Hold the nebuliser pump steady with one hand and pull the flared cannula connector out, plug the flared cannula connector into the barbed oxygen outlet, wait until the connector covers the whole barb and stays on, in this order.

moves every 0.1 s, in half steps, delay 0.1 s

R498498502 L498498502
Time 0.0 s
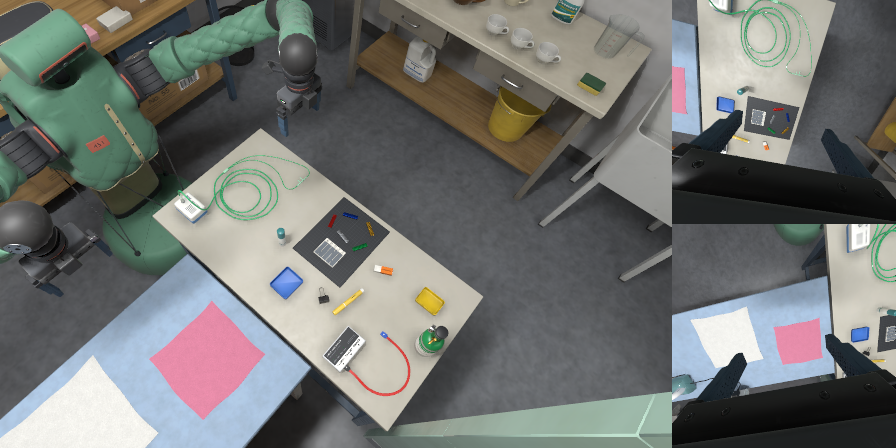C563 R377719329500600500565500576110e264720321 L488720438500600500565500576110e469721551

R498494502 L498492502
R498482502e512488498 L498482502e502488488
R498468502e512472498 L496468503e502474488
R496454503e514462498 L496454503e504464485
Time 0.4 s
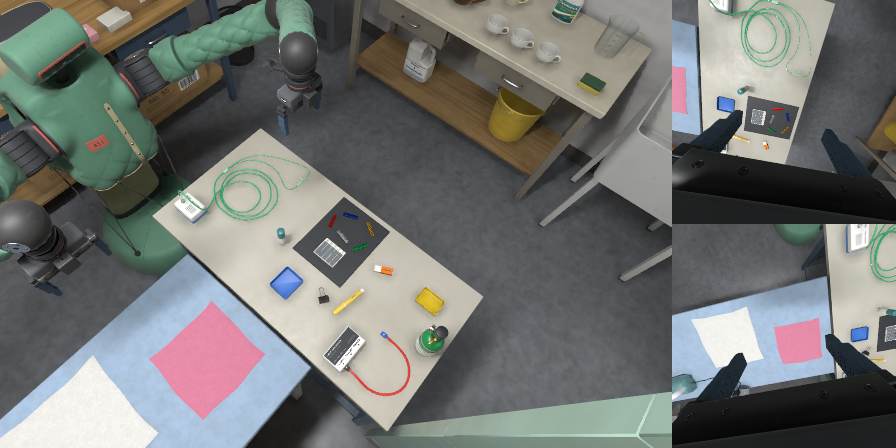C563 R377717329500600500565500576110e264719322 L488718438500600500565500576110e469720551

R496446503e516460500 L498446502e502460484
R498448502e516460500 L498448500e502458484
R500454502e514460498 L498454500e502462486
R500458502e512462498 L498458502e504464487
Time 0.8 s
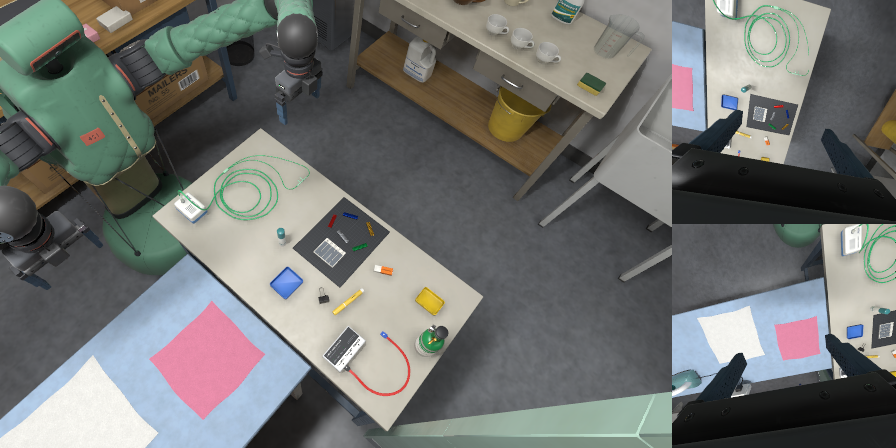C563 R377706329500600500565500576110e264710322 L488707438500600500565500576110e469710550

R498458502e512462498 L498458502e504464487
R496456503e512462498 L498456502e502462488
R496456503e514462498 L496456503e502462488
R498458502e514464498 L496458503e504464487
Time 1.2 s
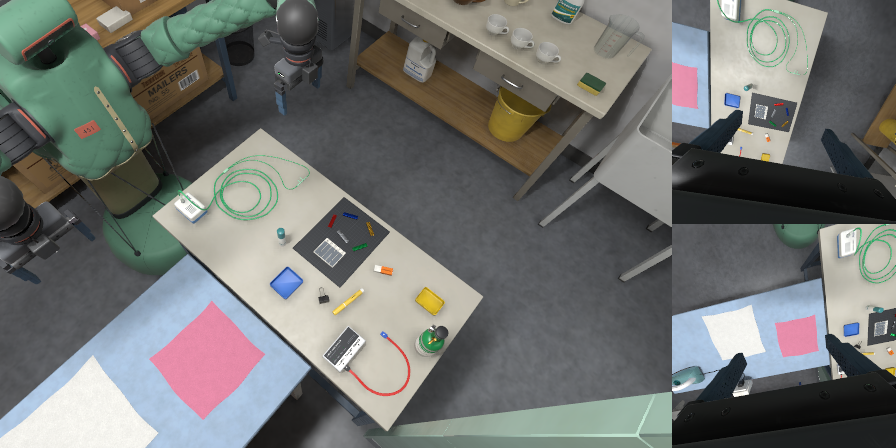C563 R377697329500600500565500576110e264701322 L488698438500600500565500576110e469701550

R498456502e514462498 L498458502e504462485
R498456502e514460498 L498456500e504462485
R498464502e512464496 L498462502e504466487
R498474502e510472497 L498474502e505472489
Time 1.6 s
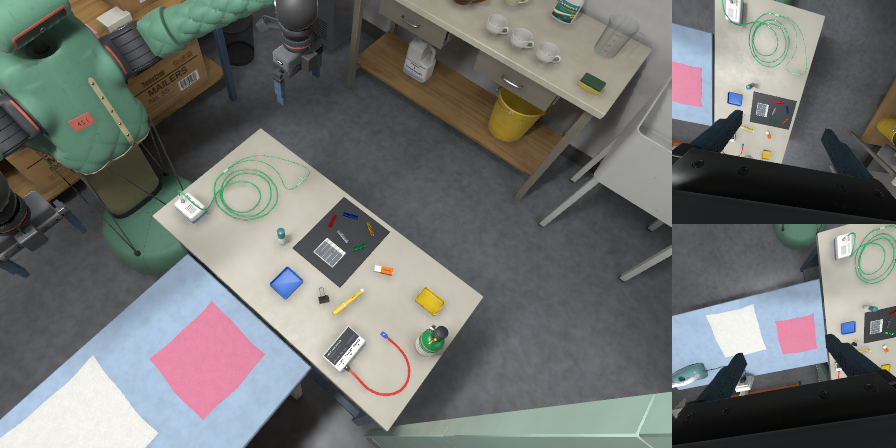C563 R377689329500600500565500576110e264692322 L488690438500600500565500576110e469692550

R498488502 L498488502
L498496502
hold
hold
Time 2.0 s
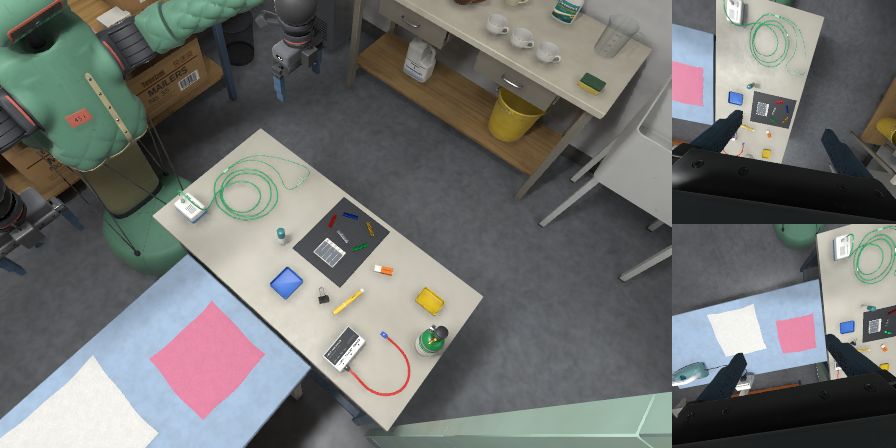C563 R377687329500600500565500576110e264688321 L488688438500600500565500576110e469688551

hold
hold
B500503499
B499508497
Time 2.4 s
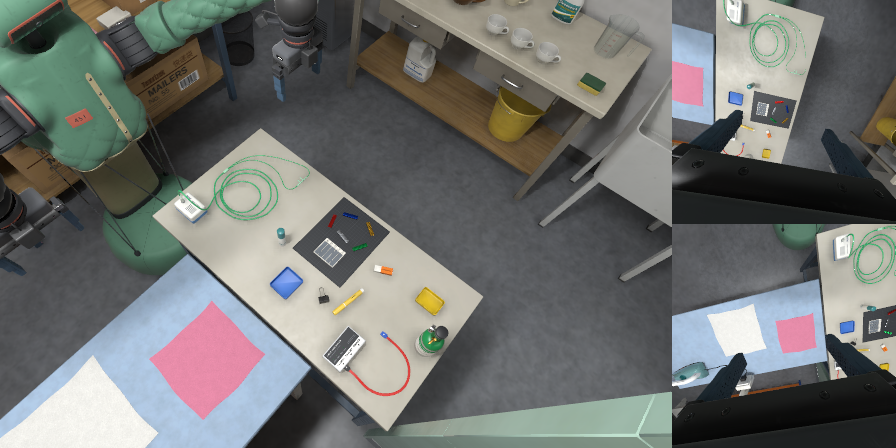C563 R377687329500600500565500576110e264688321 L488688438500600500565500576110e469688551

B498513494
B498518492
B498523491
B497528488
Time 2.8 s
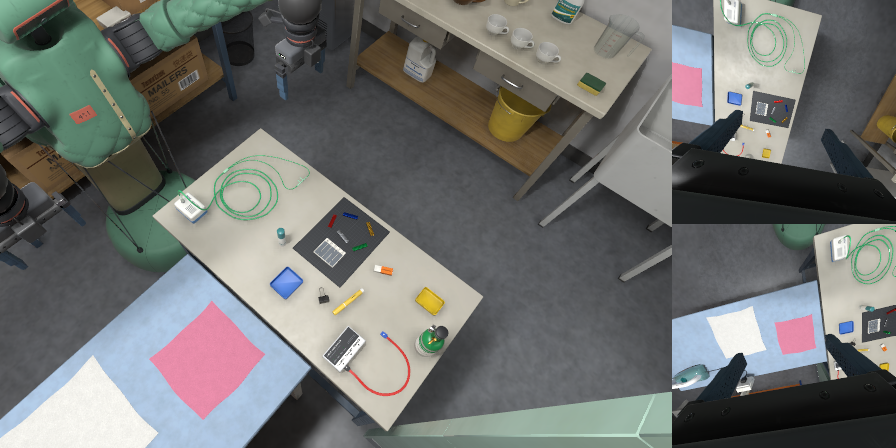C563 R377687332500600500566500575110e264688326 L490688440500600500566500575110e473688553

B497532486
B497538484
B496542483
B495546481
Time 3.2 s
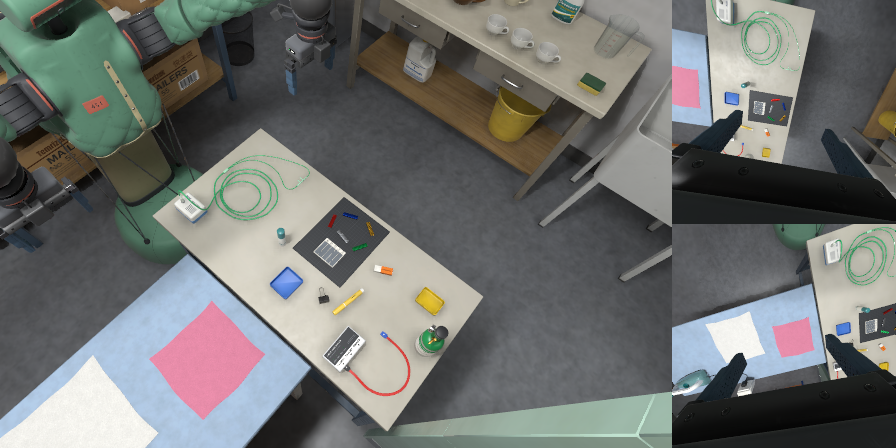C563 R378687341500600500569500572110e265688339 L496688443500600500570500572110e483688556

B495549480
B495552478
B495555476
B495559475
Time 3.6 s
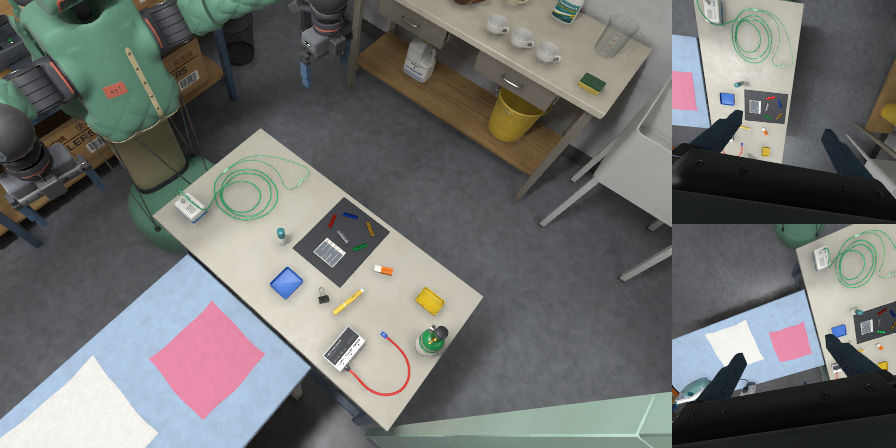C563 R380687354500600500574500567110e267688358 L504688449500600500574500567110e498688562

B495561475
B494563474
B494564473
B495565473
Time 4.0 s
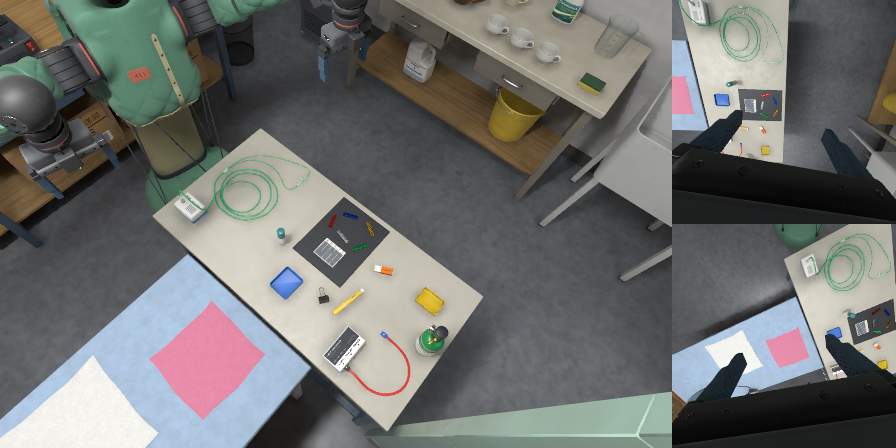C563 R385687369500600500579500561110e272688382 L516688454500600500579500561110e518688567

B494567472
B494565472
B494566472
B495564473
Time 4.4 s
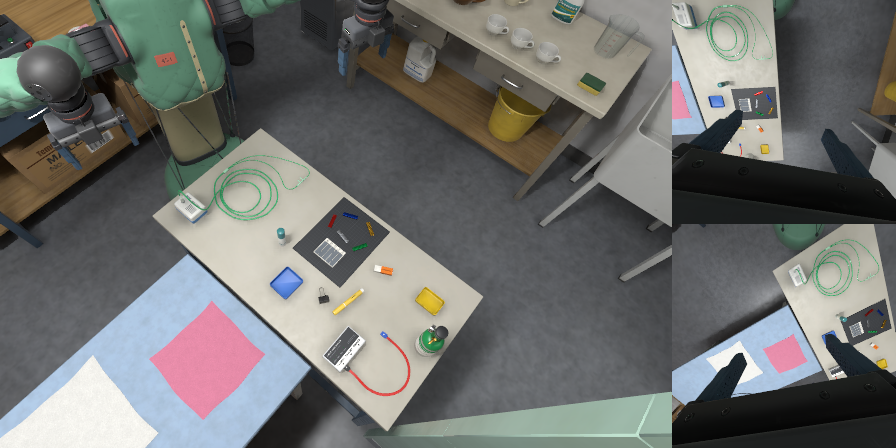C563 R390687385500600500584500554110e279688408 L528688459500600500584500554110e539688571

B495564473
B494563474
B494560475
B495558476
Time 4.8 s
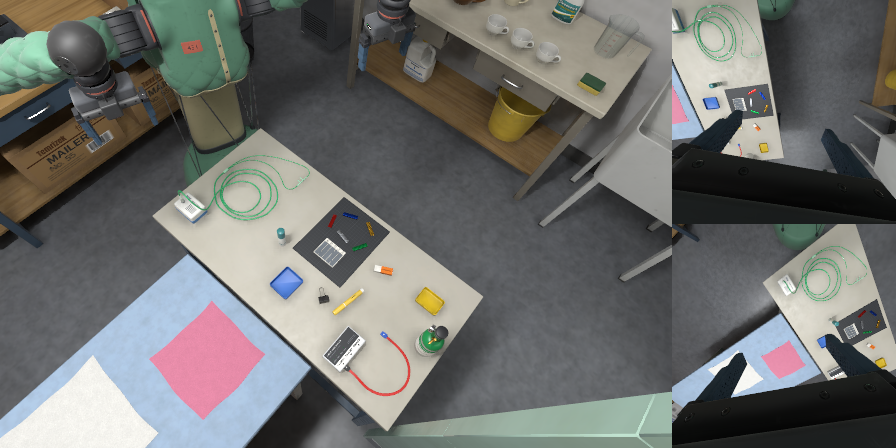C563 R397687400500600500588500547110e288688432 L541688462500600500588500547110e561688573

B495557476
B495552478
B495550479
B496547481
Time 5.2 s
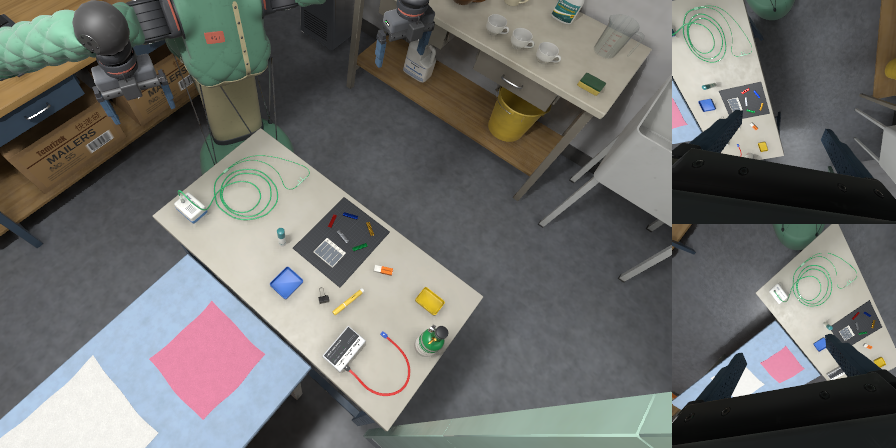C563 R404687413500600500591500541110e297688452 L551688464500600500591500541110e580688574

B496543482
B496538484
B497534486
B498528488
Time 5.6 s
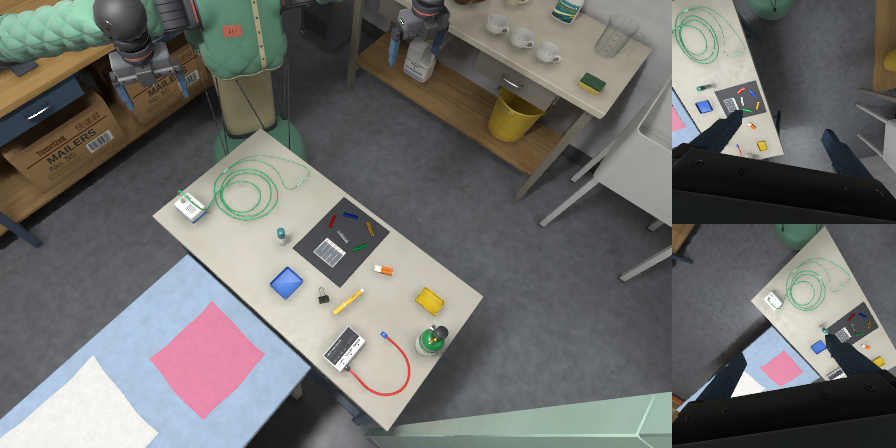C563 R410687422500600500593500536110e305688467 L560688466500600500593500536110e594688573

B498524489
B498519492
B498514494
B499508497
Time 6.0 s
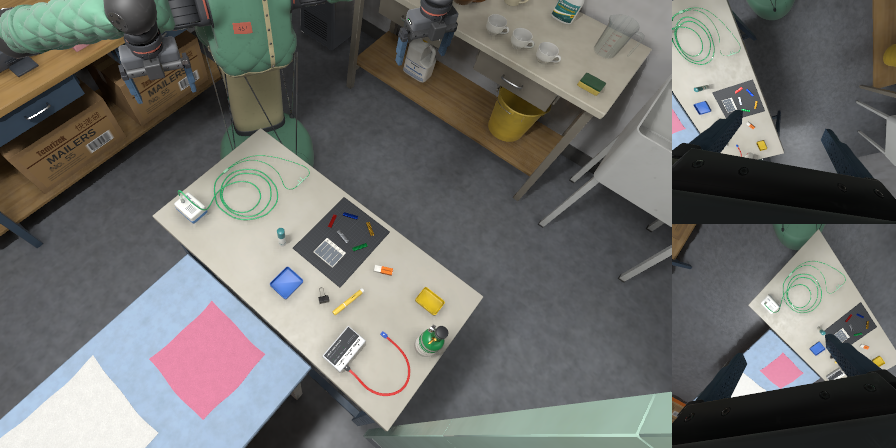C563 R413687426500600500594500534110e310688476 L564688466500600500594500534110e603688572

B500504499
B501503498
B504505495
B507510492
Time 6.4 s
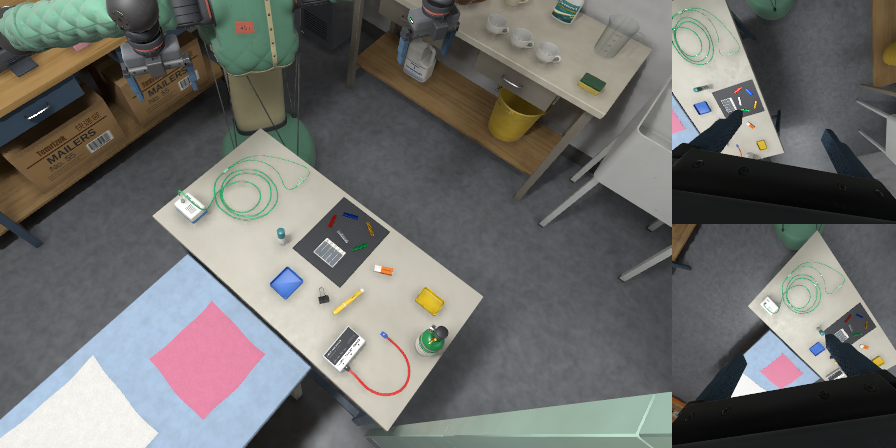C563 R413687427500600500594500533110e312688478 L564688466500600500594500533110e605688572

B509514489
B511518486
B514523483
B517527480
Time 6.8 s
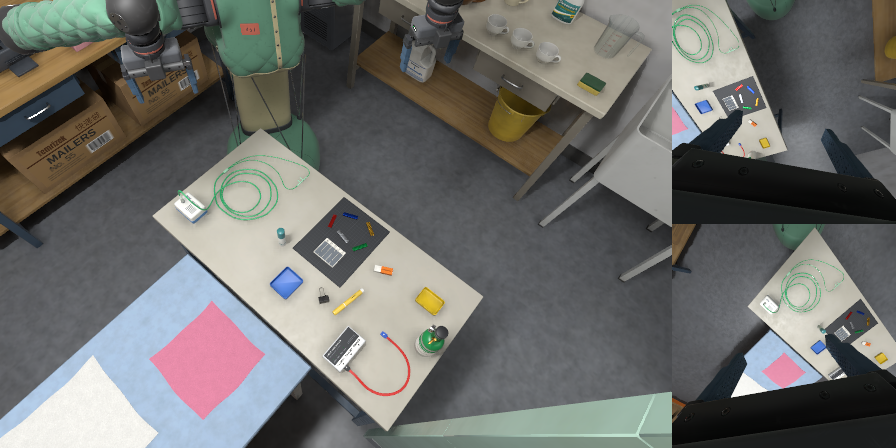C563 R414687426500600500596500529110e314688480 L567688458500600500596500529110e610688565

B520530477
B522534475
B524537472
B526540469
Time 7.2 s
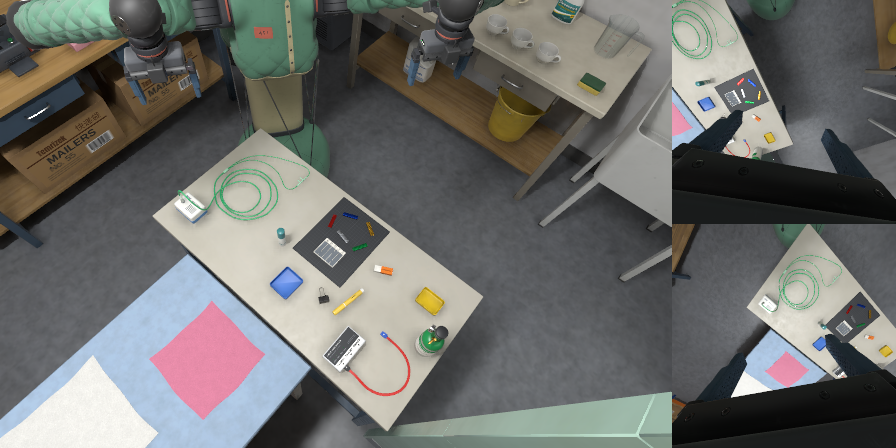C563 R416687423500600500597500523110e320688484 L571688445500600500597500522110e621688549

B528544467
B529545466
B532547464
B533550462
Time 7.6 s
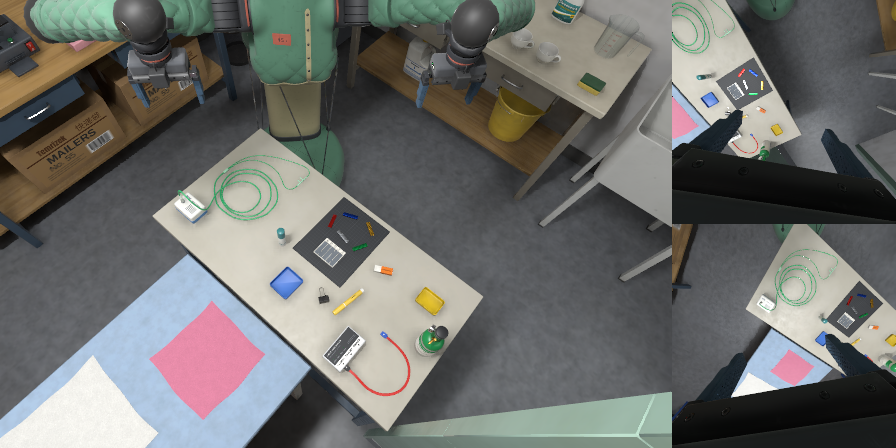C563 R418687420500600500599500512110e329688490 L574688426500600500599500512110e634688525

B534552461
B535553460
B536554459
B536554459
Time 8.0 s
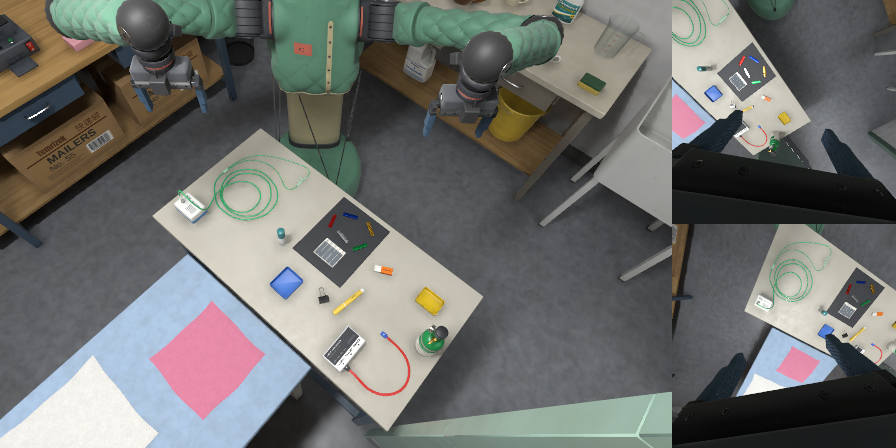C563 R421687415500600500600500501110e340688495 L576688402500600500600500500110e648688494

B536554459
B536554459
B536555458
B536554459
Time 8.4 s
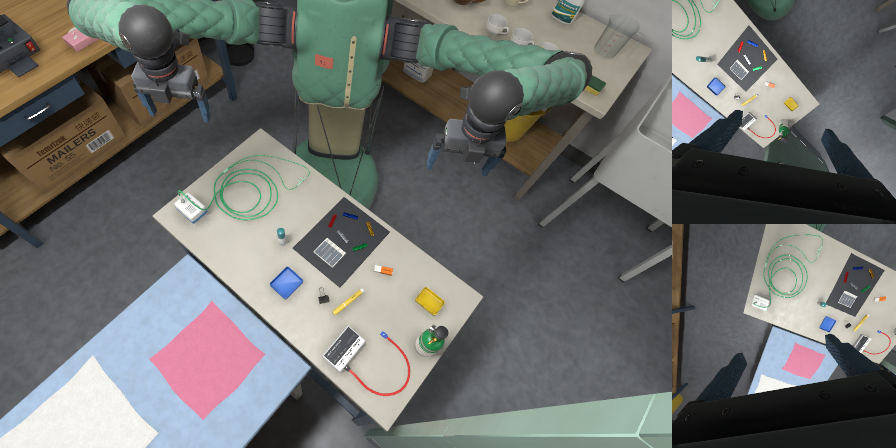C563 R423687410500600500599500488110e352688500 L575688378500600500599500488110e658688460

B535552461
B533550462
B532549462
B531547464
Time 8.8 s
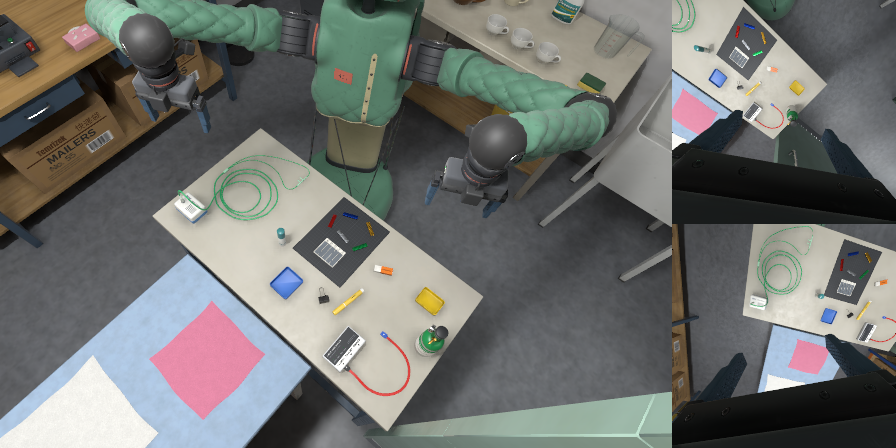C563 R424687405500600500597500476110e365688502 L572688355500600500597500476110e663688426

B530545466
B528542468
B525539470
B523536473
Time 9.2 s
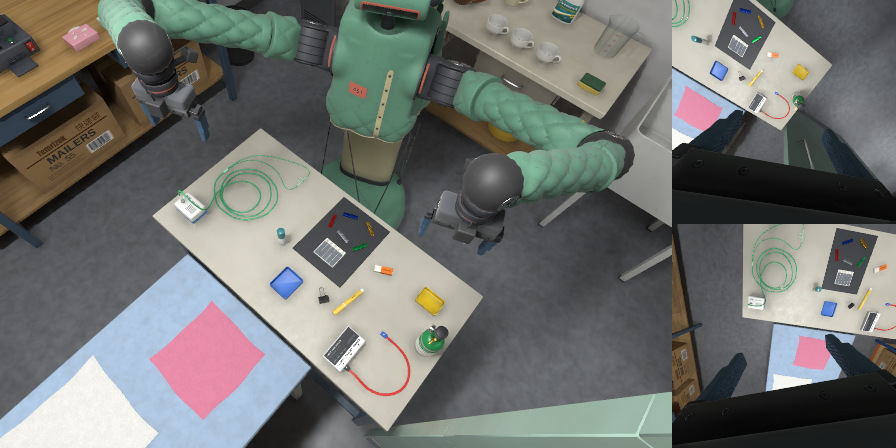C563 R425687400500600500594500467110e376688504 L567688336500600500594500467110e665688397

B521533476
B519530477
B516525481
B514522484
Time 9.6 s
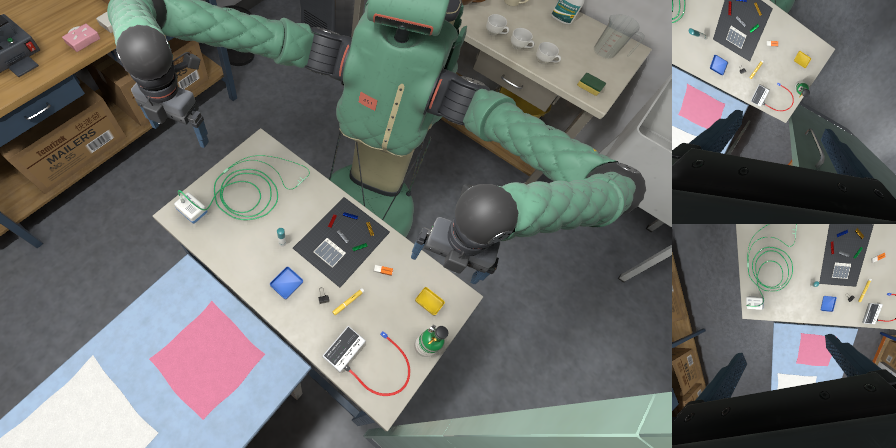C563 R425687397500600500592500460110e384688504 L562688323500600500592500460110e664688376

B511518487
B508513490
B506508493
B503505496
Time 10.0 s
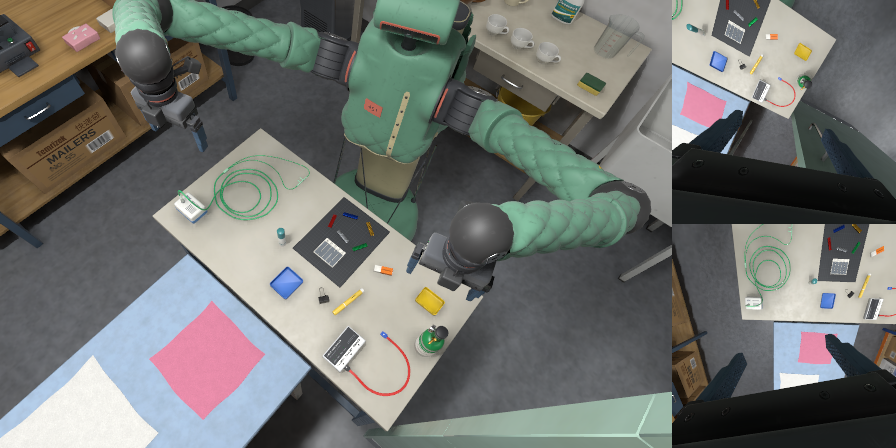C563 R425687395500600500590500457110e388688504 L559688316500600500590500457110e663688364

hold
hold
hold
hold
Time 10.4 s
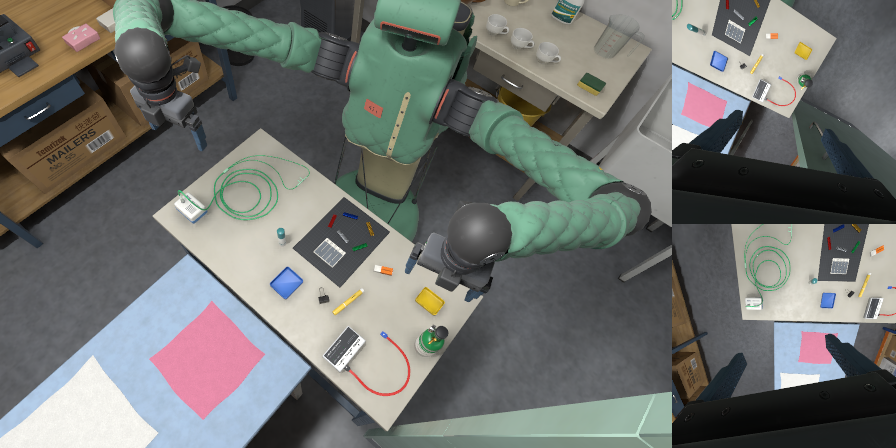C563 R425687396500600500590500456110e389688504 L559688316500600500590500456110e663688362

hold
hold
hold
hold
R497510508498500500500e501498504 L482512517502496502500e486486502
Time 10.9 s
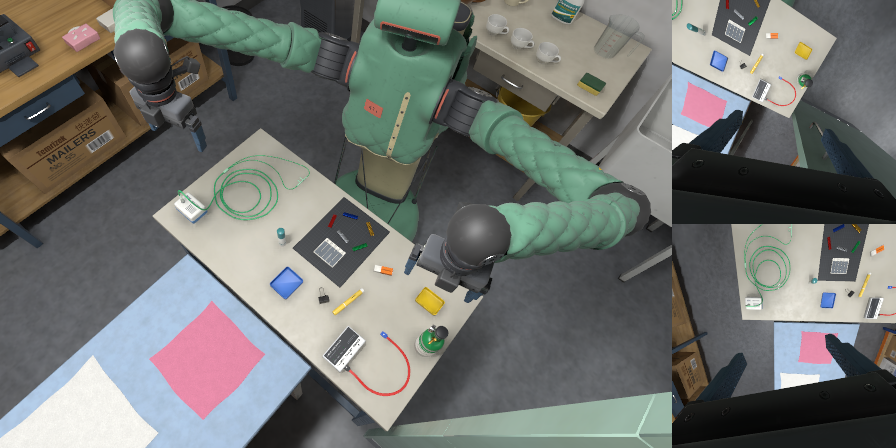C563 R425687396500600500590500456110e389688503 L558688315500600500590500456110e663688362

R493524511494498503495e497494523 L460530530506490501500e481468509
R488534516490498503500e495496535 L441544542510486501500e473460512
R486542518490496503491e491504538 L430552552512484502500e464476501
R483550521490496503500e485522536 L426556552513484504500e460502485
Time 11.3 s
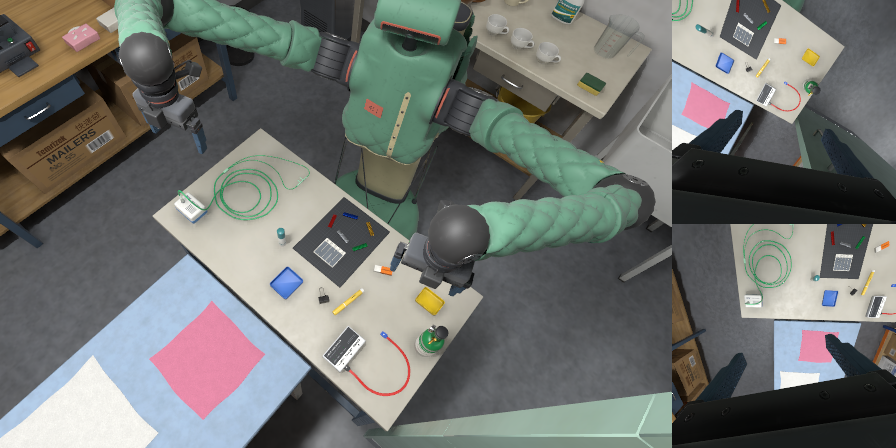C563 R423692397498600497590500457109e388687510 L551694321500600505592502462110e661682365

R484554518488496504496e481534535 L424560551513484504497e454514476
R484556516486498504500e479542535 L426560548513484504500e452516474
R484554518488498504496e478544533 L428556550513484504500e452516476
R485554522488496504500e481544535 L428556552513482504500e448516477
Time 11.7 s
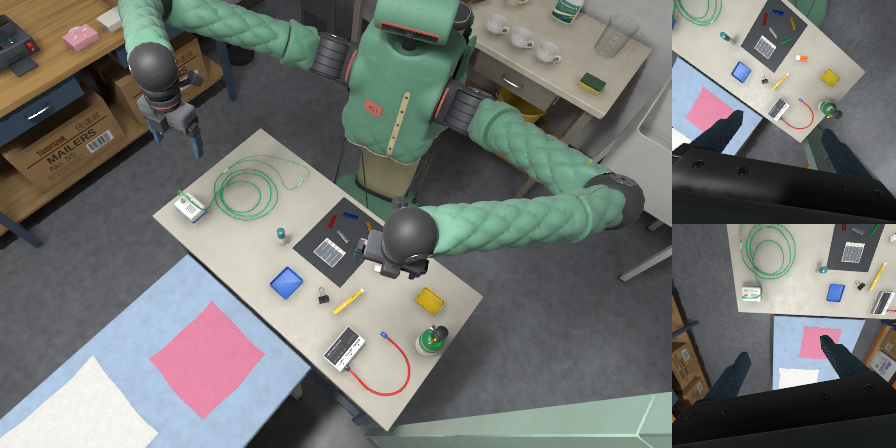C563 R419704401496599488591499459097e384693520 L534707332496599514596507474107e654682362

R485554522488496504496e483544535 L428556552513482504500e446518475
R487554522488496504500e485544534 L428556552513484504500e444520475
R486554518488496504496e486542534 L428558550513484504500e444520477
R486554518486496504500 L428558550513482504497e440520478
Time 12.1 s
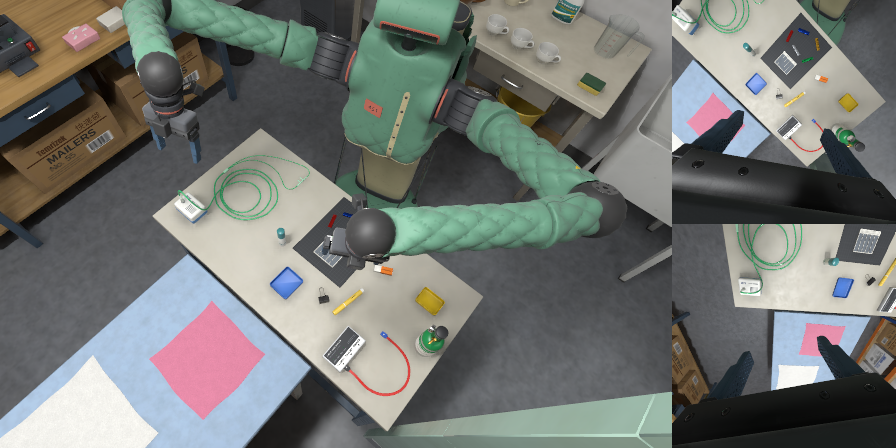C563 R415717405494598479593498462089e381702531 L518720343492597522599511487107e645685359

R486554518486496504496 L428556550513482504500e440524478
R487554520488496504500 L428556550513484504500e438526478
R485554520488498504496 L428556550513484504500e436528478
R485554520488498504500 L426556550513482504500e435530479
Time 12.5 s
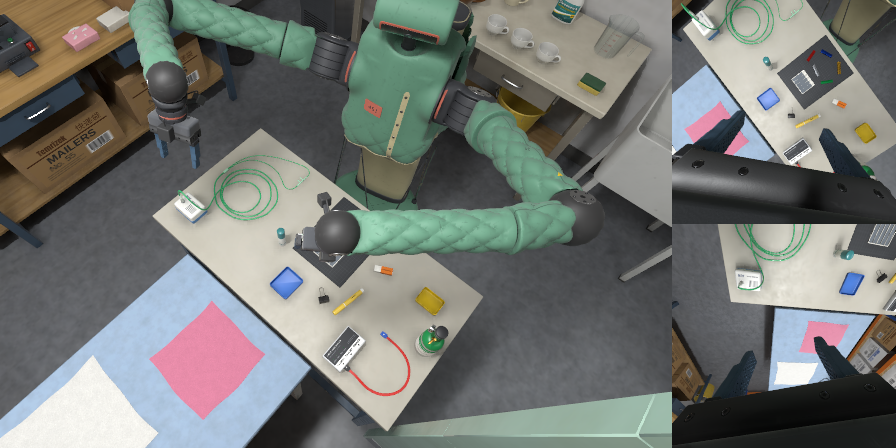C563 R411729409492595470594497465081e378712541 L502733354487595530599513501104e635688355

R487554520488496504496 L430556548513482504500e435530481
R487552520488496504500 L430556548513484504500e433530483
R487552520488496504496 L428556550513484504497e429532485
R487552520488496504500 L428554548513484504500e430534487
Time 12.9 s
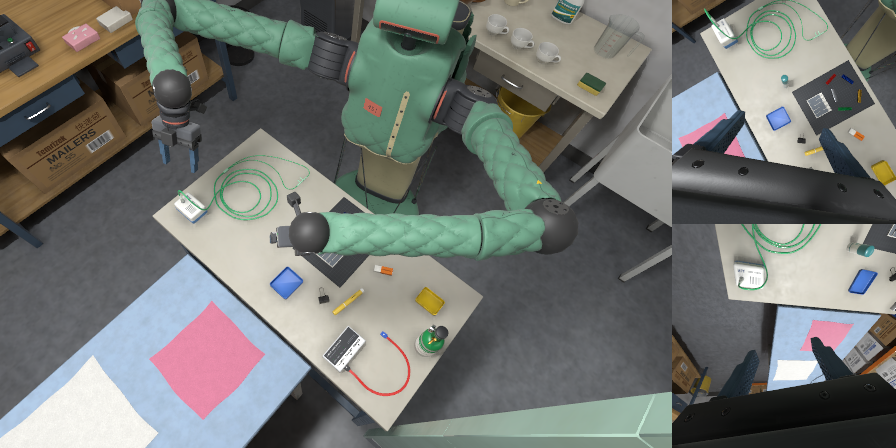C563 R407742414490592462595497468073e378721552 L485746365481591537598514516104e622693352

R487552520486496504495 L428556548513484504500e430536487
R485554520486498504500 L426556550513482504500
R485554520489498506497 L428556550513482504500
R487554520489496506500 L428554548513484504500e426540494
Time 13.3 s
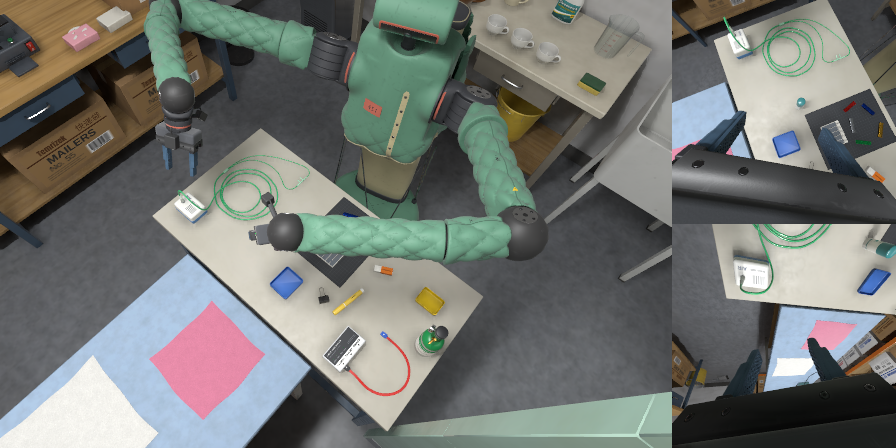C563 R404755418488587453595497470064e379731563 L468759376474587543595514529101e609698350

R487554520488496504496 L426556548513482504500
R485552520488496504500 L426554548512482502500
R487552520488496504495 L428556548512484502497
R487554520486496504500 L426556548511482505500e424546502
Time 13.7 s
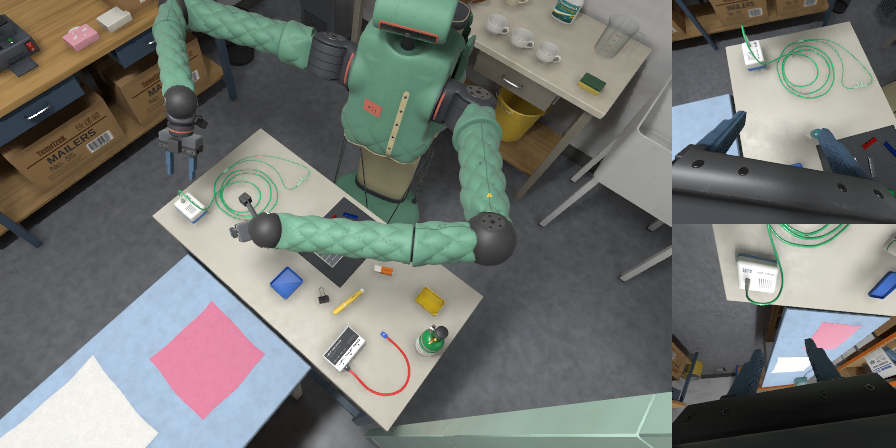C563 R400767422487583445596498473057e381739574 L452772386467582547590512543101e595705349

R487554520486496504497 L426556548511482505500e424544506
R485552520488496504500 L428554548513482504500e422548509
R485552520488498504496 L428554546513484504500e421548513
R487554520486498504500 L426558548513482504500
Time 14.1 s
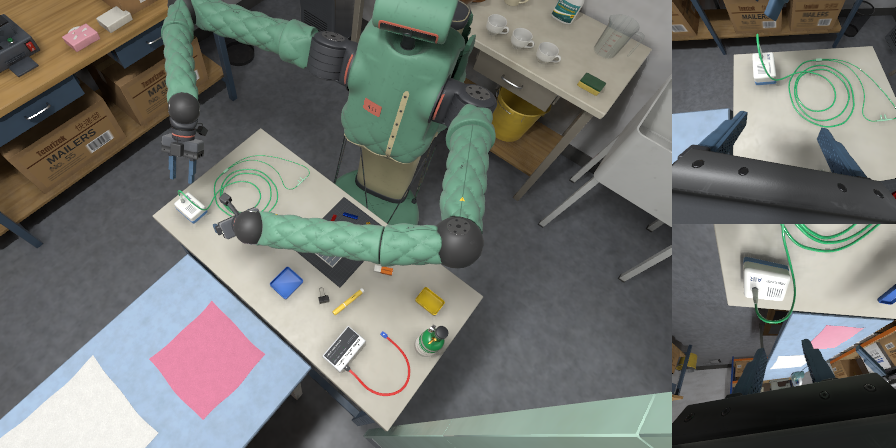C563 R396779426486577438597498476049e385745585 L435784397459577549583509555098e580713351

R487554520488496504496 L426556548511482505500
R487550520489496506500 L428554546511482505500
R487550520489496506497 L427554544513482504497
R488546518488496504500 L429554544513484504500
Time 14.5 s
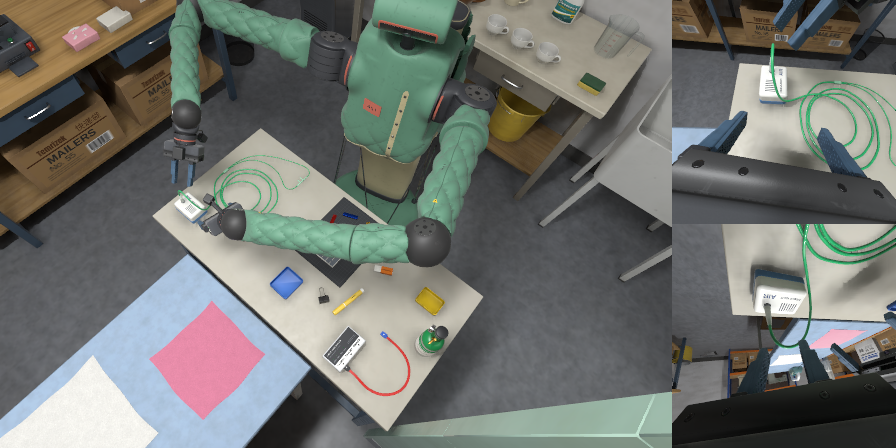C563 R392792430486571431598499479041e390750594 L419797407451571550575505566098e565722354

R490538515490498501500e512516516 L433548541511484505500
R494530513492498501500e508512511 L444542536508486503500
R495518509494498503500 L459530528506490503500
R501512506 L480514513
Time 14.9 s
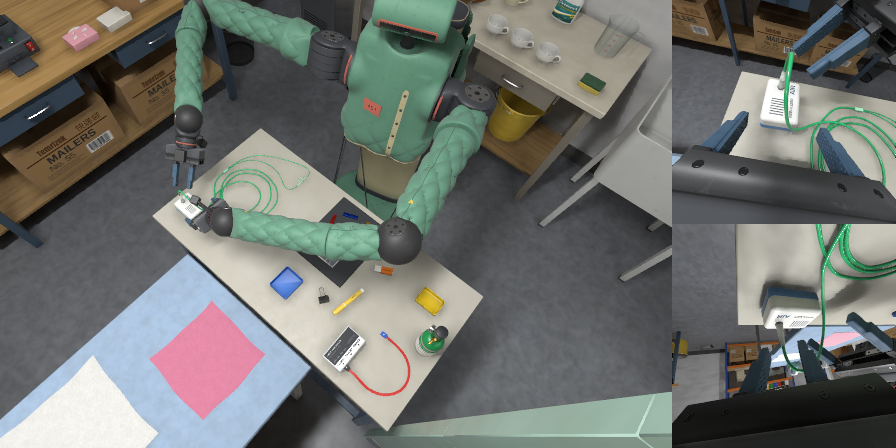C563 R389801433486565425598499481038e393753600 L404809417444566551567500574095e552732360

R502498502498500500497
R504496501500500500497
hold
hold
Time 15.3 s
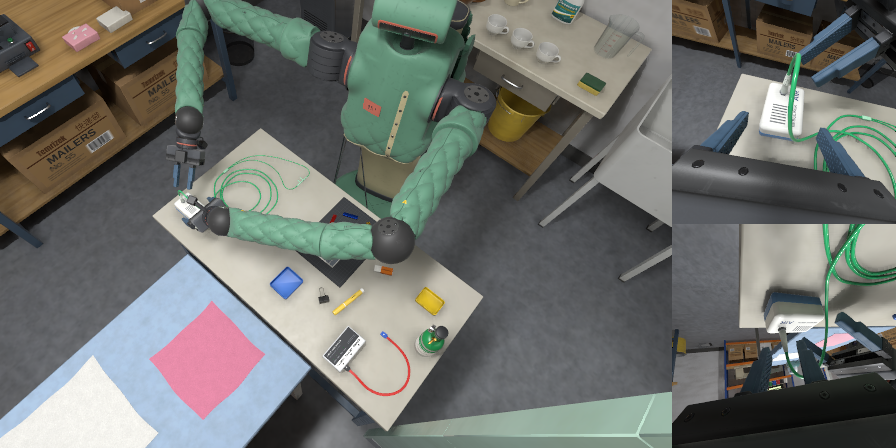C563 R389803434486564425598500481035e394753601 L401811418442564550566500575095e550734361

hold
hold
L502496502500498500500
R504492499 L504494501
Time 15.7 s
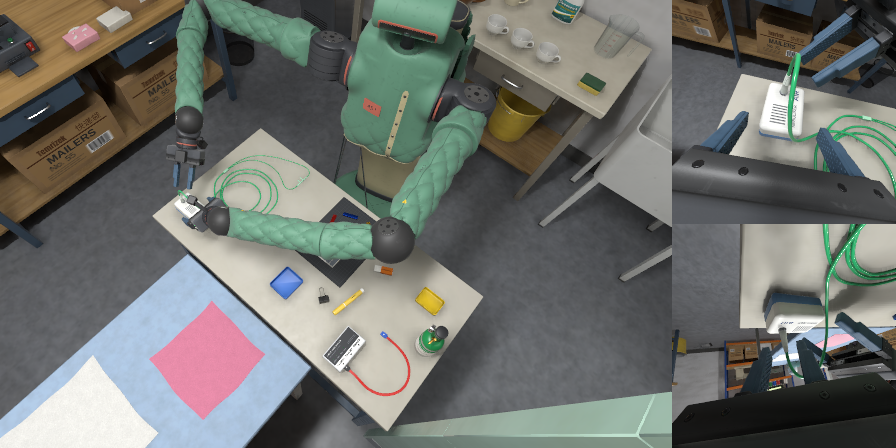C563 R389803434486564425598500481035e394753601 L401811418442564550566500575095e549734361

L506492501
hold
R504496501
L502498502
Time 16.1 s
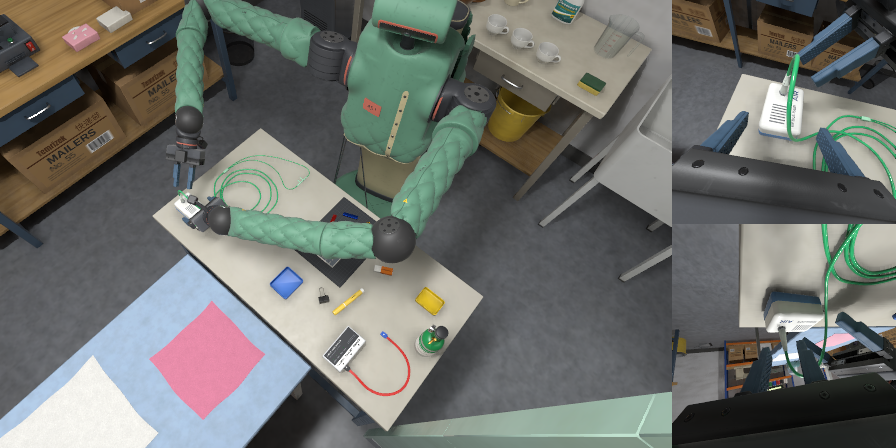C563 R389802434486564425598500481035e394753601 L401810418442564550565500576095e550733361

hold
R501504492 L493506509
R499514480 L482518519e466524519
R496520472 L473528524
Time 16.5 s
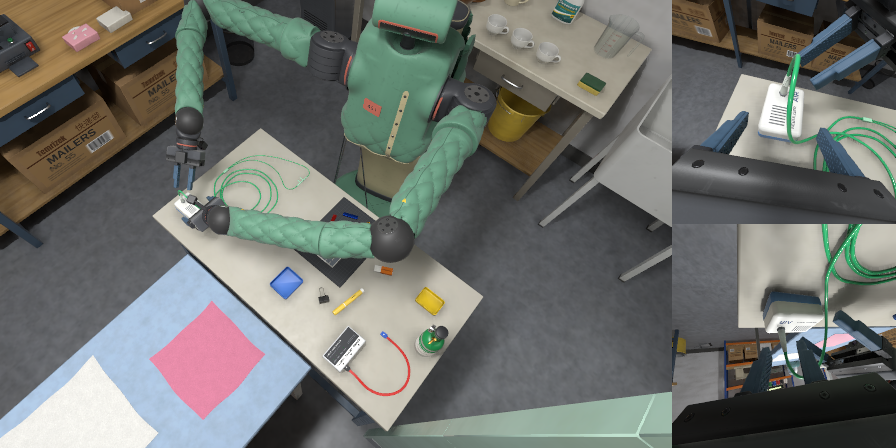C563 R389803432486564425598500481035e393753600 L400812419442564550565500576095e549734361

R496524470 L467530527
R498522474 L473526524
R499514478 L479520521
R500504488 L490510514500498500500
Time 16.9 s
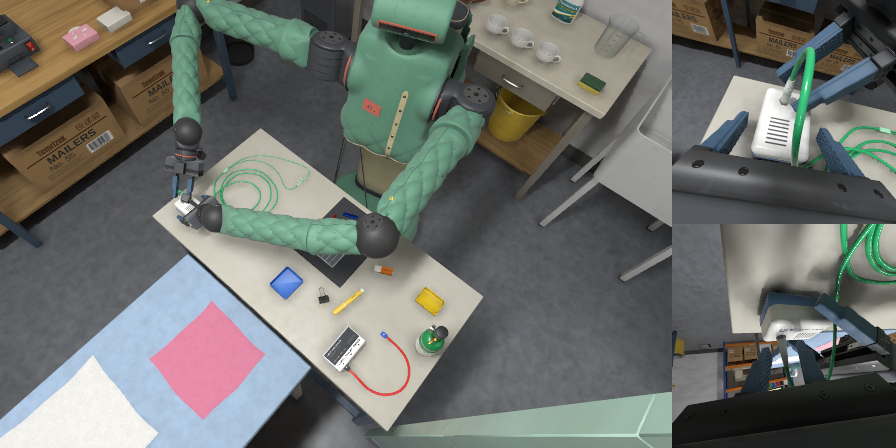C563 R388809426486564425598500481035e389750592 L393819424442564550565500576095e541738366

hold
R504496501 L502496502
R504496501500500500465 L502496502498500500460
L502496500500500500460
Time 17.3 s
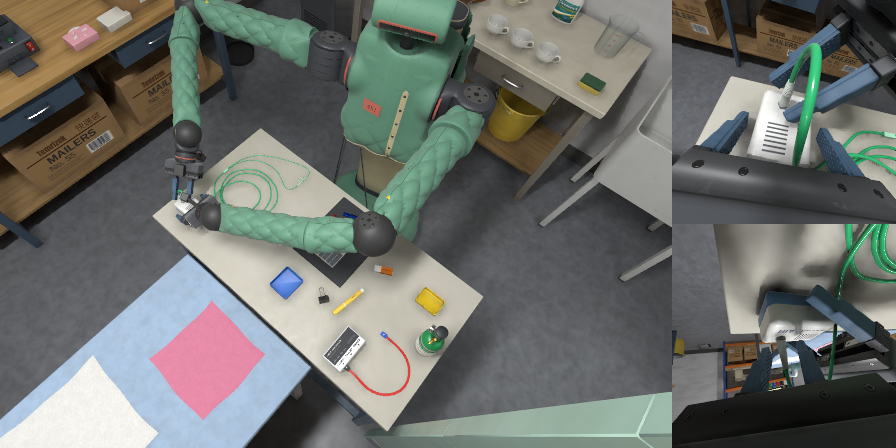C563 R388810425486564425598500481035e388750590 L392820426442565550565500576095e539739367

L502496500500500500460
L504498501500500500460
L502498502500500500490
L502498502500500500490
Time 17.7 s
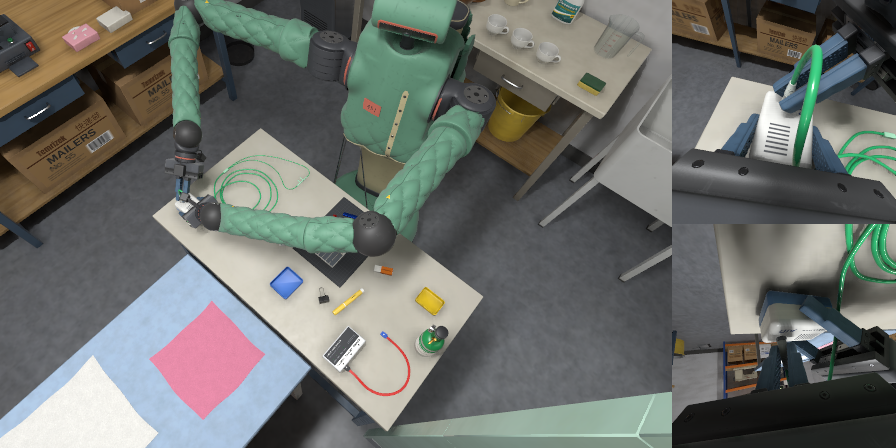C563 R388810425486564425598500481011e388750590 L392820426442565550565500576066e539739367

L502498502500500500490
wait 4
R502494500496500482500 L502500502
R502488500494500471500 L502504502
R502488502500500500500
R504488501505500540500
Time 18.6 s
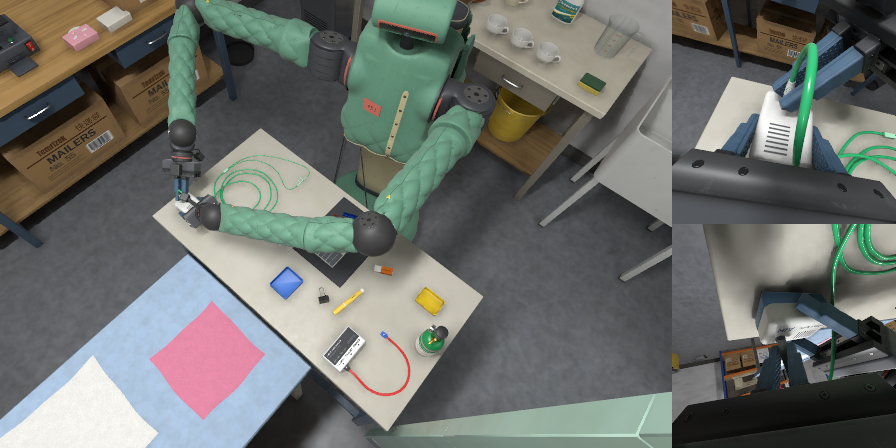C563 R387809425493564424598488481011e388750591 L392820426442565549565500576066e539739367

R506486499506500548500
R504488501501500510500
R502488502493500467500
R501486504490500453500
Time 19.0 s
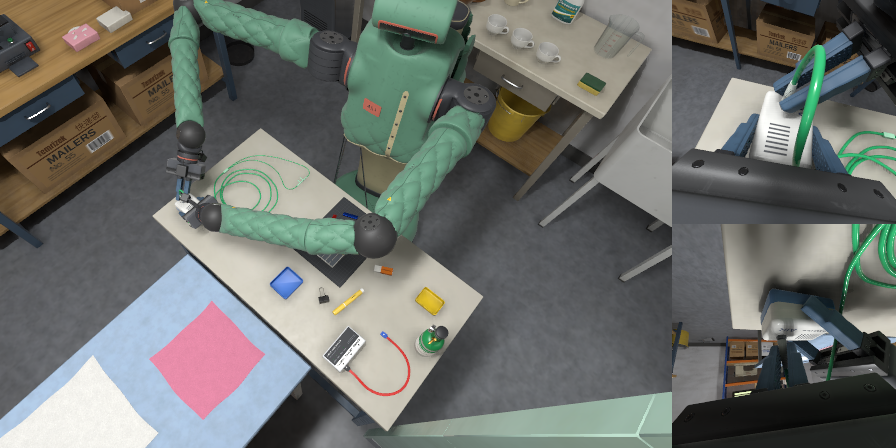C563 R388809425484565426598504481010e387749589 L392820426441564550565500576066e540740367

R502486502494500489500
R504486501505500534500
R506484501507500552500
R504484501501500522500
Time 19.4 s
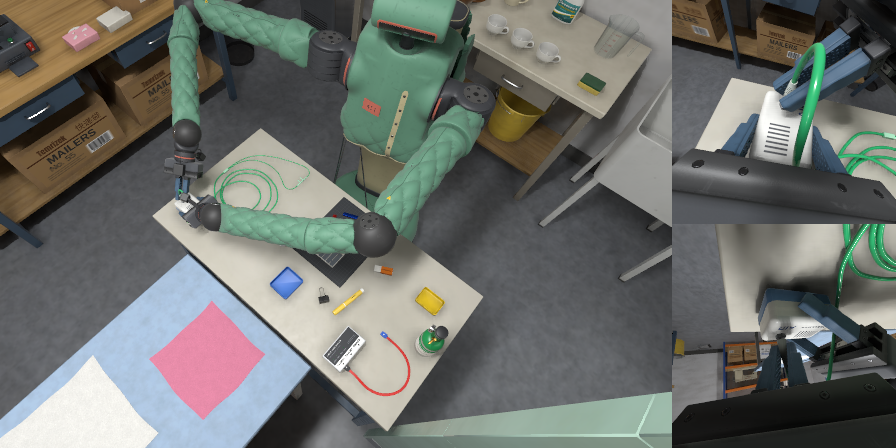C563 R388808425483565426598505481010e388749590 L392820426441564550565500576066e540740367

R500484502496500482500
R499486504495500478500
R501488504
R502494502
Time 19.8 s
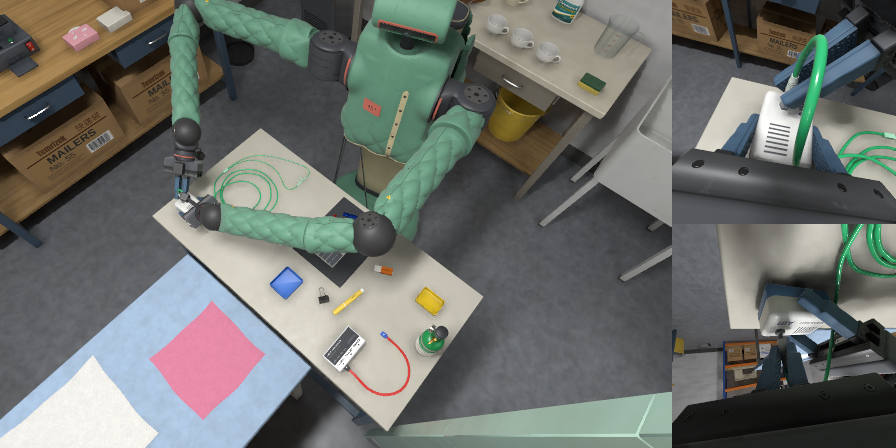C563 R388807425486564425598500481010e388749590 L392820426442565550565500576066e539739367

R504496499500500500500
hold
R502494502
R502488502 L502504502
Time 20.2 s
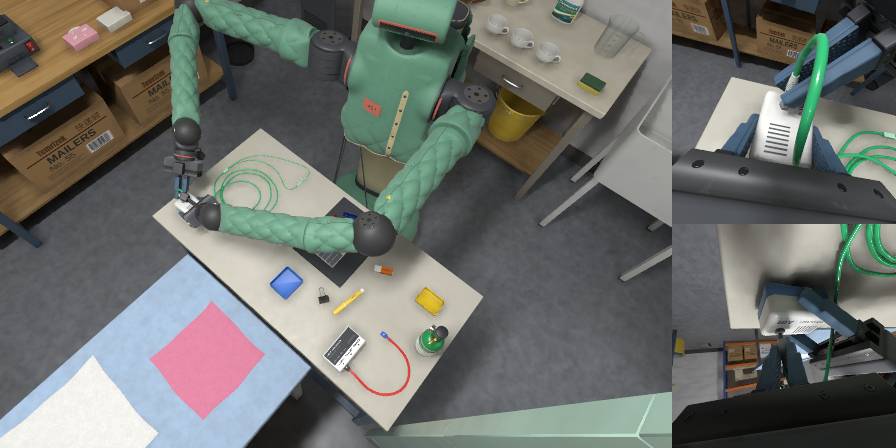C563 R388807425486564425598500481010e388749590 L392820426442564550565500576066e539739367

R502478502 L502502502
R502462502
R502452502 L504500501500500502540
R504464501 L504498501500500502540
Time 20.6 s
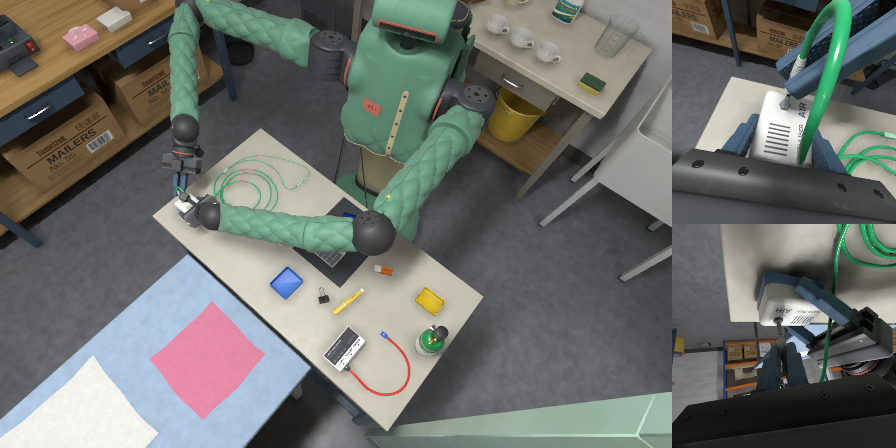C563 R388801425486564425598500481010e388749591 L392820426442565549565500576066e539739368

R504484499 L502498502500500502538
hold
hold
hold
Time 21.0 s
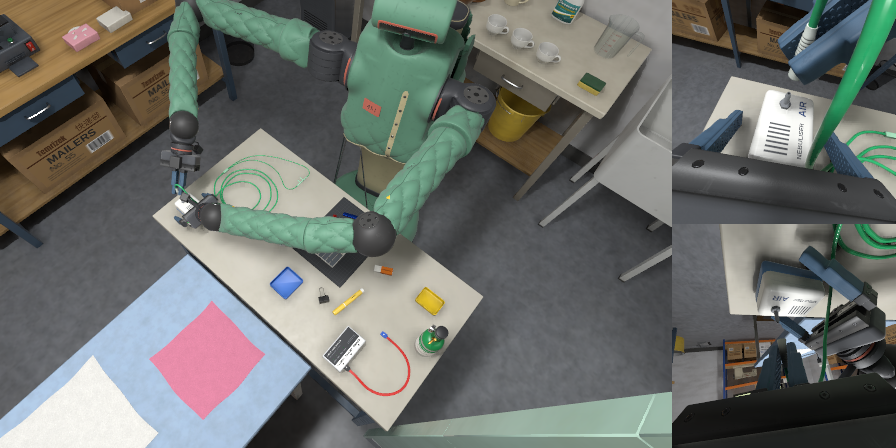C563 R388798425486564425598500481010e389749592 L392820426442564550565500576110e539739367

hold
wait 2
Le498542498
Re497498490 Le503562495
Le504568497
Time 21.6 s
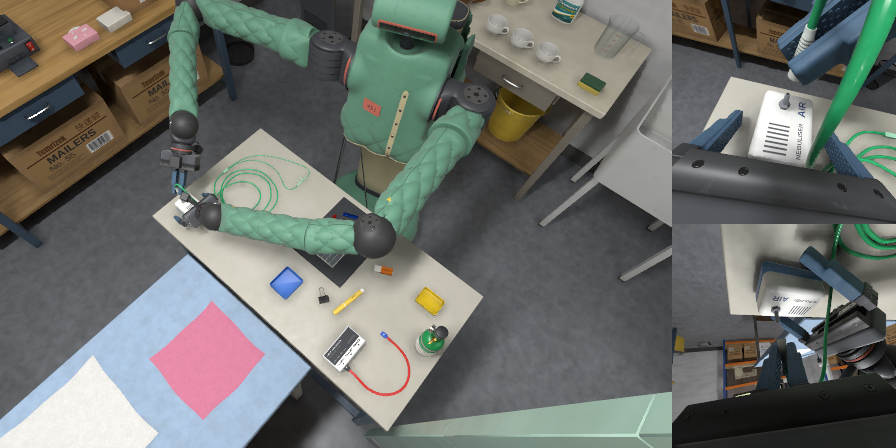C563 R388798425486564425598500481010e389749592 L392820426442564550565500576110e540741367

Le504572499
Le504576501
Le506578503
Le503580508
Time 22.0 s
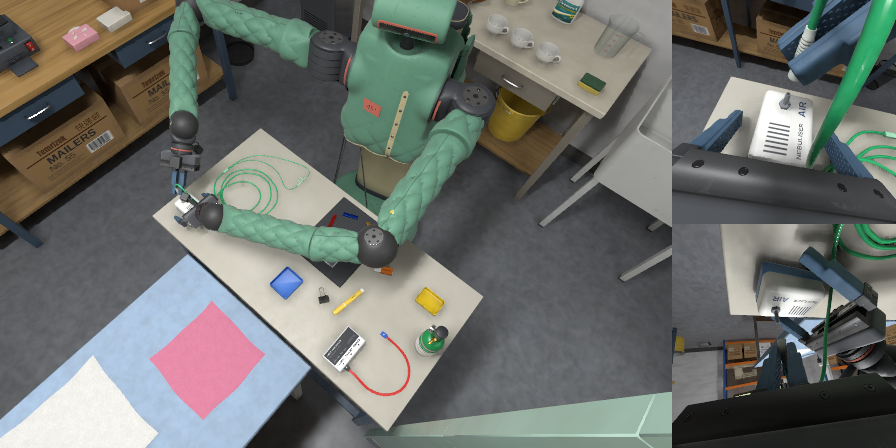C563 R388798425486564425598500481010e389749592 L392820426442565550565500576110e543753365

Le505580509
Le502580514
Le498584518
Le497584523
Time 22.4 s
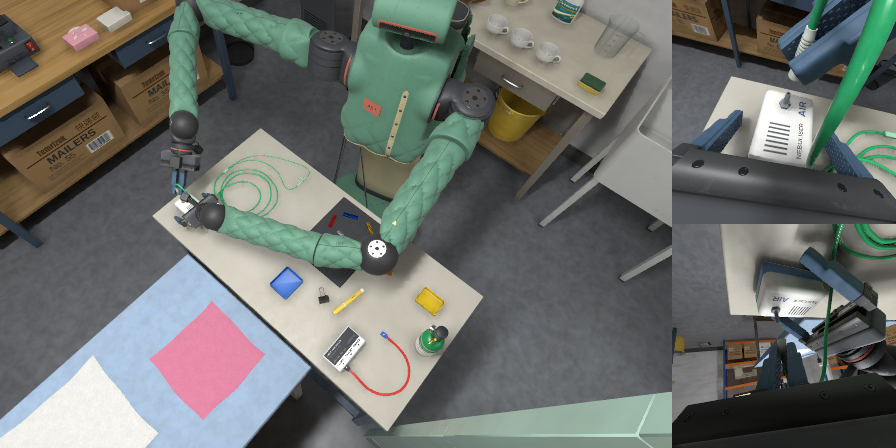C563 R388798425486564425598500481010e389749592 L392820426442564550565500576110e546768365

Le499584524
Le498582529
Le494578533
Le493576537
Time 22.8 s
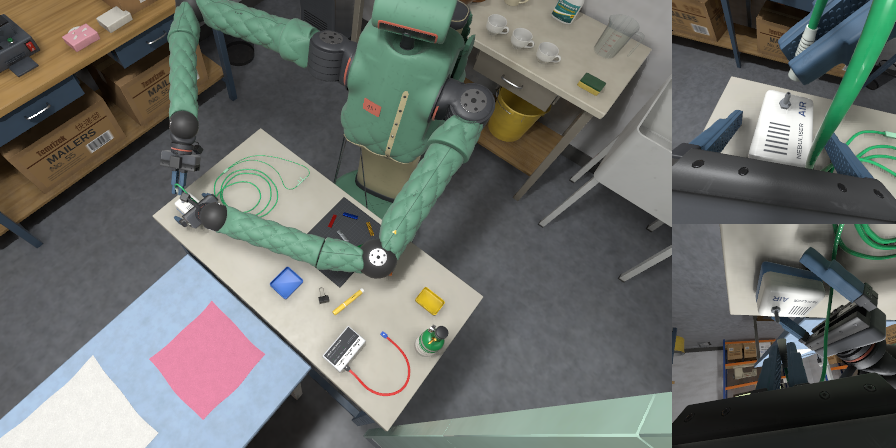C563 R388798425486564425598500481010e389749592 L392820426442564550565500576110e547784368

Le492578542
Le488574544
Le486574548
Le485570553
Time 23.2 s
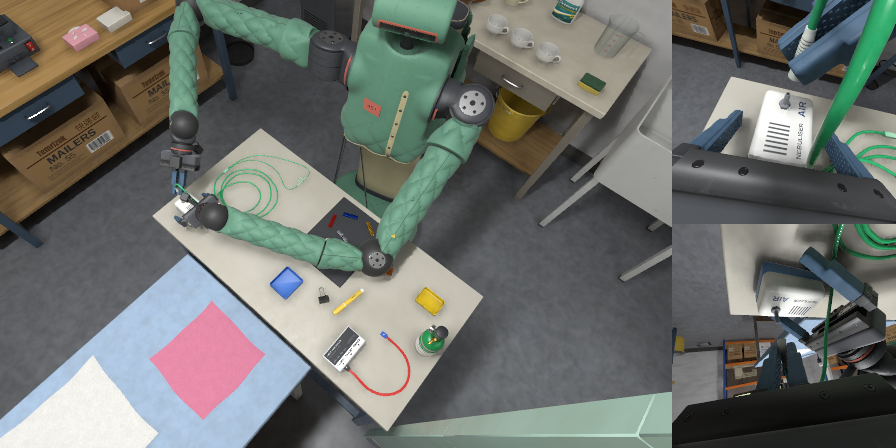C563 R388798425486564425598500481010e389749592 L392820426442564550565500576110e548800375

L504498499
hold
hold
hold
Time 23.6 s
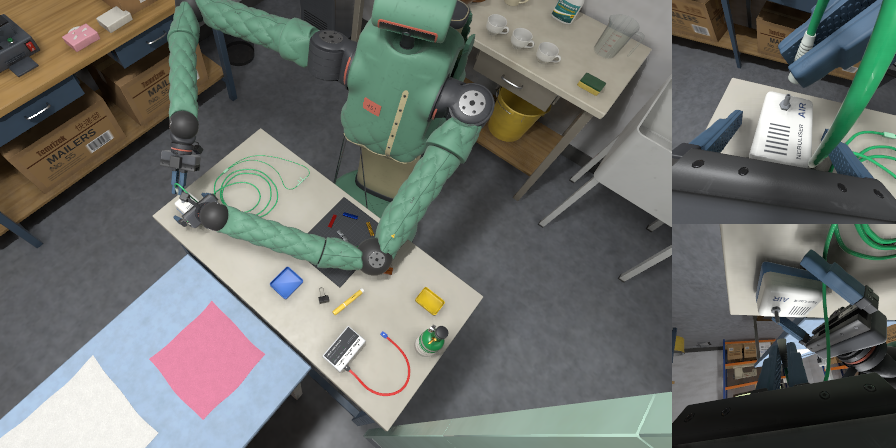C563 R388798425486564425598500481010e389749591 L392819426442564549565500576110e548802377

hold
L502496502
Le490488501
Le493476493
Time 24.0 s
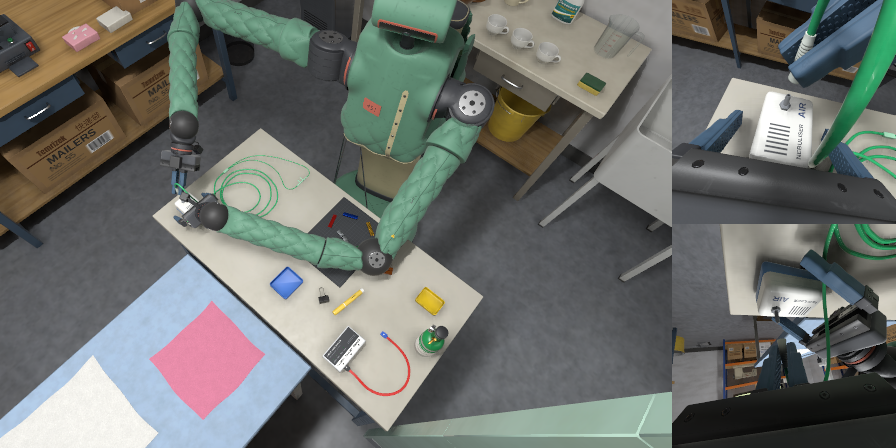C563 R388798425486564425598500481010e389749592 L392819426442564550565500576110e548802377

Le491472491
hold
hold
hold
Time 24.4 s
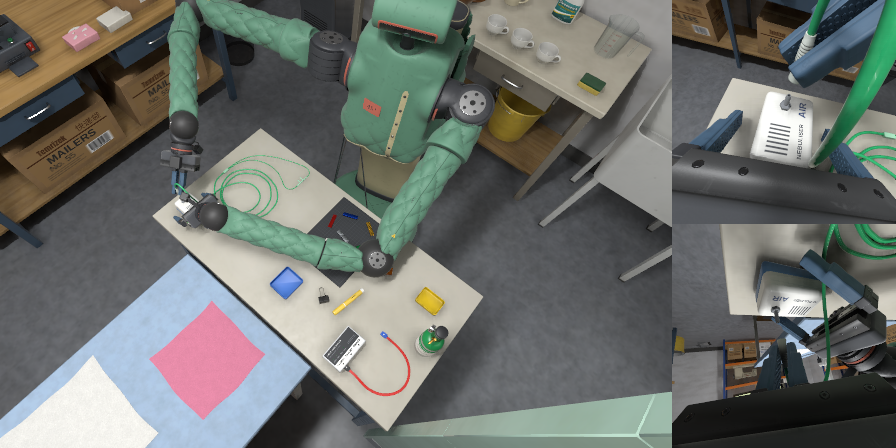C563 R388798425486564425598500481010e389749592 L392819426442564549565500576110e548798374

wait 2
L502496502e490482497
Le490454485
Le489436479
Le487432482
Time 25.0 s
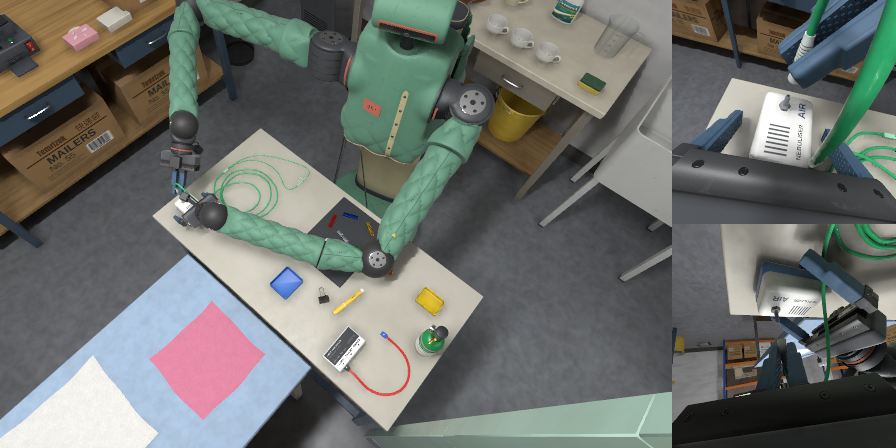C563 R388798425486564425598500481010e389749592 L392819426442564550565500576110e548792372

Le488430484
Le486432488
Le483440494
Le483438496
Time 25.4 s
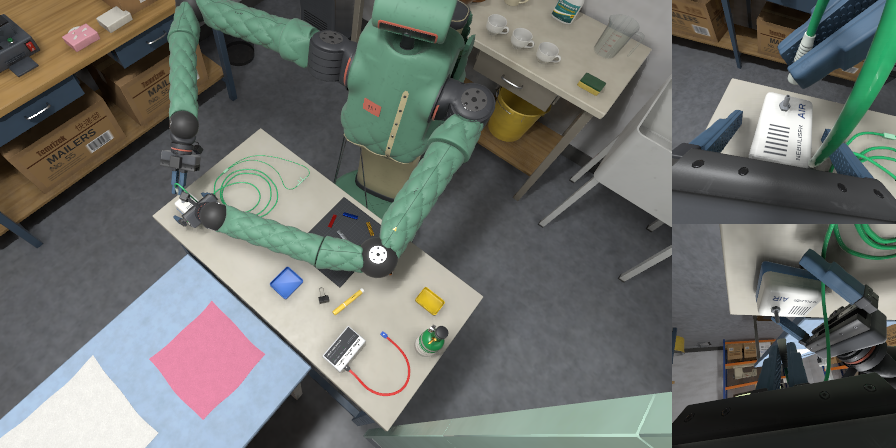C563 R388798425486564425598500481010e389749592 L392819426441564549565500576110e547776366

Le480442501
Le478450505
Le479448507
Le479458509
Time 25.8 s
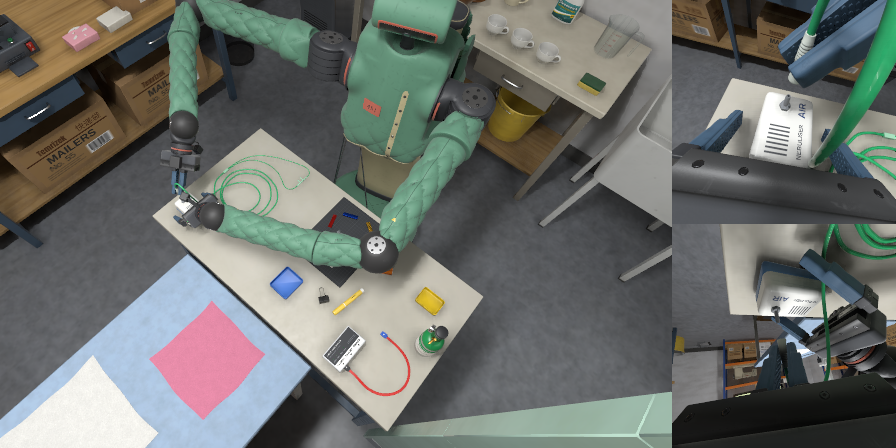C563 R388798425486564425598500481010e389749592 L392819426442564549565500576110e544761365

hold
hold
hold
hold
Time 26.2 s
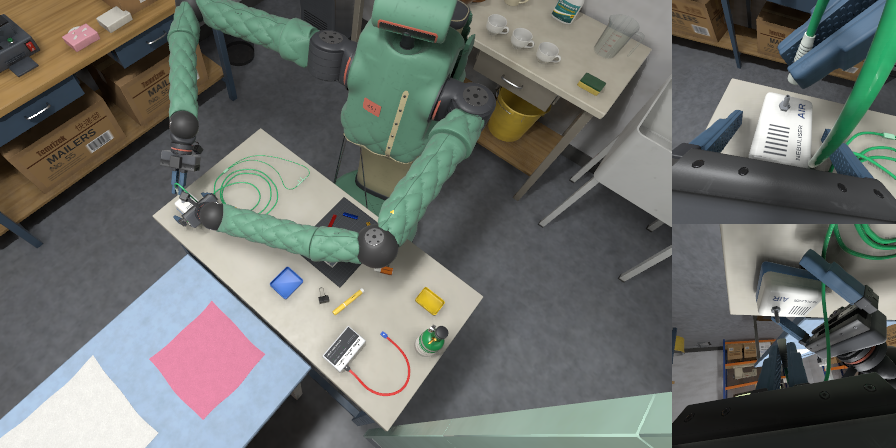C563 R388798425486564425598500481010e389749592 L392819426442564550565500576110e543754365

R505476495505500493500 L520478487
R511456490512502486500 L539458473
R516436484521502479500 L553440458
R519424479525502474500 L562434451e554470468
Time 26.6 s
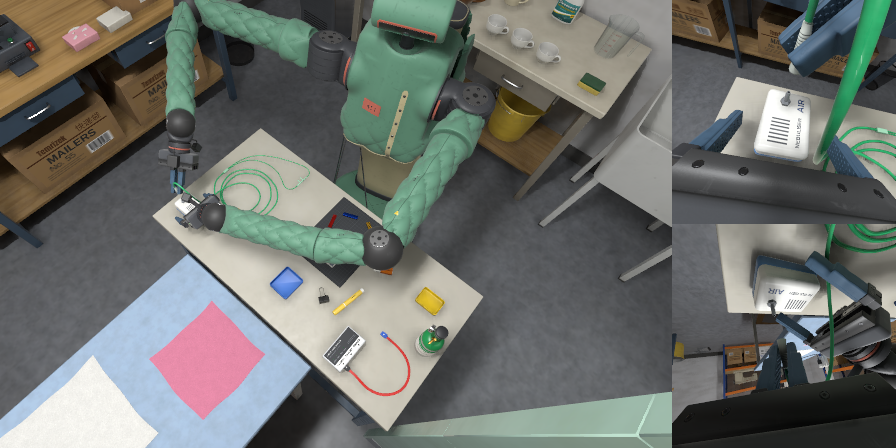C563 R388794424489568428598496481010e387748589 L395815423441564549565500576110e547751362

R519418479524500472500 L566430449
R519416479524500472500 L570428450500498500500
R519420479524502472500 L573434458500496498500
R521414477526502472500 L579436457500494498500
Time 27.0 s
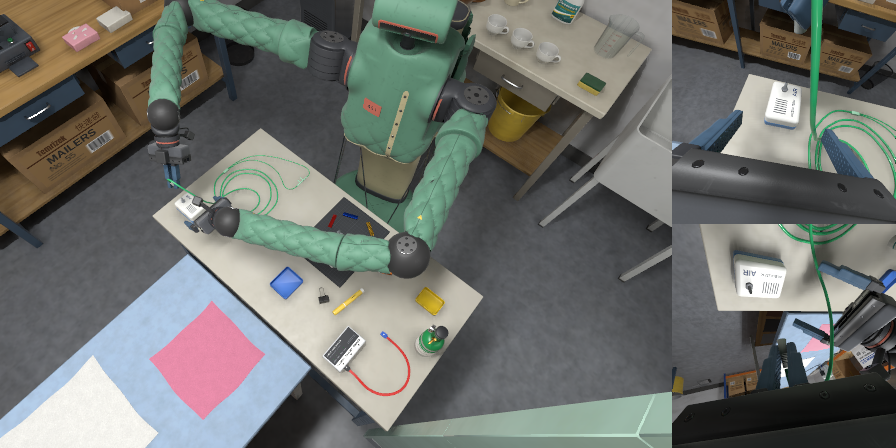C563 R392778420503581441595480478010e383742578 L409802412441564549564500577110e562741354

R526414470524502472500 L584444462500492498500
R535412461524502472500e479452404 L592448463500488498500
R544416452523500477500e484446395 L594452467499486496500e579440485
R553420442519500479500e487446391 L595452469499486496500
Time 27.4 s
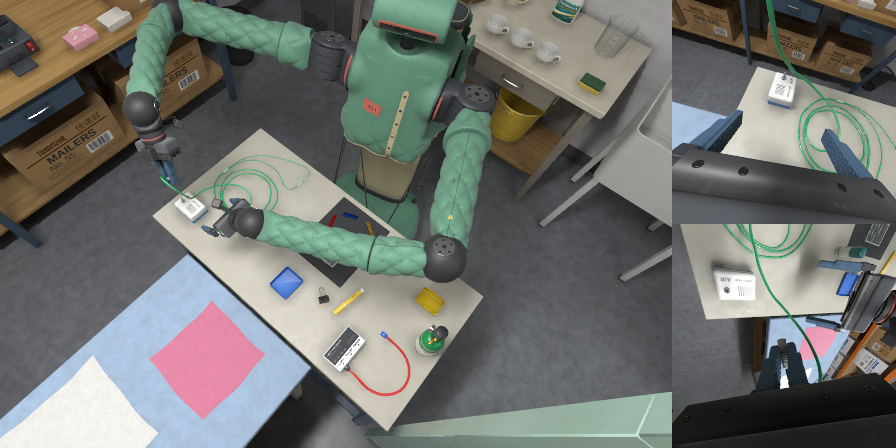C563 R397760413520588457589465471010e378734561 L427790403439565544559500581110e581729348

R558434438516502484500e492452396 L593454469499486496500
R562444433511502488500e498454393 L595456469499484496500
R567454428507500491500e501462401 L593454471499484496500
R570460424503500494500e504466398 L595454471497486496500
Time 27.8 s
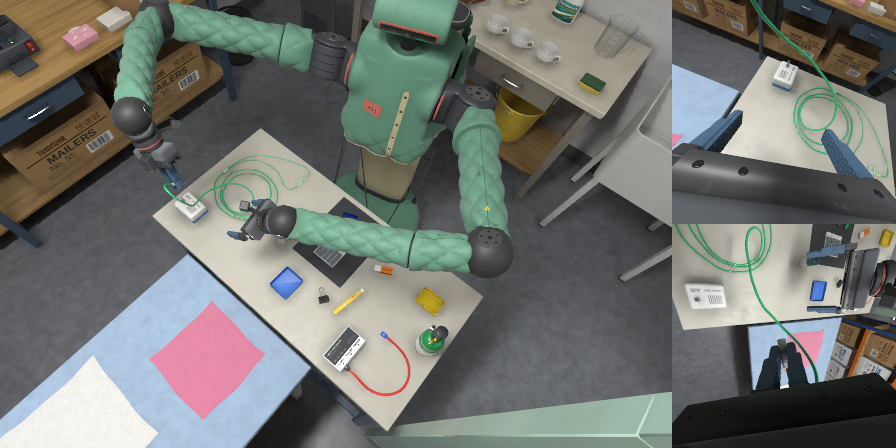C563 R408746399532589468584458465010e376723540 L447780395436567537549499587110e602712346

R570464422501500496500e510466394 L595454469497486496500
R570466422502500498500e514464397 L595456469499484496500
R572468424502500498500e518466397 L595456469499484496500
R572466422502500498500e522468396 L597454469499486496500
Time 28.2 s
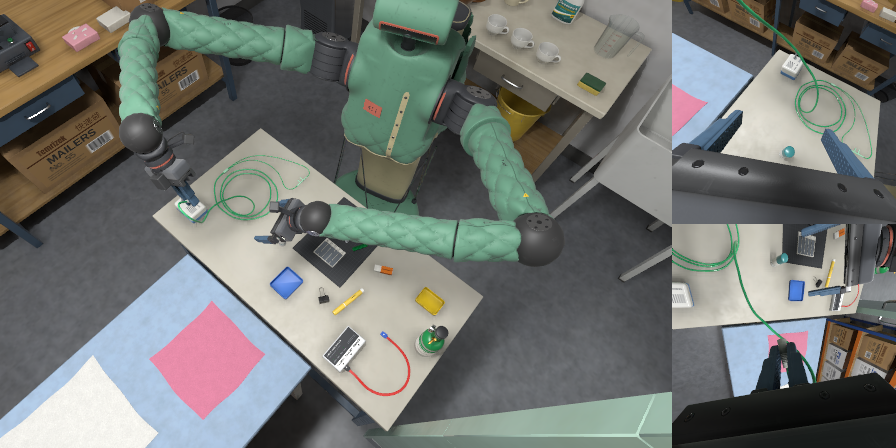C563 R423738382535589470582456464010e378714520 L467771388433569528538499593110e624700349

R572466422502500498500e526470397 L597454471499486496500
R570466424501502496500e531472399 L595456471499484496500
R569466426501502496500e535474398 L593454471497484496500
R570466424502500498500e540476396 L595454469497486496500
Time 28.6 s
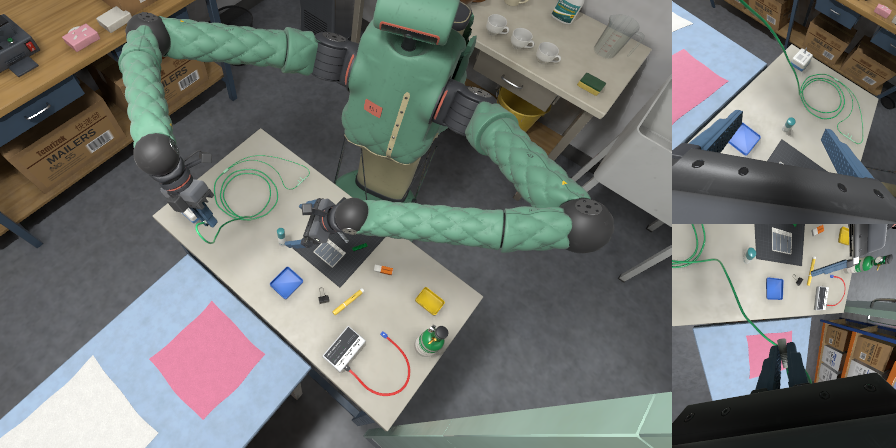C563 R438732364537589472581454463010e383706500 L487761381432570520527498596110e647692355

R572466424502500498500e544478395 L595456469499486496500
R572466422502500498500e549480398 L595458469499484496500
R570466422502500498500e555478398 L595454469499484496500
R569468426501502496500e557482401 L595456471499486496500
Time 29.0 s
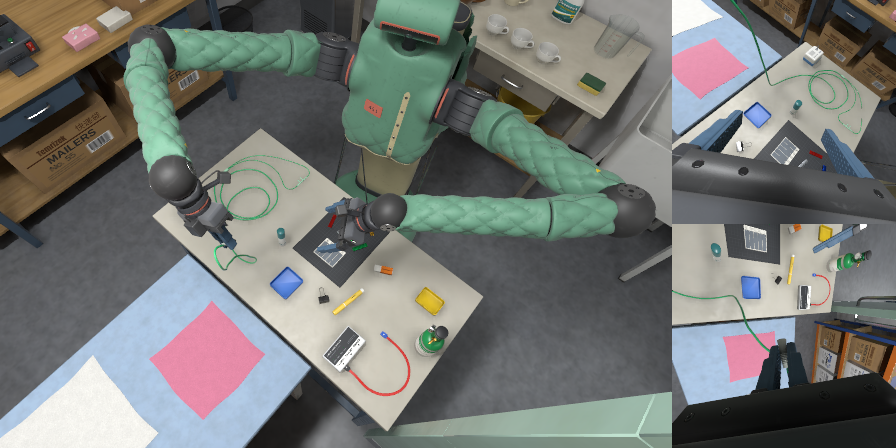C563 R453725347539588474580453462010e392700479 L508752373432572511515499599110e670690364

R569466426501502496500e561486403 L593454469499484496500
R568466424502500498500e567488402 L595454469499484494500
R568466424502500498500e573490401 L595454471499484494500
R567466426501500496500e576492405 L591456471499486496500
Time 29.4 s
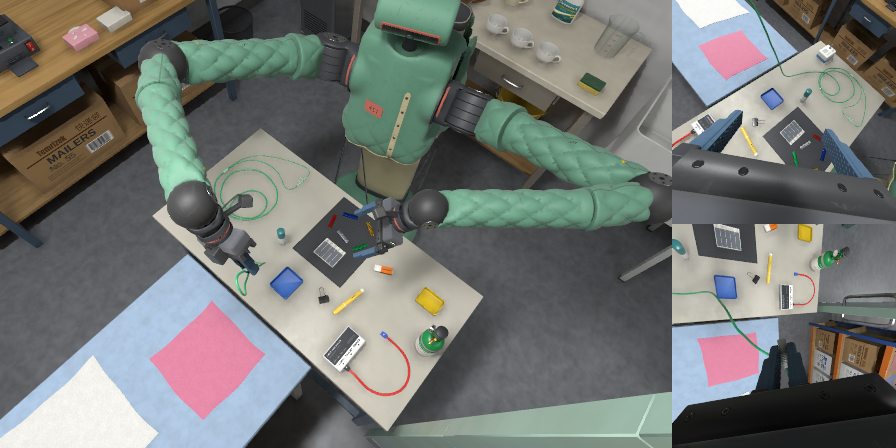C563 R468718330541588476579453461010e404695460 L529743366433574503503499600110e691694375

R567468426501500496500e582494406 L589458472497486496500
R566468424 L585458472497486496500
R569472428501502496500 L568466479499488496500
R573478429503502495500 L550472485499490496500
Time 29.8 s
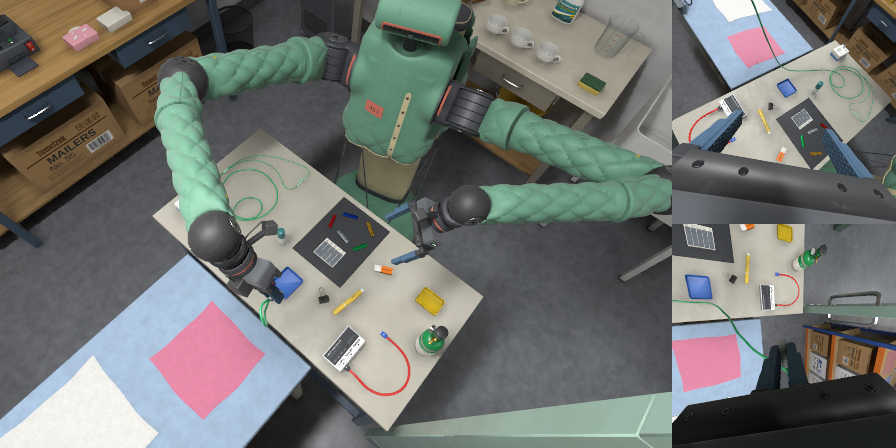C563 R483712312543587478578451460010e420692443 L549734359435576495492500600110e708702385

R577492431505500493500 L525484494
R580504439505500493500e604522417
R582522448507502491500e597526426 L496496503500500500500
R583534460507502489500e586536434 L497496505
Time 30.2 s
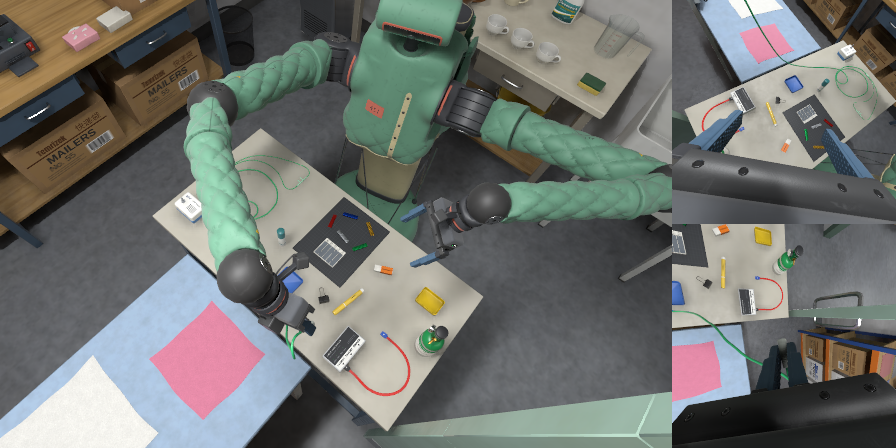C563 R500710296547586482575450457010e440693426 L556731356436577492488500599110e712705388

R585552474508502487500e569550440
R579564485510502486500e555556448
R572572494510500486500
R567578503510500486500
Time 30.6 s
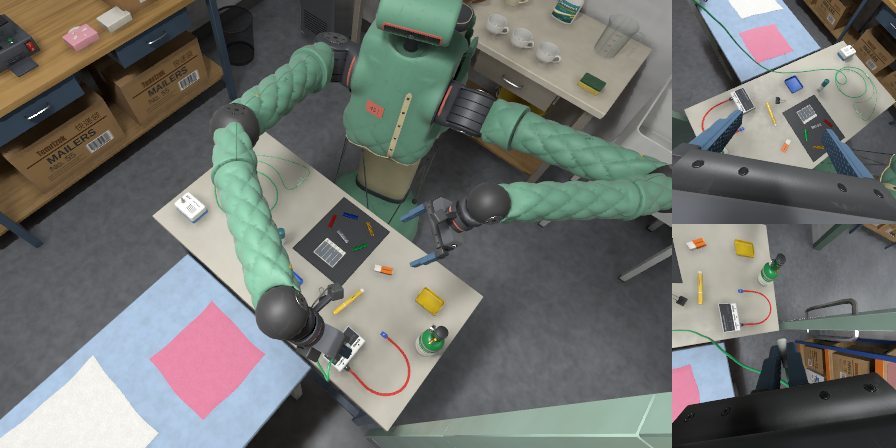C563 R518721289554583487570447453010e451700416 L556731356436577492488500599110e712705388

R564584507510502486500
R562584512510502486500
R562584512512500486500
R564584511512500486500e534568469
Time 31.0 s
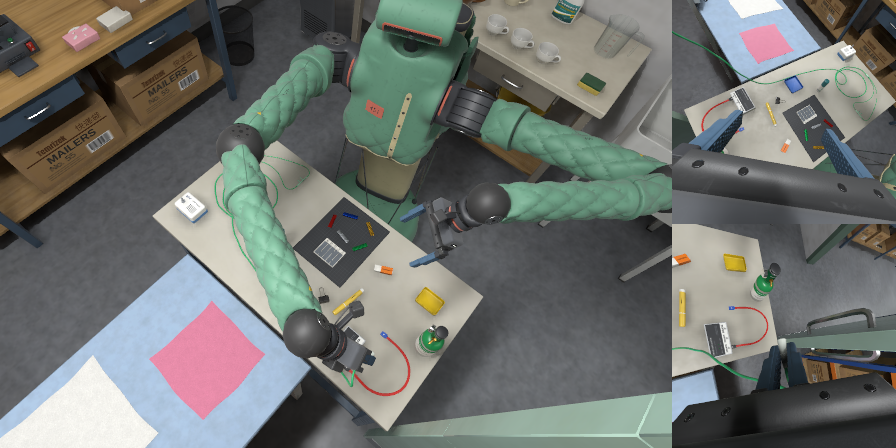C563 R533740289562578493564444448010e453712411 L556731356436577492488500599110e712705388

R564584511512500486500
R560582512510502486500
R560584512510502486500
R562584512511500488500
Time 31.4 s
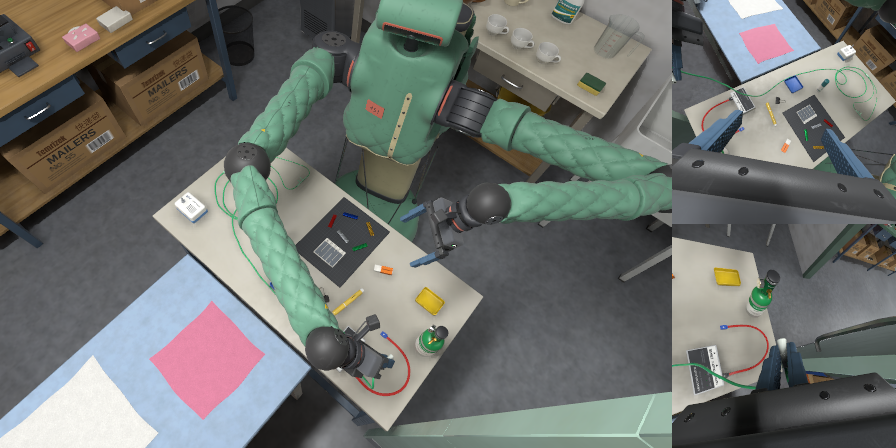C563 R547759290570571500558443442010e456725407 L556731356436577492488500599110e712705388

R562578514511500488500
R563574518509502489500e540566480
R560560528507502491500e530552486
R557546537503500495500e525540491
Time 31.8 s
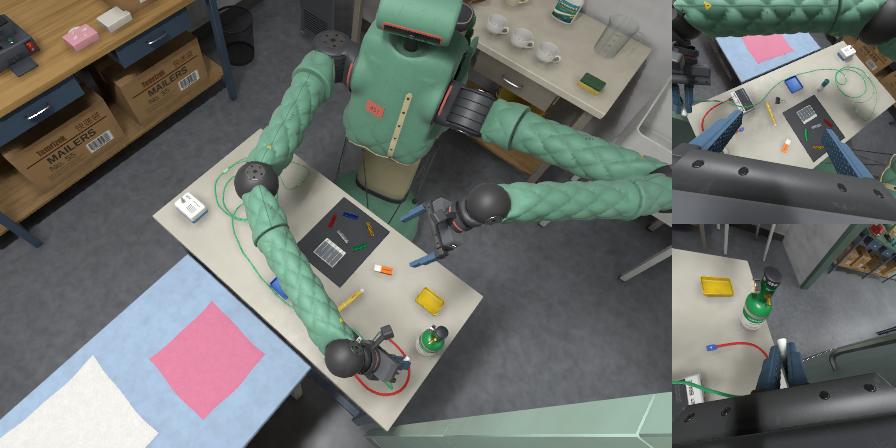C563 R561777293576565505553443437010e460739404 L556731356436577492488500599110e712704388

R550534538502500498500e519532493
R534518530e517518492
R519506520e517512492
R505500509e519514493
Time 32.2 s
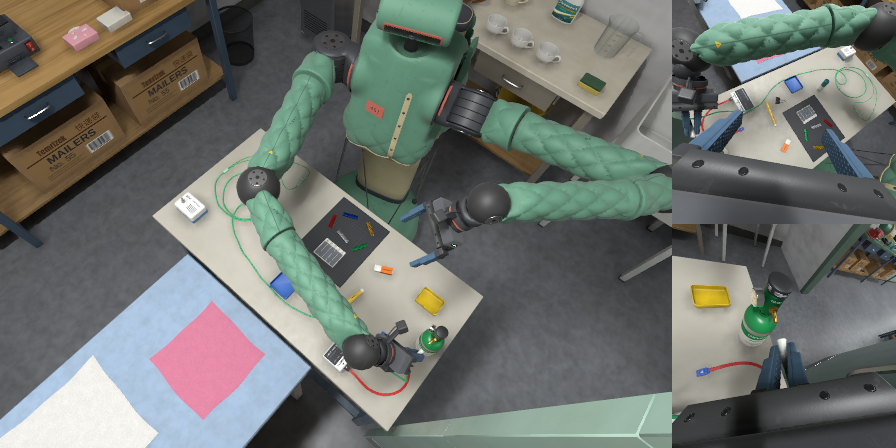C563 R572786299578563506551443436010e460743404 L556731356436577492488500599110e712705388

hold
hold
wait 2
R499496504 L497496505
R497496506 L495496507
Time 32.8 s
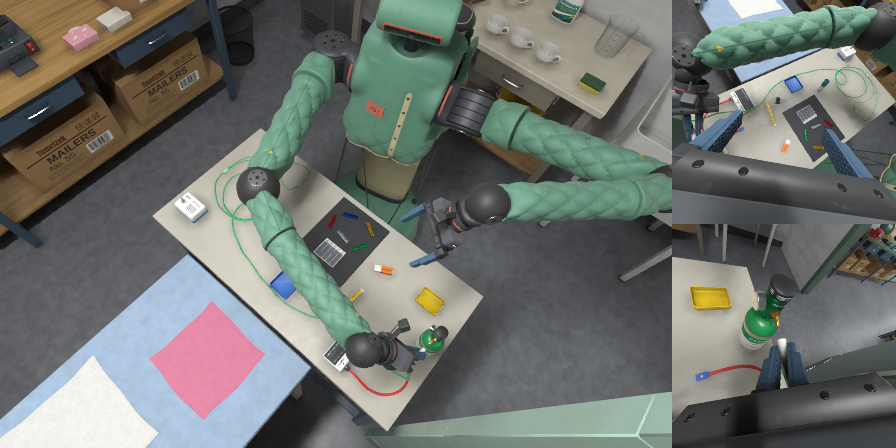C563 R573786300578563506551443436010e460744404 L556731356436577492488500599110e712705388

R495496507
hold
hold
hold
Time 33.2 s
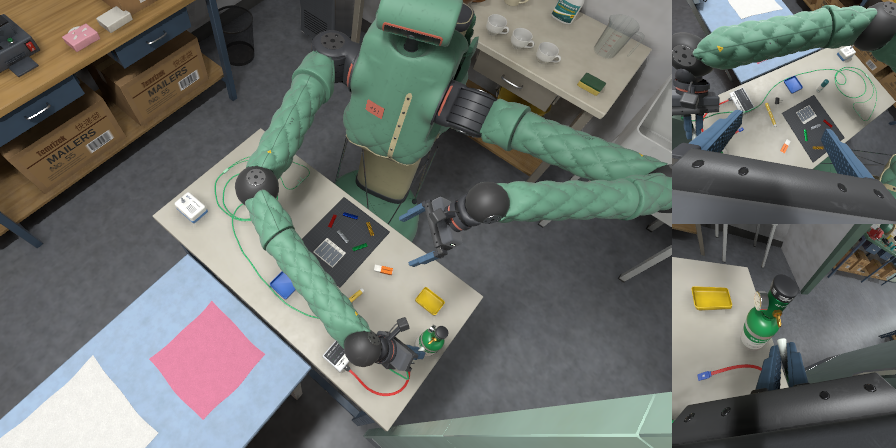C563 R572786300578563506551443436010e460744404 L555731357436577492488500599110e712704388

hold
hold
hold
L514508486500502502500
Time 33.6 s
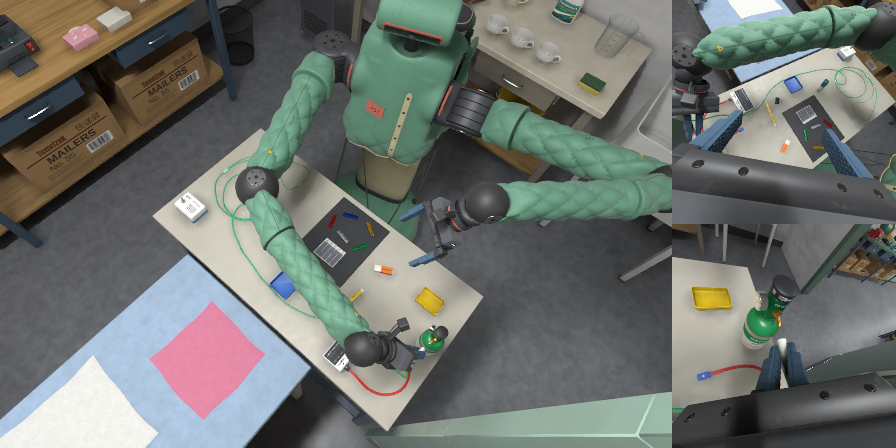C563 R572786300578563506551443436010e460744404 L555731357436577492488500599110e712704388

L536518465499504504500e523540509
L553528446499506506500e532556514
L562534437499508506500e530560514
L565538431501510506500e530560514
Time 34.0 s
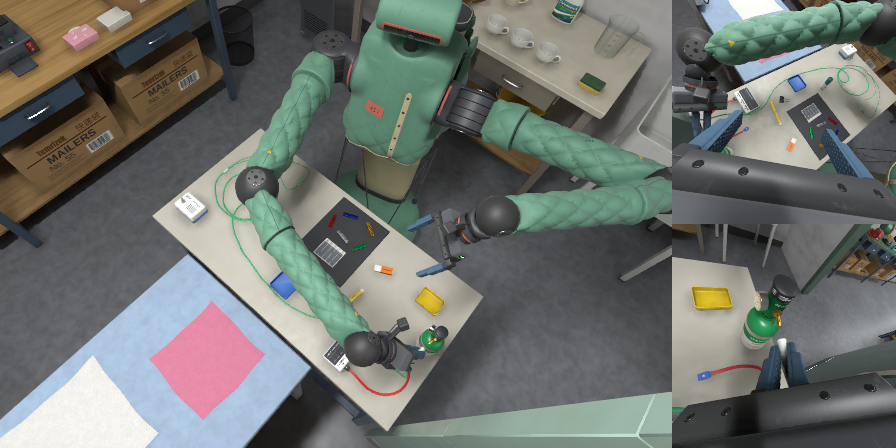C563 R572786300578563506551443436010e460744404 L562734349434575494491500600110e717712390

L563536431499510506500e524552513
L563536433499508506500e520544513
L564536435499508506500
L560540437499506510500
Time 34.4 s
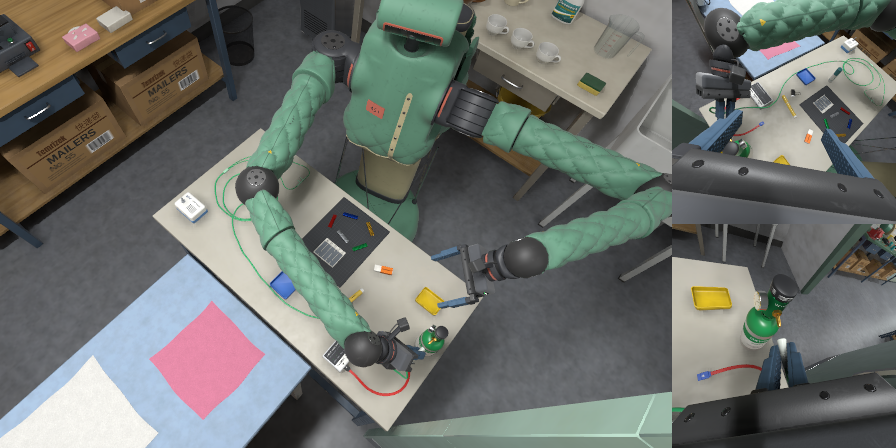C563 R572786300578563506551443436010e459744404 L576744333430571499498500600110e724724395

L551548445500506512500
L542558452498504514500
L531566459498500518500
L518568471499498522500
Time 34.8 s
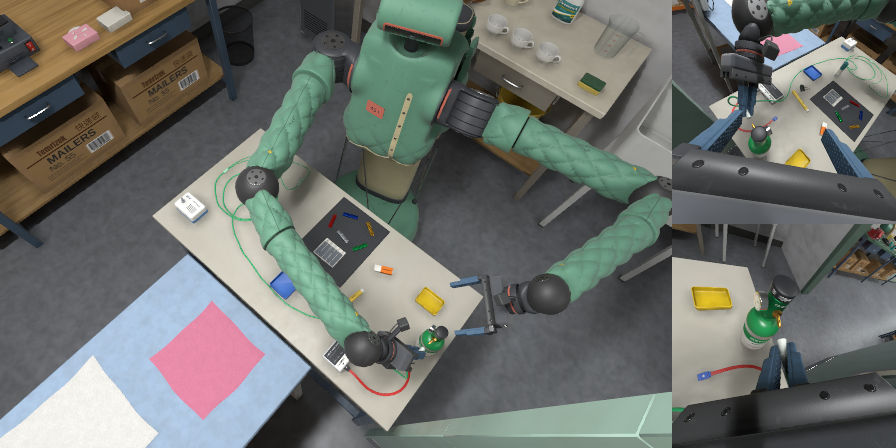C563 R572786300578563506551443436010e459744404 L588755320424564502503500600110e728733398

L509570481499496524500
L503568490499496524500
L495566497499494524500
L492566499499494524500
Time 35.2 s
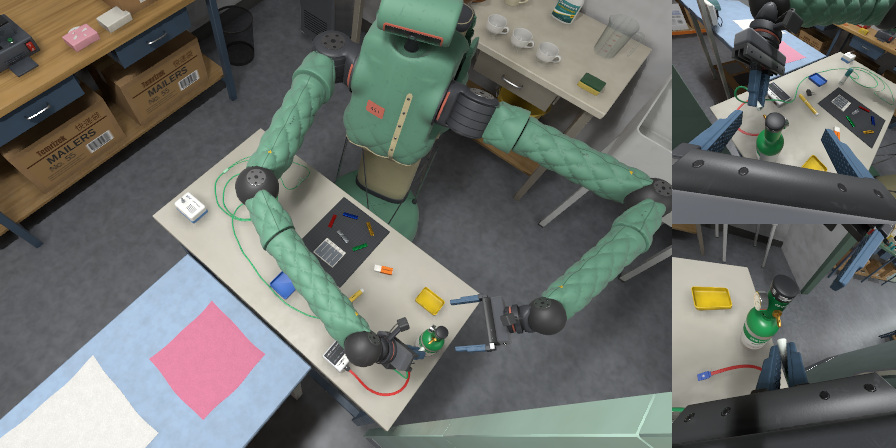C563 R572786300578563506551443436010e459744404 L591771315413550500501501600110e731740402

L492568501499494524500e491506491
R501496504 L490566501499494524500
R503496506 L488562500498492527500
R505498505 L482558498498490529500
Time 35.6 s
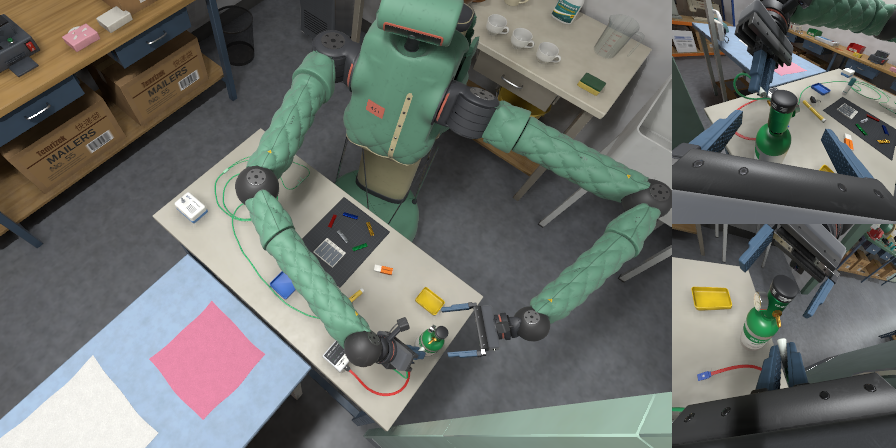C563 R572786301578563506551443436010e459743404 L589786314406533496496501600110e731742402

R505496505 L473546496498488531500
R503496508 L465534493496486531500
R503496508 L460522489496484529490
L456512490497488521500
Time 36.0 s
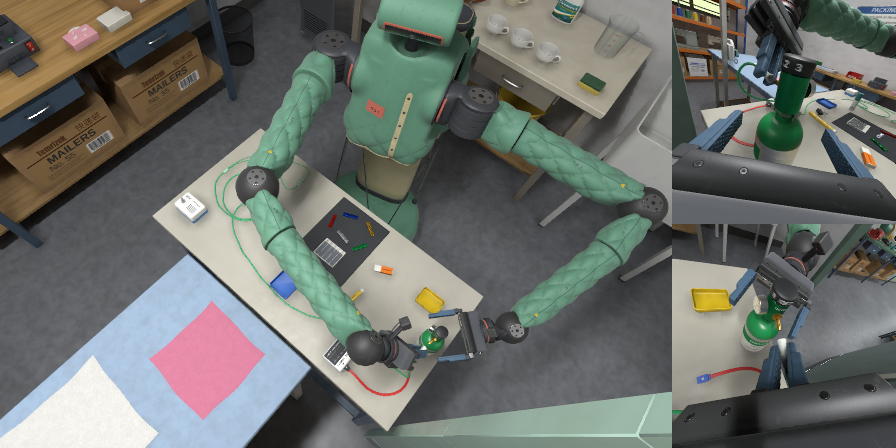C563 R573786301577563506551443436010e459743404 L583797313401512488488500599110e728746397

R503496506 L456504492498492512480
R503496506 L461498493497496506500
L469496496
L482494500
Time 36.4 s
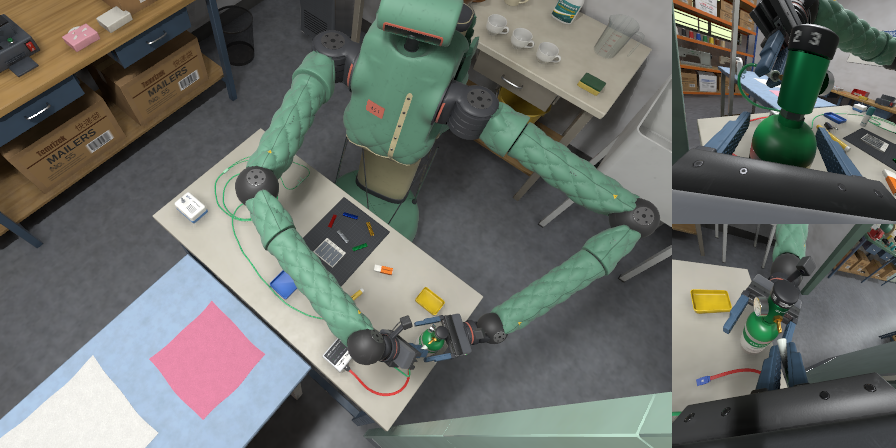C563 R574786302578563506551443436010e459743404 L574800310402501481481500598090e722749390

L494494503
hold
L500496502500500502460
L498496502500500500460e488498486
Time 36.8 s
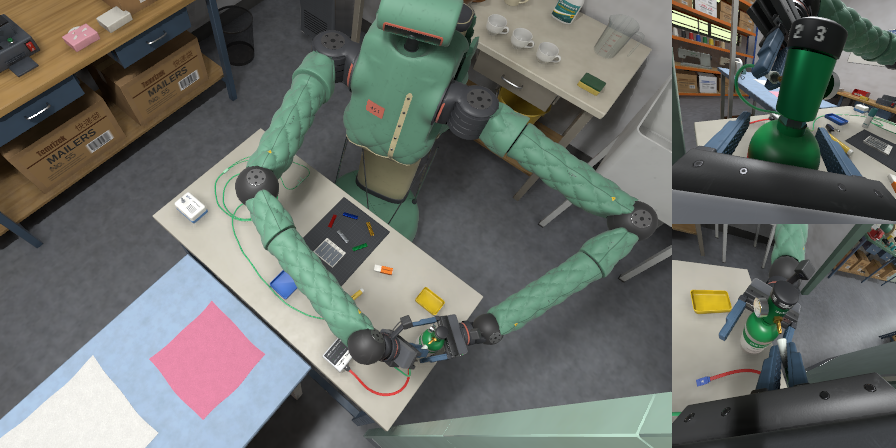C563 R574786302578563506551443436010e460743404 L572800310402500481481501598090e721749389

L498496502500500500460e490496487
R499496504 L498496502500500500460e490496487
L499496504500500500490e490502489
L499496504500500500490
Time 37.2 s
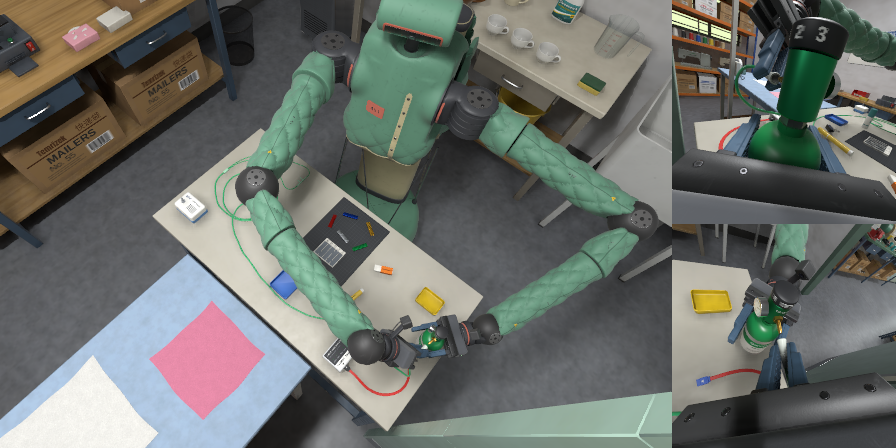C563 R574786302578563506551443436010e459744404 L572800310402500481481500598063e721749388

L501496504500500500490
hold
hold
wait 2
R505496507
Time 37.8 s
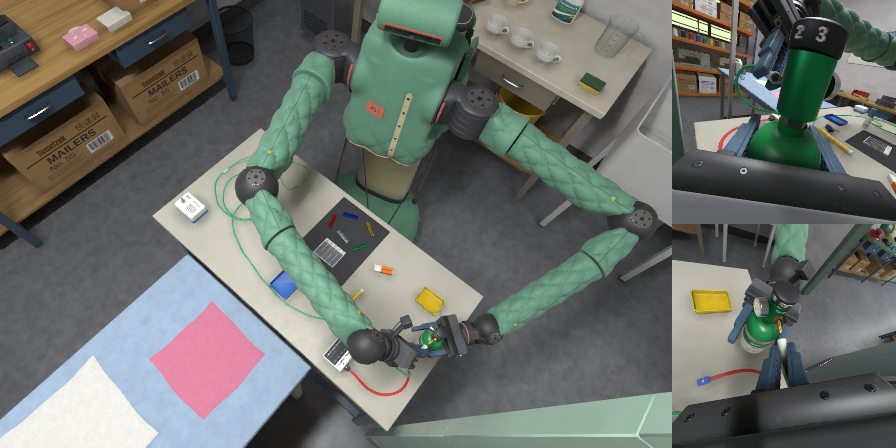C563 R574786302578563506551443436010e459743404 L572799310402500481481500598063e721749389

R510496511
R510498513 L500498502
R510498511
R510496511 L498500502
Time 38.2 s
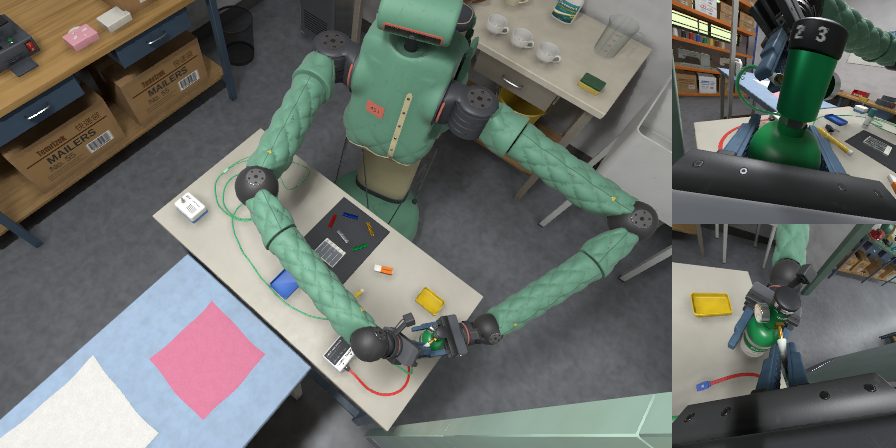C563 R576786304578563506551443436010e459743404 L572799310402500481481500598063e721749389

R512496513
R514498514 L496502501
R518500516 L494502499
R518500516 L492502497
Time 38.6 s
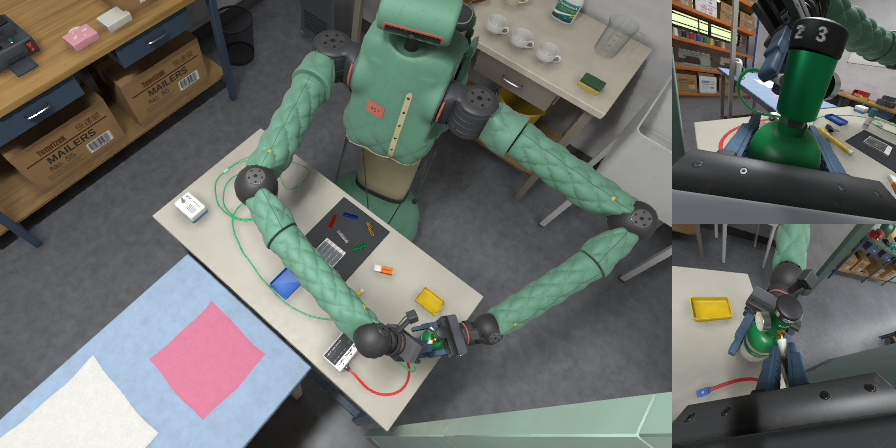C563 R578786305578563505551443436010e459743404 L572800310402500481481500598063e721749388

R520502515 L487502496
R521502517498492502500 L485502494
R523502517498488502500 L481502493
R521502517504500497500
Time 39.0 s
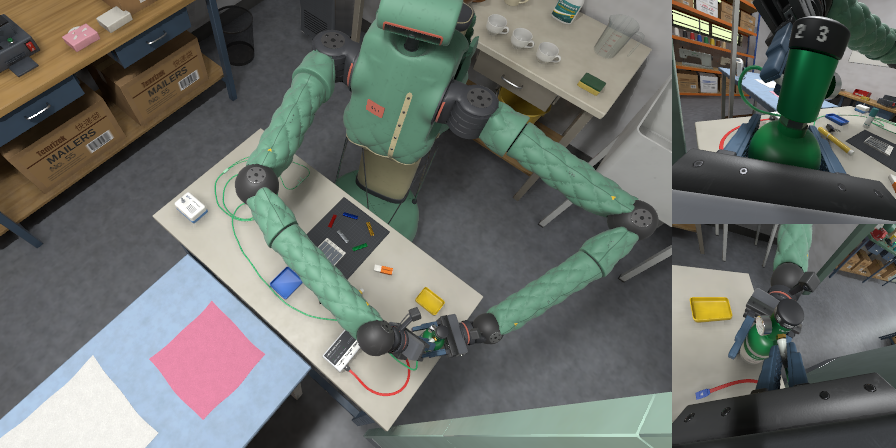C563 R580786306576564506553442438010e459742404 L572800310402501481481500598064e721749388

R519504518509512491500 L481502493
R517504518504500497500
R518502516497484505500
R520502515499488504500
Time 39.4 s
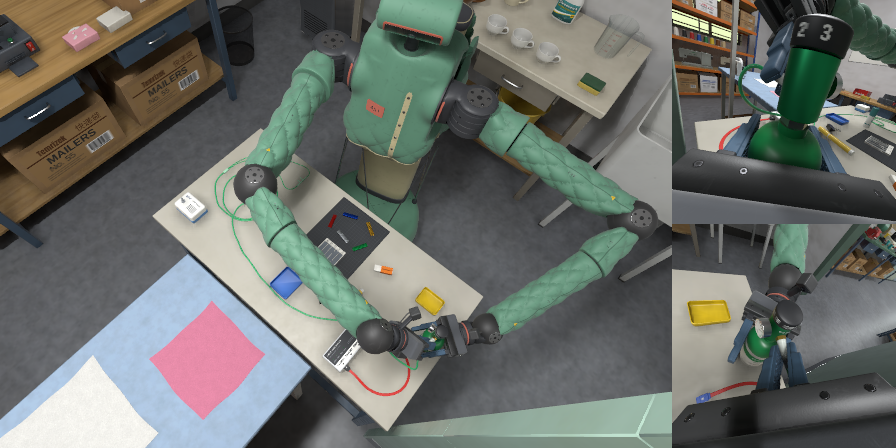C563 R580786306577564504551442436010e458743404 L572800310402501481481501598064e721749388

R518504516504500497500 L485502494
R510504511505502495500 L490500497
R501502506e517514494 L494500503
R498502502 L501498504
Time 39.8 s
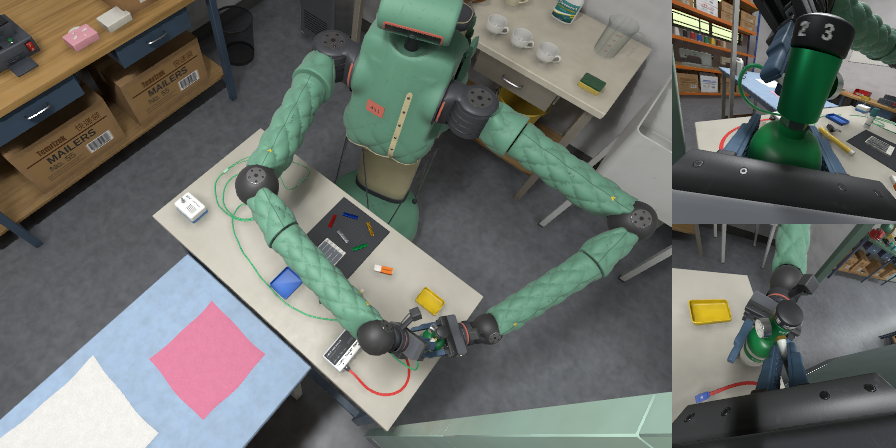C563 R580786306577563505551442436010e459743404 L572800309402501481481500598064e720749388

R496500503 L505496505
R496500503 L505494507
hold
hold
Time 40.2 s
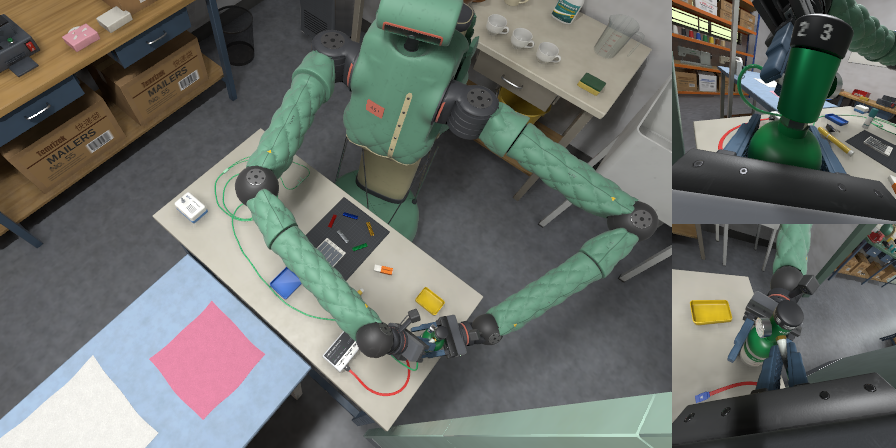C563 R579786306578562507551443436010e460743404 L572800310402501481481499598064e720749388

hold
hold
R496498503498502500532 L501494504
hold
hold
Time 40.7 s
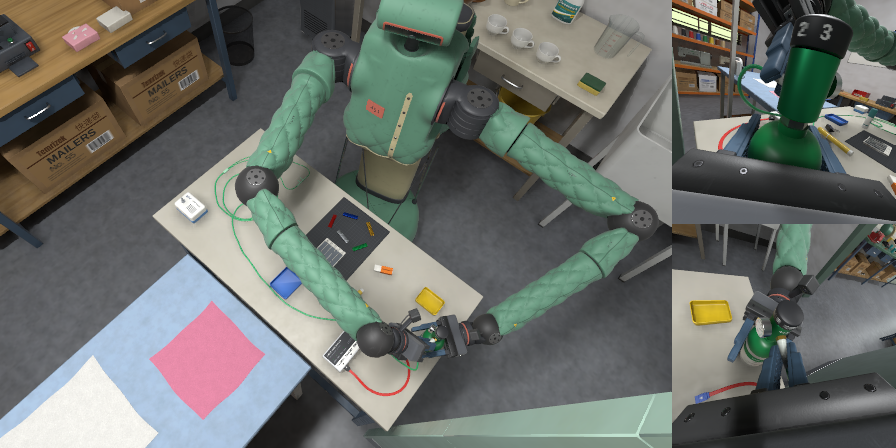C563 R580786306578562506551442436010e459743404 L572800310402501481481499598063e721749388

R499498504
hold
hold
L500496502500500500540
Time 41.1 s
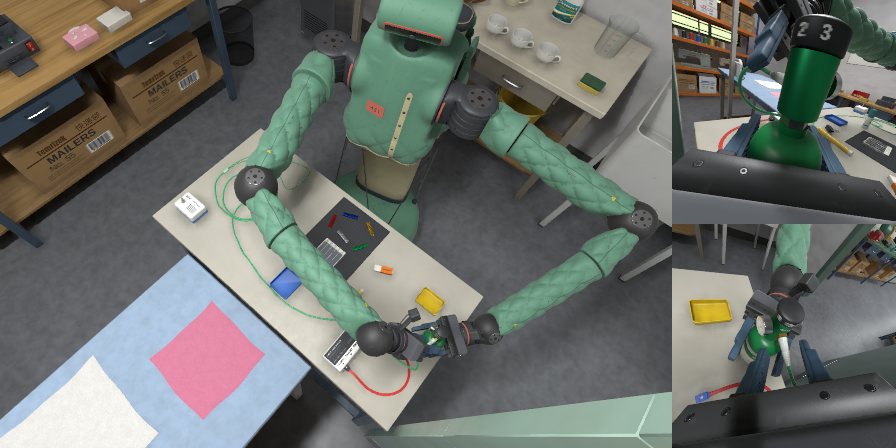C563 R579786306578563505551442436042e459743404 L572800310402500481481500598063e721749388

L500496502500500500540
L499496504500500498539
hold
hold
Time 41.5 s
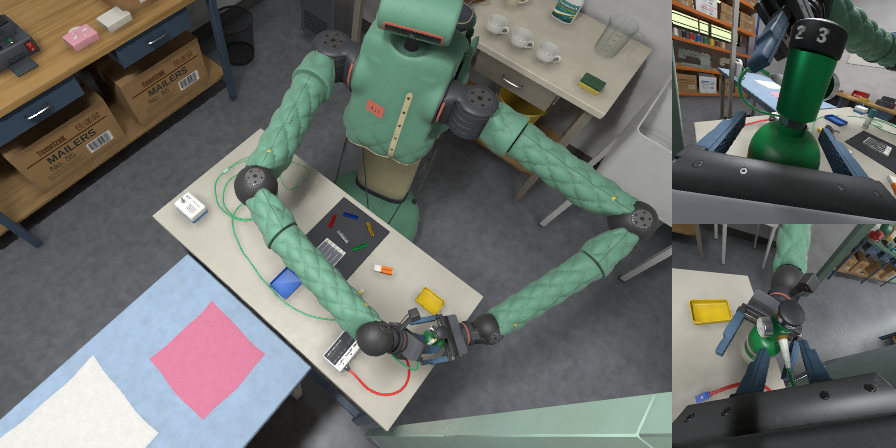C563 R579786306578563505551442436042e459743404 L572799310402500481481500598103e721749389

hold
R496494503
R484484502
R468468500 L503496504
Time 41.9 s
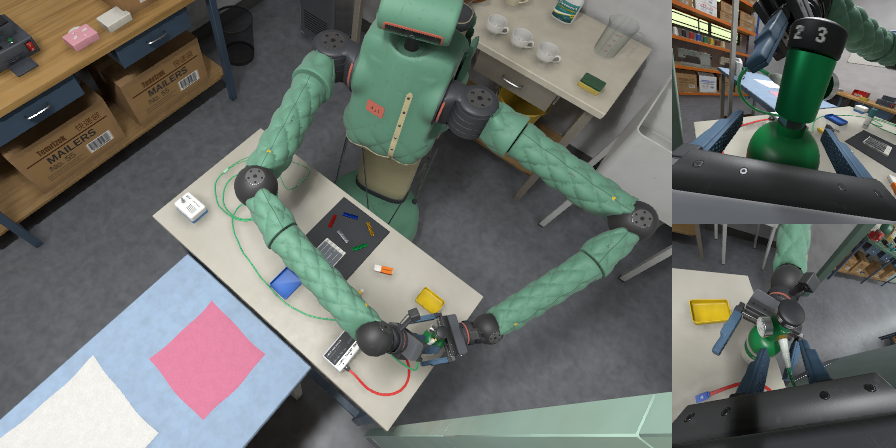C563 R579786306578563505551442436042e459743404 L572799310402500481481500598108e721749389

R453450498 L521496507500502498500
R447436499 L544492512501504494500
R450428501e496472501 L559480516500508486500
R454430500 L563466520501510480500
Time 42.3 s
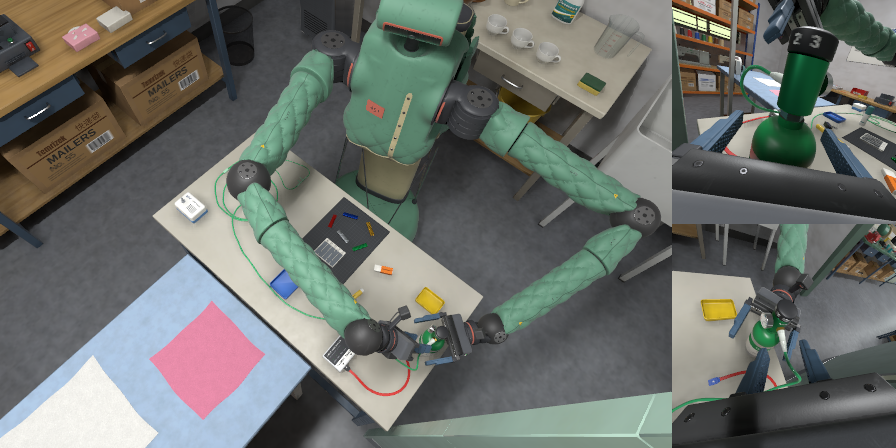C563 R570777305578563505551442436042e454739407 L577799311402502483483500598108e724748392

R464442499 L551454517503510475500
R474460502 L536446513502512471500
R486478500 L530442510502512467500
L530444510504512467500
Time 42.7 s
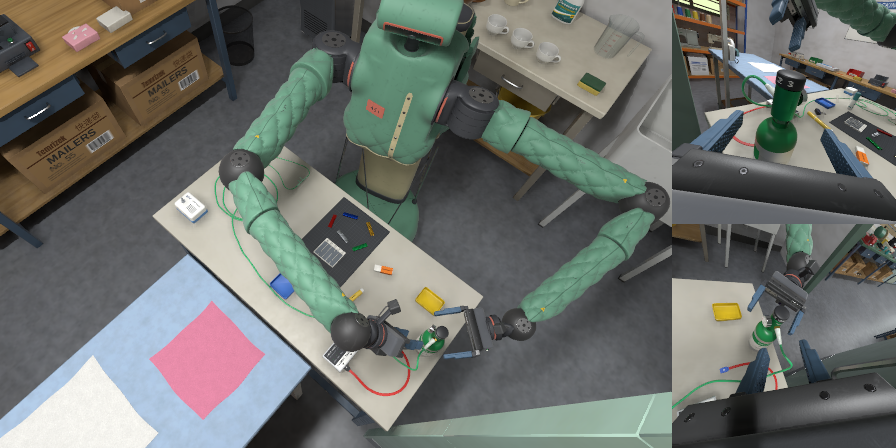C563 R563765305578563505551442436042e450732409 L588790314402520490491501600108e731745402

L530442510504512467500
R499496504 L532442510502510469500
L526452511500508474500
L517464510502506482500
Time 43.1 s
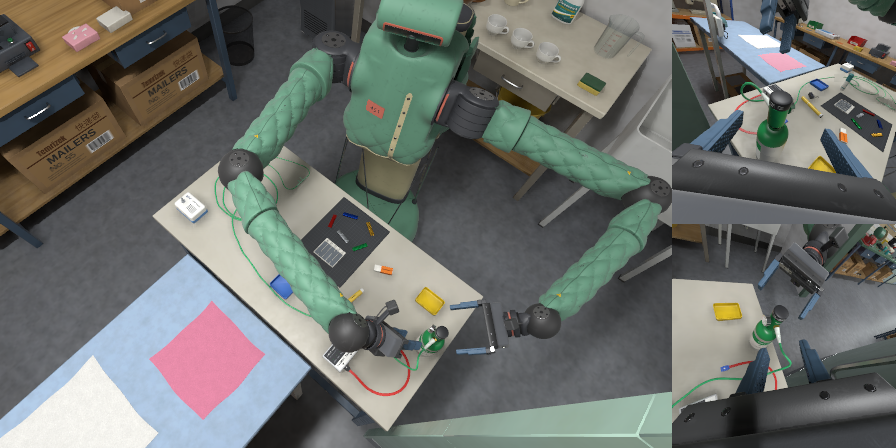C563 R562765305578563506551442436042e450732409 L595779315409542499499501600108e734744406

L507482507503504490500
hold
hold
hold
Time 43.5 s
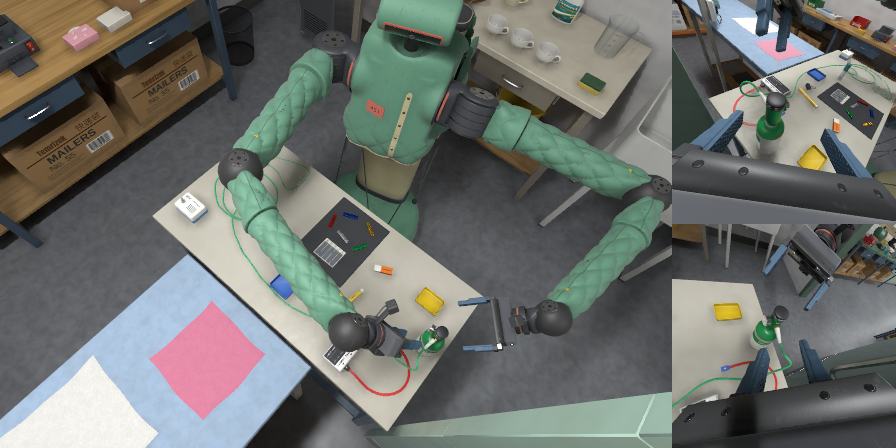C563 R562765305578563505551442436042e450732409 L598774316414550502502500600108e734743406

hold
hold
hold
hold
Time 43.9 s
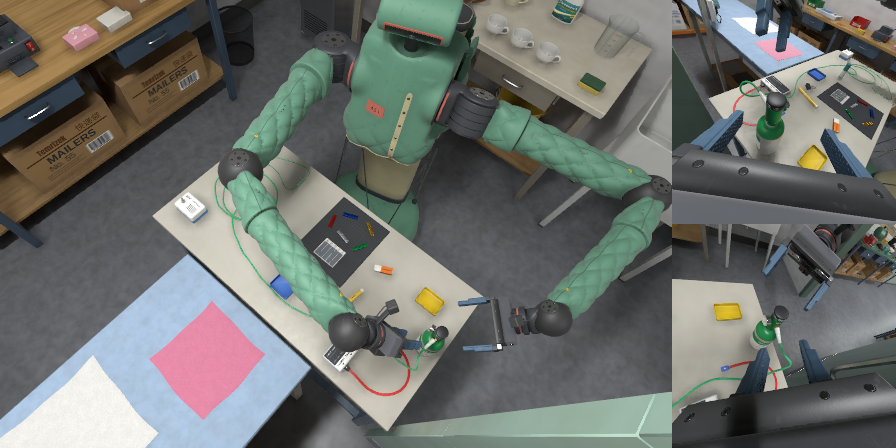C563 R562765305578563505551442436042e450732409 L598775316413550502502500600108e734743406

hold
hold
hold
hold
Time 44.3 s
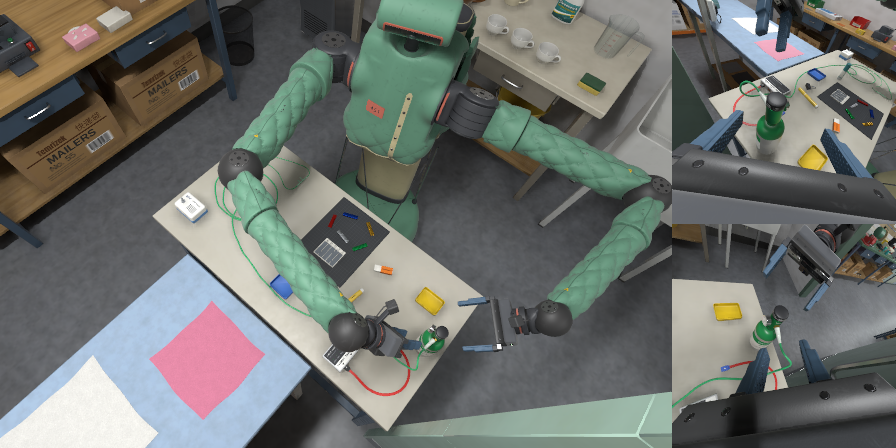C563 R562765305578563505551442436042e450732409 L598775316413550502502500600108e734743406

hold
hold
hold
hold
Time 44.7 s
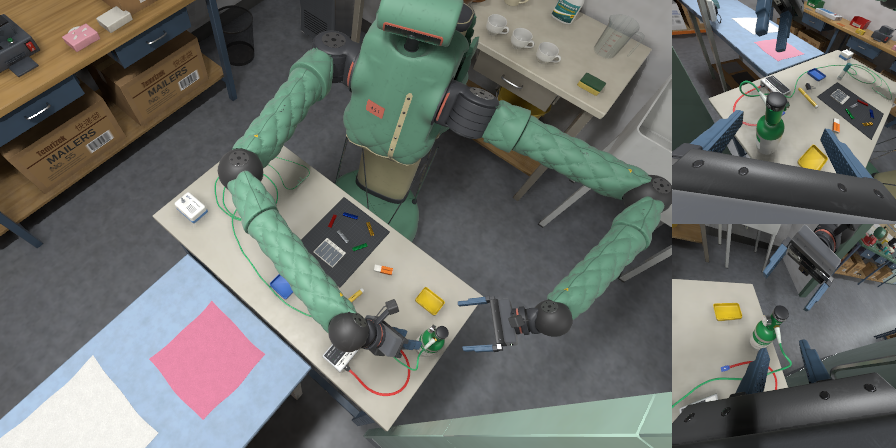C563 R562765305578563505551442436042e450732409 L598775316413550502502500600108e734743406

hold
hold
hold
hold
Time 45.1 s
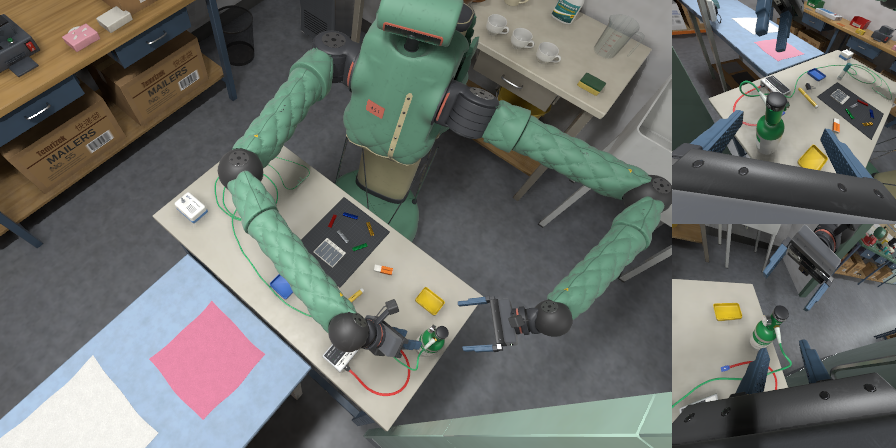C563 R562765305578563505551442436042e450732409 L598775316413550502502500600108e734743406

done
